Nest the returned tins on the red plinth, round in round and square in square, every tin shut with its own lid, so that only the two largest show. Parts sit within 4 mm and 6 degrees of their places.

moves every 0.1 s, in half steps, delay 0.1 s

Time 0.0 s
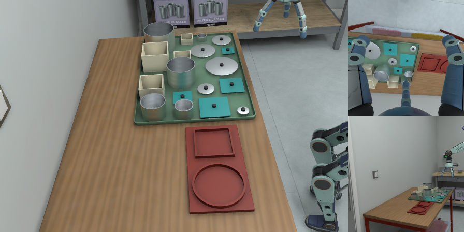C542 R577629499500600500460500408142t500418647i571541647m429541647e659540507

hold
B503499503
B512498511
B525495522
B537493532
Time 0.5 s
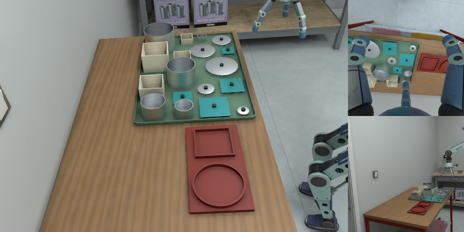C542 R575629498499600500462500407142t500418647i571541647m429541647e657540508

B547492540
B555491548
B560490553
B564490556
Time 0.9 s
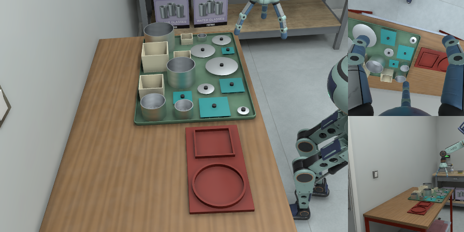C542 R558629497499600500474500403142t500418647i571541647m429541647e641540516

B564490556
B560490553
B555491549
B548492543
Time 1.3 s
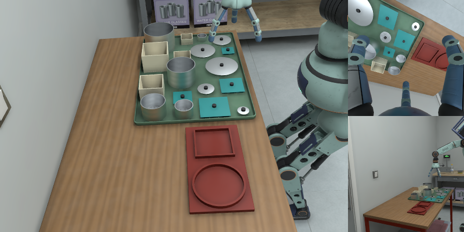C542 R537629492500600500491500400142t500418647i571541647m429541647e616540525

B539493535
B528495525
B516497514
hold
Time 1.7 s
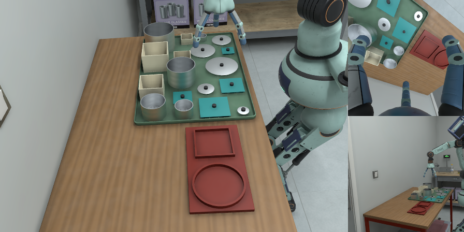C542 R525629488500600500500500400142t500418647i571541647m429541647e599540528

hold
hold
hold
hold
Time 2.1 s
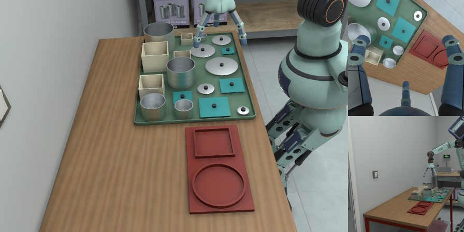C542 R526629487499600500500500400142t500418647i571541647m429541647e597540528

hold
hold
hold
R500510500e500510500
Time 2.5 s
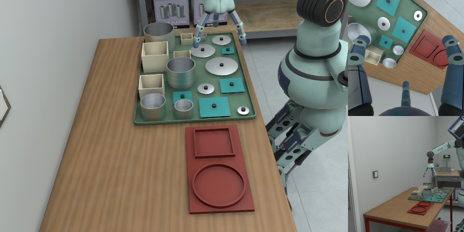C542 R525629487500600500500500400142t500418647i571541647m429541647e597540528

R502526500e500526500
R504538501e500542502
R502536500e502546502
R498526500e502536502
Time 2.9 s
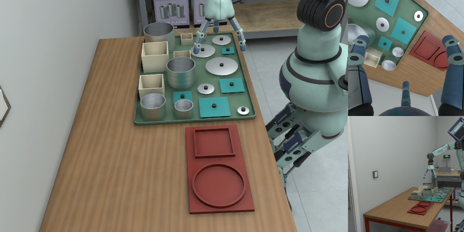C542 R526635487500600500500500400142t500418647i571541647m429541647e597545528

Re500518500
hold
hold
hold
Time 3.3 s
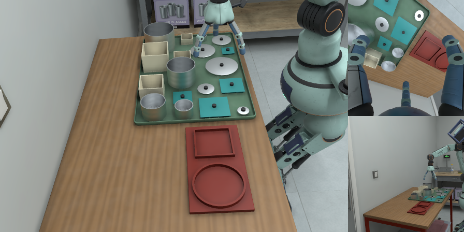C542 R525637487500600500500500400142t500418647i571541647m429541647e598550528

hold
Rt500501500
Rt500517507i493496504m507496504
Rt500550510i476489509m523487509
Rt500580502i455478510m543475510
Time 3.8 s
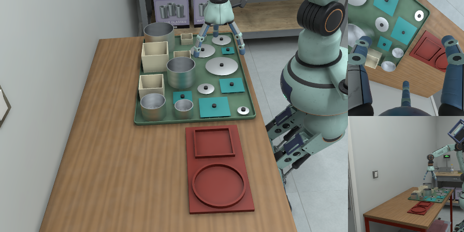C542 R525637487500600500500500400138t500427651i568539648m432539648e598550528

Rt500595479i454478506m543474506
Ri461480501m537478501
Rt500535481
hold
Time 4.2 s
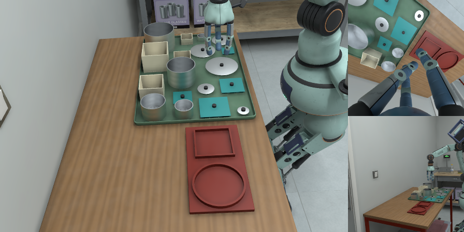C542 R525637487500600500500500400036t500525637i521516657m477513657e598550528

Rt500506495m505497499
R500498502
R497490506
R492484515500504500500
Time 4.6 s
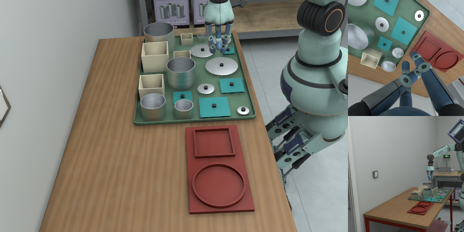C542 R525637488500600500501500400030t500533630i513512656m484508656e598550528

R482494542500508500500
R472508567500512500500
R465520584500514500500
R462524591500516500500
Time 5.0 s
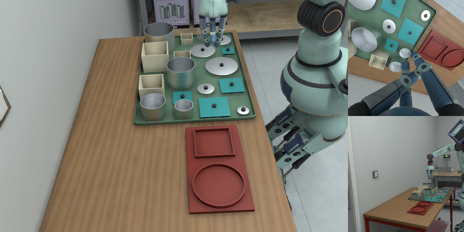C542 R521637498500600500494499400030t500534630i513512656m484508655e598550529

R462526593502516500500
R462528591502516500500
R460528591502518500500
R459530595502518500500
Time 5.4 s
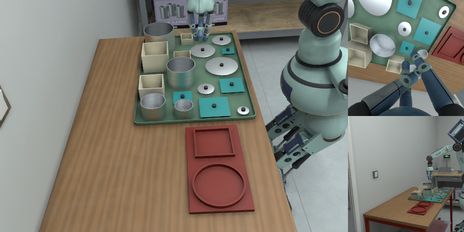C542 R513642518500600499482499402030t500534630i513512656m484508655e594551530

R459530595502516502500
R462530593502516502500
R462530593502518500500
R460530593502516500500
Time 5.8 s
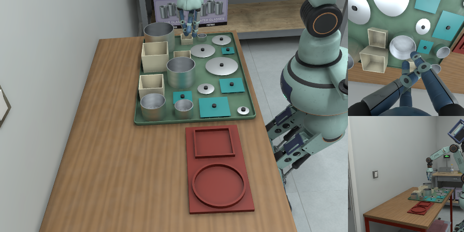C542 R505649539500600499469499405030t500534630i513512656m484508655e586553533

R460528593502516500500
R460528591502516500500
R460530593502518502500
R460530591502518502500
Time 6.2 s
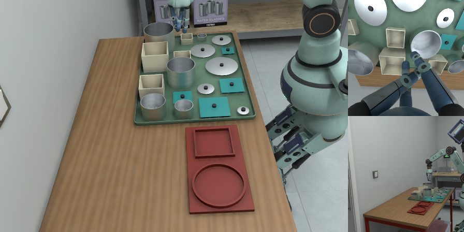C542 R496655559501600499458500409030t500534630i513512656m484508655e575559539

R462530591502516500500
R460530593502516500500
R460530593502516500500
R462530591502516502500
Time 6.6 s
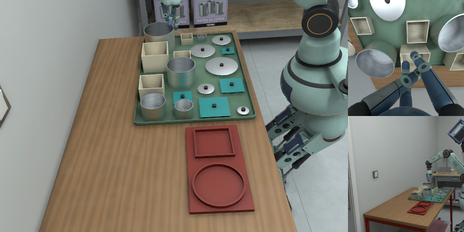C542 R488661579501600500446500416030t500534630i513512656m484508655e564567548

R462530591502518502500
R462528591500518500500
R461528587500516500500
R463526581502514502500
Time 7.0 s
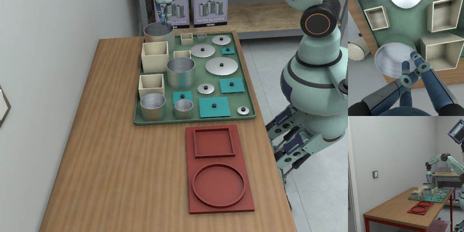C542 R480667599501600499436500423030t500534630i513512656m484508655e554580559

R472522563502510502500
R484514542502508500500
R491506519
R497502506
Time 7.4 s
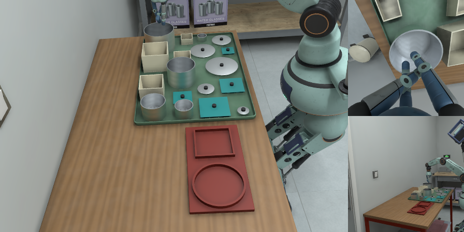C542 R475671611501600500431500428030t500534630i513512656m484508655e548592568

hold
hold
R502510500500500502500
R504522499
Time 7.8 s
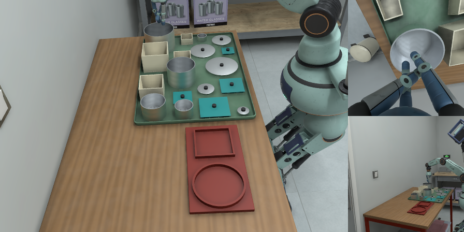C542 R474672612500600500431500428030t500534630i513512656m484508655e548593569

R504536499
R502542498
R500538500
R500526500
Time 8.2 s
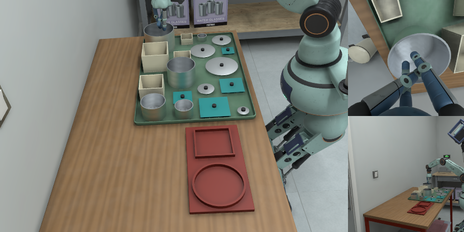C542 R475680611500600500431500428030t500534630i513512656m484508655e547594569

R500514500
hold
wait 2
Ri504498500m498502500
hold
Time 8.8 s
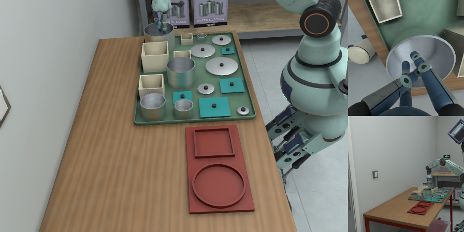C542 R475682611500600500431500428030t500534630i513512656m484508655e547595569

hold
Ri503500500m496502501
Ri503501501m495503501
Ri504502501m495503501
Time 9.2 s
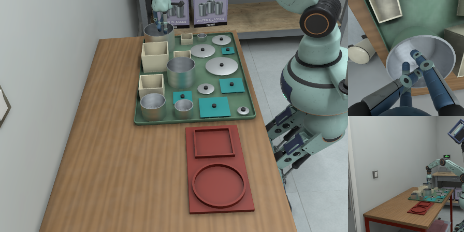C542 R475682611500600500431500428034t500534630i517510656m482510656e547595569

Ri504502501
Ri502501500m496502501
Ri502501500m496502500
Ri502501500m497502500
Ri503502500
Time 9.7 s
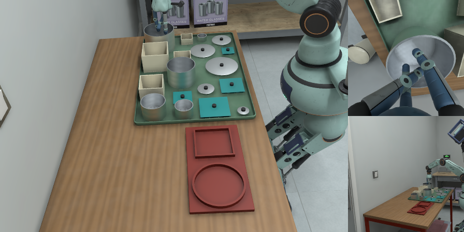C542 R475682611500600500431500428041t500534630i521512656m476514657e547595569

Ri503502500m495503500
Ri514508501m485509500
Ri515509501m485509500
Ri515508500m484509499
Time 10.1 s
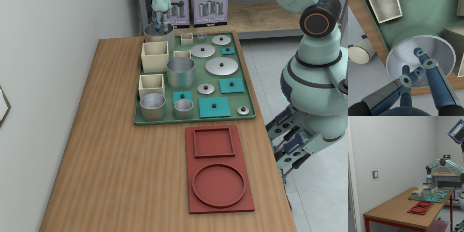C542 R475682611500600500431500428049t500534630i525515657m471517657e547595569

Ri512507499m485509498
Ri512507498m485509498
Ri513508498m485509497
Ri514508497m486508496
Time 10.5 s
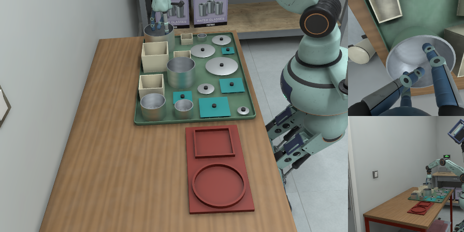C542 R475682611500600500431500428077t500534630i542524657m451528656e547595569

Ri515508496m489506496
Ri514508496m489506495
Ri514508495m488507495
Ri515508494m486507494
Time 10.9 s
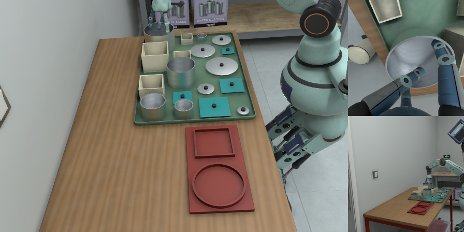C542 R475682611500600500431500428096t500534630i556533653m440535652e547595569

Ri516507494m481507492
Ri520505493m479505492
Ri523502492m477502491
Ri525498492m476499491
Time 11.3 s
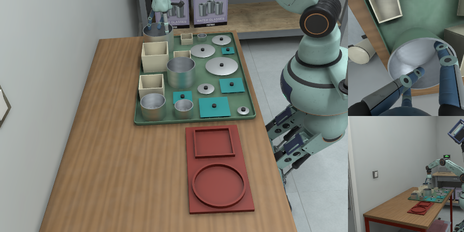C542 R475682611500600500431500428100t500534630i556538653m440539651e547595569

Rm479496493
hold
R502498500
hold
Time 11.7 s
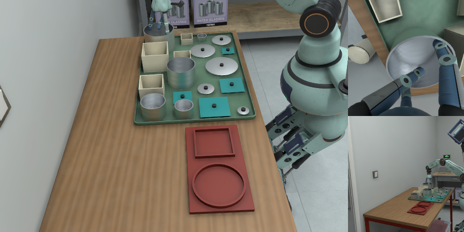C542 R475682611500600500431500428097t500534630i558533653m441534654e547595569

hold
hold
R500480500
R500456500
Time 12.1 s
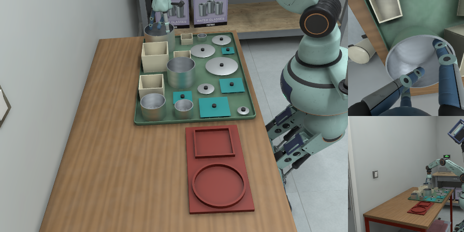C542 R475682611500600500431500428096t500534630i558533653m441533654e547595569

R500426500
R502410500
R501410496
R502426486
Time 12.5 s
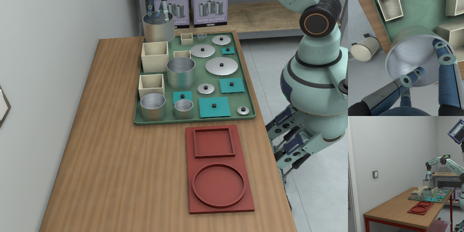C542 R475665611500600500431500428096t500534630i558533653m442532654e549591568

R511452457
R519474426
R525486405
R526492397
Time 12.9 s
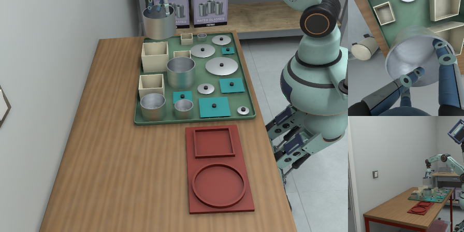C542 R478657600500600500431500428096t500534630i558533653m442532654e553582562

R526498395
R526500393
R526500395
R526500395
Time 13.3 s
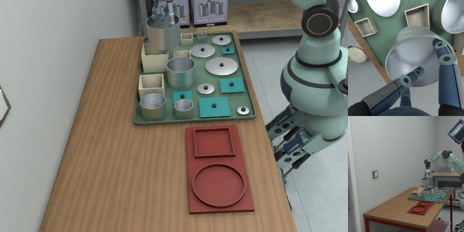C542 R483657577499600501430500428096t500534630i558533653m442532654e561570550

R526500393
R526502395
R526502395
R526502395
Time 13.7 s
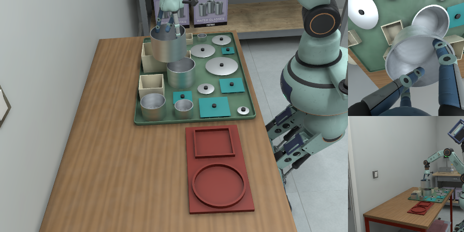C542 R489657554499600501430500428096t500534630i558533653m442532654e567563540

R526500395
R526500397
R526502395
R528502395
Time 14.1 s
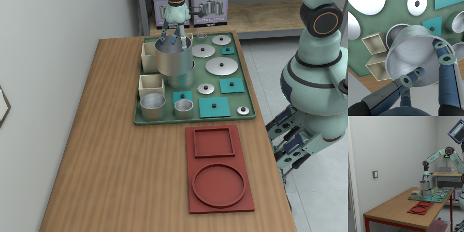C542 R494658531499600501430500428096t500534630i558533653m442532654e573560533

R528502395
R526502395
R526502395
R526502395
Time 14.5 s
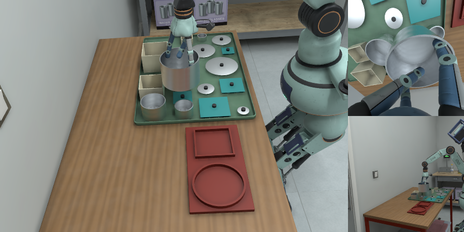C542 R500659508499600500430500428096t500534630i558533653m442532654e576558526

R526502397
R526502393
R526502395
R526504397
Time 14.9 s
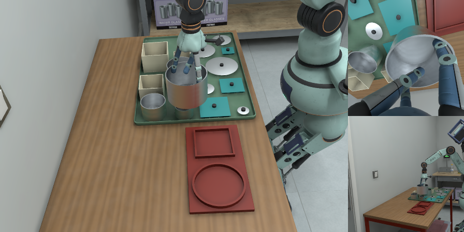C542 R505660485499600500430500428096t500534630i558533653m442532654e576559519

R526504397
R526502395
R526502393
R526502395500500500500
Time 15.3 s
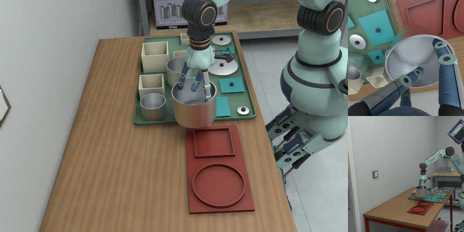C542 R511660462500600500430500428096t500534630i558533653m442532654e574562511

R526502397
R526504395
R526504397
R528506395
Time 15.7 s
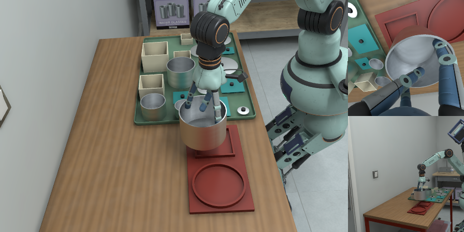C542 R516661439500600501430501428096t500534630i558533653m442532654e572567499

R526510395
R525516399
R525526403
R521536416
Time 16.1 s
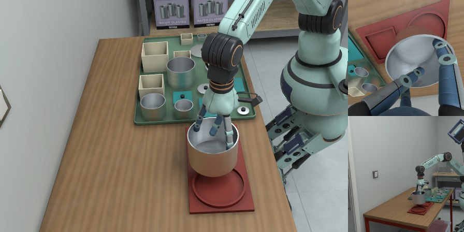C542 R522664416500600501430501428096t500534630i558533653m442532654e571576485

R515540444
R506536473
R501520492
hold
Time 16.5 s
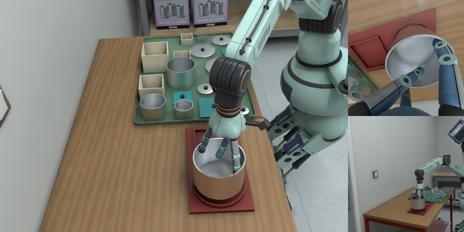C542 R524672406500600501430500428096t500534630i558533653m442532654e570586475

hold
hold
R501508504498500502500
R505518509
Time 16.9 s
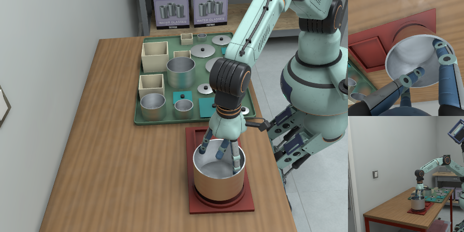C542 R524673406500600500430500428096t500534630i558533653m442532654e570586475

R503522507
R500524502500500502500
R500522500
R502518500
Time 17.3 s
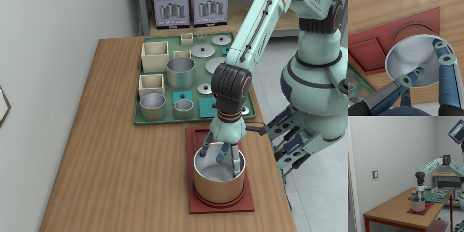C542 R524678407499600500430499428096t500534630i558533653m442532654e570586475

R502510500
hold
hold
Ri467485504m537480503
Ri439471497m556469498
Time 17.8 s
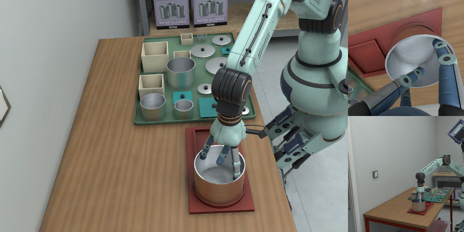C542 R525680407499600500430499428095t500534630i558533653m442532654e570586475

R500500500i437473496m558469496
R500498500i470488497m526487496
R500482500i499500500m501500499
R497462504i504502501m497503501
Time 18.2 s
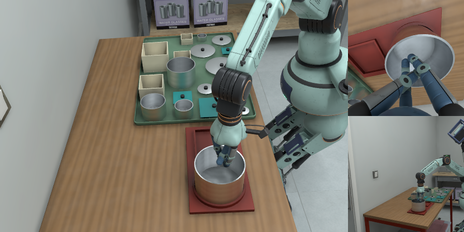C542 R525680407498600500430499428018t500534630i504508653m492503653e570586475

R492452523i506503502m494504502
R484454550
R474470577
R468486594i502501500
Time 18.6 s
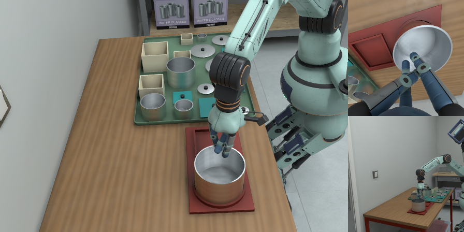C542 R523671412498600499430498428028t500534630i512512656m486507655e571580480

R466498602i500499500
R466502604
R466502602i499499499
R466502602i501500500
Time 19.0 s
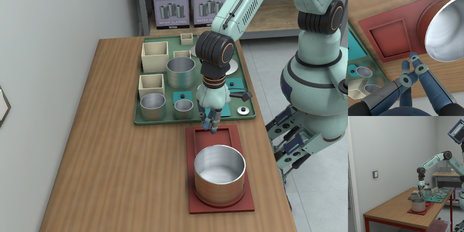C542 R516670434498600499430498428028t500534630i511511655m485508655e570572493

R466502606i502501500
R466502604
R466504604
R466504602
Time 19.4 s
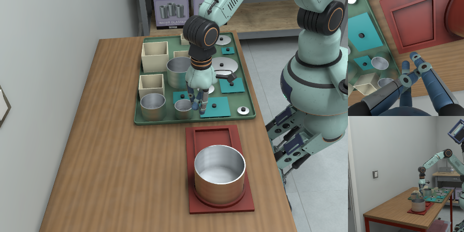C542 R509670457498600499431498428029t500534630i512512655m485508655e569567505

R466502604502500498500
R466502604
R466502602
R466504602
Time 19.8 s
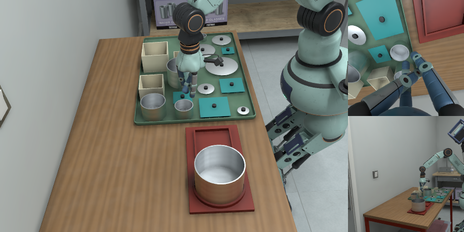C542 R502671479499600499430499428030t500534630i513512655m485508655e568564514

R466504602
R466504604
R466502604
R466504602
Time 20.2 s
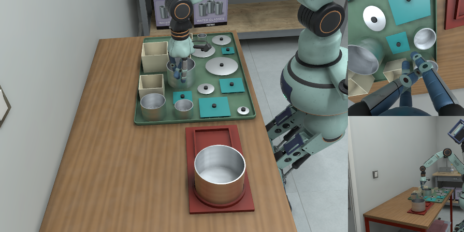C542 R495672502499600499430499428030t500534630i513512655m485508655e566564522

R466504602
R466504602500500500500
R466502606
R466504602
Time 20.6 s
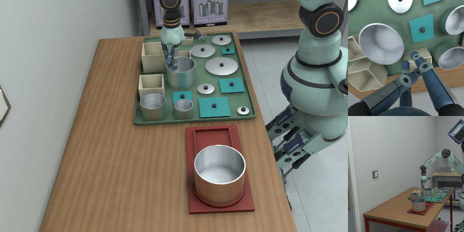C542 R488672525500600499431499428030t500534630i513512655m485508655e563566530

R466504602
R466504602
R466504604
R466504604
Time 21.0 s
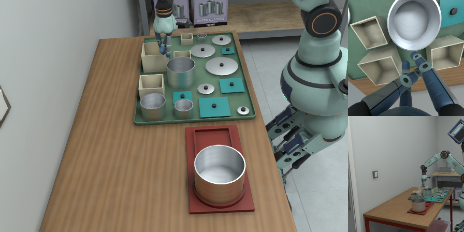C542 R481673547500600499431499428030t500534630i513512655m485508655e557571538

R469504600
R472504591
R477504571
R483502548
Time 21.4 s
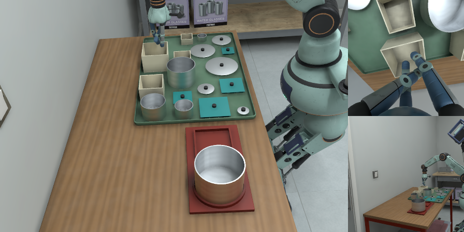C542 R474674569500600499431499428030t500534630i513512655m485508655e551579548

R492500523
hold
hold
hold
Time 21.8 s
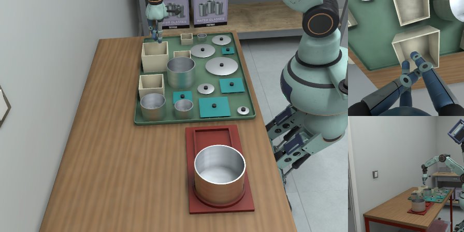C542 R472674576500600499431499428030t500534630i513512655m485508655e549582551

hold
R502512498
R504526499
R504540499500502498500
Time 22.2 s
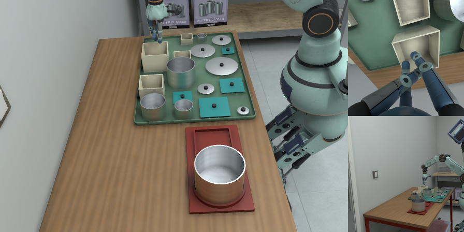C542 R472675576499600500431499428030t500534630i513512655m485508655e549582551

R502548500
R502542500
R500530500
R500514498
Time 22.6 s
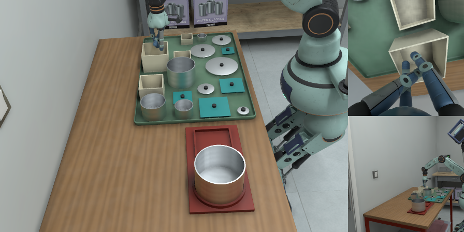C542 R472684576500600500430500429030t500534630i513512655m485508655e547585551

hold
R500500500
hold
Ri504498500m498502500
hold
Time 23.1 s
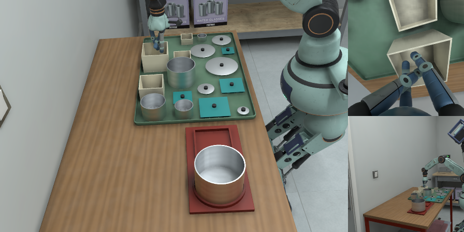C542 R473686575500600500430500429030t500534630i513512655m485508655e546585551

hold
Ri503500500m498501500
Ri506502501m495503501
Rm495503501
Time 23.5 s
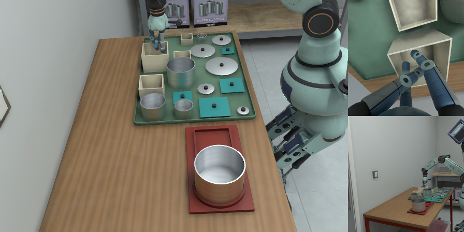C542 R473686575500600500430500429033t500534630i517510655m483510655e546585551

Ri505503501m495503501
Ri505503501m495503501
Ri505503501m495503501
Ri505503501m496503501
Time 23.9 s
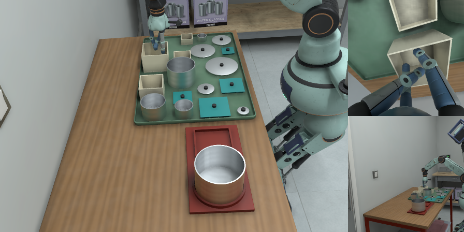C542 R473686575500600500430500429042t500534630i523513657m477513657e546585551

Rm497502500
Ri503502500m498501500
Rm498501500
Ri512507500m486508500
Ri513508500
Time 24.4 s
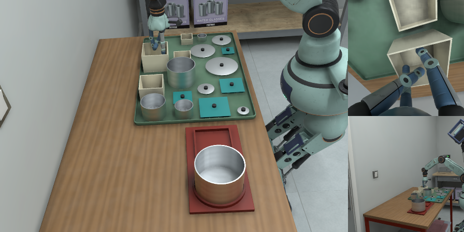C542 R473686575500600500430500429049t500534630i528516657m473516657e546585551

Ri513508499m487507500
Ri512507499m487507498
Ri512507498m487507498
Ri514508497m488507498
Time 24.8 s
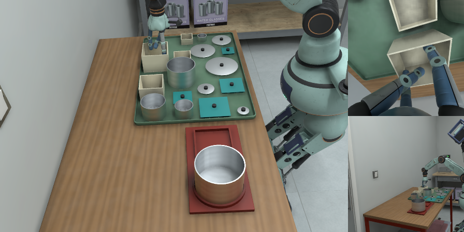C542 R473686575500600500430500429073t500534630i544525657m457525657e546585551

Ri512506497m486508497
Ri513507496m487507496
Ri513508495m490506496
Ri513508495m490506496
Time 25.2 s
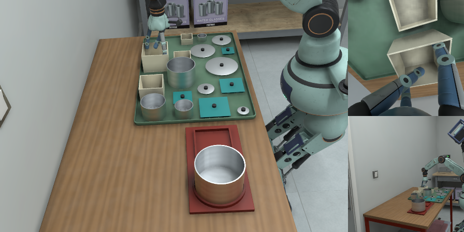C542 R473686575500600500430500429096t500534630i558533653m442533653e546585551

Ri514508494m488507495
Ri515508493m486507494
Ri516506492m485506493
Ri517503492m483504493
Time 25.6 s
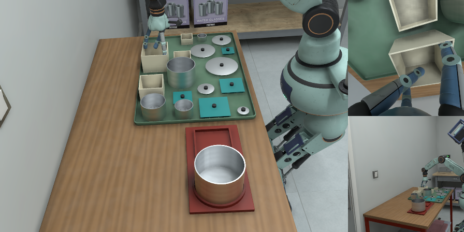C542 R473686575500600500430500429106t500534630i564541650m438539651e546585551

Ri519501492m480502492
Ri523500490m476500491
Ri524499490m475498490
R500496500
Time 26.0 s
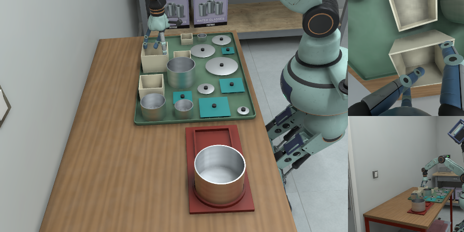C542 R473686575500600500430500429105t500534630i564539650m438538651e546586551

R500482500i518509491m487506494
R500460500i518510491m483509492
R500432500m482510492
R500414500i520506490m479505491
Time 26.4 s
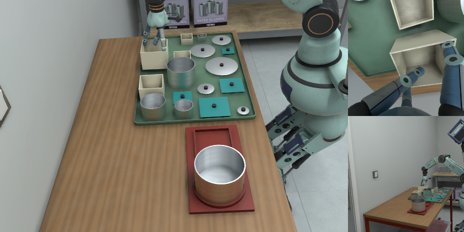C542 R473680575500600500430500429107t500534630i566543649m440540651e548584551

R503418496i522502490m477500491
R506432487i524498489m475498491
R516454460
R528474433
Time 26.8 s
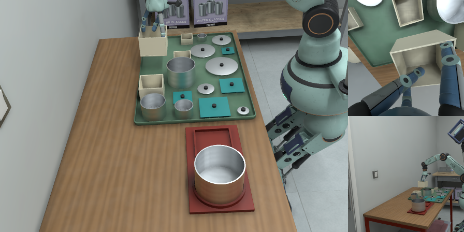C542 R474663573500600500430500429106t500534630i565540651m439538651e552578549

R538488413500498500500
R541494405
R543498403
R543500403
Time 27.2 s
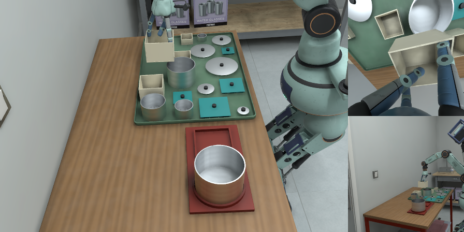C542 R481661554500600500430500428104t500534630i565538651m439537652e560569541

R543502401
R543502401
R543502403
R541502403
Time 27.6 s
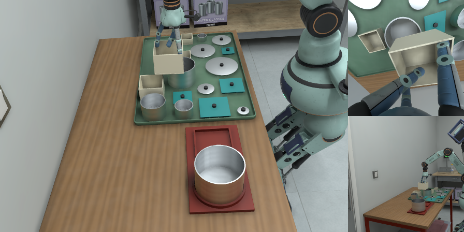C542 R491662533500600500430500428104t500534630i565538651m439537652e568563533

R541502403
R543504403
R543502401
R543502403
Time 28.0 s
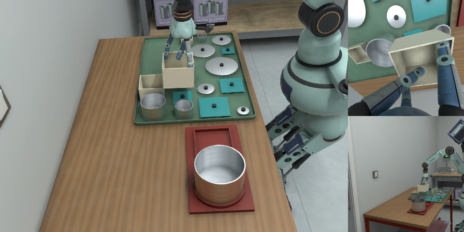C542 R500663512500600500430500428104t500534630i565538651m439537652e574559527

R543502403
R543504403
R541504403
R541504405
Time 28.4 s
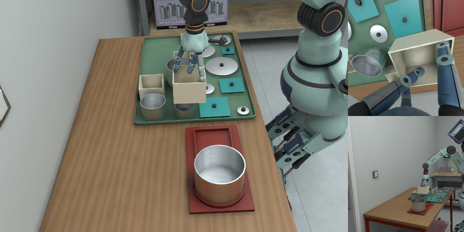C542 R509663490500600500430500428104t500534630i565538651m439537652e577558521

R543504405500498500500
R543506405
R541514403
R541522405
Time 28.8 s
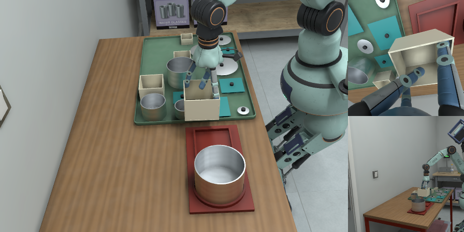C542 R518665469499600501431500428104t500534630i565538651m439537652e578559514

R537534415
R531544428
R519546454
R509538479
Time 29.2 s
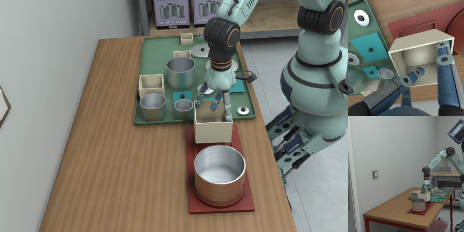C542 R525673452500600501431500428104t500534630i565538651m439537652e576563505

R503520496
R500506500
R500500500498500500500
hold
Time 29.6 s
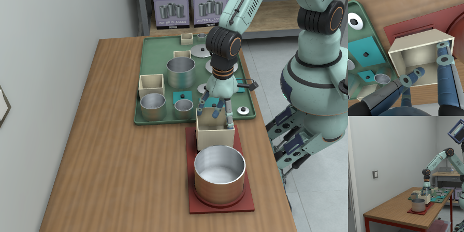C542 R525677451500600500431500428104t500534630i565538651m439537652e574565502

hold
R496514501502500498500
R494530501505500495500
R494534499
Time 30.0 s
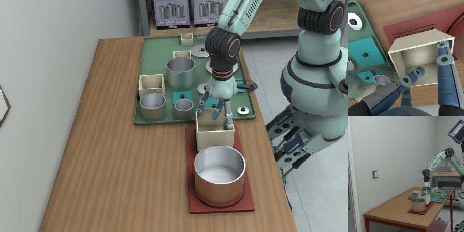C542 R525679451501600501431502428104t500534630i565538651m439537652e573565501

R498528500
R500516500
hold
hold
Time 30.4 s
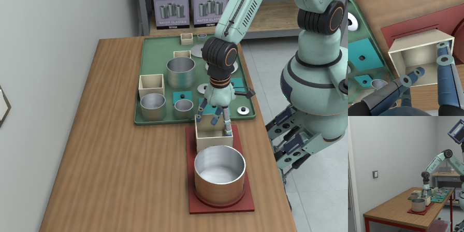C542 R524683451502600502431503428104t500534630i565538651m439537652e570568499

Ri482492505m508494503
Ri438470502m555466501
Ri432467498m559463499
R500498502i458480497m539477500
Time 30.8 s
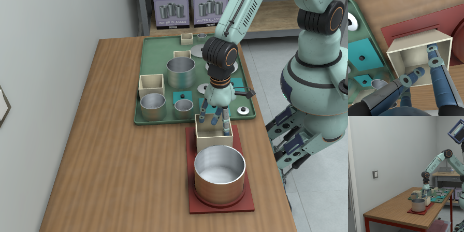C542 R524684451502600502431503428063t500534630i534523658m462521657e570568499

R500482500i490495498
R500466502i506503502m498502501
R499456510i507503502m497502501
R492456525
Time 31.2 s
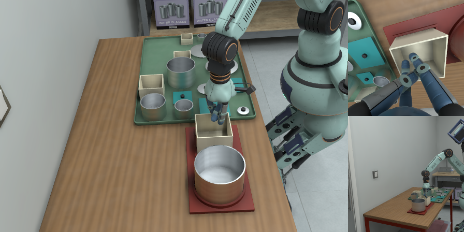C542 R524679451502600502431503428027t500534630i510511655m486507655e572567500

R484468552i502501500m499501500
R476482579
R470492593
R469498596
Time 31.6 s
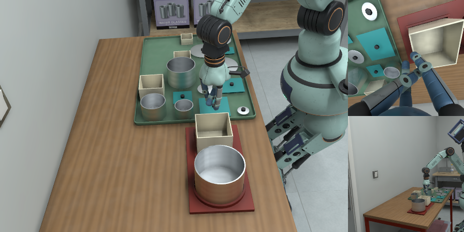C542 R521673464502600502431503428029t500534630i512512655m485508655e574563508

R469500598500500502500
R469502600
R471504599
R469504598
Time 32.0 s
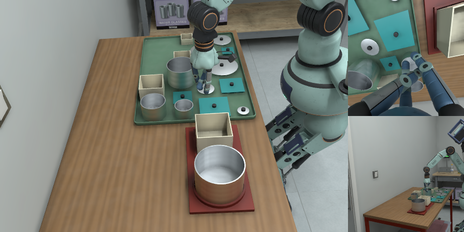C542 R514673486502600501431502428030t500534630i513512655m485508655e575560517

R469504600
R471504599500502502500
R471504599
R469504598
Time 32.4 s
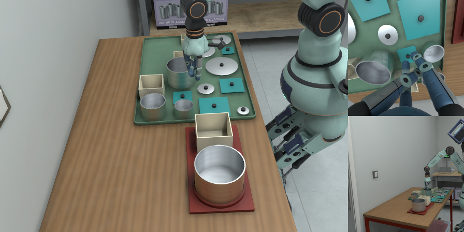C542 R508674507501600500430501428030t500534630i513512655m485508655e574559524

R469504596
R469504598502500502500
R471504595
R473502585
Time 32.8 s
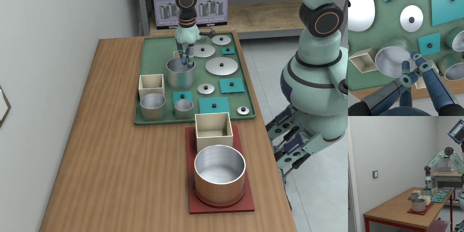C542 R501675529500600500430500428030t500534630i513512655m485508655e571561530

R480502566
R487502543
R493502521
hold
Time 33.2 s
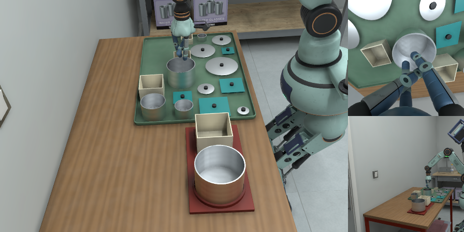C542 R498675542500600500430500428030t500534630i513512655m485508655e568563535

R500500500500500500500
hold
hold
R502512498
R504524499
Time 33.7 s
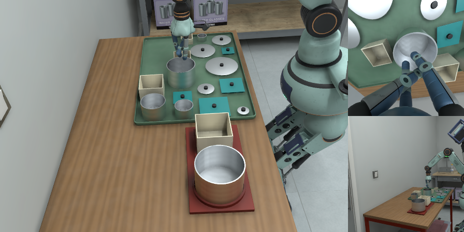C542 R498675542500600500430500428030t500534630i513512655m485508655e568563535

R504538499
R502546498500500502500
R500540500
R500526500
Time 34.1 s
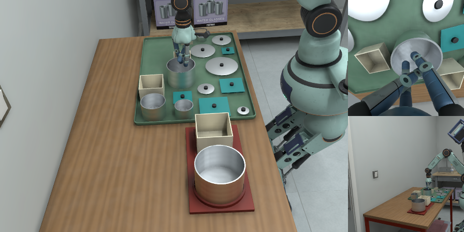C542 R498684541500600500430500428030t500534630i513512655m485508655e565565536

R502514500
hold
R500500500
hold
Ri504498500m498502500
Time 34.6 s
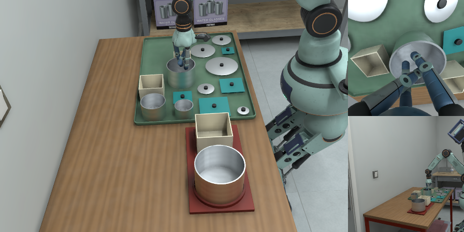C542 R498686541499600500430500428030t500534630i513512655m485508655e563566536

hold
Ri504498500
Ri503500500m498501500
Ri506502501m495503501
Rm495503501
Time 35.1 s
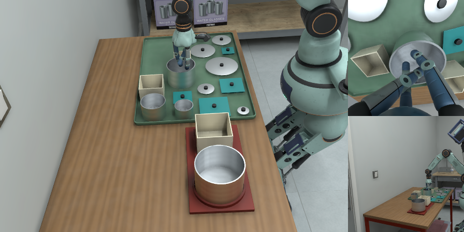C542 R498686541499600500430500428033t500534630i517510655m483510655e563566536

Ri505503501m495503501
Ri505503501m495503501
Ri505503501m496503501
Ri505503501m496502501
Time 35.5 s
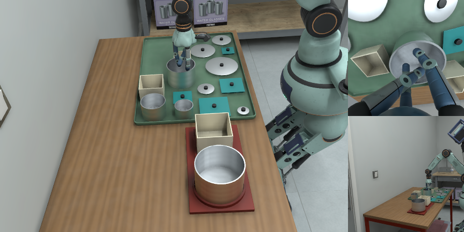C542 R498686541499600500430500428041t500534630i522513656m478513656e563566536

Ri504502500
Ri503502500m498501500
Ri503502500m498501500
Ri514508500m491506500
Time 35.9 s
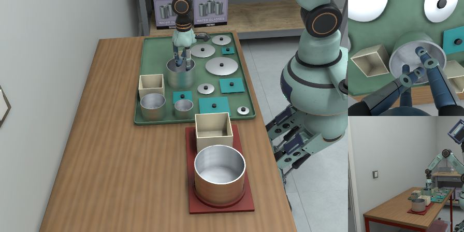C542 R498686541499600500430500428048t500534630i527516657m474515657e563566536

Ri514508500m489506500
Ri514508499m489506500
Ri513507498m488507499
Ri512507498m489507499
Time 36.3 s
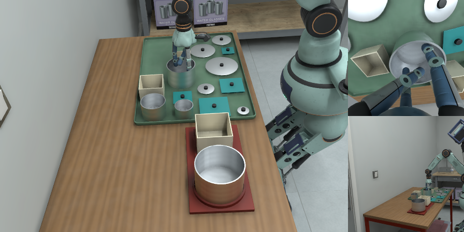C542 R498686541499600500430500428065t500534630i540523657m464521657e563566536

Ri514508497m489506498
Ri515509496m489506498
Ri515508496m489505497
Ri517506495m486505497
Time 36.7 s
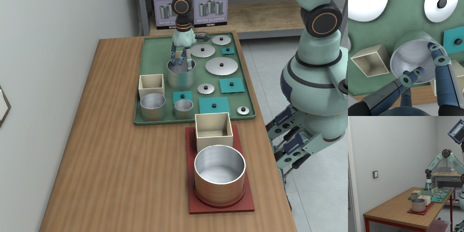C542 R498686542499600500430500428079t500534630i549531655m457526656e563566536

Ri521504494m484504497
Ri524502494m477505496
Ri525499494m476502496
Ri526498493m475500495
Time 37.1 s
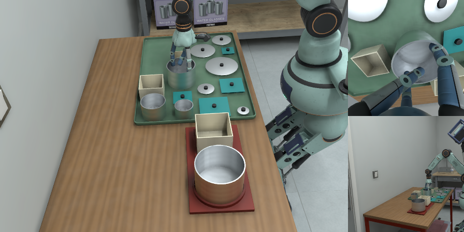C542 R498686541499600500430500428080t500534630i549532655m457528656e563566536

R500490500
R500472500
R500446500
R500420500
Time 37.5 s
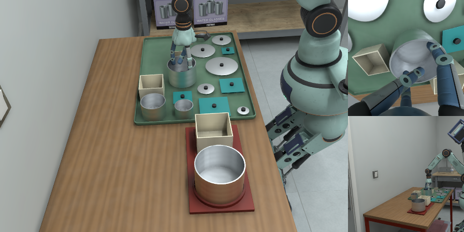C542 R498684541499600500430500428077t500534630i549527655m457525656e564565536

R501418492
R504432474
R508456449
R514470419
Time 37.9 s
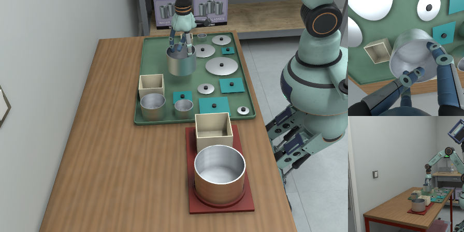C542 R499668539499600500430500428077t500534630i549527655m457525656e572560534

R519480402
R520484396
R520488392
R520490394
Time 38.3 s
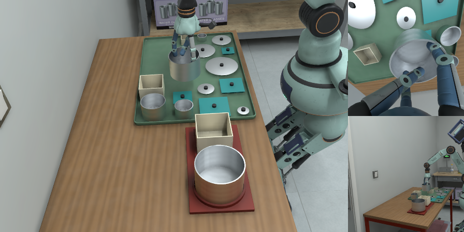C542 R502663519499600501430500428077t500534630i549527655m457525656e577557529

R520492394
R520492392
R520492392
R520492394
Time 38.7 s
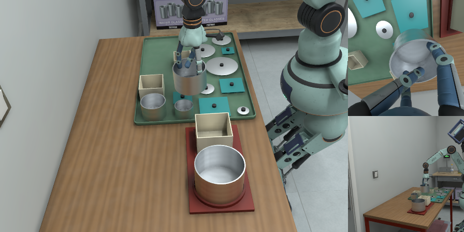C542 R506661496499600501430500428077t500534630i549527655m457525656e578557522

R522494396
R520492394
R520492394
R520492394
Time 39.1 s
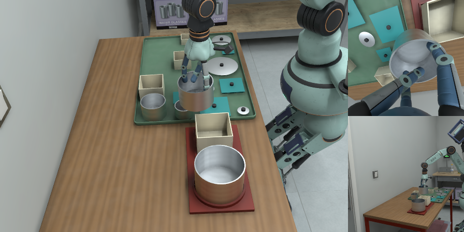C542 R511659473499600501430500428077t500534630i549527655m457525656e577559515

R520492392
R520492394
R522492392
R520494394
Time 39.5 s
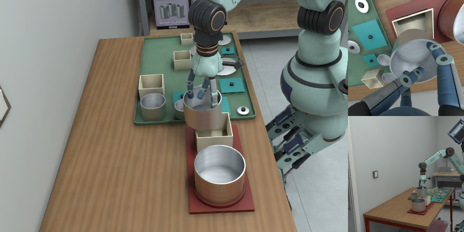C542 R515658449499600501430500428077t500534630i549527655m457525656e574564504

R520494394
R520494394
R520494396
R520496398
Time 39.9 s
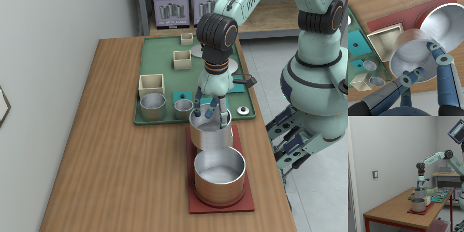C542 R519656426500600500430500428077t500534630i549527655m457525656e572572491

R517502416
R514506437
R507504467
R502502488
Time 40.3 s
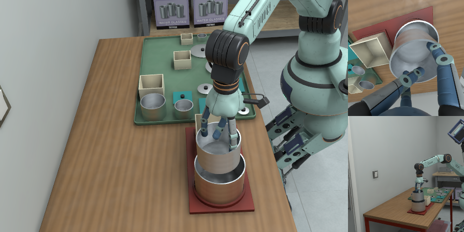C542 R522657408500600500430500428077t500534630i549527655m457525656e571581478

hold
hold
hold
R500516500
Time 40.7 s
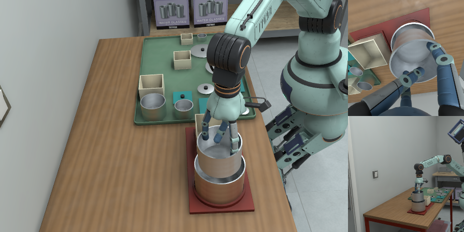C542 R523657406500600500430500428077t500534630i549527655m457525656e571583477

R502536500
R500560500
R500578500
R500584500
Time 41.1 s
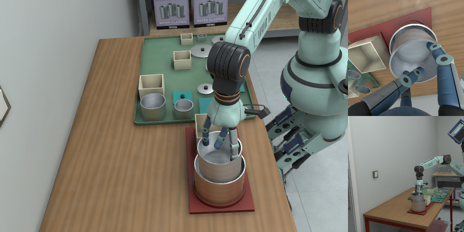C542 R523665406500600500430500428077t500534630i549527655m457525656e570584476

R502578500
R502560500
R500536500500500502500
R500518500
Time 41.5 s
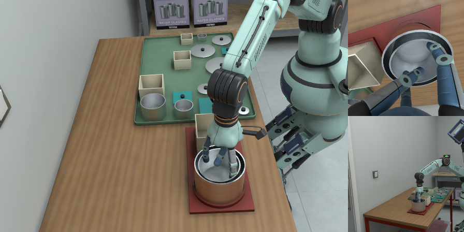C542 R523681406500600500430500428077t500534630i549527655m457525656e568589474

hold
hold
Ri473489502m525484500
Ri456481499m533479498
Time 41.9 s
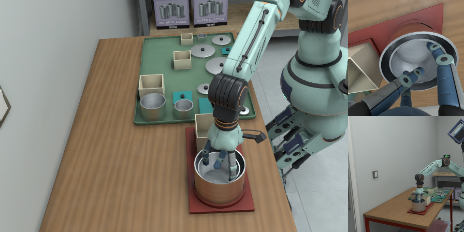C542 R523683406499600500430499428077t500534630i549527655m457525656e568589473

Ri454480498m536479497
R500496500i480494499m513494499
R500480500i495499499m503499500
R497460504
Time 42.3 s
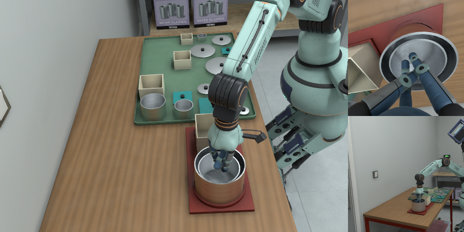C542 R523683406499600500430499428027t500534630i510511655m486507655e568589473

R491444519i502500500
R482440538i502501500
R468454564i501500500m499501500
R457478586
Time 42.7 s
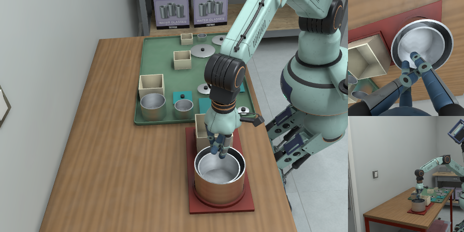C542 R520671412499600500430499428029t500534630i512512655m485507656e569584478

R453496596m499501500
R452504600
R453508598
R453508598
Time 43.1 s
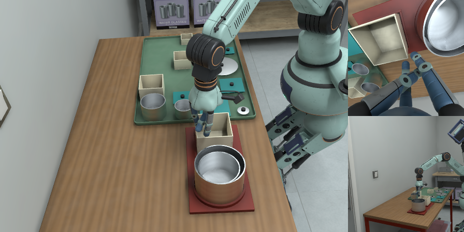C542 R510670433499600499430499428030t500534630i513512655m484508656e567576490

R453510598502500498500
R453510598
R451510598
R453508596
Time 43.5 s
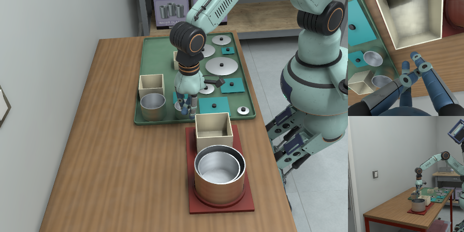C542 R500673454500600500430500428030t500534630i513512655m484508656e563573500

R453508598
R453510598
R453510596
R453510598
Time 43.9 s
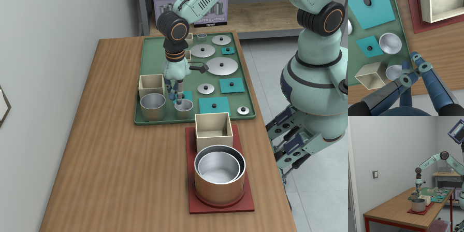C542 R490675475500600500430500428030t500534630i513512655m484508656e560573509

R453508598
R453510598500500500500
R451510598
R453510596
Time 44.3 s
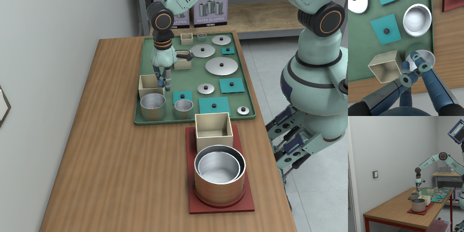C542 R480677497500600500430500428030t500534630i513512655m484508656e555575517

R455508594
R458508589
R465508568
R477506545
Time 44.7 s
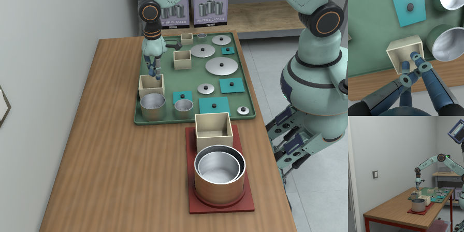C542 R471678517500600500430500428030t500534630i513512655m484508656e549579525

R491502521
hold
R500500500
hold
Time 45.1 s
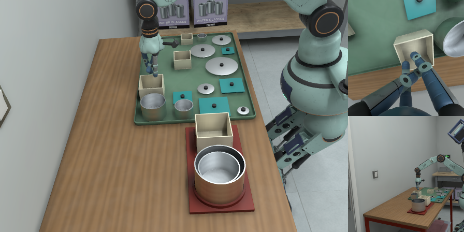C542 R469679521500600500430500428030t500534630i513512655m484508656e548581527

hold
hold
R504512501
R506526499
R506540499
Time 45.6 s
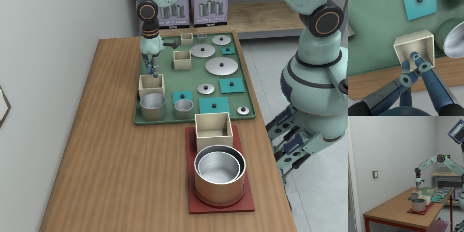C542 R469681521500600500430500428030t500534630i513512655m484508656e548581527

R502548500
R500542500
R500530500
R500516500
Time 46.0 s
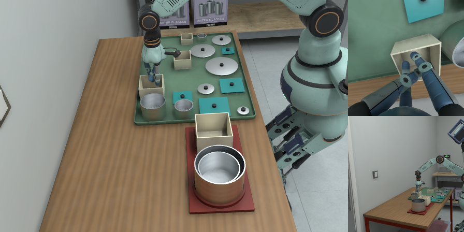C542 R470689521500600500430500428030t500534630i513512655m484508656e545584527

hold
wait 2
Ri504498500m498502500
hold
Ri504498500
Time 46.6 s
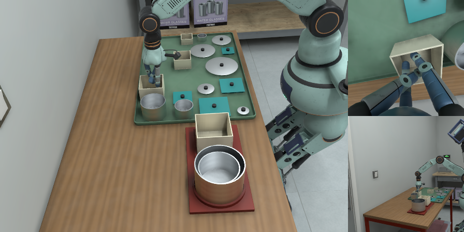C542 R470691521500600500430500428030t500534630i513512655m484508656e544585527

Ri504500501m497502500
Ri505502501m496502501
Rm495503501
Rm495503501
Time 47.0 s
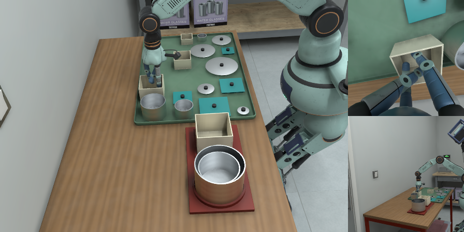C542 R470691521500600500430500428035t500534630i518511656m481511656e545585527

Ri503502500
Ri503502500m497502500
Ri504502501m497502500
Ri505503501m496502500
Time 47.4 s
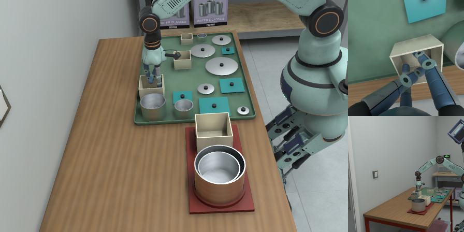C542 R470691521500600500430500428041t500534630i522512656m476513657e545585527

Ri505503501m495503501
Ri512507500m485509500
Ri512507500m485509500
Ri512507500m487507499
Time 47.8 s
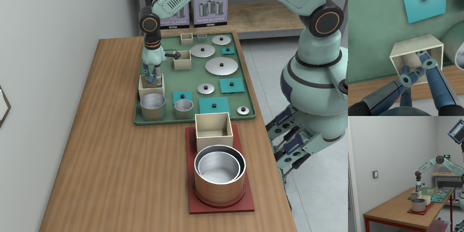C542 R470691521500600500430500428051t500534630i528516657m470517657e545585527

Ri513507499m486508498
Ri512507498m486508498
Ri511506498m485509497
Ri511506498m485508496
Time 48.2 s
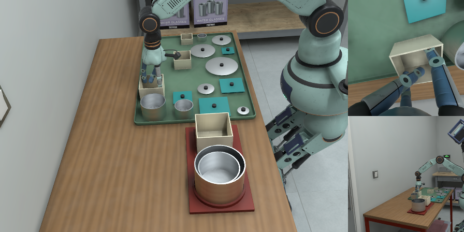C542 R470691521500600500430500428076t500534630i543525657m453527656e545585527

Ri513507497m487507496
Ri515506496m486505496
Ri516504496m484504495
Ri520502495m482502495
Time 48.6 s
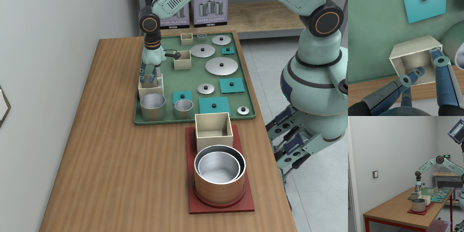C542 R470691521500600500430500428085t500534630i547531655m448533655e544585527

Ri524501494m479501494
Ri526499494m475500493
R500496500
R500480500
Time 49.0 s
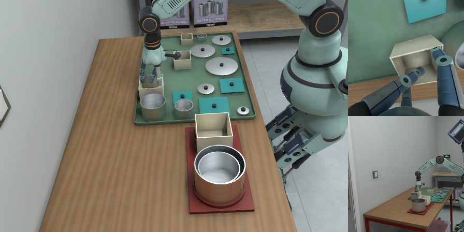C542 R470691521500600500430500428084t500534630i548530655m449531655e544585527

R500460500i520509494m480508494
R500434500i520509494
R503416496i521507494m479507494
R513422484i524502494m477503493
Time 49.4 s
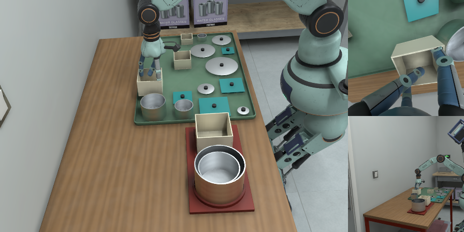C542 R470680521500600500430500428087t500534630i549534655m450535654e547582527

R525442465i526498494m474498493
R543460442
R558472424
R565482417
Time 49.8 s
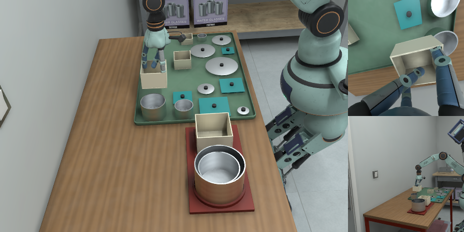C542 R477669511500600500430500428085t500534630i549530655m449531655e555574525

R565488417498502500500
R566490415
R566492415
R567492415500500498500
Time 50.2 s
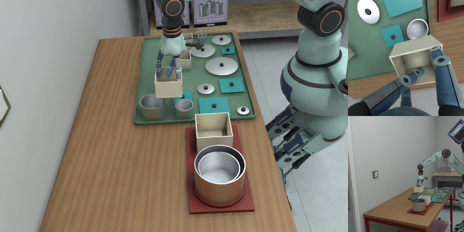C542 R491666493499600500430499429084t500534630i548529656m448531655e564567519

R567494415
R566494415
R565494417
R565494417498502500500
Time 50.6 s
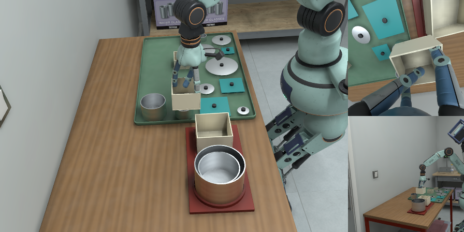C542 R505665474500600501430500429084t500534630i548529656m448531655e571563514

R566496415
R563498419
R558500424
R545504442
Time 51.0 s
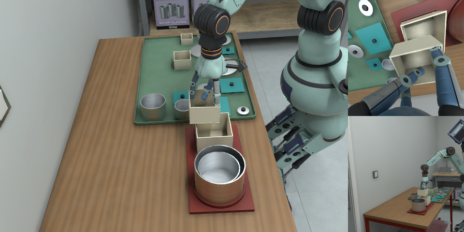C542 R519664456499600500429500429084t500534630i548529656m448531655e576562508

R530506462
R515504482
hold
hold
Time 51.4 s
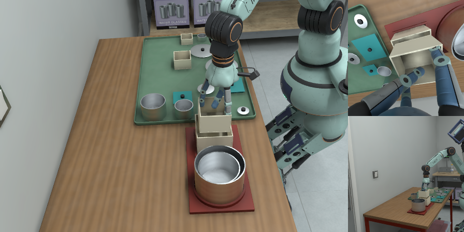C542 R525665449500600500429500429084t500534630i548529656m448531655e577562504

hold
hold
R498514500
R496532501
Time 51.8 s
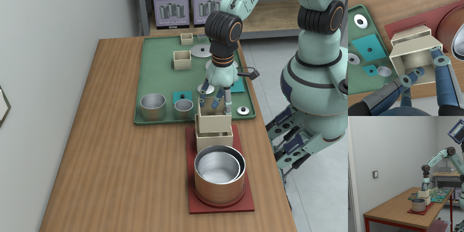C542 R525665449500600500429500429084t500534630i548529656m448531655e577562504

R496554501
R498570500
R500576500
R502572500
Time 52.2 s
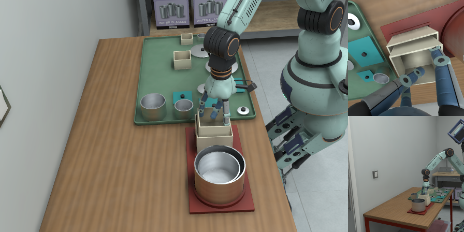C542 R524680449500600500429500429084t500534630i548529656m448531655e572567500

R502552500
R500534502
R500514502498500500500
R500504500
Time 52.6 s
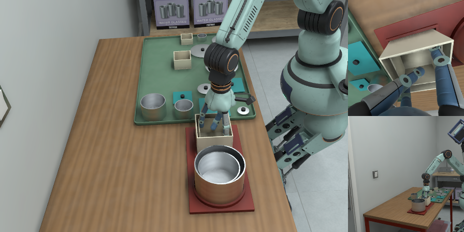C542 R524688449500600500429500429084t500534630i548529656m448530655e569570497

hold
hold
Ri468486500m529482502
Ri456480497m548471497
Ri454480496m552471495
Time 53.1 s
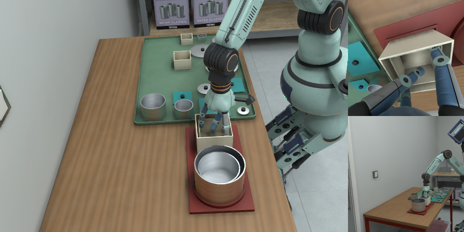C542 R524688449500600499429500429082t500534630i547527656m449528655e569570497

R500496500i481492498m524488497
R500482500m502500500
R500464500i505502501m493505502
R496440501m494504502
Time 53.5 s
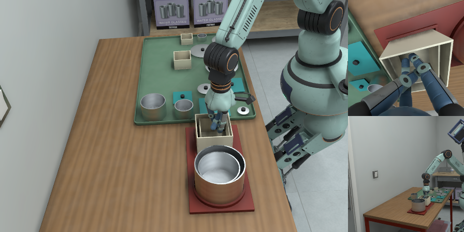C542 R524687449500600499429500429023t500534630i509511655m491504654e570569498

R489428508
R468442523
R447468541
R429492552
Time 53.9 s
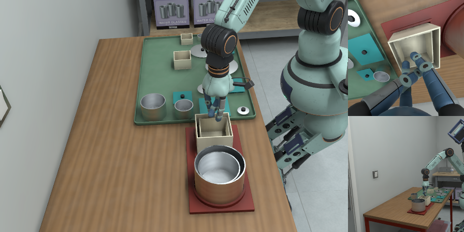C542 R521674451500600499429499429029t500534630i512512655m485508656e573565503

R420504559502498500500
R418510562
R418512560
R418512562
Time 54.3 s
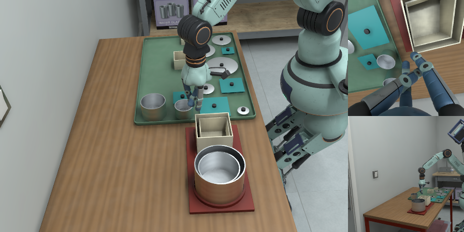C542 R505673464500600499430500429030t500534630i512512655m485508656e566568506

R418512562
R418510562
R418512560
R423514557502498500500
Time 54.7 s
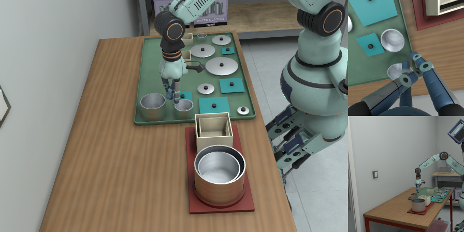C542 R487676477501600500430500429030t500534630i512512655m485508656e557575510

R429516552
R447514541
R466512527500500502500
R484508512
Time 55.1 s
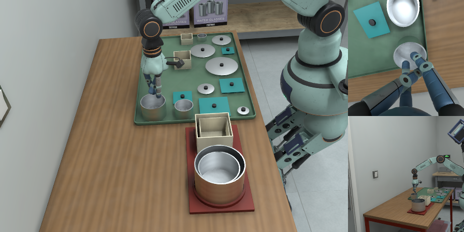C542 R472679489501600500430501428030t500534630i512512655m485508656e548584513

hold
hold
hold
R502520500
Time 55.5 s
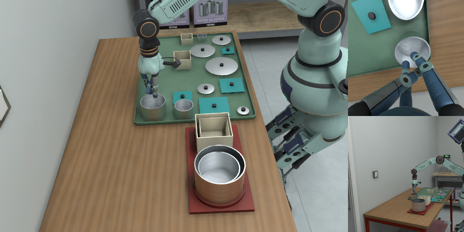C542 R470680490500600500430500428030t500534630i512512655m485508656e547585514

R504540501
R504548501
R502542500
R502528500
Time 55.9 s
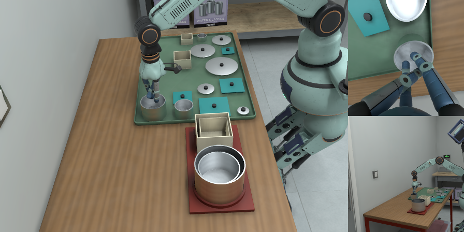C542 R471687490500600500430500428030t500534630i512512655m485508656e545587513

hold
hold
hold
Ri504498500m498501500
hold
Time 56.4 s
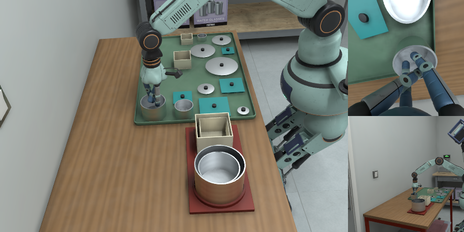C542 R471690490500600500430500428030t500534630i512512655m485508656e544588513

Ri504498500
Ri506501501m498501500
Ri506502501m498501500
Ri505503501m498502500
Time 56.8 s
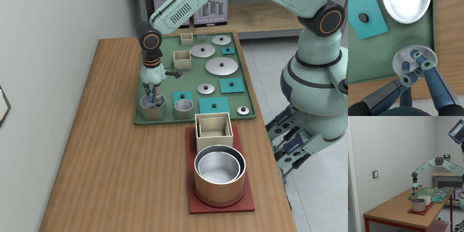C542 R471690490500600500430500428032t500534630i517510655m483509656e544588513

Ri505503501m497502501
Ri505503501m496503501
Ri505503501m496502501
Ri505503501m498501500
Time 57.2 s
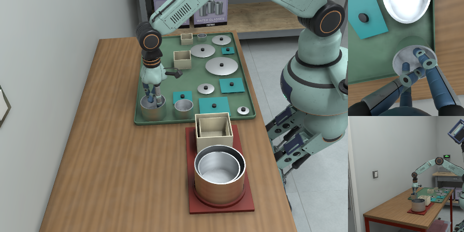C542 R471690490500600500430500428040t500534630i523513656m480511656e544588513

Ri504503500m498501500
Ri503502500m498501500
Ri513507500m487508501
Ri515508500m487508501
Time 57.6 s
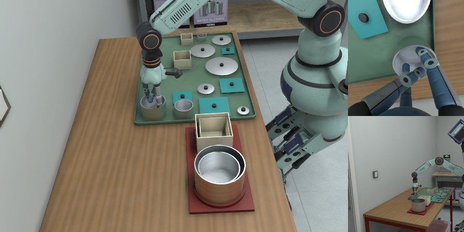C542 R471690490500600500430500428045t500534630i528516657m478513657e544588513

Ri514508499m487508500
Ri512507498m488507499
Ri513506498m488505499
Ri518506498m484505499
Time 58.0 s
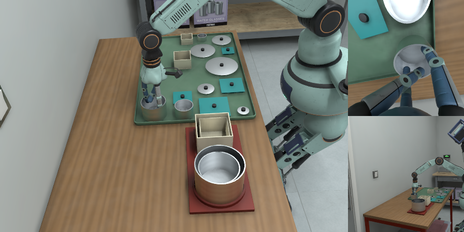C542 R471690490500600500430500428059t500534630i536523657m470520657e545588513

Ri523505497m478504499
R498498500i524502497m475502499
R498482500i526499497m473499498
R500462500i527498497m473498498
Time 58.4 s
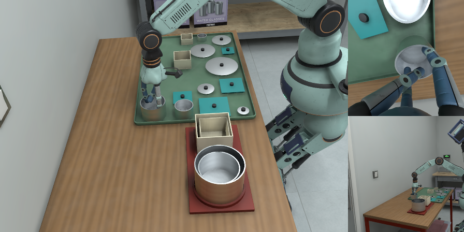C542 R471690490500600500430500428061t500534630i536525656m469522657e545588513

R502440498
R505428493
R517432470
R532448446
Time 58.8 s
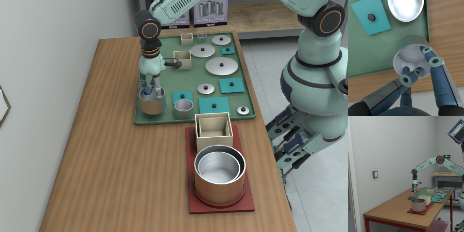C542 R471678490500600500430500428059t500534630i537521657m468519657e548584514

R545462428
R551470417
R551476415500500500500
R554480413
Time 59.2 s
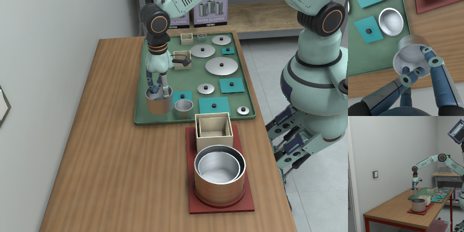C542 R480669475500600500430500428059t500534630i537520657m468518657e554578509

R554482413
R554482411
R556484411
R554484413
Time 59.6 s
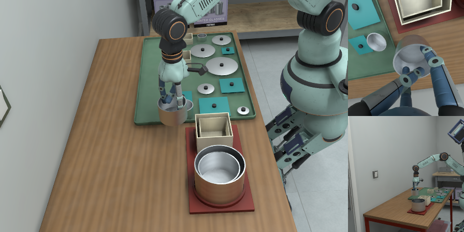C542 R492665456500600501431500428059t500534630i537520657m468518657e560576501

R554484411
R554484411
R554484411
R556486413
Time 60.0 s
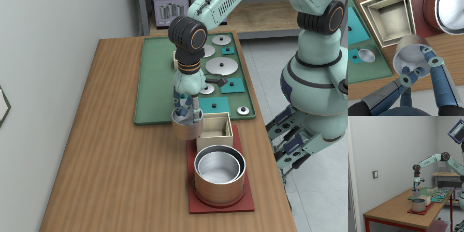C542 R503662436500600500430500428059t500534630i537520657m468518657e564576493

R556490411
R554494413
R551502417
R548512424
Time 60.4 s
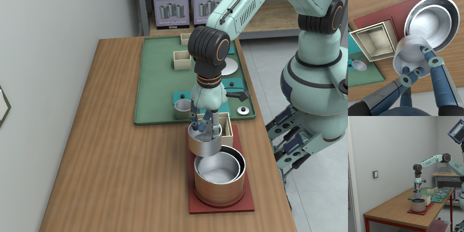C542 R515659417500600500430500428059t500534630i537520657m468518657e568580483

R532522446
R517526470
R505516491
hold
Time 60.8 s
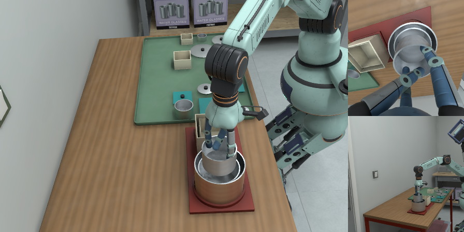C542 R522663405500600500430500428059t500534630i537520657m468518657e570586475

hold
R500500500
hold
hold
R500500500
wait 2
R500514500
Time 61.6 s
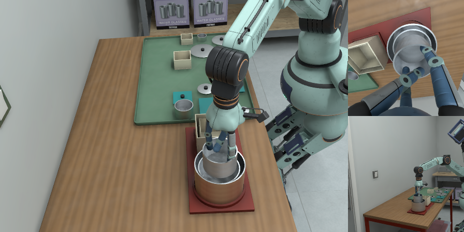C542 R522664405500600500430500428059t500534630i537520657m468518657e570586475

R500530500
R500550500
R500566500
R500572500
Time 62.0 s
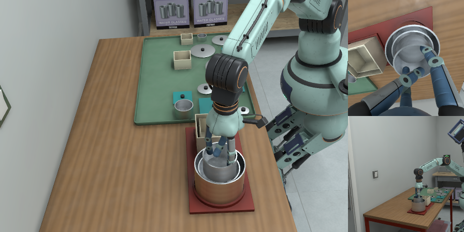C542 R522673405500600500430500428059t500534630i537520657m468518657e569588474

R500566500
R500548502500500502500
R500530500
R502514500
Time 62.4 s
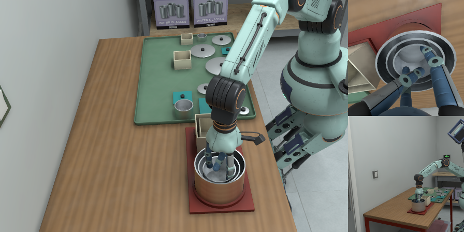C542 R522684405500600500430500428059t500534630i537520657m468518657e567592472

hold
hold
hold
Ri472489497m518488498
Ri468487496m520487497
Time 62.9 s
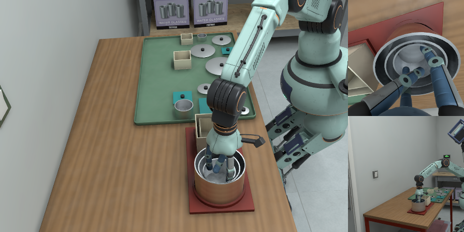C542 R522686405499600500430499428059t500534630i537520657m468518657e567592472

Ri468488496m522487497
R500496500i488497498m511495498
R500480500i501502500m502500500
R498460500m496503501
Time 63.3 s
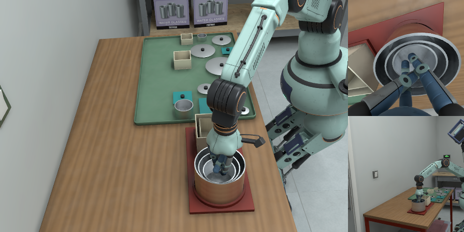C542 R522686405499600500430500428025t500534630i508510654m487506655e567592472

R499438510i504502501m496503501
R496426524
R492436555m497502500
R487460583
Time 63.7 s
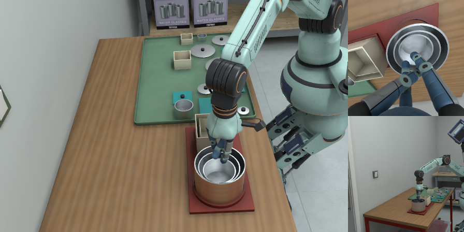C542 R522672408499600500430499428029t500534630i513512655m485508656e569586476

R483484601m498501500
R482500605m498501500
R484508605
R484508605
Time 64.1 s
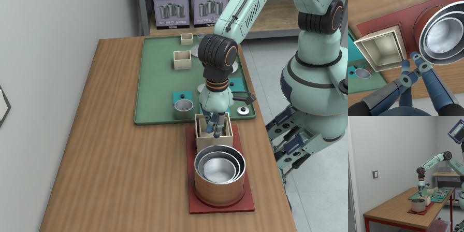C542 R518669430499600499430499428027t500534630i513512655m488506655e570574489

R484508607m496502501
R484510605
R484510605
R484510605m495503501
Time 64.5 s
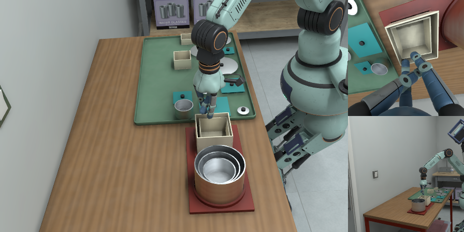C542 R515672453499600499431499428027t500534630i513512655m488506655e571567502

R484510605
R484510605
R482510606
R482508605m496502501
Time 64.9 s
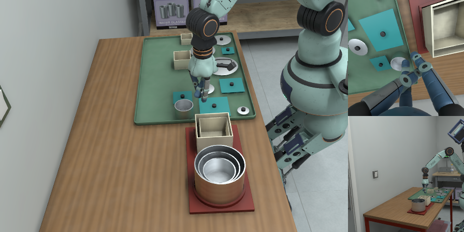C542 R512674476499600499431499428027t500534630i513512655m488506655e573562513

R484510605
R484510605
R484510605m496503501
R482510605m497502500
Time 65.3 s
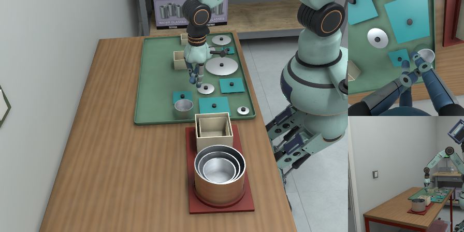C542 R509676499499600500431499428029t500534630i513512655m486507656e573560521

R484510605
R484510607
R484510605
R484510603m496502501
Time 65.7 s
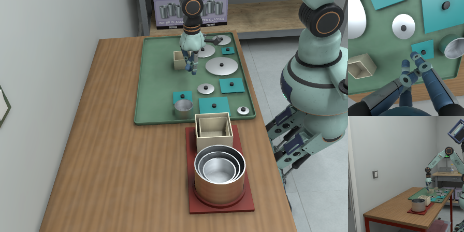C542 R505678522500600500431499428027t500534630i513512655m488506655e572560528

R482510605m496502501
R482512606
R484512605m496502501
R484510605m496502501
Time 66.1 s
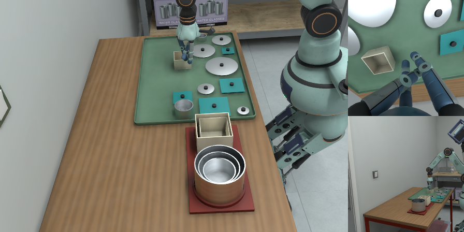C542 R502681545500600500431499428028t500534630i513512655m487507655e568562536

R485510601m497502500
R484510593m497502501
R489508571m498501500
R493504547m501500500
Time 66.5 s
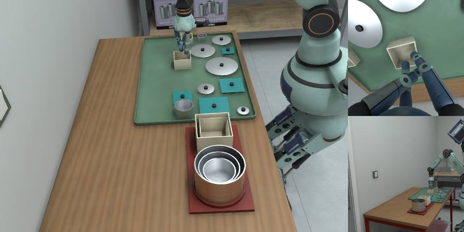C542 R499683566500600500431500428031t500534630i513512655m484509656e564566544

R496502524m502499499
hold
hold
hold
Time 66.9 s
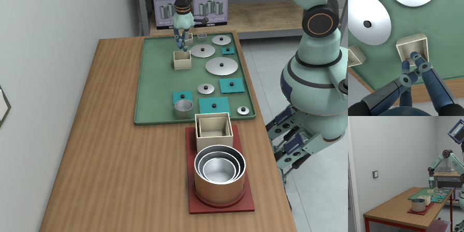C542 R498683571499600500431500428029t500534630i513512655m485508655e563568547

R502510498500502498500
R505522497
R503536496
R502544498
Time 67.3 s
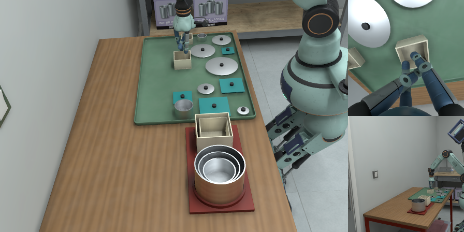C542 R499686570500600500430501429029t500534630i513512655m485508655e562569547

R500538500
R500528500
R500514498
hold
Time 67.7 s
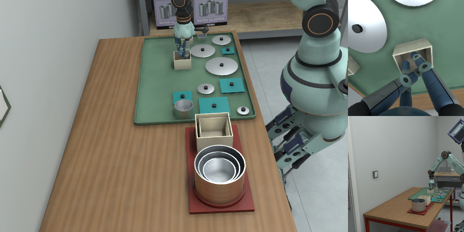C542 R499694570500600500430501429029t500534630i513512655m485508655e558572548

R502500500
hold
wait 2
Ri504498500m498502500
hold
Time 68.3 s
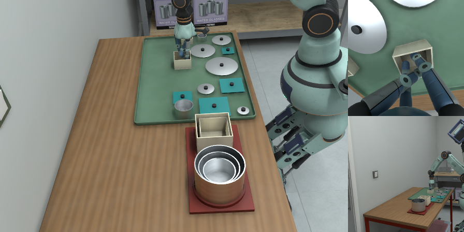C542 R499694570500600500430501429029t500534630i513512655m485508655e558572548

hold
Ri504500501m495503501
Ri505502501m495503501
Rm495503501
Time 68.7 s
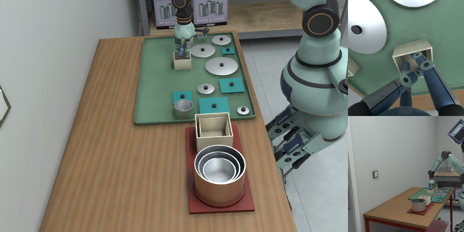C542 R499694570500600500430501429033t500534630i517510656m483510655e558572548

Rm495503501
Ri503502500m495503501
Ri504502500m495503501
Rm495503501
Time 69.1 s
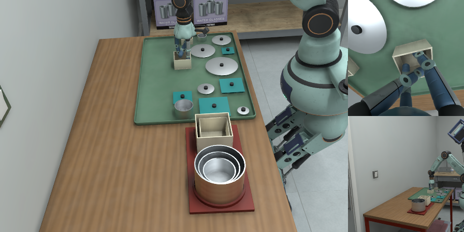C542 R499694570500600500430501429040t500534630i521512656m477513656e558572548

Ri505503501
Ri505503501m497502500
Ri516509501m489507500
Rm489507500
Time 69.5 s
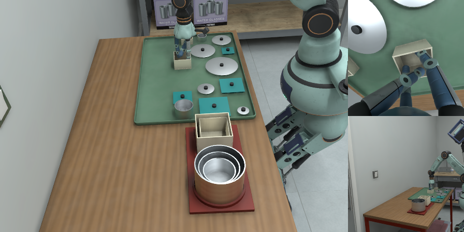C542 R499694570500600500430501429048t500534630i526515657m472516657e558572548

Ri512507500m487507499
Ri509505499m488506499
hold
Ri509502498m485505498
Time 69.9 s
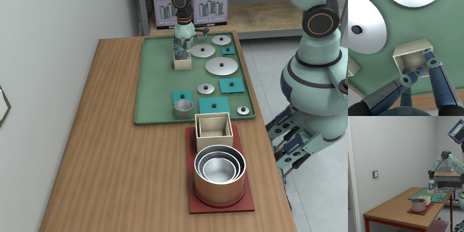C542 R499694570500600500430500429063t500534630i535522657m464522657e558572548

Ri511500498m485503498
Ri515499498m483501498
Ri524502498m479501497
R498498500i525500498m475501496
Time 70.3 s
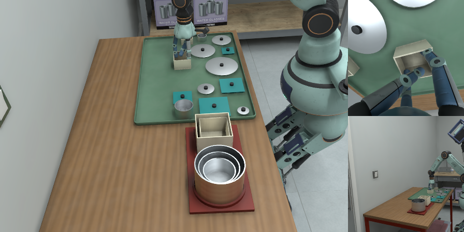C542 R499694570500600500430500429062t500534630i532521656m462525657e558572548

R498480500
R501462496
R505450479i520509498m480509497
R509446457
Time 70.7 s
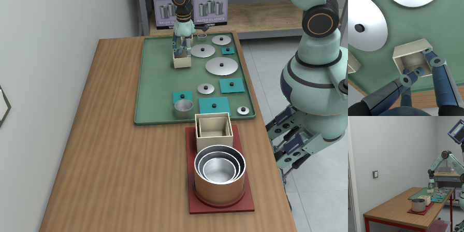C542 R499690570500600500430500429062t500534630i533520656m463522656e560570547

R515452427i521508498m479508497
R520462406i524503498m476503497
R524474396i527498498m473498496
R522478392
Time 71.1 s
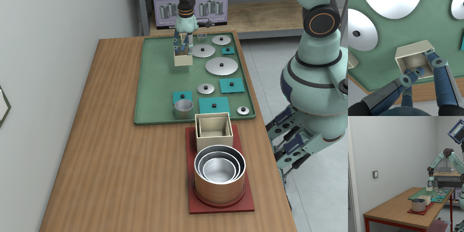C542 R502680556500600501430501429065t500534630i533525656m463528656e568563540

R522482392
R524484394
R522484392498502500500
R522484392
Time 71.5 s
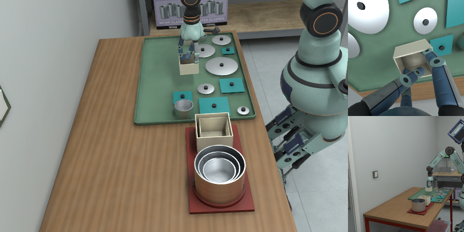C542 R507676532500600501430501429063t500534630i534522656m462523656e574559532

R522486392
R522486394
R522484394
R522484394
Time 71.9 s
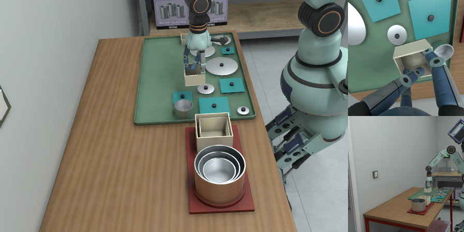C542 R512672509500600501429501429063t500534630i534522656m462523656e578557526

R522484392
R522486392
R522486392
R522486394
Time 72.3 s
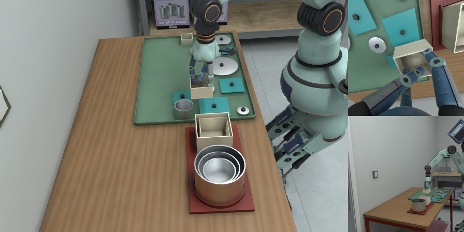C542 R516669486500600501429501429063t500534630i534522656m462523656e579557519

R522488392498502500500
R522492392
R522502398
R518510408
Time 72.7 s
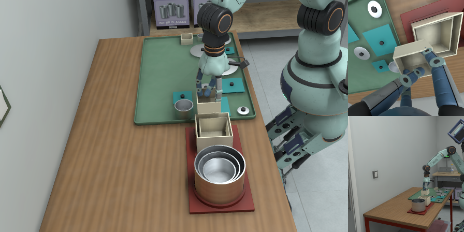C542 R522666459500600501428500430063t500534630i534522656m462523656e577561508

R514520437
R506526471
R501520492
hold
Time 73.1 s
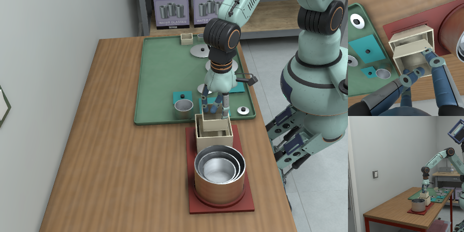C542 R524670448500600501428500430063t500534630i534522656m462523656e575564502

R500500500
hold
hold
hold
R498520502498498498500
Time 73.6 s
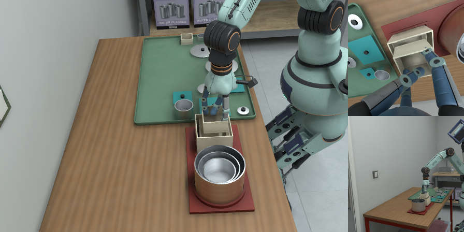C542 R524671448500600500429500430063t500534630i534522656m462523656e575564502

R498542502
R498566502
R500578500
R502568500
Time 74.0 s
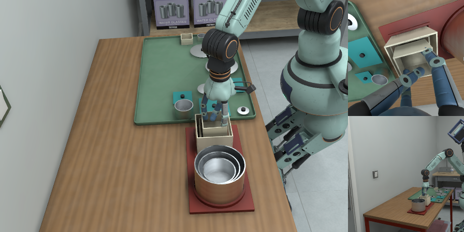C542 R523679448501600499429500429063t500534630i534522656m462523656e572567500

R500544500
R500522502
hold
hold
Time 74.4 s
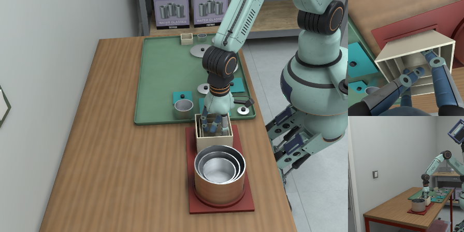C542 R523690448501600499429500429063t500534630i534522656m462523656e568571496

hold
Ri476489498m522485499
Ri474489498m529480498
Ri472489497m531480497
R500498500i487495498m513493498
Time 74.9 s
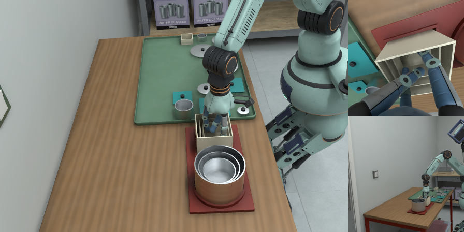C542 R524690448501600499429500429045t500534630i522516657m473514657e568571496

R500482500i499499500m502500499
R500460500
R497438504i504501501m495503501
R492426511
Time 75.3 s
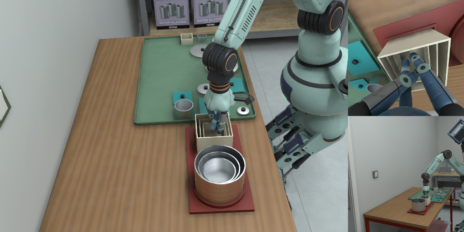C542 R523686448501600499429500429024t500534630i511512655m490505654e570569498

R475440535
R457464558
R444490576500498500500
R439510584
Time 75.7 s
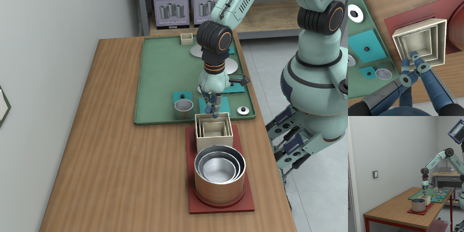C542 R517673458501600499429500429026t500534630i513512656m490505654e572565507

R439520584502498500500
R441526584
R443532580
R448534573
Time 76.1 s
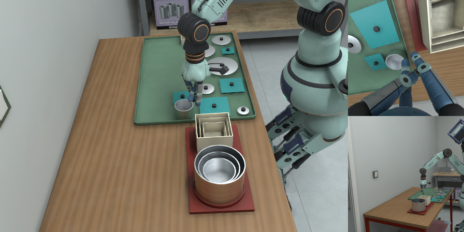C542 R506677474501600499430500428026t500534630i513512656m490505654e567566511

R462532553
R477528531502500502500
R492516513
hold
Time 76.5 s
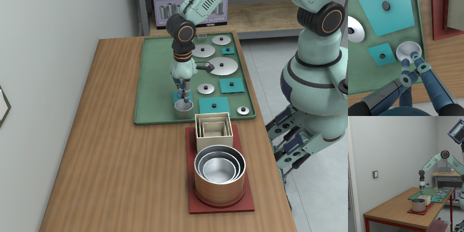C542 R497684486501600500430500428026t500534630i513512656m490505654e561570514

R500500500
hold
Rt500499501i504498500m498502501
hold
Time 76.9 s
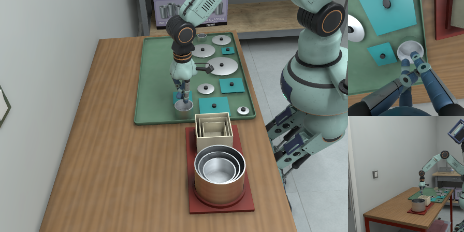C542 R497684486500600500430500428026t500534630i513512656m490505654e560571514

Rt500499501
Rt500499501i496496498
Rm498501501
Rt500499501
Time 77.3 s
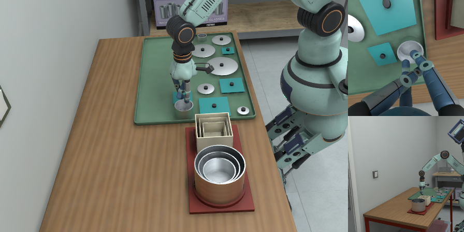C542 R497684486500600500430500428025t500532631i514509655m488506655e561570514

Rt500499501i495497498m498501500
Ri495497498
Rt500499501i495497498
Rt500499501i495497498m498502501
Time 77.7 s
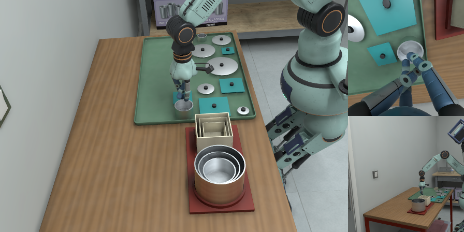C542 R497684486500600500430500428019t500531632i508505653m490505654e561570514

Ri495497498m498502501
Rt500499501
Rt500499501
R500502500t500503497i509510504m495502501
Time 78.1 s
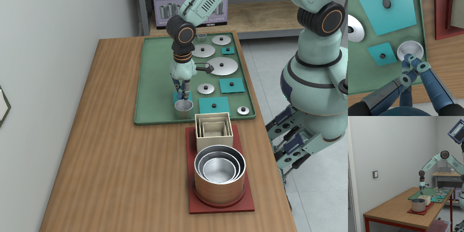C542 R497684486500600500430500428016t500530633i503502651m489507655e561570514

R502518500
R504534501500498500500m495502501
R502540500i504504502m498500500
R500538500
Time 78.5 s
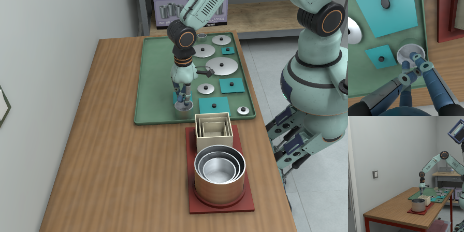C542 R497689486500600500431500428029t500533630i512511655m484508656e559572513

R500522500
R502508500
hold
hold
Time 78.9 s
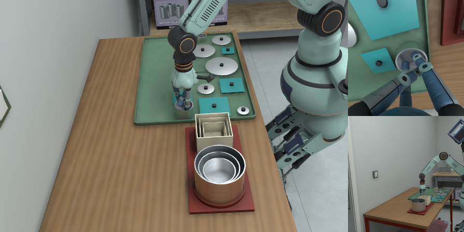C542 R497693486500600500431500428030t500534630i513513656m485508655e557574512

Ri510501501m493505501
hold
Ri510501501m493505500
Ri512505501m489507501
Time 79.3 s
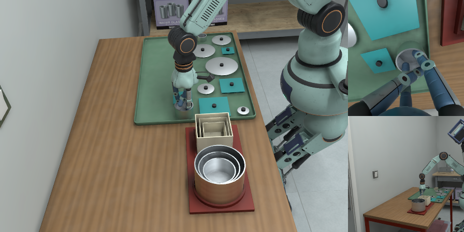C542 R498693486500600500431500428038t500534630i520513656m480511656e557574512

Ri516508501m484509501
Ri520510501m480510502
Ri522507501m479508501
Ri524503501m476504501
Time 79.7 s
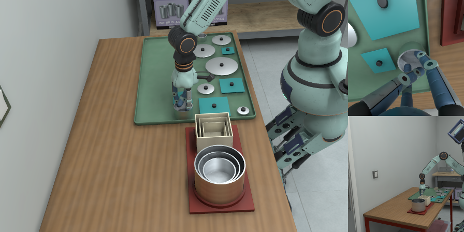C542 R498693486500600500431500428043t500534630i521517656m479518656e557574512

Ri527499500m474499500
Ri527498500m473498500
Ri527498500m473498500
hold
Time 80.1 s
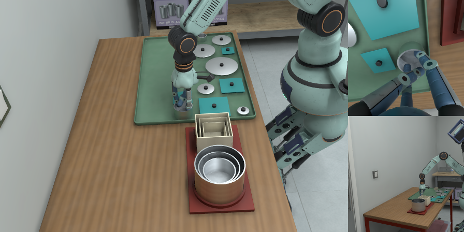C542 R497693486500600500431500428041t500534630i521515656m479515656e557574512

R500498500
R500484500
R500464498
R501438494
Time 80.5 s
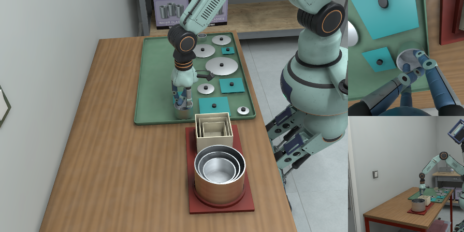C542 R498691486500600500431500428040t500534630i521513656m479514656e558573513

R504418484
R510416463
R517424442
R522440422
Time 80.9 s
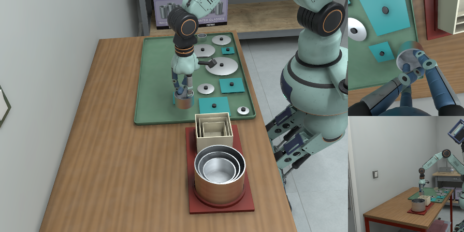C542 R499674481500600500431500428040t500534630i521513656m479514656e564567514

R525458413
R528472407
R529482405
R529488403
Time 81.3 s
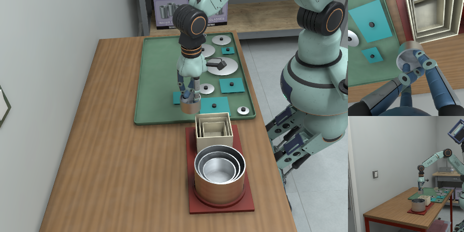C542 R505666462500600500431500428040t500534630i521513656m479514656e568566508

R531494404
R531494402
R529494401
R529496401
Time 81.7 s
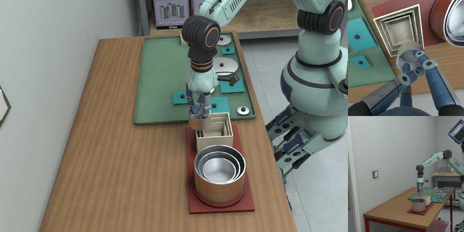C542 R511664440500600500431500428040t500534630i521513656m479514656e569570498

R529498403
R531500402
R531504404
R528512407
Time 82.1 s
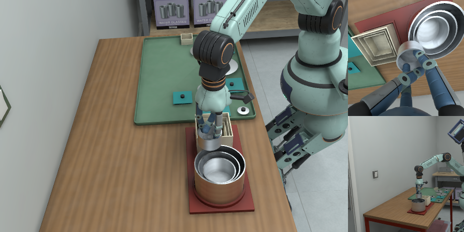C542 R517663419500600500431501428040t500534630i521513656m479514656e569577486

R525522417
R517528444
R508528473
R503516490
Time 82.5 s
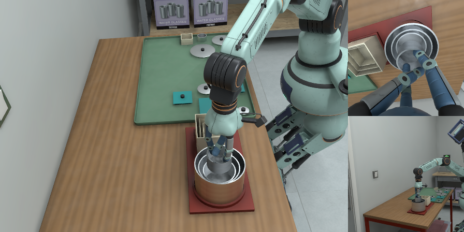C542 R522668404500600500431501428040t500534630i521513656m479514656e569587474

hold
hold
hold
hold
R500520502
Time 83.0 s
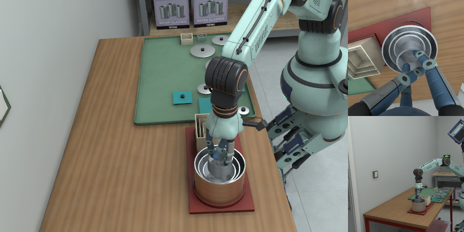C542 R522670403500600500431500428040t500534630i521513656m479514656e569589473

R499542504
R499564504
R500574502
R502566500
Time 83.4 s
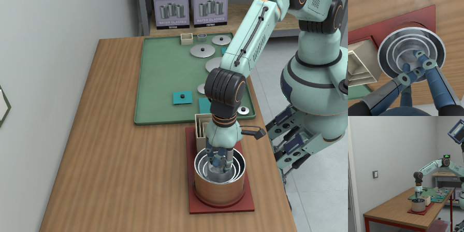C542 R522682404501600500431500428040t500534630i521513656m479514656e567592472

R500542500500500502500
R500520500
R500506500
hold
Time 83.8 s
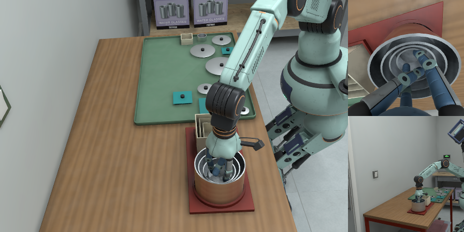C542 R522688404500600500431500428040t500534630i521513656m479513656e567594471

hold
Ri489499498m505495500
Ri488499498m506494499
Ri487499498
R500498500i494499499m507496499
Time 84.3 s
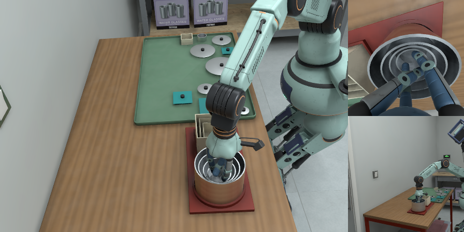C542 R522688404500600500431500428033t500534630i514513655m481509656e567594471

R500480500i500499500m502499500
R500460502i503500501
R499436508
R499424520
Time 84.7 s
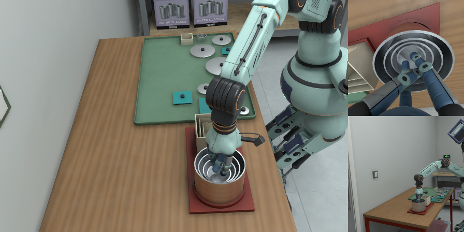C542 R522682404500600500431500428029t500534630i512512655m485507656e567592472

R496436550
R492458582
R489482599
R488498607
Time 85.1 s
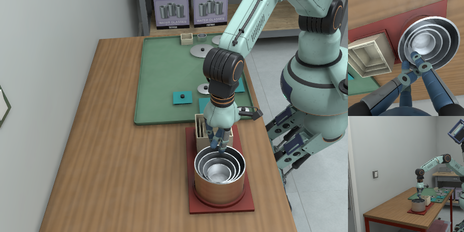C542 R521670417499600499431499428030t500534630i513513656m485508656e569581481

R490506608
R490508608
R490508608
R490508608
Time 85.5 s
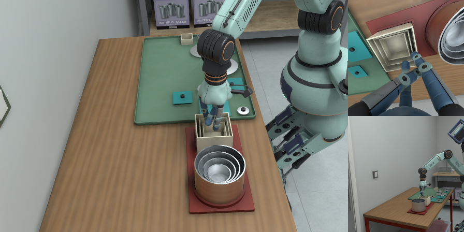C542 R519672440499600499431499428030t500534630i513513656m485508656e571570495

R490508608
R488506605
R488506605
R490508608
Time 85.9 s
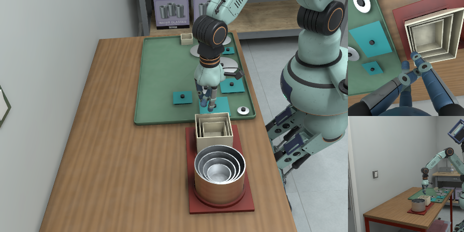C542 R516673464500600499431499428030t500534630i513513656m485508656e573564507

R490508608
R490508608
R490508606
R488508605
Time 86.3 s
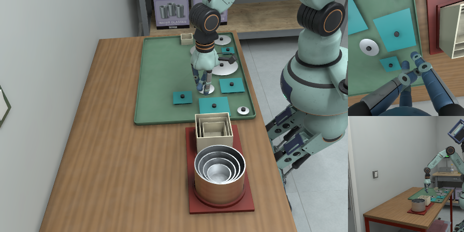C542 R515675487500600499431499428030t500534630i513513656m485508656e575560517

R490508608
R488508607
R490508606
R490508606
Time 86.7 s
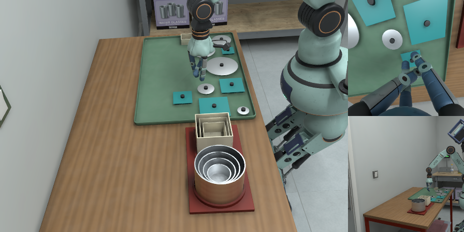C542 R512677511500600499431499428030t500534630i513513656m485508656e576558525

R490508606
R488510605
R488510607
R488508605
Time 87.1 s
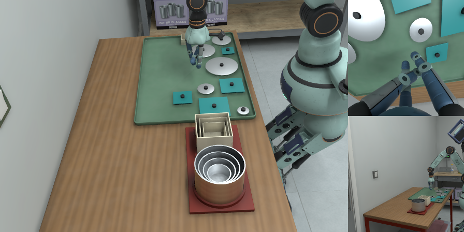C542 R510679534500600499431499428030t500534630i513513656m485508656e575558532

R490508608
R490508608
R488510605
R488510607
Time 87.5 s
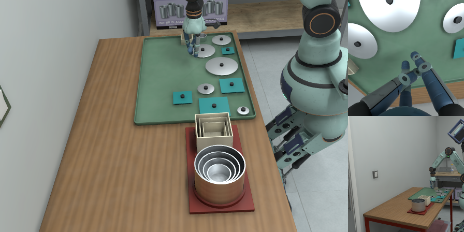C542 R509681557500600500431500428030t500534630i513513656m485508656e572561540

R489510610
R490508608
R488508607
R488510605
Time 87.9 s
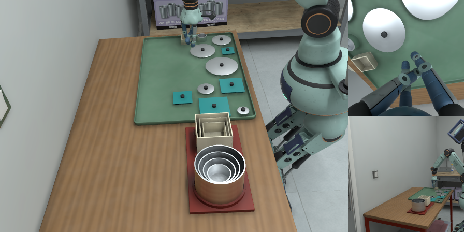C542 R506683581500600500431500428030t500534630i513513656m485508656e567565549

R490512608
R490512606
R488512603
R490512594
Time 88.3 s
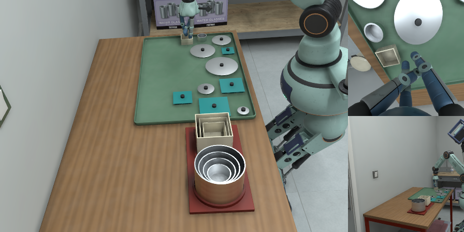C542 R504685604500600500431500428030t500534630i513513656m485508656e562572561

R493514572
R495514546
R497508522
hold
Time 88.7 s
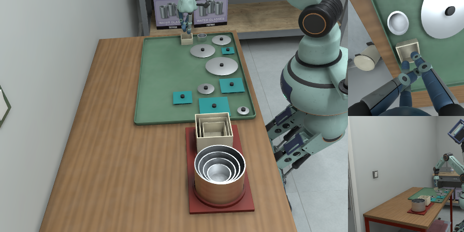C542 R503688618500600500431500428030t500534630i513513656m485508656e559580570

hold
R500500498500500500500
Rt500499501i504498500m498502500
R500500500
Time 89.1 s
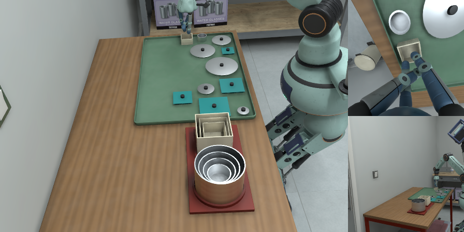C542 R503688618500600500431500428030t500534630i513513656m485508656e559580570

Ri503497500m500501500
Rt500499501i496495498m506498498
Ri495496498m505497498
Rt500499501m505497498
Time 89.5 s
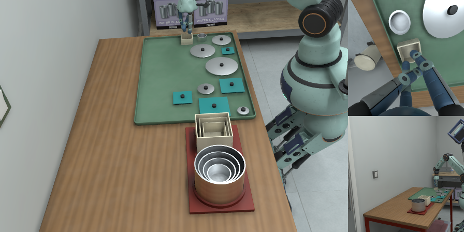C542 R503688618500600500431500428027t500532631i514508655m486508655e559580570

Rt500499501i495497498m505497498
Rt500499501i495497498m505497498
Rt500499501i495497498m505497498
Rt500499501i495497498m505497498
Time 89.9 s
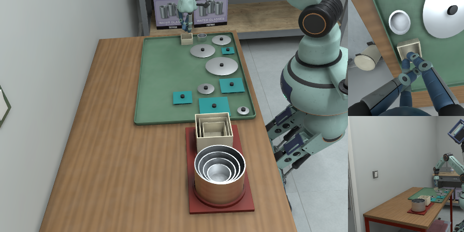C542 R503688618500600500431500428017t500531632i508505652m492504652e559580570

Rt500499501i495497498m505498498
Rt500499501m504498498
Rt500499501
R500502500t500504496i507508504m491506504
R502518498500502500500t500504496m491506504
R505536495i505509503
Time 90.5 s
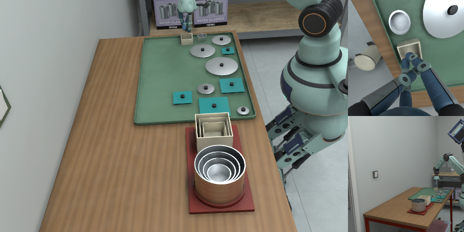C542 R503688618500600500431500428020t500532632i509506654m490505653e559580570

R503544496
R502540498
R500524500
hold
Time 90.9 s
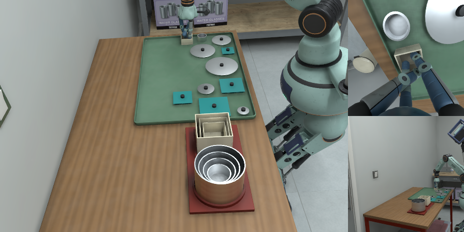C542 R504697617500600500430500428029t500534630i512512655m485508655e557583572

hold
hold
Ri510501501m493505500
hold
Ri510501501m490506501
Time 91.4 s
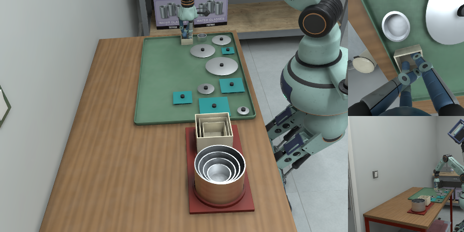C542 R504697618500600500430500428033t500534630i516512656m483509655e557584572

Ri513506501m483510502
Ri517509501m481511502
Ri521509501m480511501
Ri523505501m479508501
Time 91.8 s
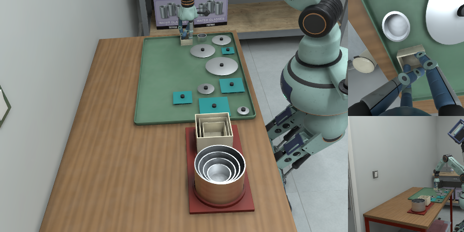C542 R504697618500600500430500428044t500534630i521517656m477517656e557584572

Ri526501501m476503500
Ri527498500m474499500
Ri527498500m473498500
Ri527498499m473498500
hold
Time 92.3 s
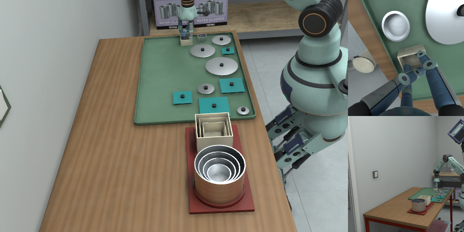C542 R503697617500600500430500428044t500534630i522516657m477517657e557584572

R502498500
R502482500
R500462498
R500452484
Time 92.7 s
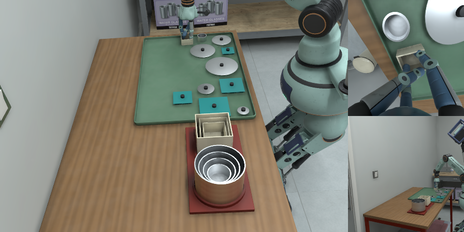C542 R504696617500600500430500428042t500534630i522514656m477514657e557583572

R503452464
R508462434
R512472409
R512478395
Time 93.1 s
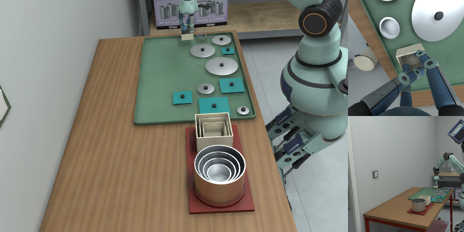C542 R505686610500600500430500428042t500534630i522513656m477514657e561575565

R512484393498502500500
R514488393
R515488391
R515488391
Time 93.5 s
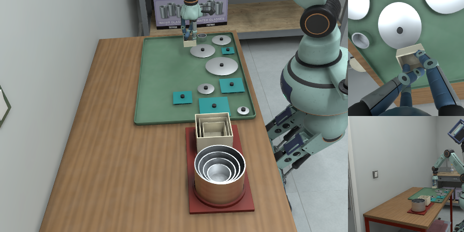C542 R507682586499600500430500429042t500534630i522513656m477514657e567566553

R513488391
R512488393498500498500
R513488391
R515490389
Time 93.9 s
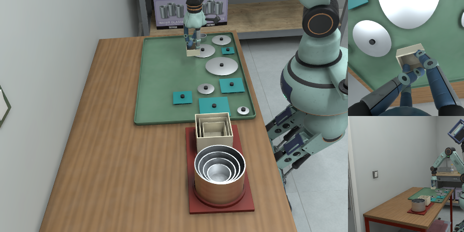C542 R510680563500600501430500429042t500534630i522513656m477514657e572561542

R515490391
R513488391
R513488391
R513488391
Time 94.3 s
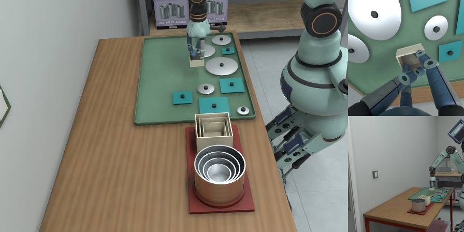C542 R513678539500600501430500429042t500534630i522513656m477514657e577557534

R513490391498502500500
R513490391
R513490391
R513488391
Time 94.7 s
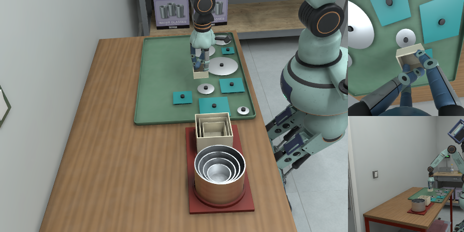C542 R515675515500600501429500430042t500534630i522513656m477514657e580556528

R513488389
R511490388
R513490391
R513490391
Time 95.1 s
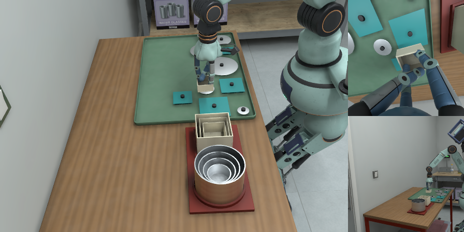C542 R518673492500600501429500430042t500534630i522513656m477514657e579557521

R513490391
R513492391
R512494393
R512504397
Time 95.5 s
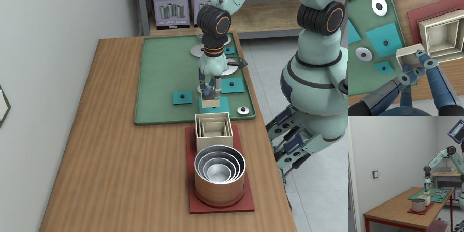C542 R521671468500600500429500430042t500534630i522513656m477514657e577560512

R510518406
R507530438
R504534470
R501520492
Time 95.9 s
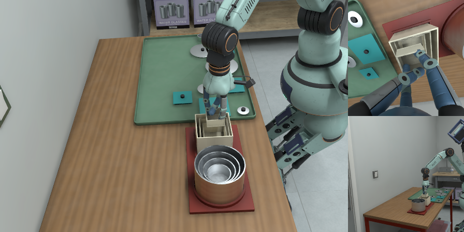C542 R523674449500600500429500430042t500534630i522513656m477514657e574565501

R500506498500502500500
hold
hold
R496516499498496500500
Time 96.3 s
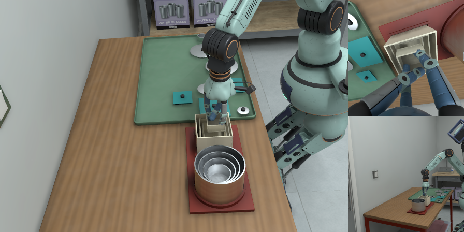C542 R523676448500600500428500430042t500534630i522513656m477514657e573566500

R492536499
R494556499
R498566500
R500554502
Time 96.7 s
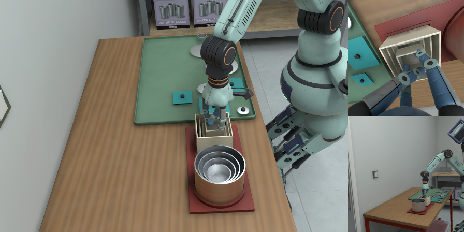C542 R522684447501600500430500429042t500534630i522513656m477514657e570569498

R500536502
R502518500
hold
hold
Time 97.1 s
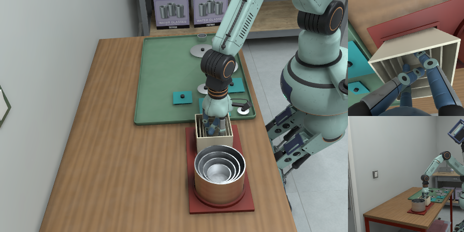C542 R522692448500600499429500429042t500534630i522513656m477514657e567573495

hold
Ri491500499m508493499
Ri490500499m509492498
Ri489500499m510492498
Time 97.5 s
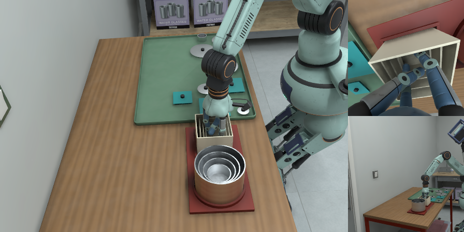C542 R522692448500600499429500429040t500534630i521514656m478512657e567573495

R498498500i491498499m507496498
R498482500i497498500m502500500
R500460500i500499500m499501500
R500432500
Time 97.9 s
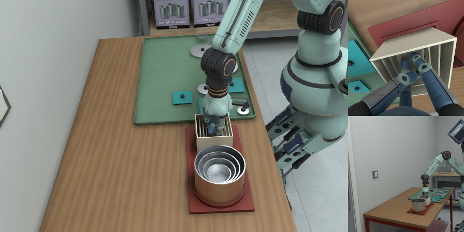C542 R522690447500600499429500429029t500534630i512513655m486507655e567572496

R499416506i501500500
R500426528
R498450552
R498478579
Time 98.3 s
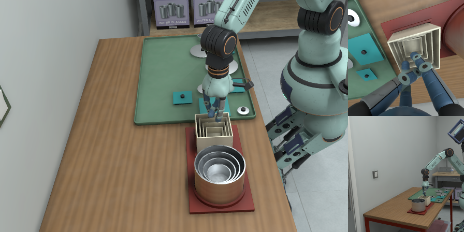C542 R522674452500600499430499429029t500534630i512512655m485508655e573565502

R497498597
R499508603
R496510607502498500500
R496512607
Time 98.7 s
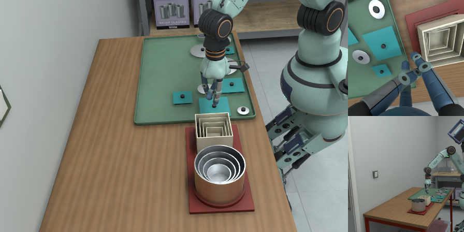C542 R522674472500600499430499429030t500534630i512512655m485508655e577560512

R498510605
R498510607
R496510605
R496512605
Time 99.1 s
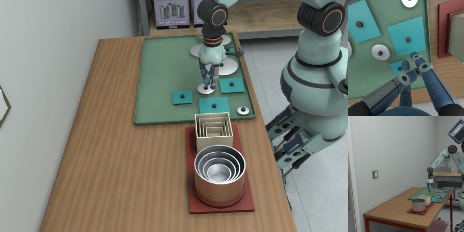C542 R522676496500600499430500428030t500534630i512512655m485508655e580556521

R496510605
R498510607
R498510607
R496510605
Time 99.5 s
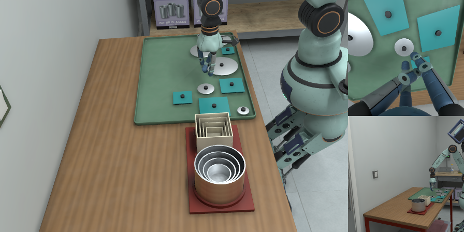C542 R521678518500600499430499428030t500534630i512512655m485508655e582555528

R496512607
R496512605
R496512607
R496510607
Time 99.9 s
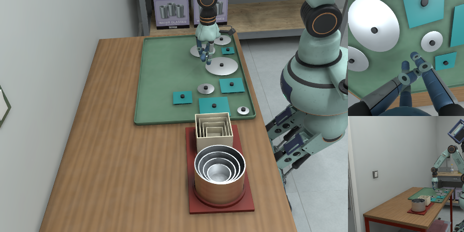C542 R521681541500600499430500428030t500534630i512512655m485508655e581556534

R496510607
R496512607
R496512607
R496512607
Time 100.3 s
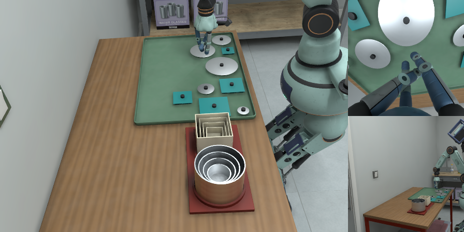C542 R521683564500600499430500428030t500534630i512512655m485508655e577558541

R496512609
R496512607
R496512607
R494512606
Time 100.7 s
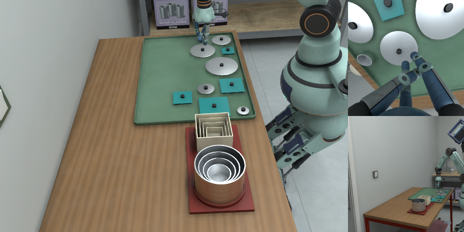C542 R520685587500600499430500428030t500534630i512512655m485508655e572562551

R496512605502498500500
R497512601
R496510594
R497508572
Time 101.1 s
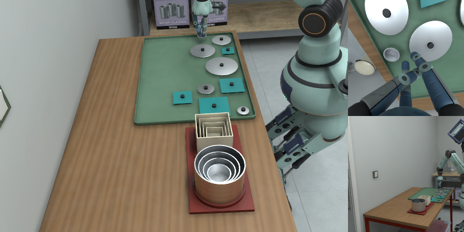C542 R520688610500600499431500428030t500534630i512512655m485508655e568569563

R499506548
R498502524
R499500506500500502500
hold
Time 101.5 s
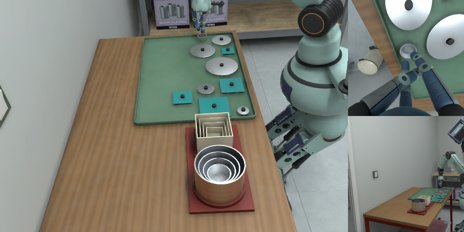C542 R520689619500600500431500428030t500534630i512512655m485508655e567573570

hold
R500500500t500499501i504498500m499502500
hold
Ri502497500m504499499
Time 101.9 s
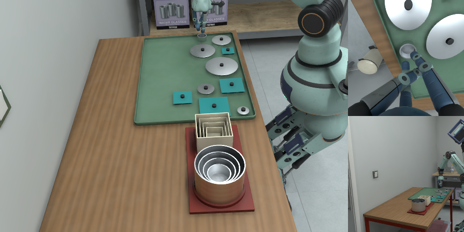C542 R520689619500600499431499428030t500533630i515511655m484509655e567573570

Rt500499501i496495498m505497498
Ri495496498
Rt500499501i495497498m505497498
Rt500499501i495497498m505497498
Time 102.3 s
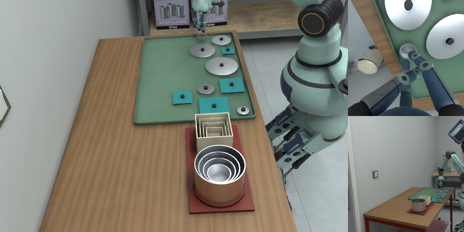C542 R520689619500600500431499428023t500532631i511507654m489506653e567573570

Ri495497498m505497498
Rt500499501i495497498m505497498
Rt500499501i495497498m505497498
Ri495497498m505498498
Rt500499501
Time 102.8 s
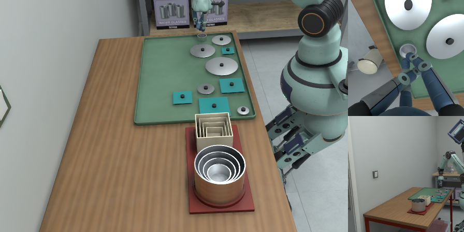C542 R520689619500600500431499428014t500531632i507503652m494502651e567573570

R500504500t500495502i492497495m508497495
R502516498t500495502i492497496
R505532497502502498500t500494501i492497495
R504538499t500494500i490497495m510497494
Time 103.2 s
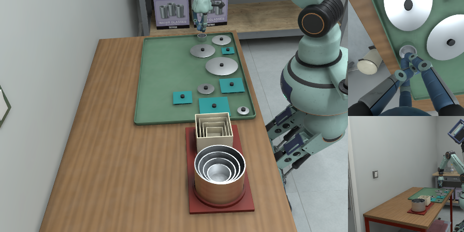C542 R520691619500600500431500428010t500527634i506501651m495500650e566573570

R502534500500500500500t500493500
R500520500t500492501i490497494m511497494
R500508500t500497497m511498493
Rt500501494i489498494m511498493
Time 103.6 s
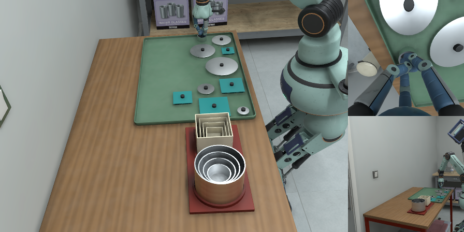C542 R520697619500600500430500428004t500519634i506499650m495498649e564576572

Rt500504491i488498493m512498493
Rt500505490i505507500m496507500
Rt500505490i506508501m495508501
Rt500504489i506508500m494508500
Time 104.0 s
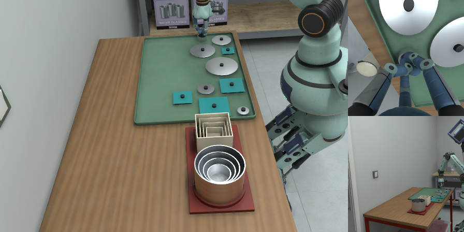C542 R520697619500600500430500428009t500523623i508501648m494501647e564576572

Rt500503491i517512506m483511506
Rt500501496i518511505m482510506
Rt500501496i518510505m482510506
Rt500500496i520508505m480508505
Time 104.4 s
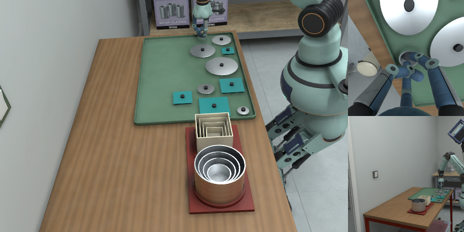C542 R521696619500600500430500428021t500527614i512510650m489509649e564576572

R498504498i522505504m479505505
Rt500500496i523502504m477502505
Rt500501495i525500504m476500504
Rt500501495i526498504m474498504
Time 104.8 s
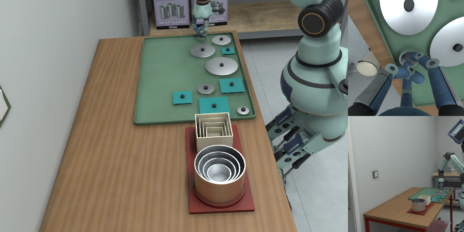C542 R520696619500600500430500428022t500527609i512510650m489509649e564576572

Rt500501495i526498504m474497504
hold
R500500500
R502484502
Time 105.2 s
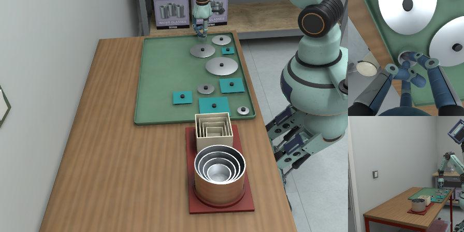C542 R520696618500600500430500428021t500528603i512507650m489507649e564576572

R500464498
R499456478
R501456454
R501466425
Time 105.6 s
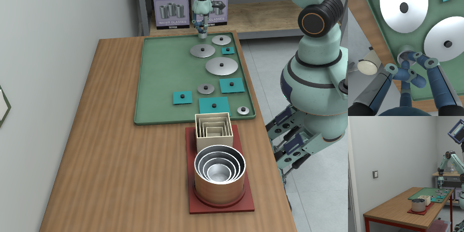C542 R520689615500600500430500428020t500528603i512506649m489505649e567573569

R501474403
R500480391
R501484389
R502488393
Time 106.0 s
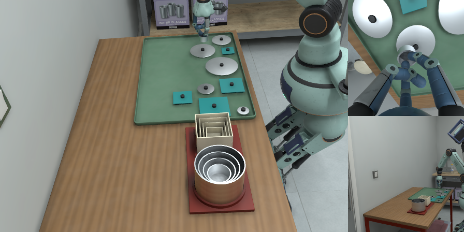C542 R520684594500600501430500428020t500528603i512506649m489505649e571564557

R502488393
R500488391
R501490389
R500490391
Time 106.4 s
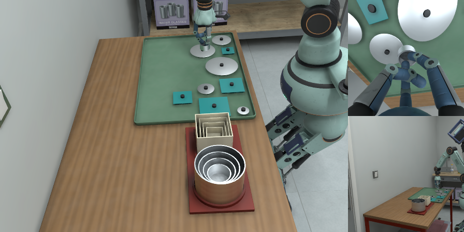C542 R520681571500600501430501428020t500528603i512506649m489505649e576559545

R500490391
R501488389
R500490391
R500490391
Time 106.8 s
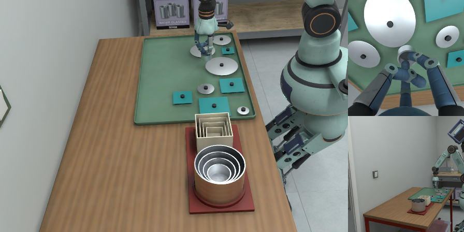C542 R520679547500600501430501428020t500528603i512506649m489505649e580556537

R500490391
R500488391
R501488389
R501490389
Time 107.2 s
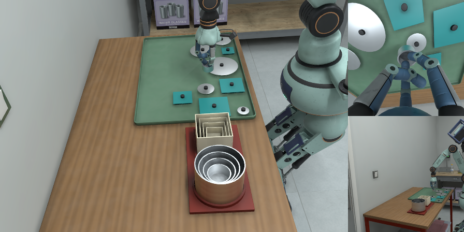C542 R520677523500600501430500428020t500528603i512506649m489505649e583555531

R501490389
R498490391
R499490389
R500490391
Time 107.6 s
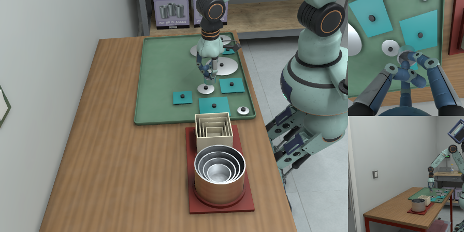C542 R520674500500600501430500428020t500528603i512506649m489505649e582555525

R501490389
R500490391
R499490389500500500500
R500490391
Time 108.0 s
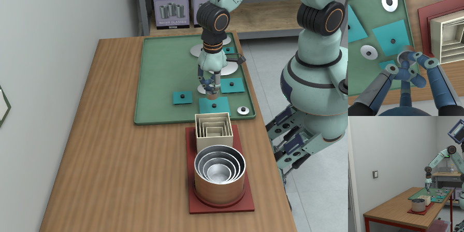C542 R520672476500600501430500428020t500528603i512506649m489505649e579558516

R500490391
R500490393
R500490391
R500492391
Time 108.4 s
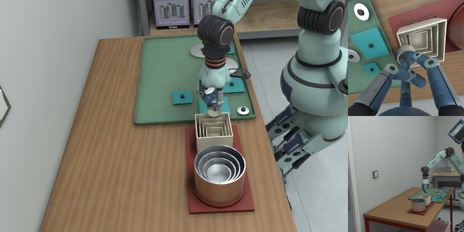C542 R520670452500600501430501428020t500528603i512506649m489505649e575563505

R500492391
R500490391
R503490389
R502494391
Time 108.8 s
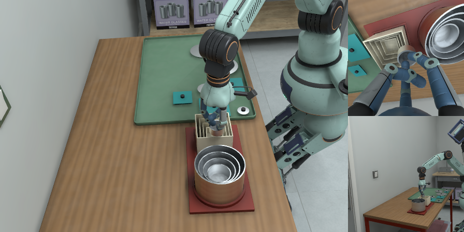C542 R520667428500600501430501428020t500528603i512506649m489505649e571572491

R500502395
R500522405
R502542419
R501548452
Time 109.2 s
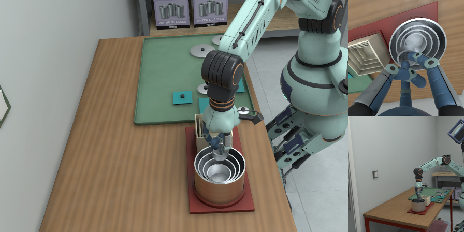C542 R520670406500600501430501428020t500528603i512506649m489505649e569586476

R501542480
R498524498
hold
hold
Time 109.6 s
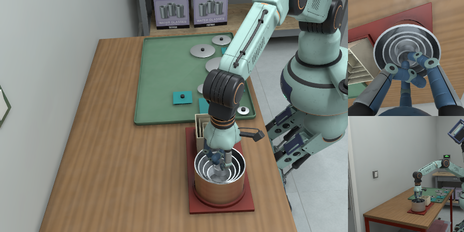C542 R520677402500600501430500428020t500528603i512506649m489505649e567593471

hold
R498514500498500498500
R496530497496500497500
R496548497
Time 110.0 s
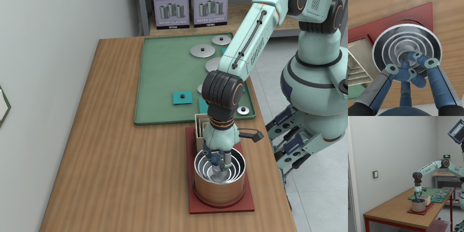C542 R520679402501600500430500428020t500528603i512506649m489505649e567594471

R498554500
R500548502
R500532502
R500514500
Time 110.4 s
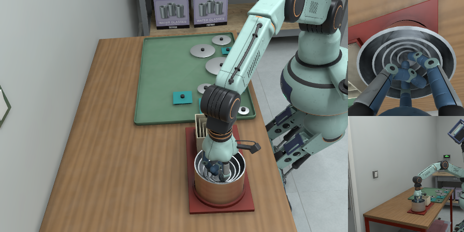C542 R520690402501600499430500428020t500528603i512506649m489505649e565598469

R500504500
hold
hold
Ri489495494m511495493
Rt500500498i489495493m512495493
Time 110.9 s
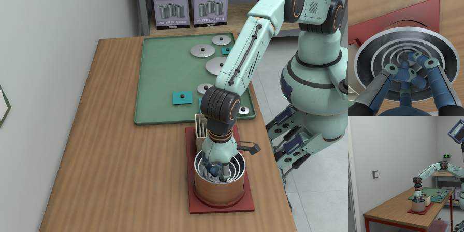C542 R519690402501600499430500428019t500528603i512505649m489505649e565598469

hold
R500502500500500498500t500500498
R500500500
hold
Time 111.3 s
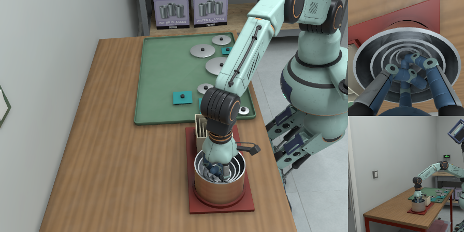C542 R520690402502600499430500428011t500528601i507501646m495501645e565598469

Rt500500501
Rt500500502
hold
hold
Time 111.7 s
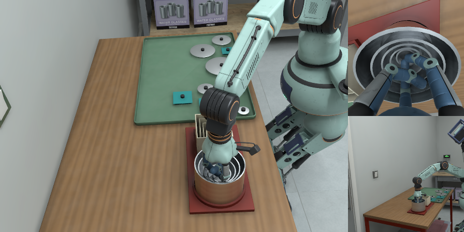C542 R520690402502600499430500428011t500528602i507501645m495501645e565598469

R500480500t500500498
R500456500502500502500
R500430500
R500418498
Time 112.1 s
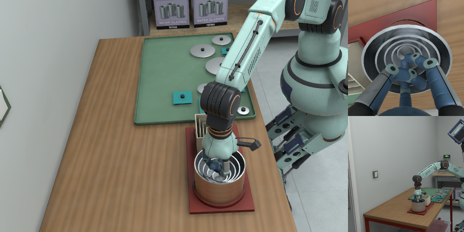C542 R520684402501600499430500428011t500528601i507501645m495500645e566597470

R500430498
R500450500t500500501
R500474500502500502500
Rt500500502
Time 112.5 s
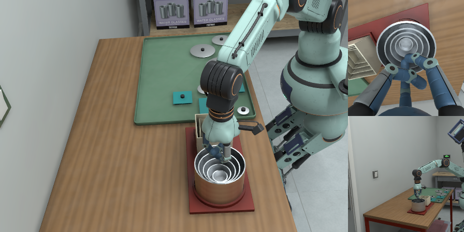C542 R519671402500600500430500428011t500528601i507501645m495500645e568592472

hold
hold
Rt500498506i497501499m503501499
Rt500483525i514510506m486511506
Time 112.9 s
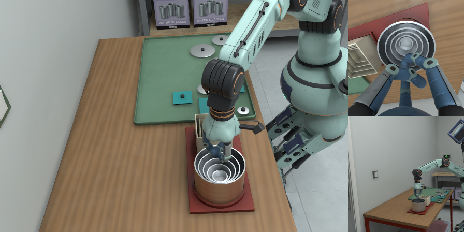C542 R520670402500600500430500428011t500528603i507501646m495500645e568592472

Rt500444547i540525508m459526509
Rt500414541i555533503m441535503
Rt500415521i552531495m446531496
Rt500439500
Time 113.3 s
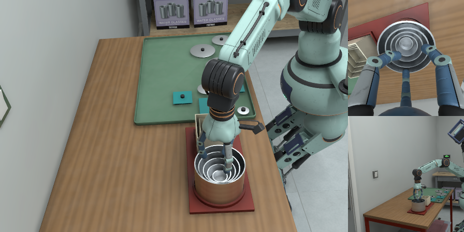C542 R520670402500600500430500428081t500464652i547527654m453527653e568592472

Rt500468494
hold
hold
R500494500t500512500i490494500m510494500
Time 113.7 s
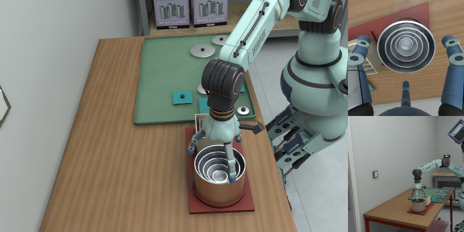C542 R520670402500600500430500428142t500418647i570541646m429540647e568592472

R500486500t500515500
R503484509i490494500m510495500
R507486519t500507499i491495499m509495499
R511488532t500504500i490494500m509495500
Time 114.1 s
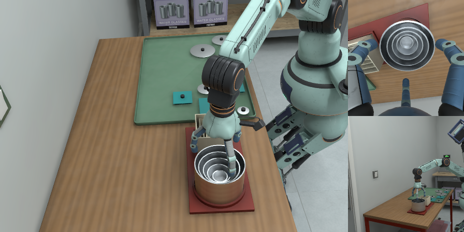C542 R520668403500600500430500428120t500433647i559534647m440534647e568590472

R514490541t500504500i490494500m509494500
R517492547t500505500i489494500m510494500
R519492551t500507500i489494500m510494500
R518494553t500508500i490494500m510495500
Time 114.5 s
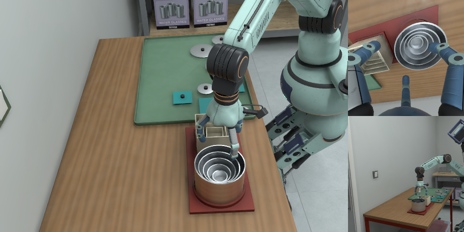C542 R523666412499600500430499428098t500439647i547527647m452528647e571581479

R518496553500500498500t500508500i490494500m510494500
R518496553t500508500i490494500m510494500
R518496553t500508500i490494500m510494500
R518496553t500508500i490494500m511494500
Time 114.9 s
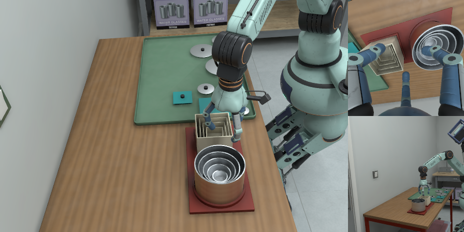C542 R527665423500600500430500428074t500448647i535520647m463521647e574572488

R518496553t500511500i490494500m511494500
R518496553t500512500i490494500m511494500
R518496553t500512500i489494500m511494500
R518498553t500513500i490494500m511494500
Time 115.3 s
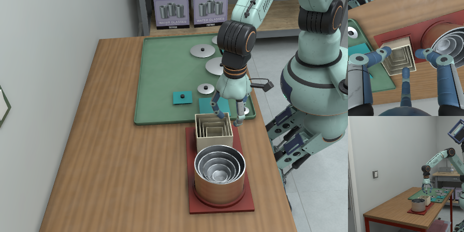C542 R532664435500600500430500428047t500461647i524514647m475514647e578565497

R520498554t500513500i495497500m505497500
R518496553t500513500i496498500m505497500
R518496553t500504499i496498498m505497498
R518498553t500511495i484491492m516491492
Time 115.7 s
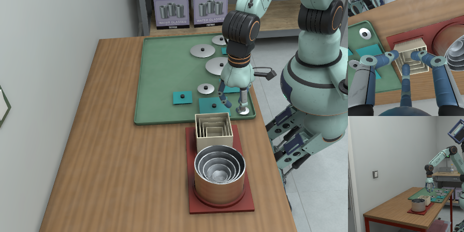C542 R536664447500600499430500428025t500477647i517510647m483510647e582559505

R518498553t500504498i496498498m504497498
R518500553t500513495i488493493m512493493
R520502554t500499503i508504504m492505504
R519506551t500497502i504502503m496503503
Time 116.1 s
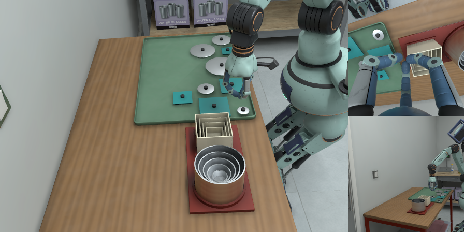C542 R541664460500600500430500428003t500487643i507504642m493503642e588554515

R519510551t500503499i495497498m505498498
R519514551t500499501i504503502m495503502
R517518551
R517526547
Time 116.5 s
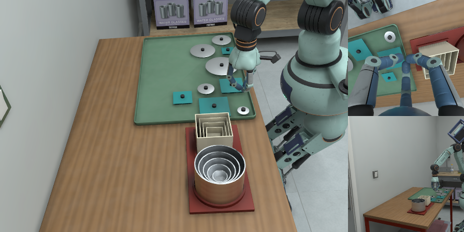C542 R544666469500600500430500428008t500485645i509505644m491506644e591552519

R516532543
R512540538
R509544532
R508548526
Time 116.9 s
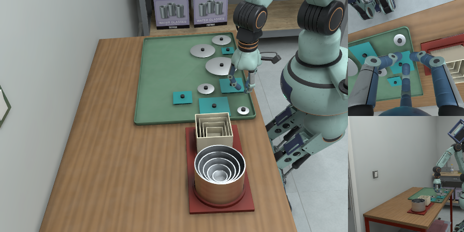C542 R547674478500600500430500428019t500483646i515508646m485509647e593552522

R507550519
R506550515500498500500
R504548511
R501540506
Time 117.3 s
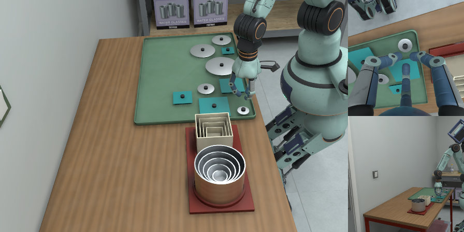C542 R549685482500600500431500428019t500482646i515509646m485509647e588554519

R502532502
R502524500
R502516500
R500508500
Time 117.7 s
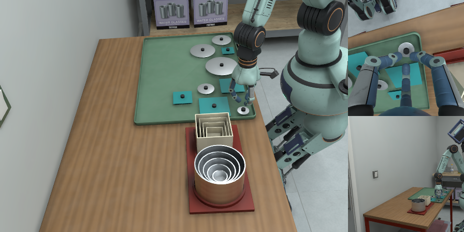C542 R549691483500600500431500428019t500482646i515509646m485509647e583556516

hold
hold
hold
R500512500
R500524498500502500500
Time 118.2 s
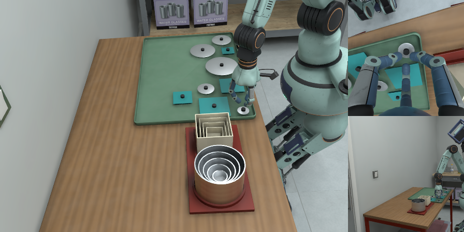C542 R549692483500600500431500428019t500482646i515509646m485509647e582556515

R500532498
R500536500
R500528500
R500518500
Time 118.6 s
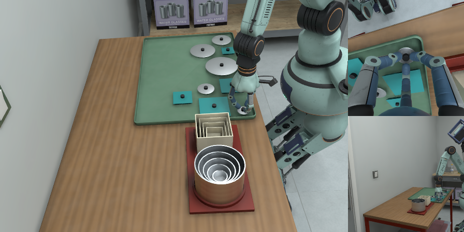C542 R549699483501600500430500428019t500482646i515509646m485509647e578560512

hold
hold
Rt500504500i496498500m504498500
hold
Rt500504500
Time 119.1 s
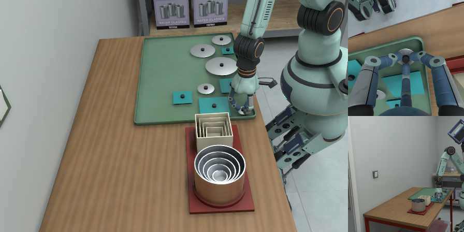C542 R549700483500600500430500428018t500483646i514508646m485509646e576561511

Rt500499500i496498500m501499500
R500506500t500502498i497498498m503498498
Rt500504498i495497497m505497497
hold
Ri496498498
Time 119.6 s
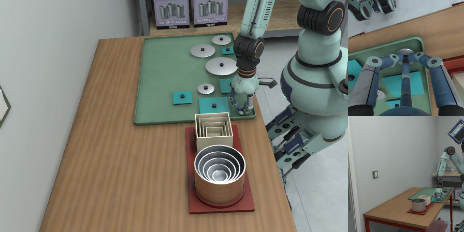C542 R549700483500600500430500428012t500486646i511507646m488507646e576561511

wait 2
R500486500
R500464500
R497438491i496497498
R493420481
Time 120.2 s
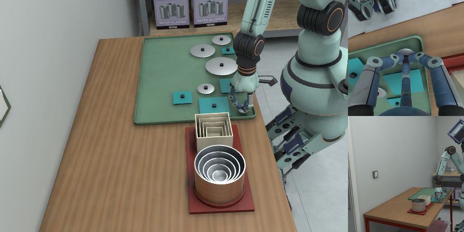C542 R549697483500600500430500428012t500486646i511507646m488507646e579559513

R484420457
R478432434
R470450417
R467462408
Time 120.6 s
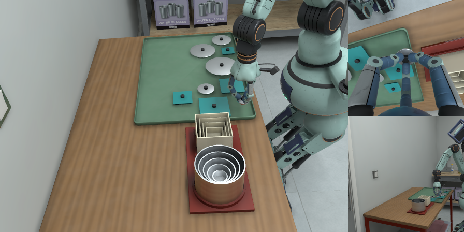C542 R546680474500600500430500428012t500486646i511507646m488507646e587554516

R466474404500500500500
R466480402
R466486402
R466488404
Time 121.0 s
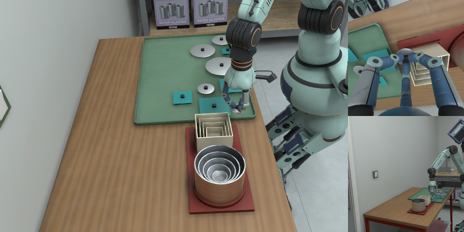C542 R538674454500600501430500428012t500486646i511507646m488507646e582559507

R466488402
R464490402
R466492404
R466494402
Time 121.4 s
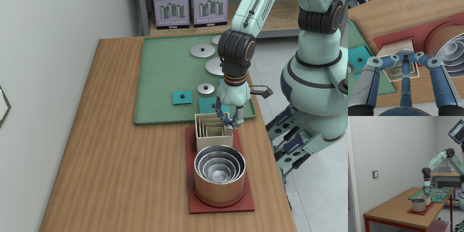C542 R531671433500600501430501428012t500486646i511507646m488507646e576568494

R464502402
R466512404
R470528415
R474544429
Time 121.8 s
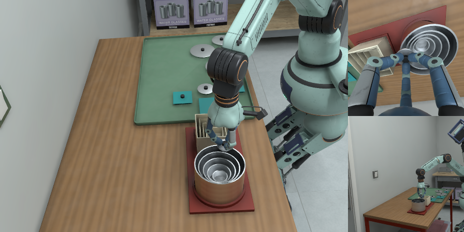C542 R523671411501600501430501428012t500486646i511507646m488507646e570582479

R484546457
R493538481
R499522496
hold
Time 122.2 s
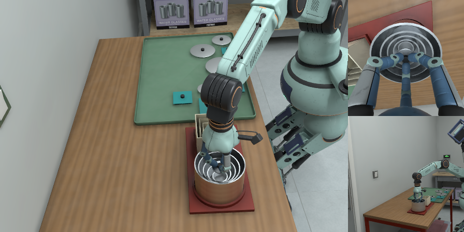C542 R519680401501600501430501428012t500486646i511507646m488507646e567595470

hold
hold
R502514500503500494500m503497498
R502526502504500486500
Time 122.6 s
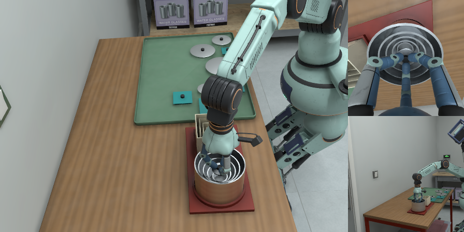C542 R519681401500600500430500428012t500486646i511507646m488507646e567595470

R502526500
R500520502501500496500
R500512500
R498510500
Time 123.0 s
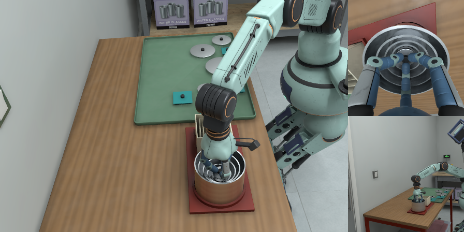C542 R520686401506600502430506428012t500486646i511507646m488507646e564601468

R496508497
R494504499
R494502499500500502500
R496502497499500504500
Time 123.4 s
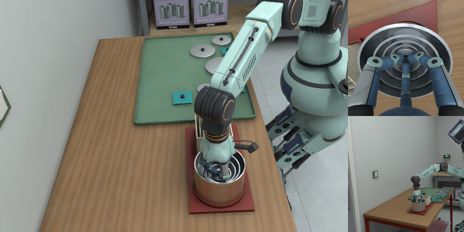C542 R519687401507600502430506428012t500486646i511507646m488507646e564602468

R498502498
R500502500497500504500
R502504502497500506500
R504504503497500508500
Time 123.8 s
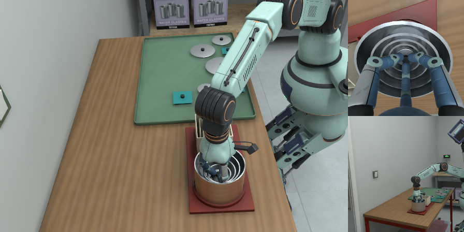C542 R519688401504600501430504428012t500486646i511507646m488507646e564601468

hold
hold
R500502500
hold
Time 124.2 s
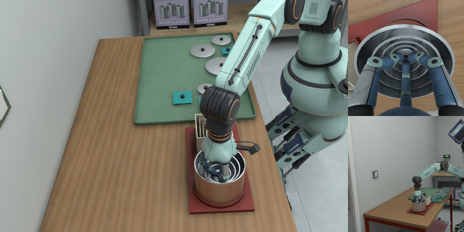C542 R519688401501600500430500428012t500486646i511507646m488507646e565599469

Rt500503499i497498499m503498499
Rt500501500i499499500m501499500
Rt500499500i501501500m499501500
Rt500498500i502501500m498501500
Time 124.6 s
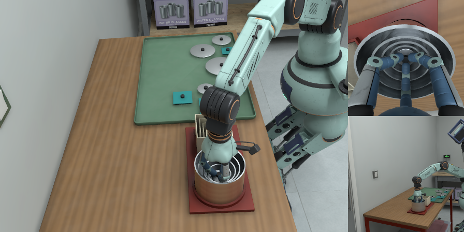C542 R519689401501600500430500428012t500486646i512507646m487507646e565599469

hold
hold
R500496500
R500480500
R499460504
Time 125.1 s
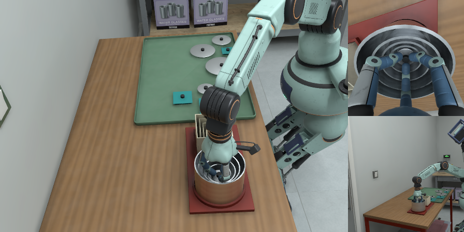C542 R519688401501600500430500428016t500484646i513508646m486508646e565599469

R503440523t500499500i501501500
R507428548500504500500
R511440576500506500500i501501500
R512464597502508500500i501500500
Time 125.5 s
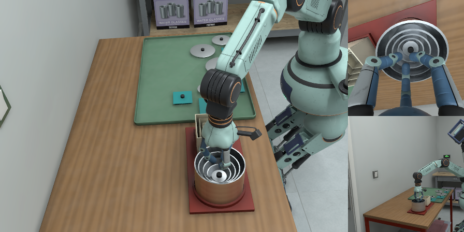C542 R520677406501600499429500429017t500483646i514508646m486508646e567589474

R514484605502508498500
R514498609500508498500
R515506612500510500500
R516508610502510500500
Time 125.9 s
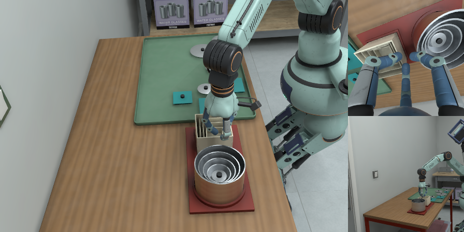C542 R523672428501600499425500433018t500483646i515508646m486508646e571573490

R516510610502508498500
R514512607502508498500
R514512609502510500500
R514512609502510500500
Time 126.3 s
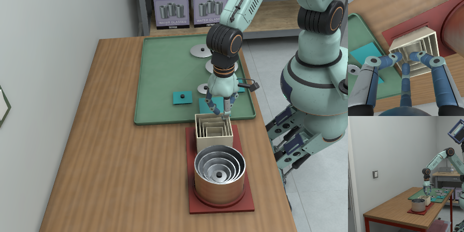C542 R526675452501600499421500439018t500483646i515508646m486508646e576563504

R514512607502508500500
R514512607502508500500
R516512610502510498500
R516512610502510498500
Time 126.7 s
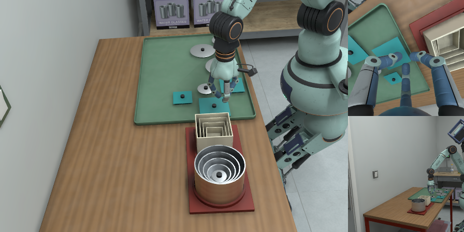C542 R530677476500600499417500444018t500483646i515508646m486508646e581557516

R514512607502508500500
R514512607502508500500
R514510607502508500500
R514510609502508500500
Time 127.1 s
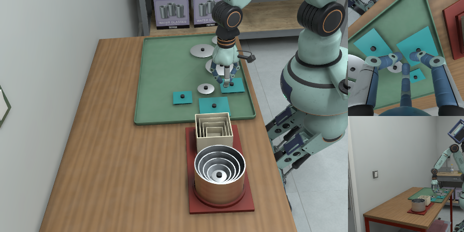C542 R534680499500600499413500450018t500483646i515508646m486508646e586554525

R514512609502510500500
R514512609502510500500
R514514609502508500500
R514512609502508500500
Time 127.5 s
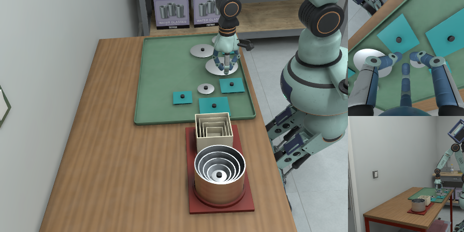C542 R537683523500600499410500456018t500483646i515508646m486508646e590552531

R512512609502508500500
R514512609502510500500
R512512609504510501500
R513514611504508499500
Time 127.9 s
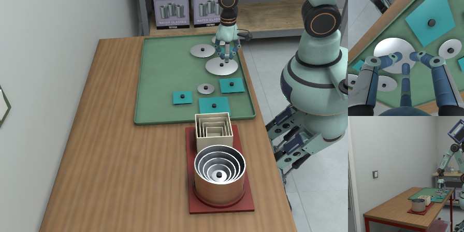C542 R541685546500600499408499462018t500483646i515508646m486508646e589552535

R514514609502508498500
R511514611502508500500
R512516607502508500500
R513518601502508498500
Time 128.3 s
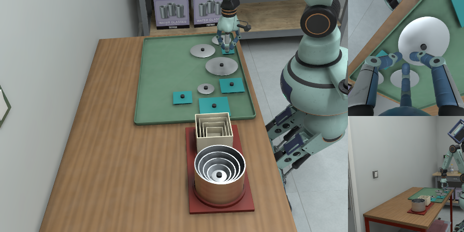C542 R544688570499600499405499468018t500483646i515508646m486508646e585554543

R509518576502506498500
R505516549502504500500
R500510524
hold
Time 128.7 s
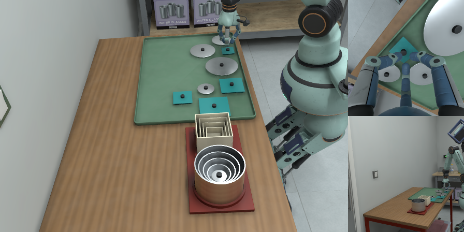C542 R546692587500600499404499472018t500483646i515508646m486508646e581558552

hold
hold
R502510498
R503522496502500498500
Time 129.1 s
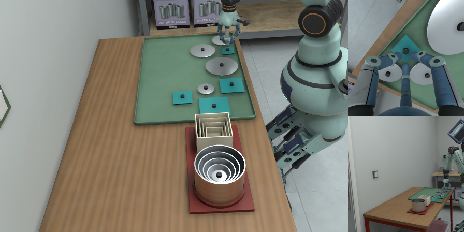C542 R546692588500600500404500472018t500483646i515508646m486508646e580558553

R502532498
R500534498
R500528500
R500518500
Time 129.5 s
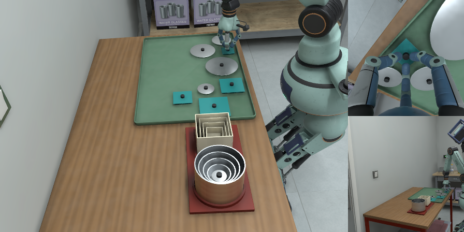C542 R547698587501600501404501472018t500483646i515508646m486508646e576561555

hold
Ri501501501m499501501
hold
Rt500499501
Rt500504501i497498501m503499501
Rm503498501
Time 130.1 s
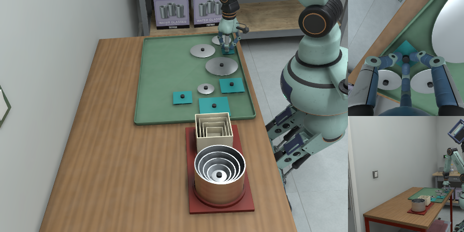C542 R547700587500600501404500472017t500483646i514508646m486508646e575562556

Rt500505500i496498500m504498500
Rt500502500i495497500m505497500
Rt500504498i496498498m504498498
Rt500506497i494497496m506497496
Ri494497496m506497496
Ri495497497
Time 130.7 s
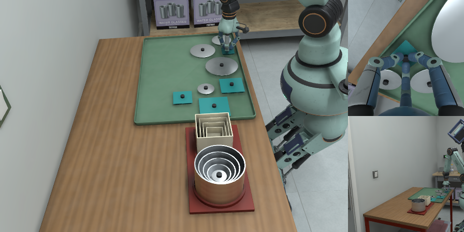C542 R547700587500600501404500472012t500486647i512507647m488507647e575562556

Rt500504498
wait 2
R500486500
R500466498
R496454483
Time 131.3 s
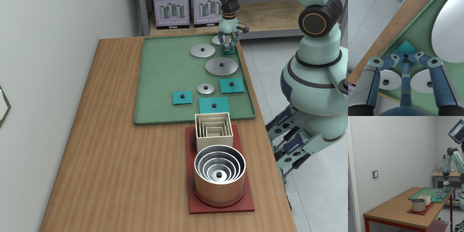C542 R547699587500600501404501472011t500486646i512507646m488507646e576561556

R494454463
R488462435500502500500
R483470412
R483478400
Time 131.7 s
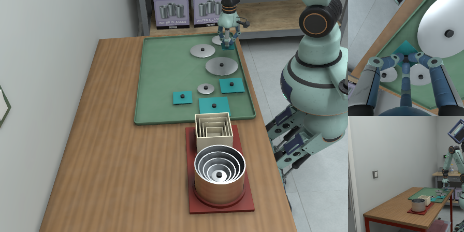C542 R545690579500600501404500473011t500486646i512507646m488507646e583556547

R482482394
R482484394498502500500
R481484396
R480486394
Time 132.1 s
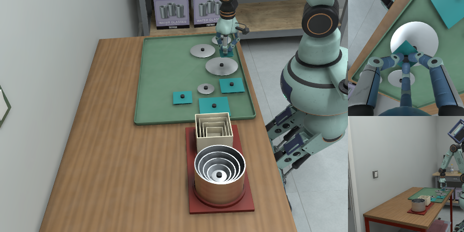C542 R541685557500600502403501474011t500486646i512507646m488507646e588553538

R480486392
R482486394498502500500
R481486396
R480488394
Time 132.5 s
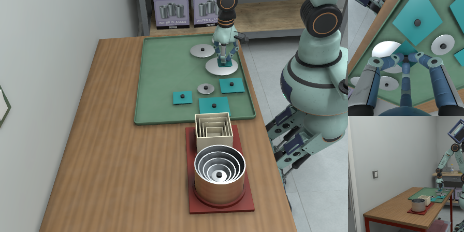C542 R537682535500600502403501475011t500486646i512507646m488507646e590552532

R480488394496502501500
R482488394
R481486396498502500500
R480486394
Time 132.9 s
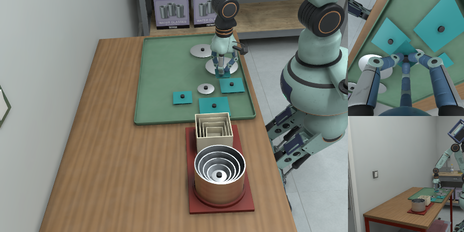C542 R533679512500600501403500476011t500486646i512507646m488507646e588553528

R480488392
R480488394
R479488396498502500500
R480488394
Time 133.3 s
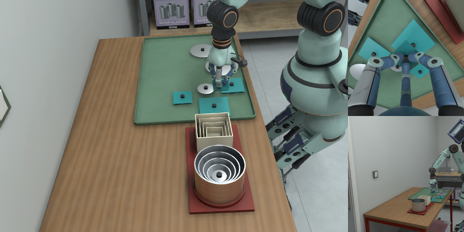C542 R528676489500600502403501477011t500486646i512507646m488507646e583555521

R482488394
R482490394
R481494396498502500500
R481500400
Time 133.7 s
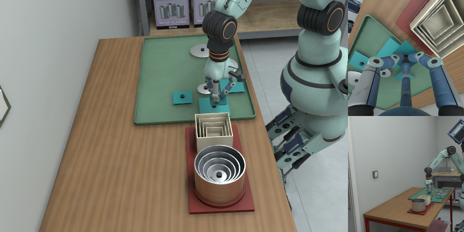C542 R524673466500600502403501478011t500486646i512507646m488507646e577560510

R482506406
R488516431498500502500
R494520463
R498514486
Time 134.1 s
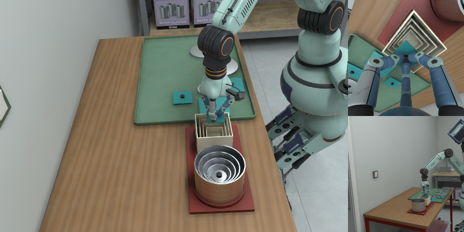C542 R520675447500600501402501479011t500486646i512507646m488507646e572567499

R499506496
hold
hold
R500516502503502494500m505496497
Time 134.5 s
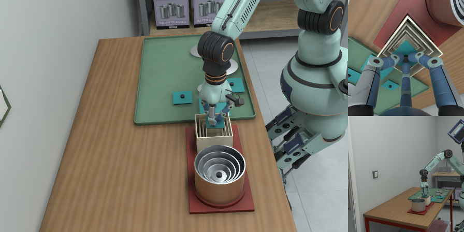C542 R520677445500600501402500479011t500486646i512507646m488507646e571569498

R500534502506502489500
R500538500
R500532500503500496500
R502526502
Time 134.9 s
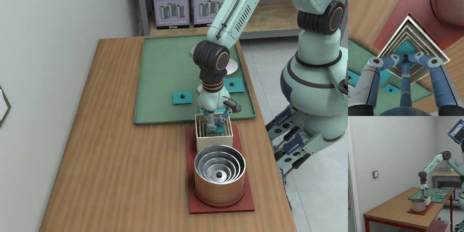C542 R520683445505600503402506480011t500486646i512507646m488507646e567572495

R500520500
R500514500
R498508498
R494504497
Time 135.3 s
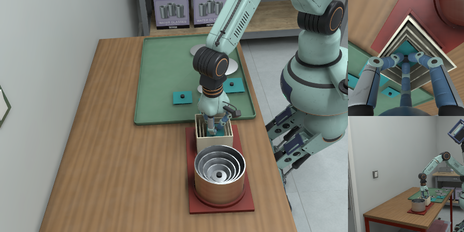C542 R520687445506600504402506480011t500486646i512507646m488507646e566575494

R493502495500500502500
R496504497497500504500
R500506500495500505500
R502506502495500505500
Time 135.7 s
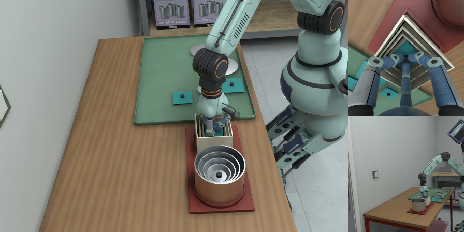C542 R519688445504600503402505480011t500486646i512507646m488507646e565575493

R504506503495500505500
hold
R500502500498500502500
R500500500
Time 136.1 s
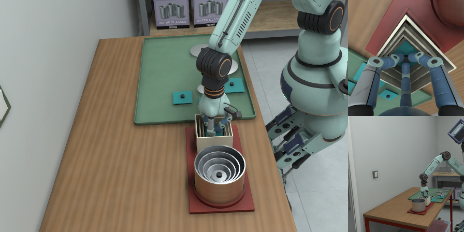C542 R519689445501600500402501480011t500486646i512507646m488507646e566574494

hold
hold
R500500500500490500500
R500500500500482500500
R500500500500486500500
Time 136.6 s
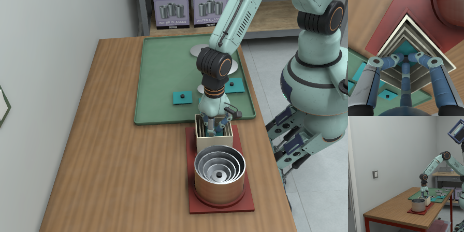C542 R519689445501600499403501477011t500486646i512507646m488507646e566574495

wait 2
Rt500503499i496497498m504497498
Rt500501500i499499500m501499500
Rt500499500i501501500m499501500
Rt500497500i503502500m497502500
Rt500496500i503502500m497502500
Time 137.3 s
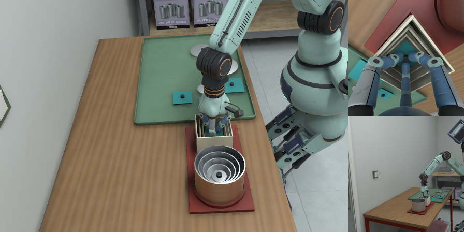C542 R519689445501600500404501471014t500485647i513507647m487507647e566574495

hold
Rt500498500m498501500
hold
R500498500
R500482500
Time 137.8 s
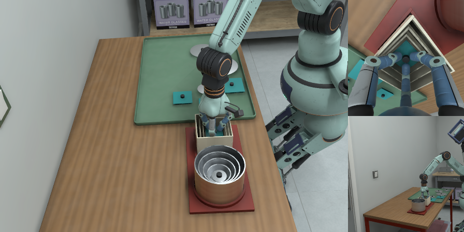C542 R519689445501600500404501471020t500482647i515509647m484509646e566574495

R499464504i501500500
R499444520500496500500t500499500i501501500
R500438542500492500500
R497456570500486500500
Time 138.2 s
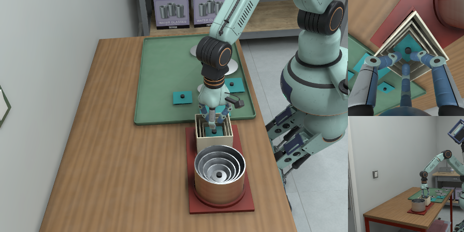C542 R519680448501600499405500469021t500481647i516509647m484509646e569570498

R496482592500482500500
R495502602502480500500
R494510606502480500500
R496514605502480498500
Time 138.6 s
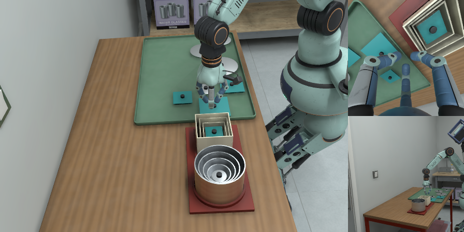C542 R519677468500600499410500456022t500481647i516510647m484509646e573563509

R496516605502478500500
R496518605500478500500
R496518605500480500500
R494522606502480500500
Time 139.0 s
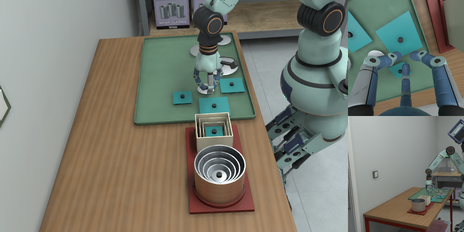C542 R518680491501600499418500443022t500481647i516510647m484509646e575560518

R495526602502480500500
R495532596502480500500
R497538585502482500500
R500540557502490500500
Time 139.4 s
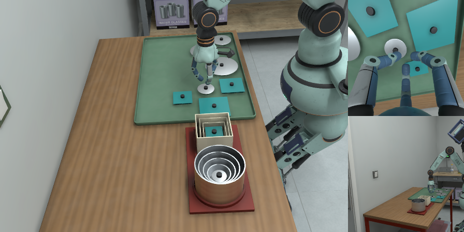C542 R517686512500600499428500431022t500481647i516510647m484509646e574559525

R500534528502496500500
R500520512
hold
R500500500
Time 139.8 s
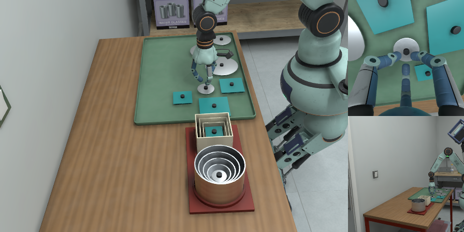C542 R517692519500600500430500429022t500481647i516510647m484509646e570562527

hold
R498502498500498500500
R500512498500498502500
R503522496
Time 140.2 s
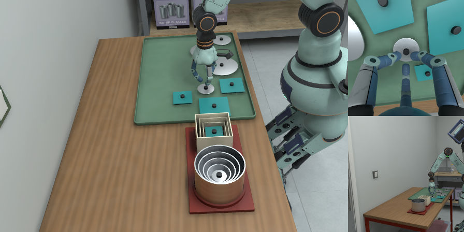C542 R517693518500600500431500428022t500481647i516510647m484509646e569562527

R501530496
R500532498
R500526500
R502518500
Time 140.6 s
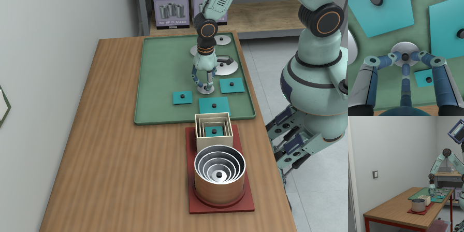C542 R517699518500600500431500428022t500481647i516510647m484509646e566564526

hold
Ri501500500
Rm499501500
hold
R500504500t500504500i497497500m503498500
hold
Rt500504500
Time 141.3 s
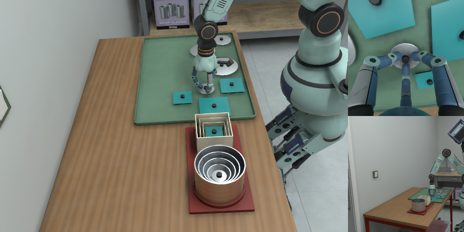C542 R517700518500600500431500428021t500482646i516510646m484509646e564565526

Rt500504500i496498500m504498500
Rt500504500
Rt500499500i496498500m499500500
Rt500501499i499499499m502499499
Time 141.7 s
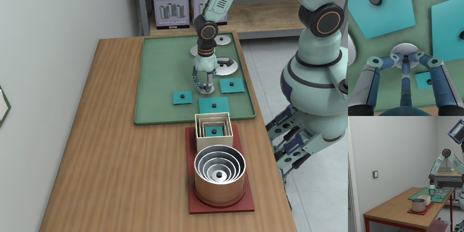C542 R517700518499600500431500428013t500486647i512507647m487508647e564565526

Rt500504498i495497497m506497497
Rt500505498
Ri496498498
Rm505497498
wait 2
R500486500
R501464496
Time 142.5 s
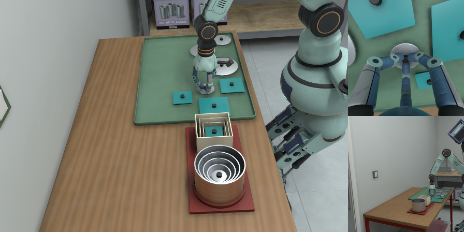C542 R517700518500600500431500428012t500486646i511506646m488507646e564565526

R500436486
R501420470
R500426443
R500442419
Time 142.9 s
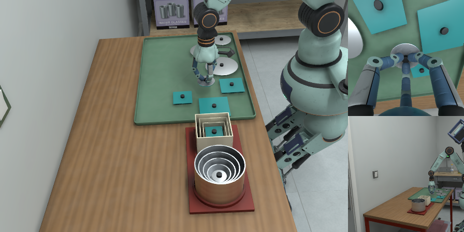C542 R517686513499600500430499428012t500486646i511506646m488507646e573560526

R502460405
R503470397
R502480395
R502486393
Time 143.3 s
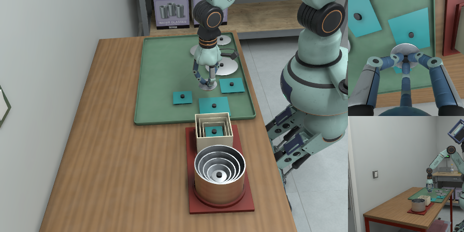C542 R518677492499600501430500428012t500486646i511506646m488507646e577558521

R502490395
R502490393
R504490395
R504490393m505496498
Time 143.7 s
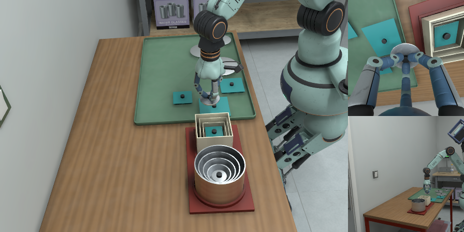C542 R518675469499600501430500428012t500486646i511506646m488507646e575561512

R504490393
R502490393
R502490395
R502490395
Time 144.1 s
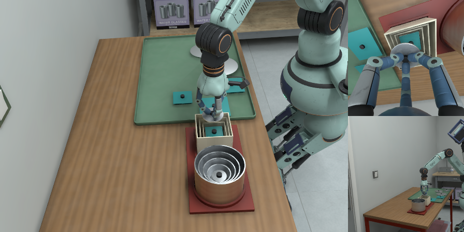C542 R518672446500600500430500428012t500486646i511506646m488507647e572567501

R504492395
R504494395500498500500
R502496393
R502502393
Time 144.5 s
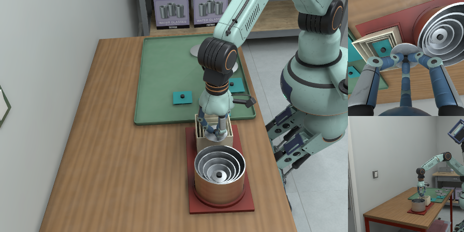C542 R519670423500600501431501428012t500486646i511506646m488507647e569575488

R503516401
R503526413
R503532442
R501534470
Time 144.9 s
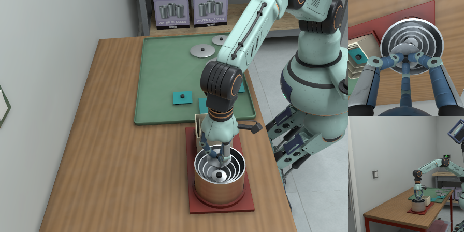C542 R519674403500600501431501428011t500486646i511506646m488507647e568590473

R500520490
hold
hold
R500514502502500510500
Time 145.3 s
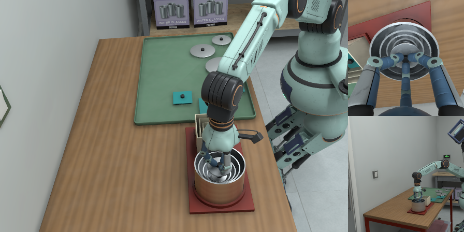C542 R519677401500600500431500428012t500486646i511506646m488507647e567595470

R500526502507500519500m505496496
R502524502
R502518502501500504500
R500514502
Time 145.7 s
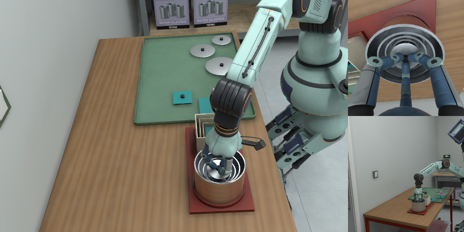C542 R519682401491600504431497428011t500486646i511506646m488507646e569594469

R502510498
R505506497
R507504497
R502504498498500498500
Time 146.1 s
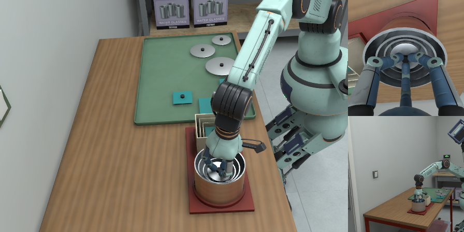C542 R520684401491600504431496428011t500486646i511506646m487507646e569595468

R498504500497500495500
R496506501497500493500
R497506504497500491500
hold
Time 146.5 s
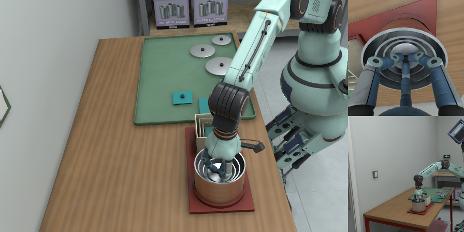C542 R519685401495600502431498428011t500486646i511506646m487507646e568596469

hold
hold
Rt500502499i498498499m503498499
Rt500501500i499500500m500500501
Rt500498500i502501500m498501500
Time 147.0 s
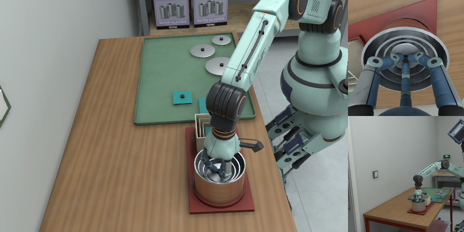C542 R519685401496600501431498428012t500486646i511506646m487507646e567596469

Rt500496500i503502500m497502500
hold
Rt500498500
Rm500500499
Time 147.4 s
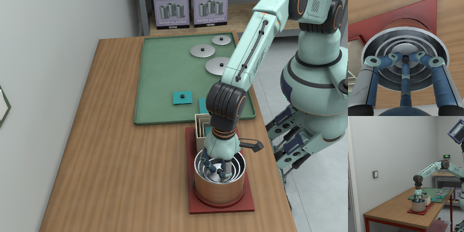C542 R519685401496600501431498428018t500482646i514508646m484509646e567596469

Rm501499500
R500492500
R500474500t500499500
R496454514500502500500i502501500m500501500
R490444539500506500500m499501500
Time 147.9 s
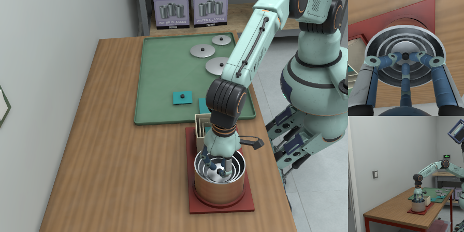C542 R519681401496600501431498428018t500482646i514508646m485508646e567595469

R482448566500510500500
R477464587500512498500
R473484599500514498500
R472496603500514500500m499501500
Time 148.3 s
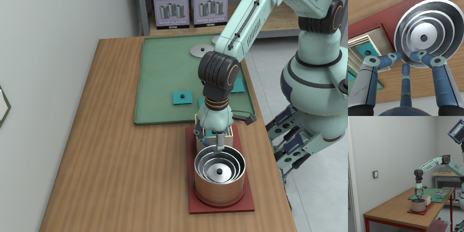C542 R516672417497600501426498433021t500481646i516509646m484509646e568584479

R474504605500516500500
R474508603500516498500
R472510603500516498500
R473510601500514498500
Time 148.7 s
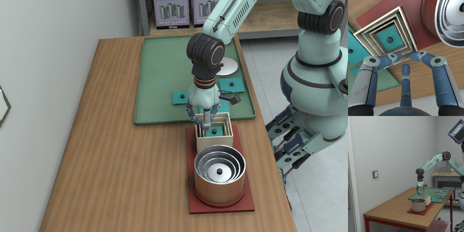C542 R510673440497600501418498442021t500481646i516509646m483510646e567574493

R474510603500514498500
R474510603500516500500
R472510603500516500500
R473510601500514498500
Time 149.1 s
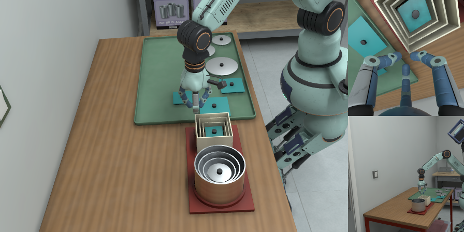C542 R504676462498600500412498452022t500481646i516509646m483510646e566569504

R474512603500514498500
R474514603500516500500
R474518603502516500500
R473524601502514500500
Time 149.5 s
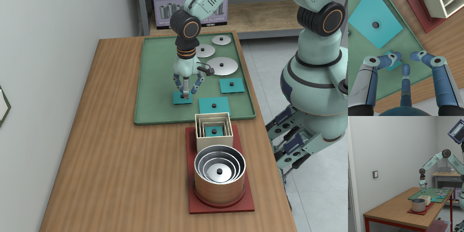C542 R499679484499600499407499462022t500481646i516509646m483510646e565567513

R475534595500514498500
R479546584500512500500
R484552562502510500500
R491546533
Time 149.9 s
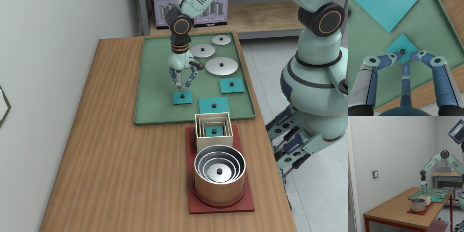C542 R494687504500600499404499471022t500481646i516509646m483510646e560569521

R496532512
R499512504500500500500
hold
R500500500
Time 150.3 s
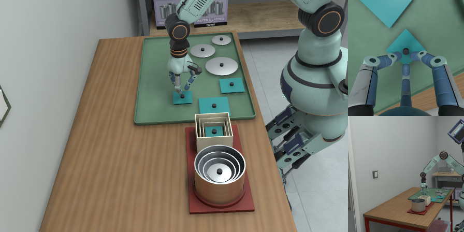C542 R493692507500600500404500473022t500481646i516509646m483510646e557572522

hold
R500506498
R502516498
R502526498
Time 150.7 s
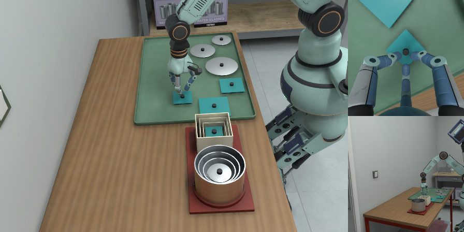C542 R494693507500600500404500473022t500481646i516509646m483510646e556573521

R502532500
R502530500
R500520500
R500510500
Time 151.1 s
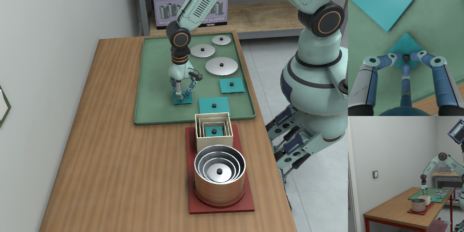C542 R494700506500600500404500473022t500481646i516509646m483510646e554575521

hold
R500504500t500499501i501501501m500500501
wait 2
Rt500504500i496498500m504498500
hold
Rt500505500m504498500
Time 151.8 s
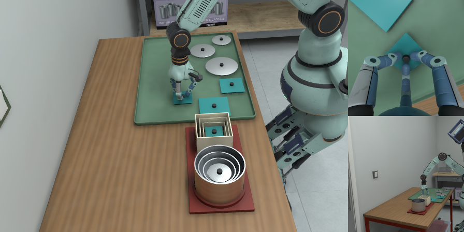C542 R494700506500600500404500473021t500482647i516509647m484509646e553576521

Rt500504500i496498500m504498500
Rt500502500i501500500m504498500
Ri499499500m501500500
Rt500504498i495497497m504497497
Ri493496497m504497497
Rt500505498m505497497
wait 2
R500488500
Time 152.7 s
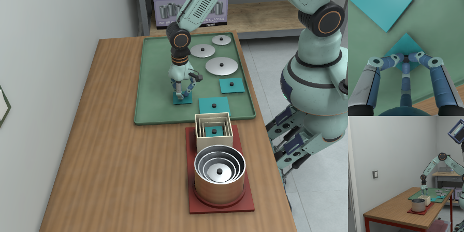C542 R494700506500600500404500473011t500487646i512507646m488507646e553576521

R500468498
R503440492
R507422483
R516422460
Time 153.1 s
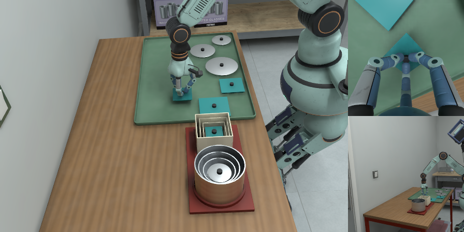C542 R494693506500600500404500473011t500487646i512507646m488507646e557572521

R526434437
R534452424
R537464417500502500500
R538476411
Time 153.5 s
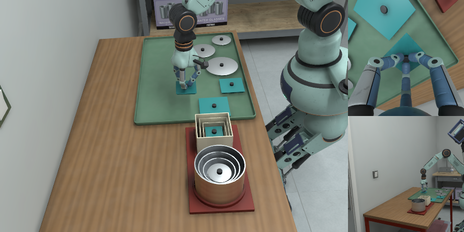C542 R499679494499600500404499473011t500487646i512507646m488507646e565566518

R540482409
R540488407
R540492407
R540494409
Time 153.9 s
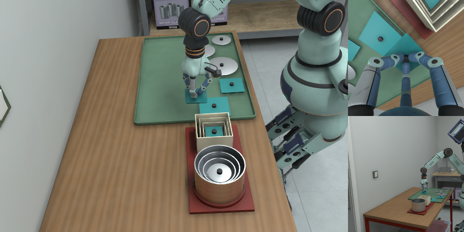C542 R507674474499600500404499474011t500487646i512507646m488507646e570564512

R538494409
R538500413
R534504422500502498500
R527510441
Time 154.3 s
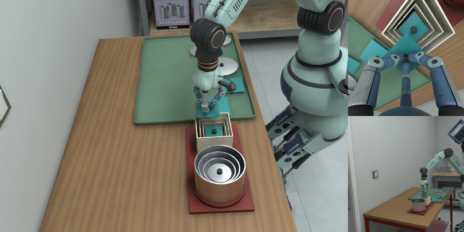C542 R516673454499600500404499474011t500487646i512507646m488507646e571566503

R516514462498500500500
R506510485
hold
R500500500
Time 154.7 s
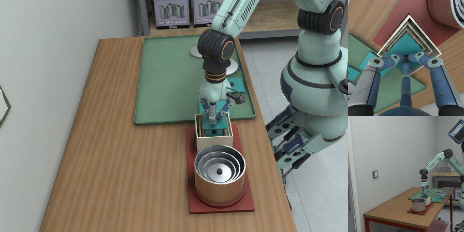C542 R520676445500600500403500474011t500487646i512507646m488507646e571568498

hold
R500504500
R500522502503498494500
R502538502507498491500
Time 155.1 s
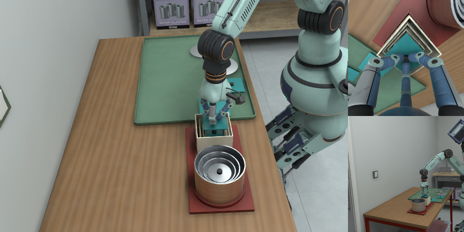C542 R520676445500600500403500474011t500487646i512507646m488507646e571568498

R500536500505498493500
R500524500
R500512500500500500500
R500508498
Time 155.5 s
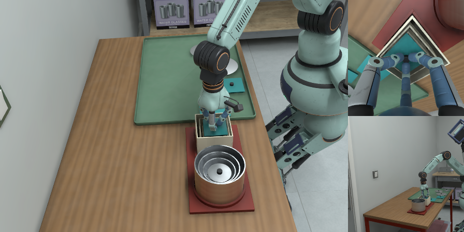C542 R520683445505600503404505473011t500487646i512507646m488507646e567573495

R497506495
R493502493
R495502495
R498504498498500502500
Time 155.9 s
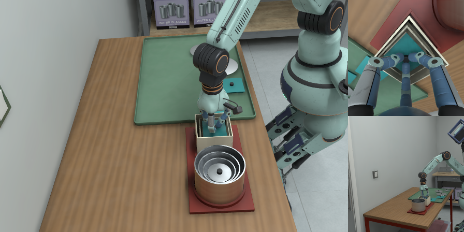C542 R519684444504600503404505473011t500487646i512507646m488507646e567574494

R500504498497500504500
R500504500497500504500
R502504502495500503500
R502506502495500505500
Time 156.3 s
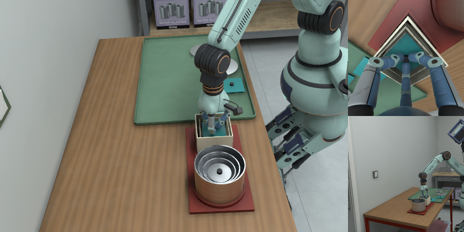C542 R519685444502600501404503473011t500487646i512507646m488507646e567573494

R502504502
hold
hold
Rt500503499i496497498m504498499
Rt500501499i499499499m501499499
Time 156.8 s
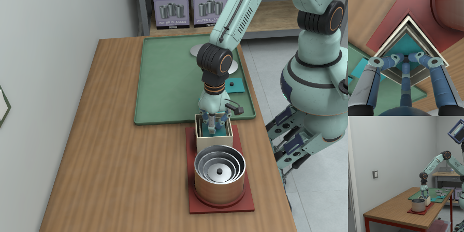C542 R519685444500600500404500473012t500486646i512508646m488507646e568572495

Rt500499500i501501500m499501500
Rt500497500i503502500m497502500
Rt500496500i504502500m496502500
hold
Rt500497500
Rm498501500
R500498500t500498500
R500486500t500498501i502501501
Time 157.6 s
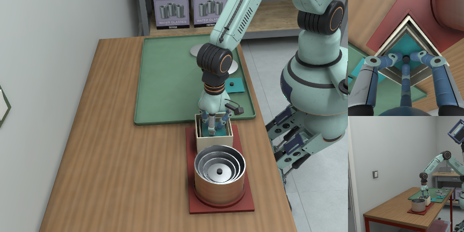C542 R519685445500600500404500473020t500483646i515509646m484509646e567572495

R500470500i501500500m500500501
R500450500
R500438500
R500446500
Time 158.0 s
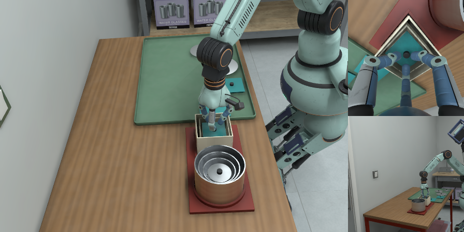C542 R519679445500600500404500473023t500481647i517510646m483510647e570570497

R500462498
R500482498502500500500
hold
hold
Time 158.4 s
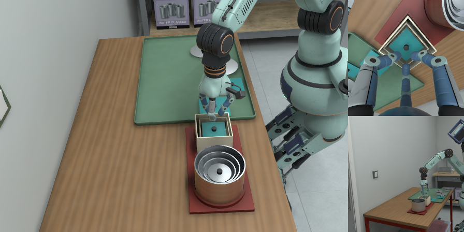C542 R519671445500600500404500473022t500481647i517509646m484509647e572567499

hold
Rt500497501i503502502m497502501
Rt500482505i516509506m484509505
Rt500462505i535520505m465520505
Rt500450501i546527500m453527500
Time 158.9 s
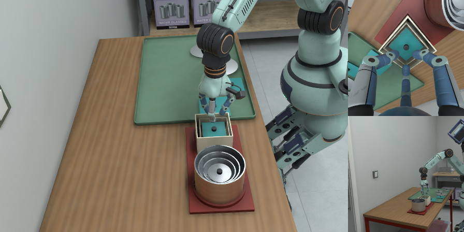C542 R519671444500600500404500473041t500471650i525514650m476514650e572567499

Rt500457496i540524495m459524495
Rt500473494i525515494
Rt500486496
Rm496502498
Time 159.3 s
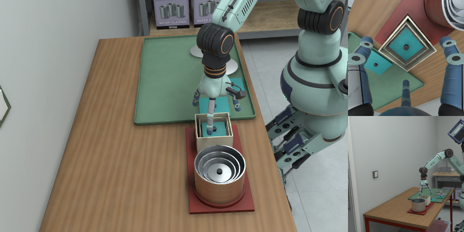C542 R519671444500600500404500473142t500421648i568540648m431540648e572567499

Rt500497499
Rt500504500i498498500m503498500
R499492504t500513500i490494500m510494500
R501482508t500513500m510494500
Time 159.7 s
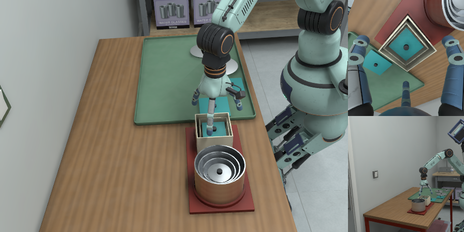C542 R519670445500600500404500473139t500422647i567539647m433539647e572567499

R504484529500498500500t500510499i491495499m509495499
R506494552500496500500t500506499i491495499m509495499
R508500570500494500500t500505500i490494500m510494500
R510504582500492500500t500505500i490494500m511494500
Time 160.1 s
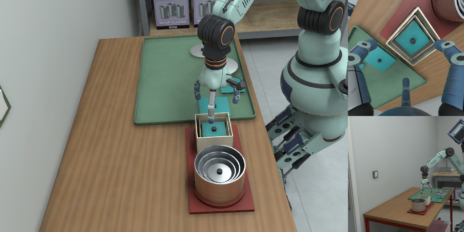C542 R520668452500600500404500471115t500433646i556532646m444532646e574564504

R511508589500492498500t500506500i489494500m511494500
R511510589500492498500t500508500i490494500m511494500
R511512589500492500500t500508500i490494500m511494499
R511512589502492500500t500509500i490494496m510494495
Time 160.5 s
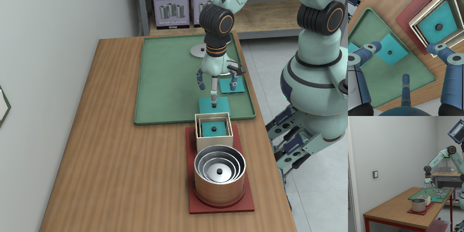C542 R523670471500600499406500465091t500441647i544525647m457525646e579559513

R511512587502492500500t500509500i490494492m510494491
R511512587502492500500t500509500i489494488m512493488
R511512589502492500500t500510498i489494490m510494491
R511512589502492500500t500512492i490494493m510494494
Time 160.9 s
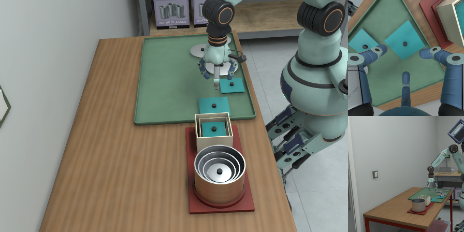C542 R525673490500600500409500459062t500452647i530518637m471517636e583555521

R511512587500492500500t500512490i491495497m509495498
R511512587500492500500t500512488m505497499
R511512587502492498500t500511493i495497500m505497500
R511512587502492500500t500508496i496497500m504498500
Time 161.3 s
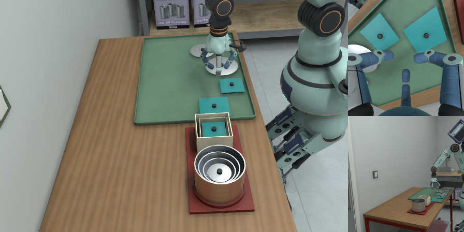C542 R528675510500600499411499454037t500468635i521512633m480512633e587553527

R511512587502494500500t500506499i496498500
R511512589502494500500t500505500
R509512586502492500500t500505500m501499500
R509512586502492500500t500503499i499499499m501499499
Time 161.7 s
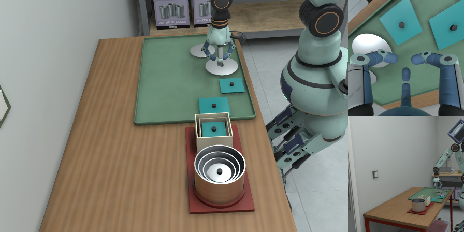C542 R531678531500600499414499448026t500476633i517510633m483510633e589552532

R511512589502492500500t500506497i494496496m507496496
R511514589502492498500t500501499i499499499m501499499
R511514587502492498500t500504498i494497497m506497497
R509512586502492500500t500501502i503502502m497502502
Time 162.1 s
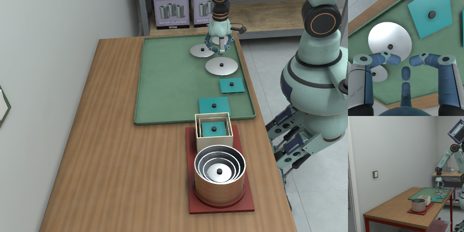C542 R533681550500600499418499443018t500480631i514508630m487508631e588553536

R511512589502492500500
R511514589502492500500
R509514586502492500500
R509512588502492500500
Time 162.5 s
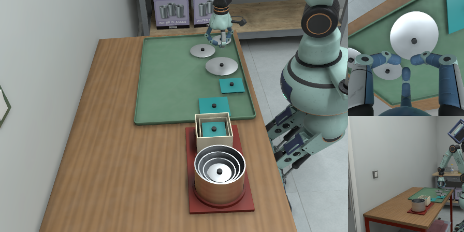C542 R536684566499600499421499439021t500481633i516509632m484509632e585554540

R511512589502494498500
R511514589502494498500
R509514586502492500500
R509516586502492500500
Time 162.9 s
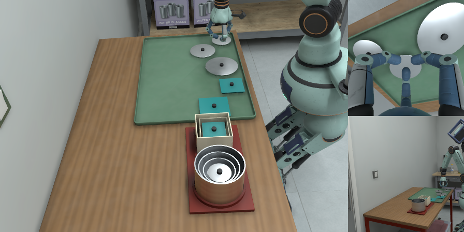C542 R538686586500600499425499434021t500481633i516510632m484509632e581557549

R511518587502492500500
R511520587502492500500
R508522578502494500500
R508524566502494500500
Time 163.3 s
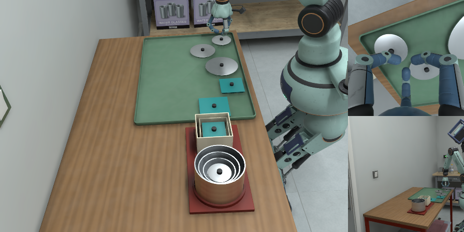C542 R541691606500600499429499430022t500481633i516510632m484509632e576563562

R506526543
R503528521
R499518504
hold
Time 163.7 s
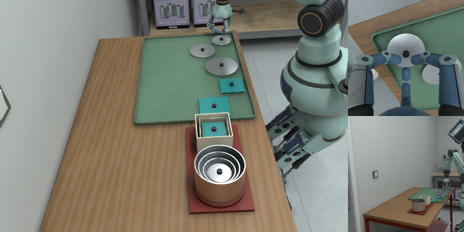C542 R542696612500600500430499428022t500481633i516510632m484509632e574566567

R500500500
hold
hold
hold
R500512498
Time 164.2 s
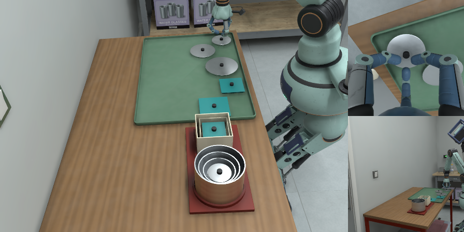C542 R542696612499600500430500428022t500481633i516510632m484509632e574567567

R500524498500498498500
R500530500
R500532500
R500526500
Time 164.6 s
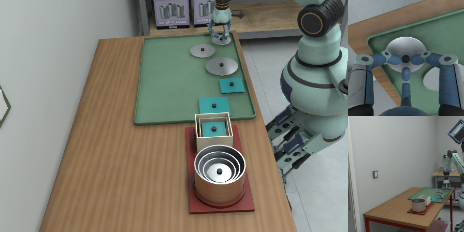C542 R542701612500600500431500428022t500481633i516510632m484509632e572569569

R500518500
hold
R500504500
Rt500499501m499500501
hold
Rt500504501i496498501m503498501
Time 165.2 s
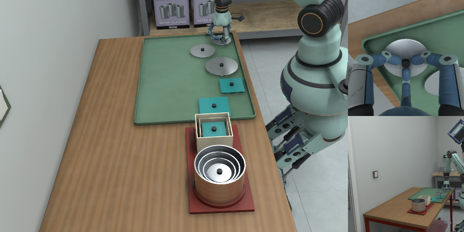C542 R542704612500600500431500428021t500482632i516509632m484509632e570571571

hold
Rt500504500m504498500
Ri496497500m504497500
Rt500499500i496497500m504497500
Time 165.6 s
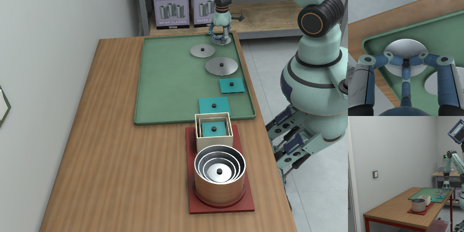C542 R542704612500600500431500428014t500485632i513508632m487508632e570571571

Rt500500499i499499500m500499500
Rt500502499i497499498m503499498
Rt500505497i495498496m505498496
Rt500506497i494497496m506497496
hold
Rt500504498
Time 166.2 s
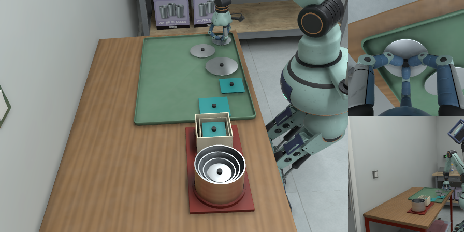C542 R542704612500600500431500428011t500486631i511507631m489507631e570571571

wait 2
R500482500
R501462496
R499454478
R495458453
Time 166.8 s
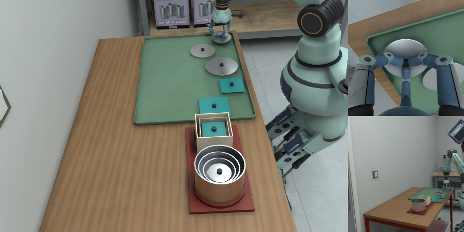C542 R542699611500600500431500428011t500486632i511507632m489507631e572569569

R491466424
R490474403
R490478391
R490484391
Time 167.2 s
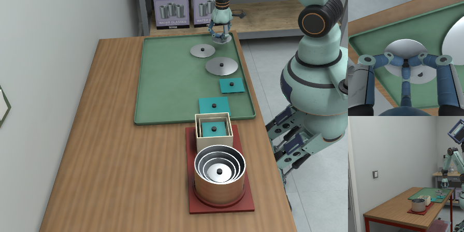C542 R540692594500600501431501428011t500486632i511507632m489507631e576562557

R488486391
R489488389
R489488389
R488488389
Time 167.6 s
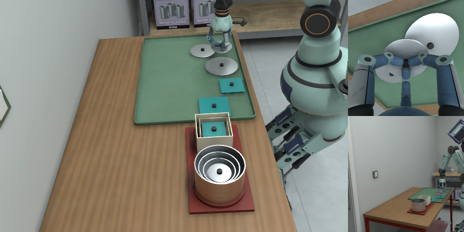C542 R537689570500600501431501428011t500486632i511507632m489507631e580557545

R489488389
R489488389
R490488389
R488488389
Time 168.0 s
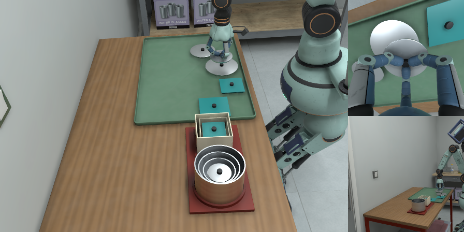C542 R535687546500600501431501428011t500486632i511507632m489507631e584554536

R488490391
R489490389
R489488389
R489488389
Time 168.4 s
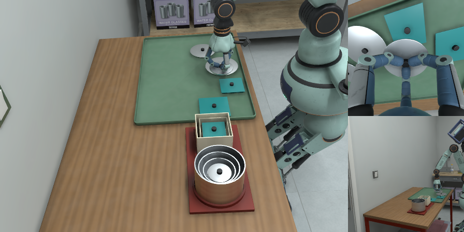C542 R532684522500600501431501428011t500486632i511507632m489507631e585554530

R489490389
R489490387
R489490389
R487488389
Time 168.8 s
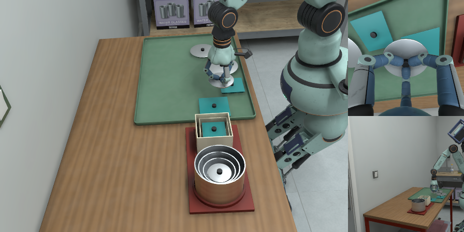C542 R530681498500600501431501428011t500486632i511507632m489507631e583555524

R487488387
R489490387
R489490387
R488490389
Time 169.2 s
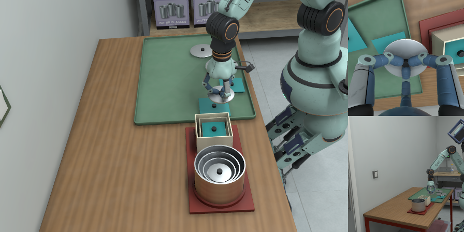C542 R527679474500600501431501428011t500486632i511507632m489507631e579558515

R489490389
R488490389
R489490389
R489488389i495496496m505496496
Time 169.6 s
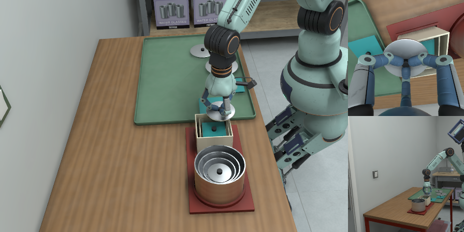C542 R524676450500600501431501428011t500486632i511507632m489507631e574564503

R488490391
R489490389
R490492389
R490496389
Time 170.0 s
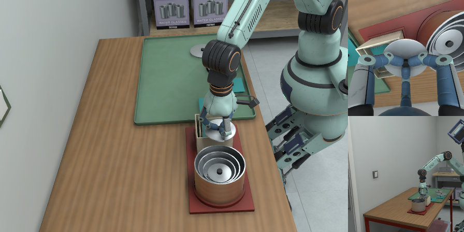C542 R522674426501600500431501428011t500486632i511507631m489506631e570574489

R490502393
R490508403
R492516430
R496522459
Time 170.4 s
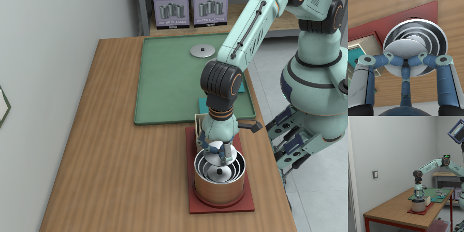C542 R520675404501600501431501428011t500486632i511507631m489506631e568589474

R499514482
R499506494
hold
hold
R499516504501500494500
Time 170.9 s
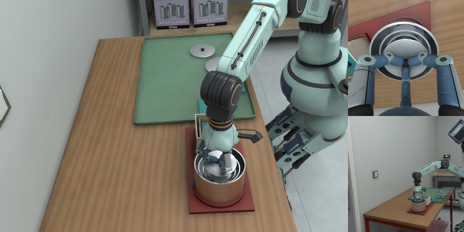C542 R519677401500600500431500428011t500486632i511507631m489506631e567595470

R501530506504500488500
R500530502503500490500
R500522500
R500514500
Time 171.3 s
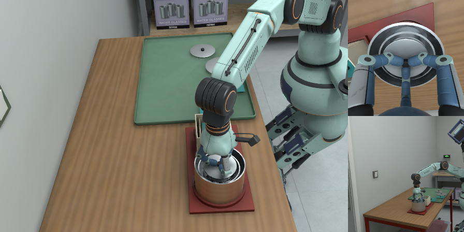C542 R519682401506600502431505428011t500486632i511507631m489506631e565599469

R498510502
R496506499
R494504499
R496504499499500504500
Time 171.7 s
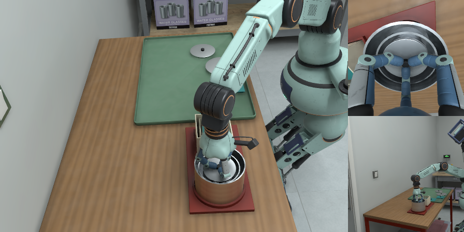C542 R519684401506600502431505428011t500486632i511507631m489506631e564601468

R500504500497500506500
R504504501497500508500
R502506500497500508500
hold
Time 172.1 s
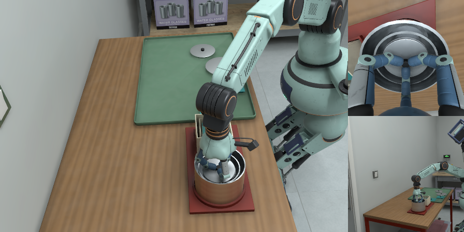C542 R519685401503600500431502428011t500486632i511507631m489506631e565599469

R500500500500500502500
hold
hold
Rt500502499i498498498m503498498
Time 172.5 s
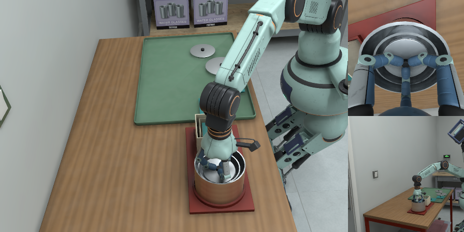C542 R519686401500600500431500428013t500485632i512507632m488507631e565598469

R500502500t500499500i499500500m501500500
Rt500498500i502501500m498501500
Rt500496500i503502500m497502500
hold
Rm498501500
Rm498501500
Ri501501501
R500492502i502501501
R501474504t500499501
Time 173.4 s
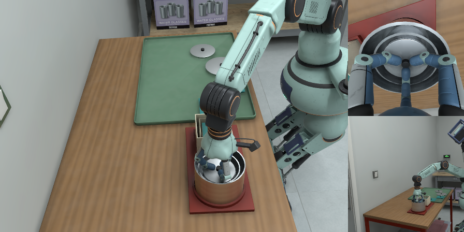C542 R519686401500600500431500428018t500482631i514508631m485508631e565598469

R505462523500502500500m499500501
R510460552500506500500m499501501
R514470579500510500500
R518484596500512500500m499501501
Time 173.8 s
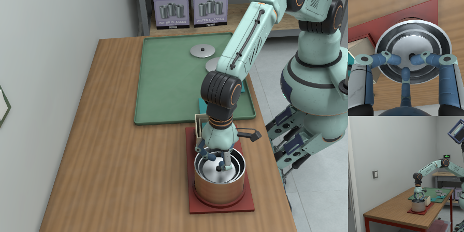C542 R520679407500600500429500429021t500481632i516509632m484509632e567589474

R519494604502514498500
R519502604502514498500
R521506604502512500500
R521506604502512500500
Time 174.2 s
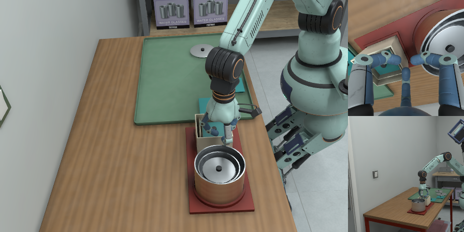C542 R524678428500600499423500437021t500481632i516509632m484509632e571574489

R519508604500514498500
R519508604500514498500
R519508604502512500500
R521508604502512500500
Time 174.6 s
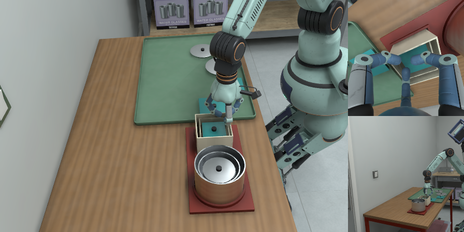C542 R529680451500600499417500445021t500481632i516509632m484510632e575564502

R521508602502514498500
R521508604502514498500
R519508602502512500500
R519510604502512500500
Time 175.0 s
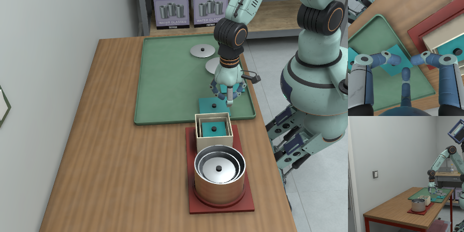C542 R533681473500600499412500453021t500481632i516509632m484510632e580558514

R519510604502514500500
R521510604502514500500
R521514604502514498500
R519518600502512498500
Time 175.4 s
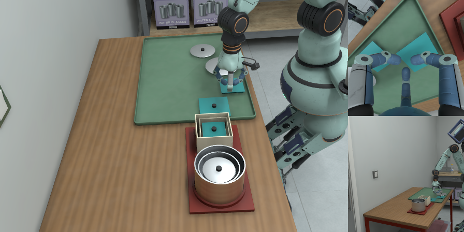C542 R538684496500600499408499462021t500481632i516509632m484510632e586554523

R518528596502512500500
R517538588502512500500
R512542567502508500500
R506540539502504500500
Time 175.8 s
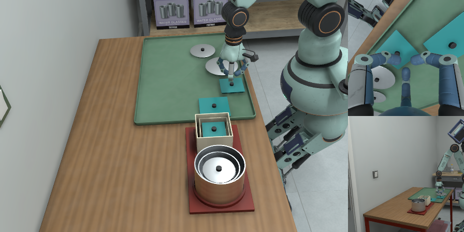C542 R542690517500600499404500471021t500481632i516509632m484510632e586553528

R502530516502502500500
hold
hold
hold
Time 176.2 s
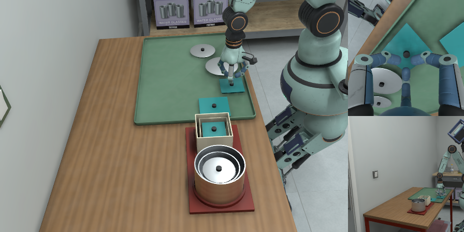C542 R543696522500600500404500473021t500481632i516509632m484510632e581556529

R500512498
R500524498
R500532498
R500534498
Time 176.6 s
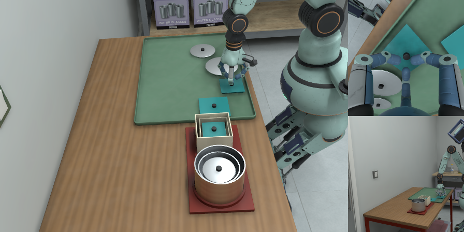C542 R543698522500600500404500473021t500481632i516509632m484510632e578557528

R500526500
R500516500
R500508500
hold
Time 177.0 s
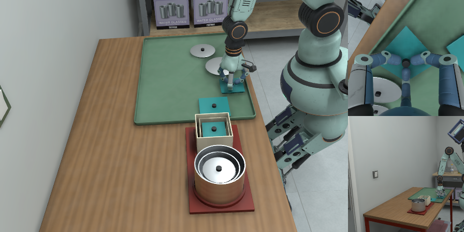C542 R543704522500600500404500473021t500481632i516509632m484509632e572560527

Rt500500501i501501501
hold
Rt500504501i497498501m503498501
hold
Rt500504500i496498500m504498500
Rt500504500i496498500m504498500
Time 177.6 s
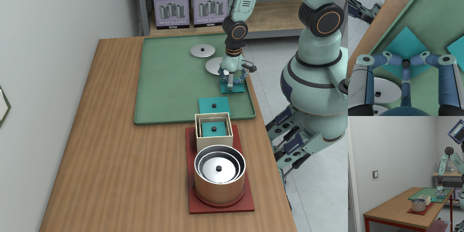C542 R543704522500600500404500473017t500484632i514508632m486508632e572560527

Rt500499500i496498500m504498500
Rt500499500i499499500m501499500
R500504500t500502498i497498497m503498497
Rt500505497i494497496m506497496
Ri494497496m506497496
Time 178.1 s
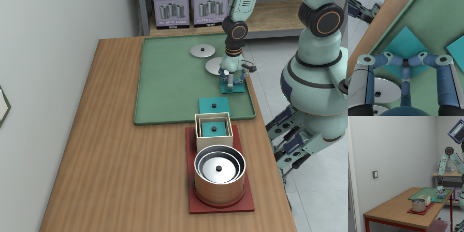C542 R543704522500600500404500473013t500485632i512507632m488507632e572560527

hold
hold
R500484500
R500464498
R497438491
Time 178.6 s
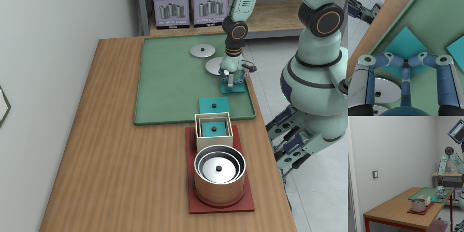C542 R543703522500600500404500473011t500486631i512506631m488507631e573560528

R493422479
R487426453
R479440428
R473458413
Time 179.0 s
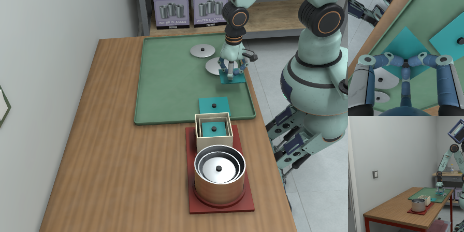C542 R542688517499600500404500473011t500486631i512506631m488507631e587553528

R472470407
R470478404
R470484402
R470490402498502500500
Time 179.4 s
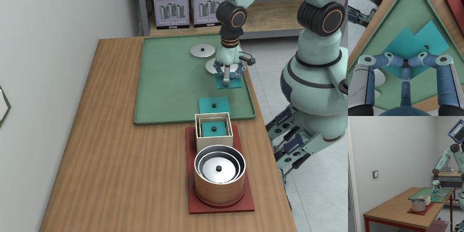C542 R535681497500600501404500473011t500486631i512506631m488507631e586554524

R471490400
R470490402
R470492402
R471492400
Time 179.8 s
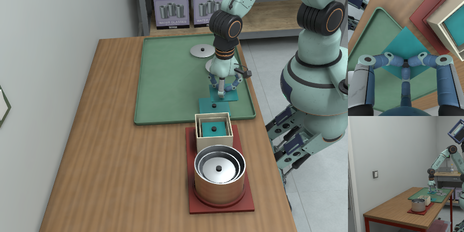C542 R529678476500600501404500474011t500486631i512506631m488507631e580558515

R470492402
R472494407
R474498415
R482502435
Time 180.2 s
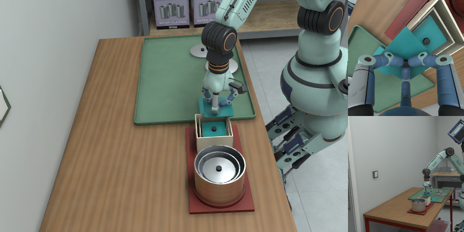C542 R522676455500600501404500474011t500486631i512506631m488507631e573564504

R488504458
R493502481
R499502496
R500500500
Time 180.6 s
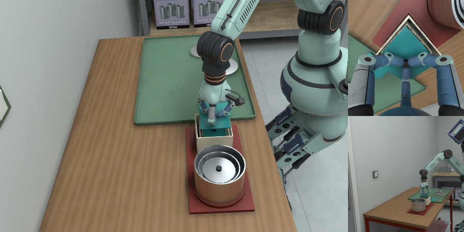C542 R519677445500600500404500474011t500486631i512506631m488507631e570569498

hold
R500502500
R498520500495502503500
R496534499491502505500
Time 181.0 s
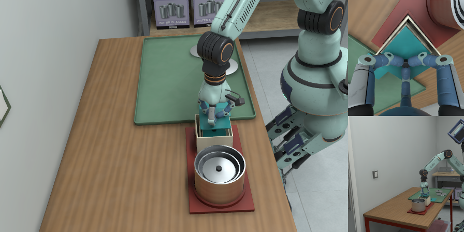C542 R519677445500600500404499474011t500486631i512506631m488507631e570569498

R496532499493500505500
R498522500
R502514500
R502508502
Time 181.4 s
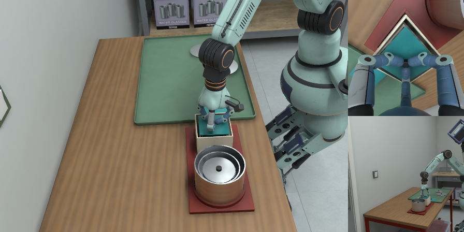C542 R518683444497600496403496474011t500486631i512506631m488507631e569570497

R503504505
R505504505
R504504503500500498500
R502506500503500496500
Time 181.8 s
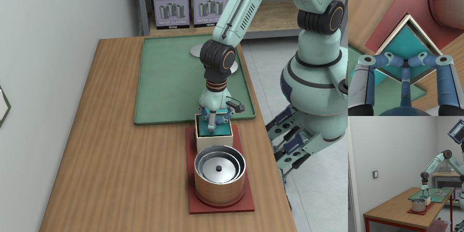C542 R519685445497600496403496474011t500486631i512506631m488507631e569570497

R498508500505500495500
R498508498505500495500
hold
hold
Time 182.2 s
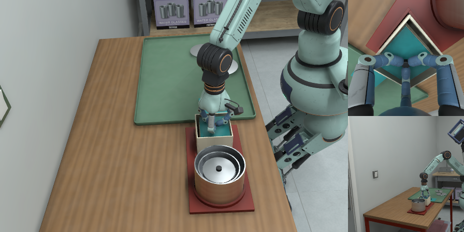C542 R519686445500600499403500474011t500486631i512506631m488507631e567572496

R498500498
R495500493
R493500491
R495500493
hold
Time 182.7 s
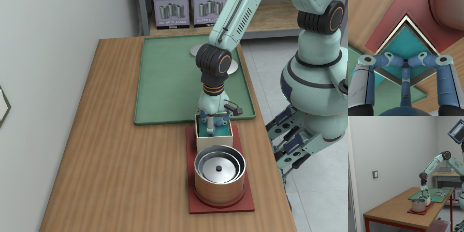C542 R518686444500600499403500474011t500486631i512506631m488507631e567573495

hold
R500502500
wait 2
Rt500502499i497498498m503498498
Rt500499500i499500500m501500500
Rt500498500i502501500m498501500
Rt500496500i503502500m497502500
Rt500497500
hold
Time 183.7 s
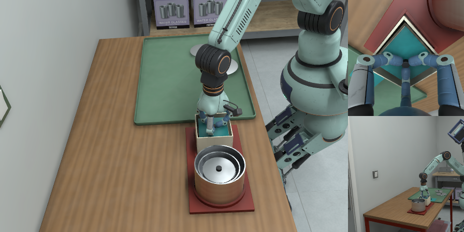C542 R518686444500600499403500474014t500484631i513507631m487507631e567573495

Ri502501500
Rm498501501
R499492504
R499478508
R499472530500496500500i500500501
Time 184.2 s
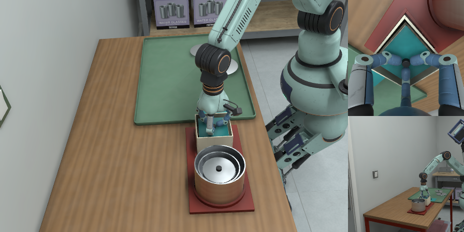C542 R518685444500600499403500474019t500482631i515509631m485509631e567573495

R501480563500492500500t500499501i501501501
R498490591500490500500
R498498605502490500500m499501501
R500504609502490500500
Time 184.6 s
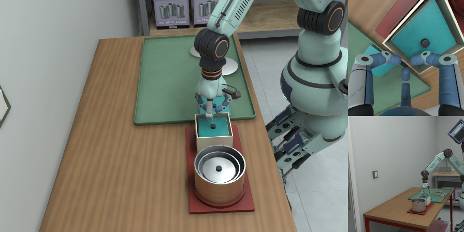C542 R518681459500600498405500469021t500481632i516509632m484509632e570567503

R500508609502488500500
R498510609502488500500
R498512609502488500500
R499512611500488498500
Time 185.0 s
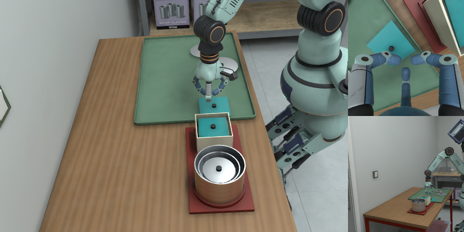C542 R518683483500600499408499460022t500481632i516509632m483510632e572562514

R499510611500488498500
R497510611502490500500
R498512609502490500500
R499512611502488500500
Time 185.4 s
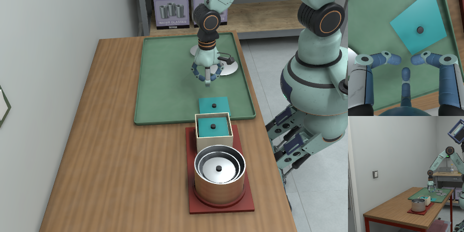C542 R518686507500600498412500453022t500481632i516509632m483510632e574559523

R498510609502488500500
R498510609502488500500
R498512609502490500500
R499512611504490501500
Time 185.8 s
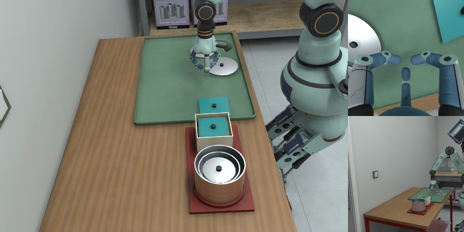C542 R518688531500600498417499445022t500481632i516509632m483510632e574559531

R499512611504488501500
R497512611502488500500
R497512611502488500500
R497512611502488500500
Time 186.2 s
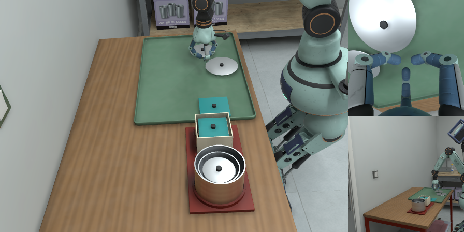C542 R518691555500600499422499438022t500481632i516509632m483510632e571561540

R498514609502490500500
R496516609502490500500
R496516605502488500500
R499516587502490500500
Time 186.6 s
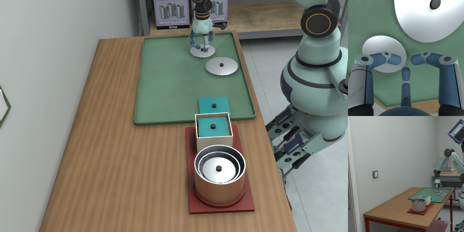C542 R518694579500600499427499432022t500481632i516509632m483510632e568565550

R499516562502494500500
R499512536
hold
hold
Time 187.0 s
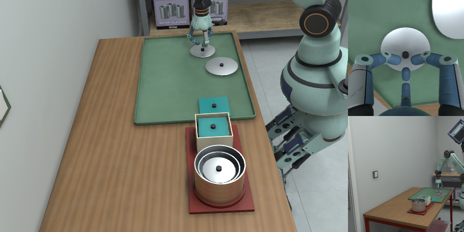C542 R518696591500600499430500429022t500481632i516509632m483510632e565569557

hold
hold
R500512500500498500500
R502522498
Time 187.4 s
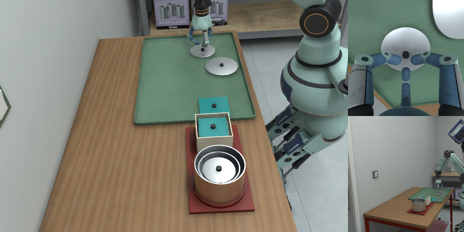C542 R518696590500600500430500429022t500481632i516509632m483510632e565569557

R502530498
R500532500502500500500
R500526500
R500516500
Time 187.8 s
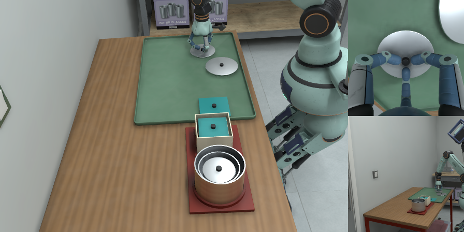C542 R518703590500600500431500428022t500481632i516509632m483510632e561573559

hold
hold
Rt500505501i496498501m504498501
hold
hold
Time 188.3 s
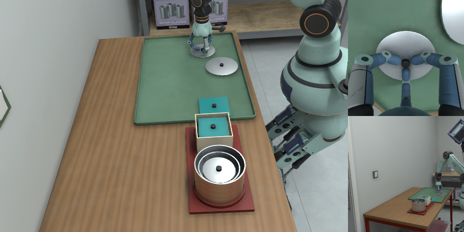C542 R518704590500600501431500428018t500484632i515509632m485509632e561573559

Rt500499500i496497500m504497500
Ri496497500m504497500
Rt500500499i499499499m501499499
Rt500504498i497499498m503499498
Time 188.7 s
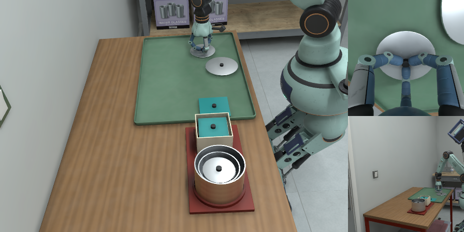C542 R518704590500600501431500428013t500484633i512507633m488507633e561573559

R502506500t500506497i495498496m505498496
Rt500506497i494497496m506497496
hold
hold
R500482500
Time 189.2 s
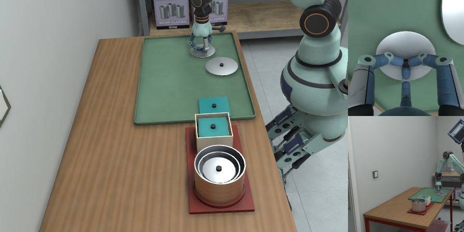C542 R518704590500600501431500428011t500486632i511507631m488507632e561573559

R501462496
R501444478
R501438456
R499448427
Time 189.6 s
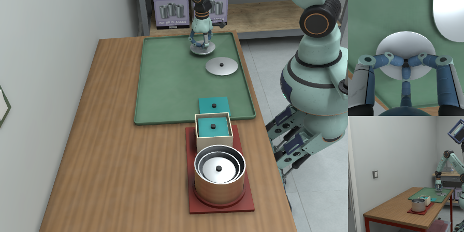C542 R518695587500600501431500428011t500486632i511507632m489507632e567566554

R501462403
R502474391
R501480389
R500486391
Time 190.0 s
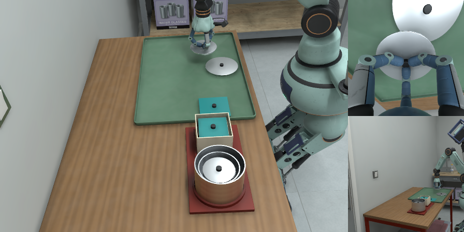C542 R518688569500600501431501428011t500486632i511507632m489507632e572561545

R501488389
R503490389
R503490389
R501490387
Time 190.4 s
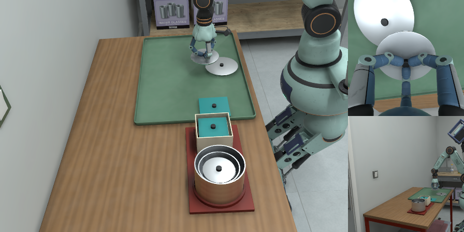C542 R518685545500600501431501428011t500486632i511507632m489507632e576558536

R501490389
R501490389
R501490387
R501490389
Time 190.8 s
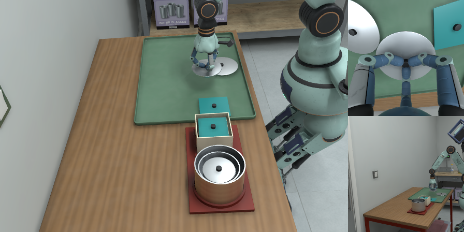C542 R518683521500600501431501428011t500486632i511507632m489507632e577557529

R501490389
R499490387
R501490389
R501490387
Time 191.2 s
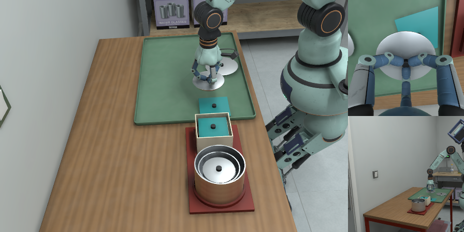C542 R519681497500600501431501428011t500486632i511507632m489507632e576558521

R501490389t500504498i495495496m505495496
R499490389
R499490389
R501492389
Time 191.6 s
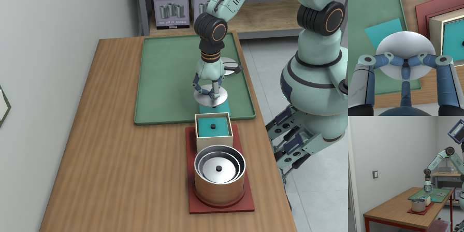C542 R518678473500600501431501428011t500486632i511506632m488506632e574562512

R503492387
R501490387
R500490391
R501490389
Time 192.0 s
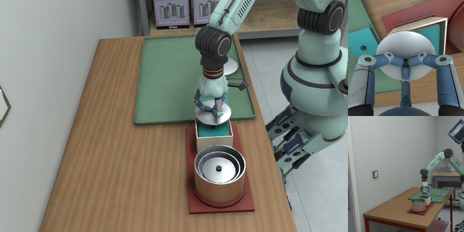C542 R518676449500600501430501428011t500486632i511506632m488506632e571568500

R501490389
R501490389
R502492391
R502492393
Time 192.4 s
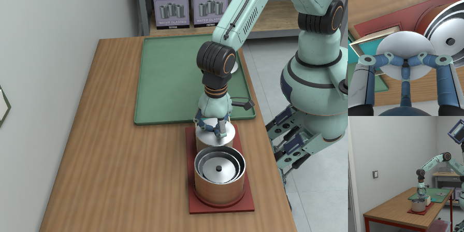C542 R518674425500600501430501428011t500486632i511506632m488506632e568577486

R501492401
R502494423
R502496448
R500496476
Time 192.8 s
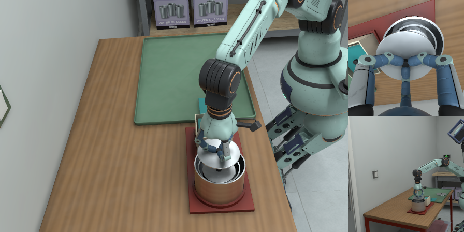C542 R519672404500600501430501428011t500486632i511506632m488506632e567591473

R499498492
hold
hold
R499510504503500505500
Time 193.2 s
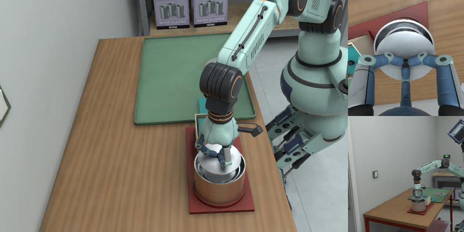C542 R519671400500600500430500428011t500486632i511506632m488506632e567594470

R499522506509500507500
R500528502
R500530500
R500526502
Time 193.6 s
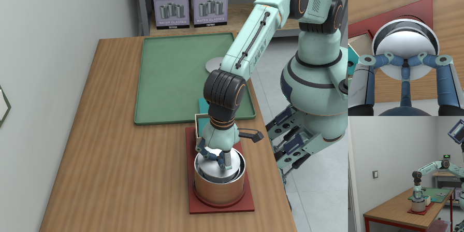C542 R518676401497600504430501428011t500486632i511506632m488506632e568595469

R500520502
R500514500
R500510498
R503504496
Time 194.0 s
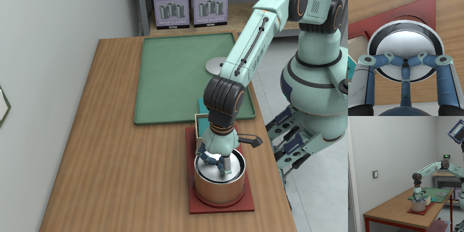C542 R518680401497600504430501428011t500486632i511506632m488506632e567597468

R505502497
R504504499498500498500
R502506500497500495500
R498506500497500495500
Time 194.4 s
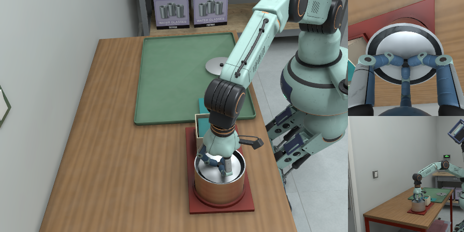C542 R519681401498600503430501428011t500486632i511506632m488506632e567597468

R498506502497500495500
hold
hold
hold
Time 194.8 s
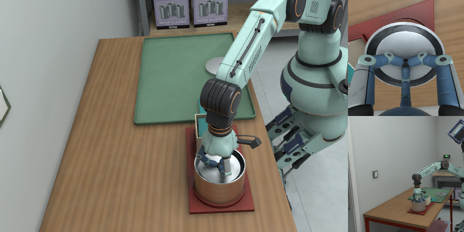C542 R519682401500600501430501428011t500485632i511506632m488506632e566597469

Rt500502499i497498499m503498499
Rt500500501i499500500m501500500
Rt500498500i502501500m498501500
Rt500496500i504502500m496502500
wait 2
Rt500498500
hold
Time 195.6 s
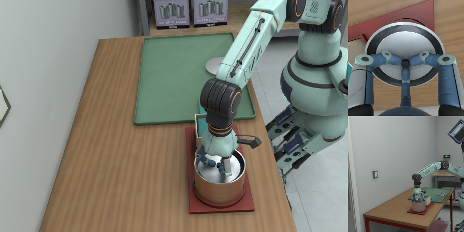C542 R519682401500600501430501428019t500482632i515508632m485508632e566597469

R500494502
R501480508i501501500
R502472529500504500500i501501500m499501500
R501478561500510500500
R501486589500516500500i501501501
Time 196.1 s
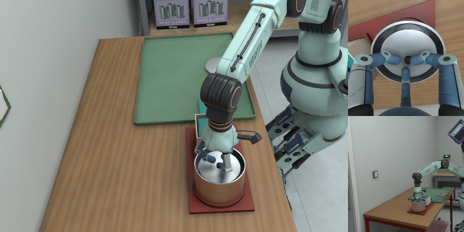C542 R519679404500600501430501429021t500481632i515509632m484508632e567593471

R503494604500518500500m500501501
R504500606500518500500
R504504606500518500500
R504506606500518498500
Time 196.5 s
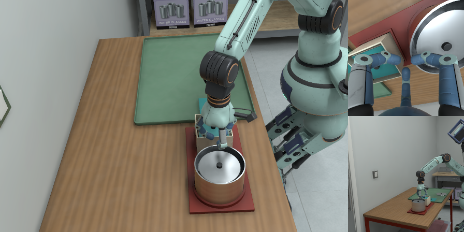C542 R520677425500600500421500438022t500481632i516509632m484510633e568578486

R502506608502518498500
R502506608502518500500
R504508608500518500500
R504508608500518500500
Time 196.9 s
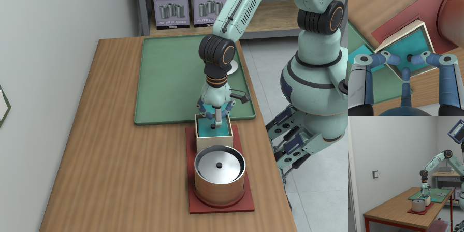C542 R521679448500600500414500450022t500481632i516510633m484510633e571568499

R504510608502518500500
R504516606502518500500
R503524604502518500500
R502538595502516500500
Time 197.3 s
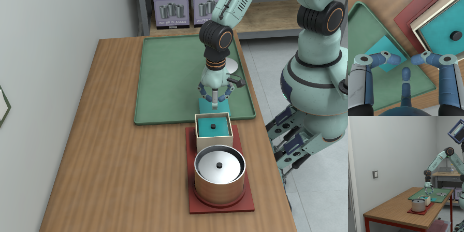C542 R522682471500600500408500462022t500481632i516510633m484510633e574562511

R502552583500514500500
R503556559500510500500
R501548533502506500500
R500532510
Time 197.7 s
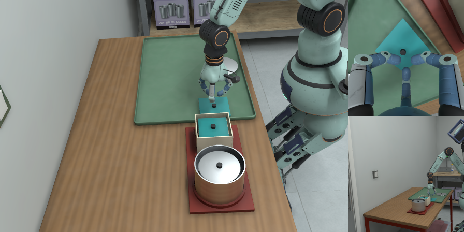C542 R523692489500600499404500472022t500481632i516510633m484510633e571562516

R500514502
hold
hold
hold
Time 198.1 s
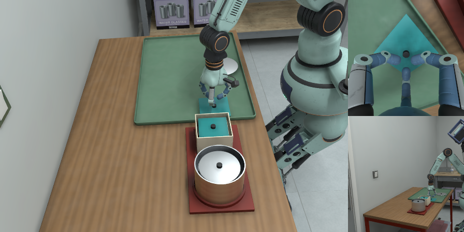C542 R523696490500600500404500472022t500481632i516510633m484510633e568564515

R502512498
R502524498
R502530498
R500532500
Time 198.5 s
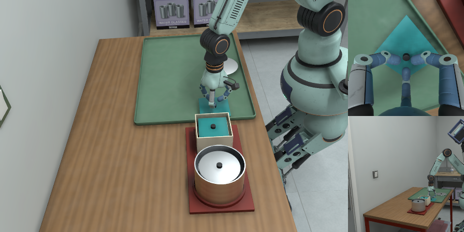C542 R523699490500600500404500472022t500481632i516510633m484510633e567565514

R502528500
R500518500500502500500
hold
hold
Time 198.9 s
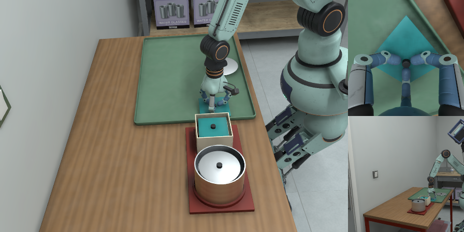C542 R523704490500600500404500473022t500481632i516509632m484510632e564568513

Rt500505501i496498501m504497501
hold
hold
Rt500504500i496498500m504497500
Rt500500499i499500500m501500500
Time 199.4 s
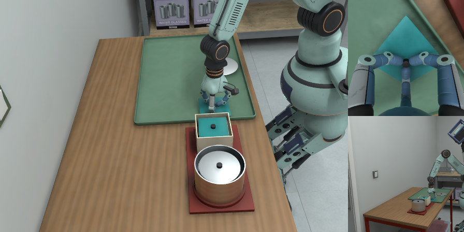C542 R523704490500600500404500473013t500486633i513507633m488507633e564568513

Rt500501499i497498498m503498498
Rt500503497i494497496m506497496
Rt500505497i493496495m507496495
hold
Rt500504498
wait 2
R502484500
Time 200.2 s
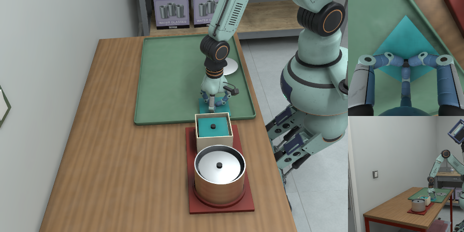C542 R523704490500600500404500473011t500486632i512507631m489506632e563568513

R500460498
R499430494
R498410486
R497408465
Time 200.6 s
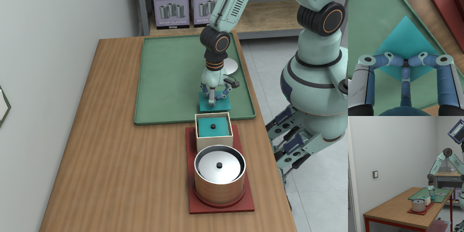C542 R523693489500600500404500473011t500486632i512507631m489506632e569564515

R495416443
R492436422
R490454407
R489472399
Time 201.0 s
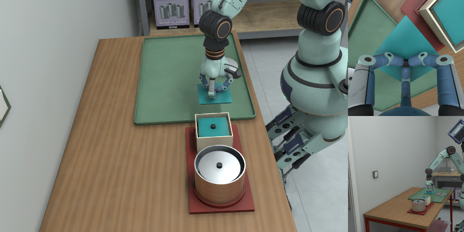C542 R522677476500600501404500473011t500486632i512507631m489506632e577559515

R490482393
R492488396
R492490404
R493492428
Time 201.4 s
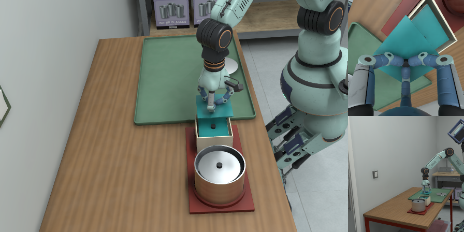C542 R519673453500600501404500473011t500486632i512507631m489506632e573564505

R495496453
R497498477
hold
R500500500498500500500
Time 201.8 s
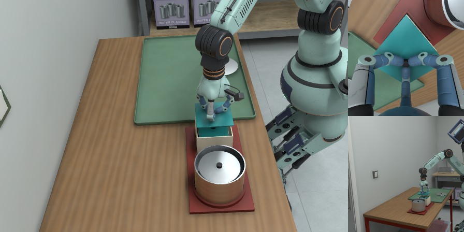C542 R518672444500600501404500473011t500486632i512507631m489506632e571568499

R500500500
hold
R500504500
R498526502504500503500
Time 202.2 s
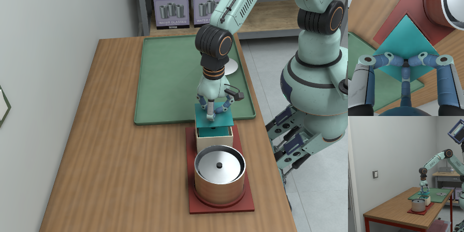C542 R518672444500600500404500473011t500486632i512507631m489506632e571568499

R496544501505500505500
R496540499503500505500
R498524500502500502500
R502514500
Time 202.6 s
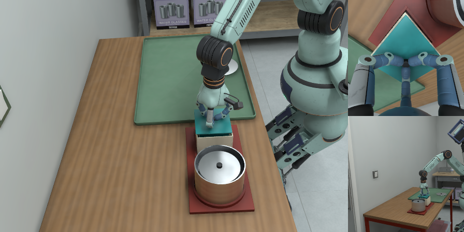C542 R518679444498600503404499473011t500486632i512507631m489506632e569570496

R502508498
R505504497
R507504495
R505504495
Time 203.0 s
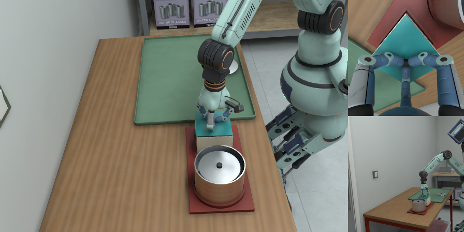C542 R518681444498600503404498473011t500486632i512507631m489506632e569571495

R501504496498500498500
hold
R500504500498500498500
R500506500496500497500
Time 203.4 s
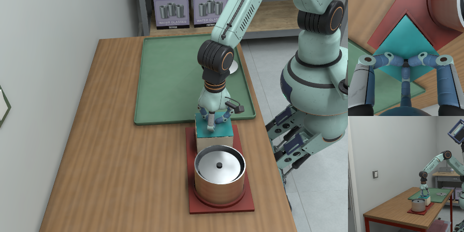C542 R519682443499600502404499473011t500486632i512507631m489506632e569572495

R498506500
R498504500498500498500
hold
hold
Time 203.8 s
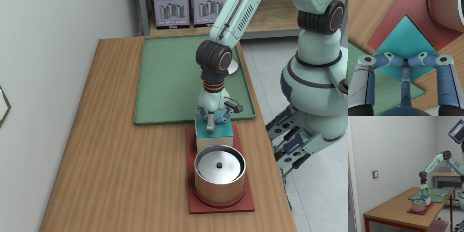C542 R518682443500600500404500473011t500486632i512506631m489506632e568572495

R500500500i495497497
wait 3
Rt500503498m505498497
Rt500501499i498499499m502499499
R500502500t500499500i501500500m499500500
Rt500497500i503501500m498501500
Rt500496500i503502500m497502500
Rt500497500
hold
R500502500i502501500m498501500
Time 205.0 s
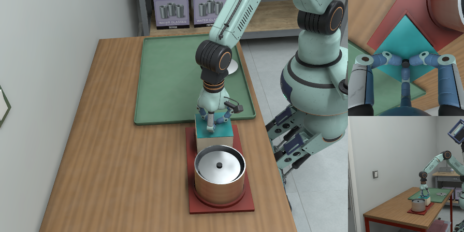C542 R518682443500600500404500473017t500482631i514508631m486507631e568572495

Rm498501501
R500490502i502501501
R501474506t500499501
R505470533500496500500
R509478564500490500500
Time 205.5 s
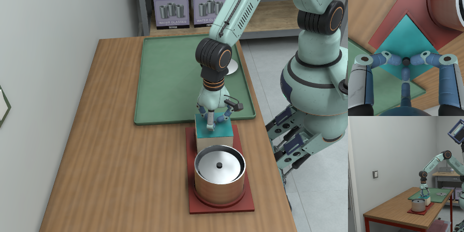C542 R519679445500600500404500473021t500482632i516509632m484508632e570569498

R513492589500488500500m499501500
R515504599500488500500
R515512601500486500500
R515514601502486500500
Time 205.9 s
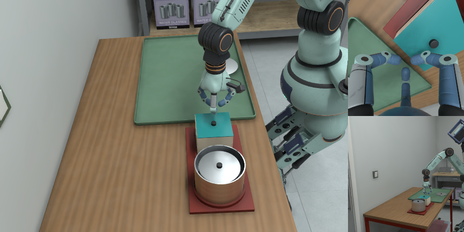C542 R521678462500600500406500466021t500481632i516509632m484509632e573563507

R515518603502486500500
R517520604500486498500
R517518602500486498500
R515518601502486500500
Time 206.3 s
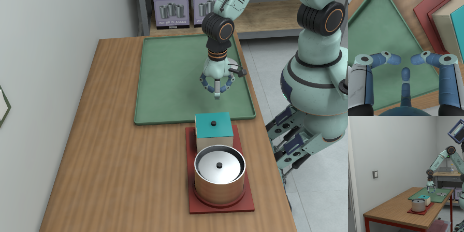C542 R525682484500600499410500456022t500481632i516509632m483509632e577559517

R515520603502488500500
R515520601502488500500
R515520601502486500500
R515518601502486500500
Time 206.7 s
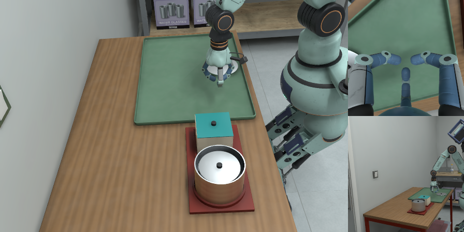C542 R529686506500600499415500447022t500481632i516509632m483509632e580556525

R515520603502486500500
R515520603502486500500
R515520601502486500500
R515520601502486500500
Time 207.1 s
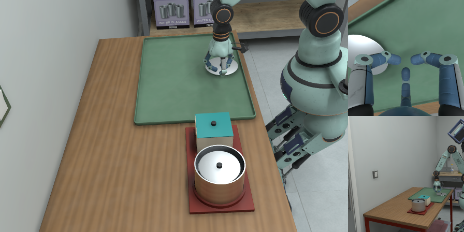C542 R532691528500600499422500438022t500481632i516509632m483509632e580556531

R513520599502488500500
R512518595502488500500
R511514574502490500500
R508512554502492500500
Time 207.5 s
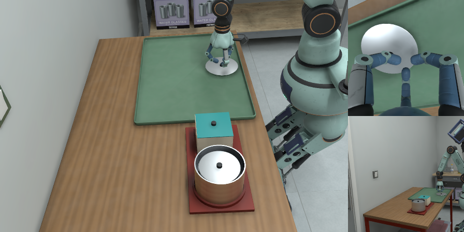C542 R536695550500600499428499431022t500481632i516509632m483509632e578557538

R504506527
R500502510
hold
hold
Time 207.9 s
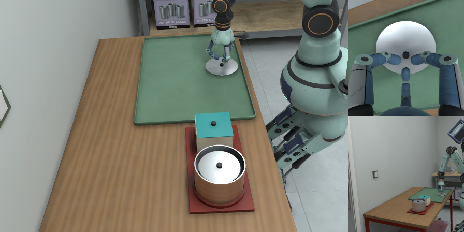C542 R537696557500600500431499428022t500481632i516509632m483509632e576558541

R500512498
R500524498500500498500
R500532500
R498534500
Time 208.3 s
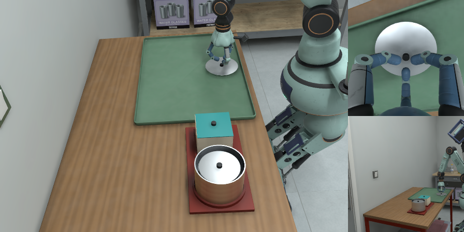C542 R537699557500600500431500428022t500481632i516509632m483509632e574559542

R500526500
R500516500
R500508500
Ri500501501m500500501
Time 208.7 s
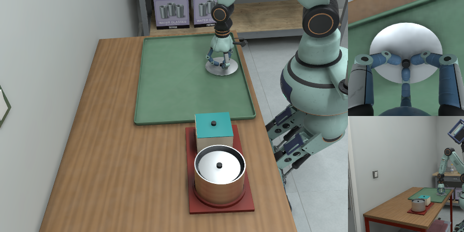C542 R537704557501600500431500428021t500481632i516509632m484509632e569563543

Rt500499501
hold
Rt500504501i496499501m503498501
hold
Ri496498501m504498501
Rt500504501i496498501m504498501
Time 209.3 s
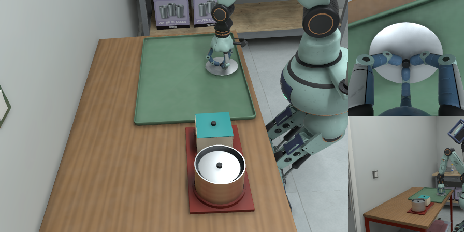C542 R537704557500600500431500428015t500485632i513508632m486508632e569563543

Rt500499501i496498501m504498501
Rt500500499i499499499m501499499
Rt500502498i496498497m504498497
Rt500505497i494497495m506497495
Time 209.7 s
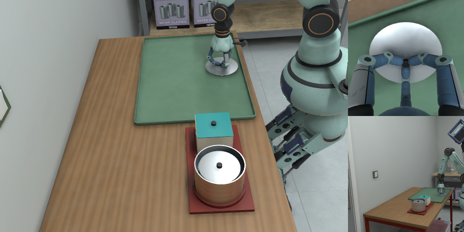C542 R537704557500600500431500428013t500485632i512507632m488507632e569562543

hold
hold
R500484500t500503498
R501462496
R498438484
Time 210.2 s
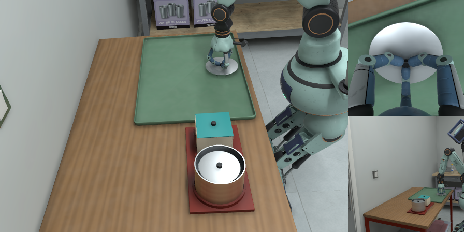C542 R537703557501600500431500428011t500486631i511507631m488507631e570562543

R497424465
R493432440
R491448416
R488462403
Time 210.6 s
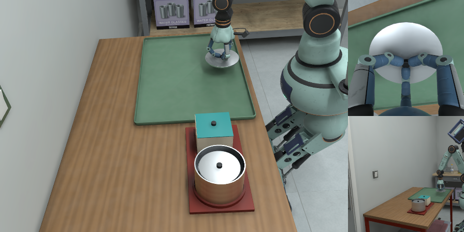C542 R536689549500600500431500428011t500486631i511507631m488507631e583555537

R487472397
R488480395
R490484393
R488486391
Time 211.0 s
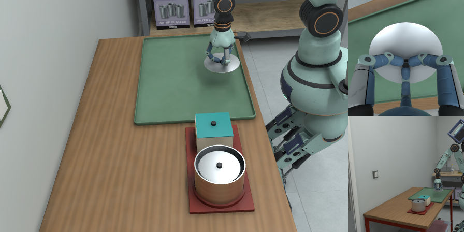C542 R533682528500600501431501428011t500486631i511507631m488507631e588553531

R488488393
R488488393498500500500
R490488391
R490488391
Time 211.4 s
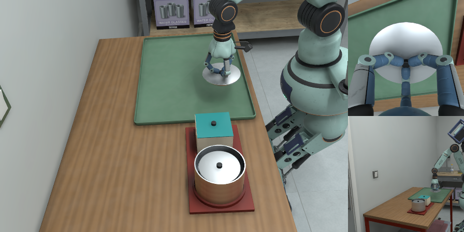C542 R531679505500600501430501428011t500486631i511507631m488507631e586554526

R488488391
R488490393
R488490391
R488488391
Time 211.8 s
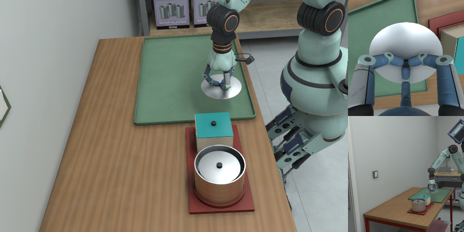C542 R528676482500600501430501428011t500486631i511507631m488507631e581556518

R488488393
R488488395
R488488393
R490488391
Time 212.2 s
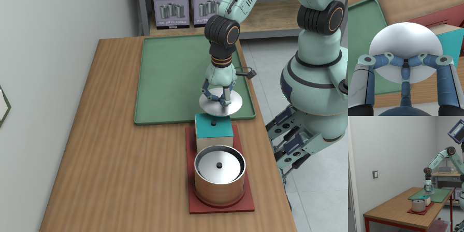C542 R525673458501600501430501428011t500486631i511507631m488507631e576562507

R490488391
R488488393
R488488395
R490488395
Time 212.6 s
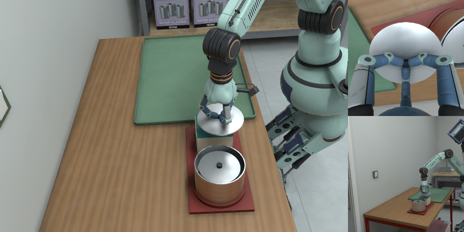C542 R523670435501600501430501428011t500486631i511507631m488507631e572570494

R490488393
R489488397
R490490405
R493492428i495496497
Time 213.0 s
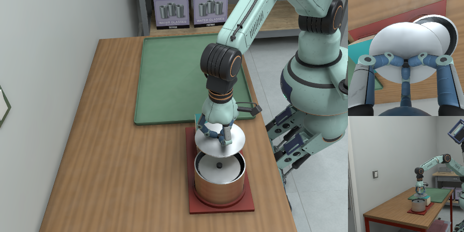C542 R520667412501600501430501428011t500486631i511507631m488507631e569583479

R495494453
R497496477
R499498492
hold
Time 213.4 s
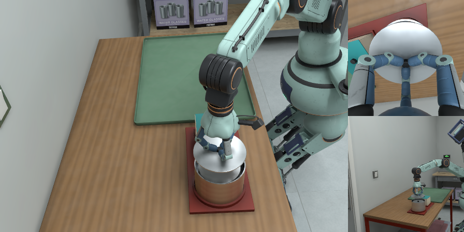C542 R519666401501600500430501428011t500486631i512506632m488506631e568592471

hold
R503518505502500498500
R505536507503500494500
R503540505
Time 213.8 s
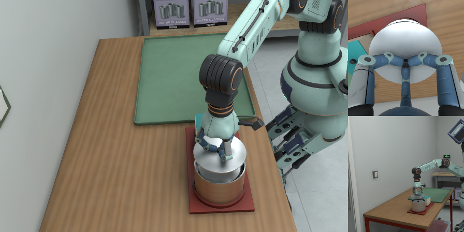C542 R519667401501600501430501428011t500486631i512506632m488506631e568593471

R502534502
R502524502
R500518500
R500514500
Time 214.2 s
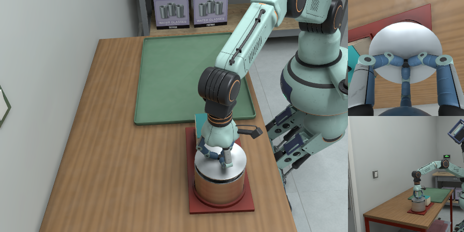C542 R520675402503600501430503428011t500486631i512506632m488506631e566595470

R498510498
R496506497m504496497
R497504495
hold
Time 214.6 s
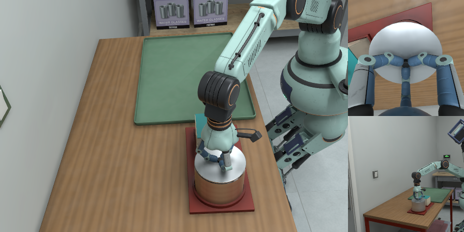C542 R519677401503600501430503428011t500486631i511506632m488506631e566596470

R500502500498500502500
R500504502495500503500
R502506502495500505500
hold
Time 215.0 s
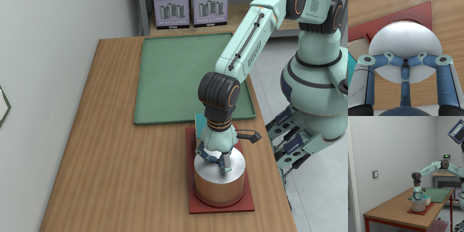C542 R519678401502600500430501428011t500486631i511506631m488506631e566595470

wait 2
Rt500502499i498498498m503499498
Rt500501500i499500500m501500500
Rt500498500i502501500m498501500
Rt500495500i504502500m496502500
Rt500489500i510506500m490506500
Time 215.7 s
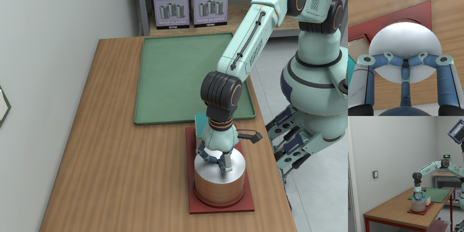C542 R519679401500600499430499428014t500485632i512507632m487507632e567594471

Rt500479504i522513508m478514508
Rt500468513i528517515m475515514
Rt500449511i537521514m458525513
R500512500t500447506i549528506m451529506
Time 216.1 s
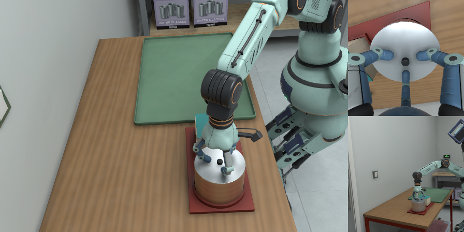C542 R519676401500600498430498428056t500461639i530517640m470517639e567593471

Rt500441493i552530496m447532495
Rt500466492i538522491m458525491
Rt500498502i511506496
Rt500515508i491495505m507496504
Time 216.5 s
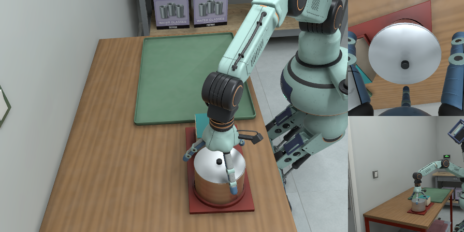C542 R519679401500600499430499428142t500400637i585549640m414550638e567594471

Rt500516508i488493506m515491509
R500490500m515491508
R498476498
R500454500
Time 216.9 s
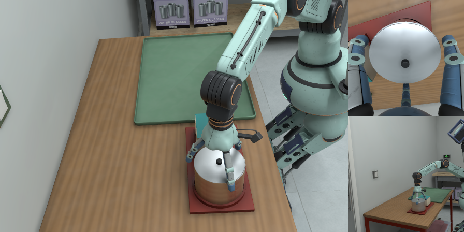C542 R519678401500600499430499428142t500417646i570541648m427542646e567594471

R502430502
R507416509
R513410520
R521416538
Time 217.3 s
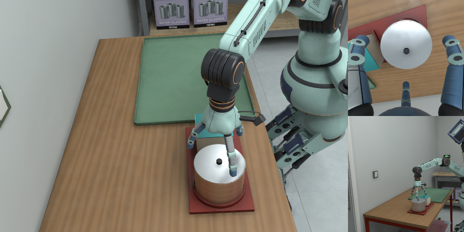C542 R520662403500600498430499428142t500418646i571541647m429541646e569589473

R528424553502500500500
R535442564
R538460568
R535476562502500498500
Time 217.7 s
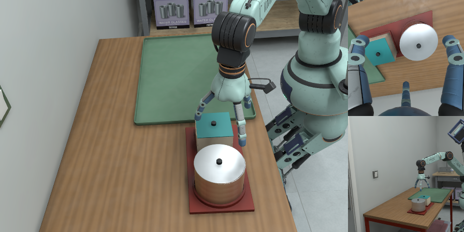C542 R527648414499600499430499428142t500418646i571541647m429541646e575574484

R525488546
R514496526
hold
R502500502502500500500
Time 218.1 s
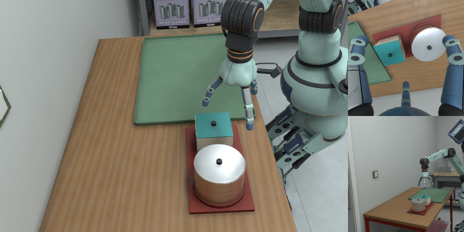C542 R532645423500600499430499428142t500418646i571541647m429541646e579566493

hold
R500500500
hold
hold
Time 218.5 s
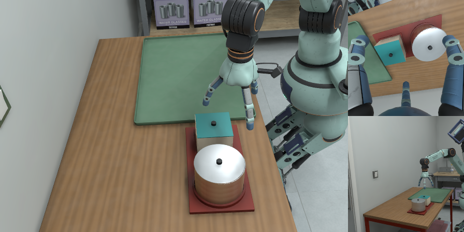C542 R532645423500600500430500428142t500418646i571541647m429541646e580566493

hold
hold
hold
hold
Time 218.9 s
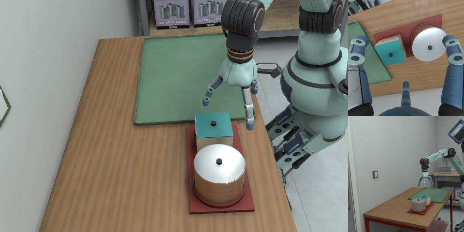C542 R532645423500600500430500428142t500418646i571541647m429541646e580566493

hold
hold
hold
hold
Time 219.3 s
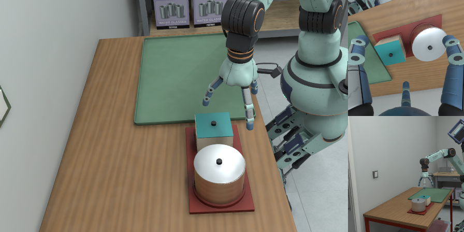C542 R532645423500600500430500428142t500418646i571541647m429541646e580566493

done
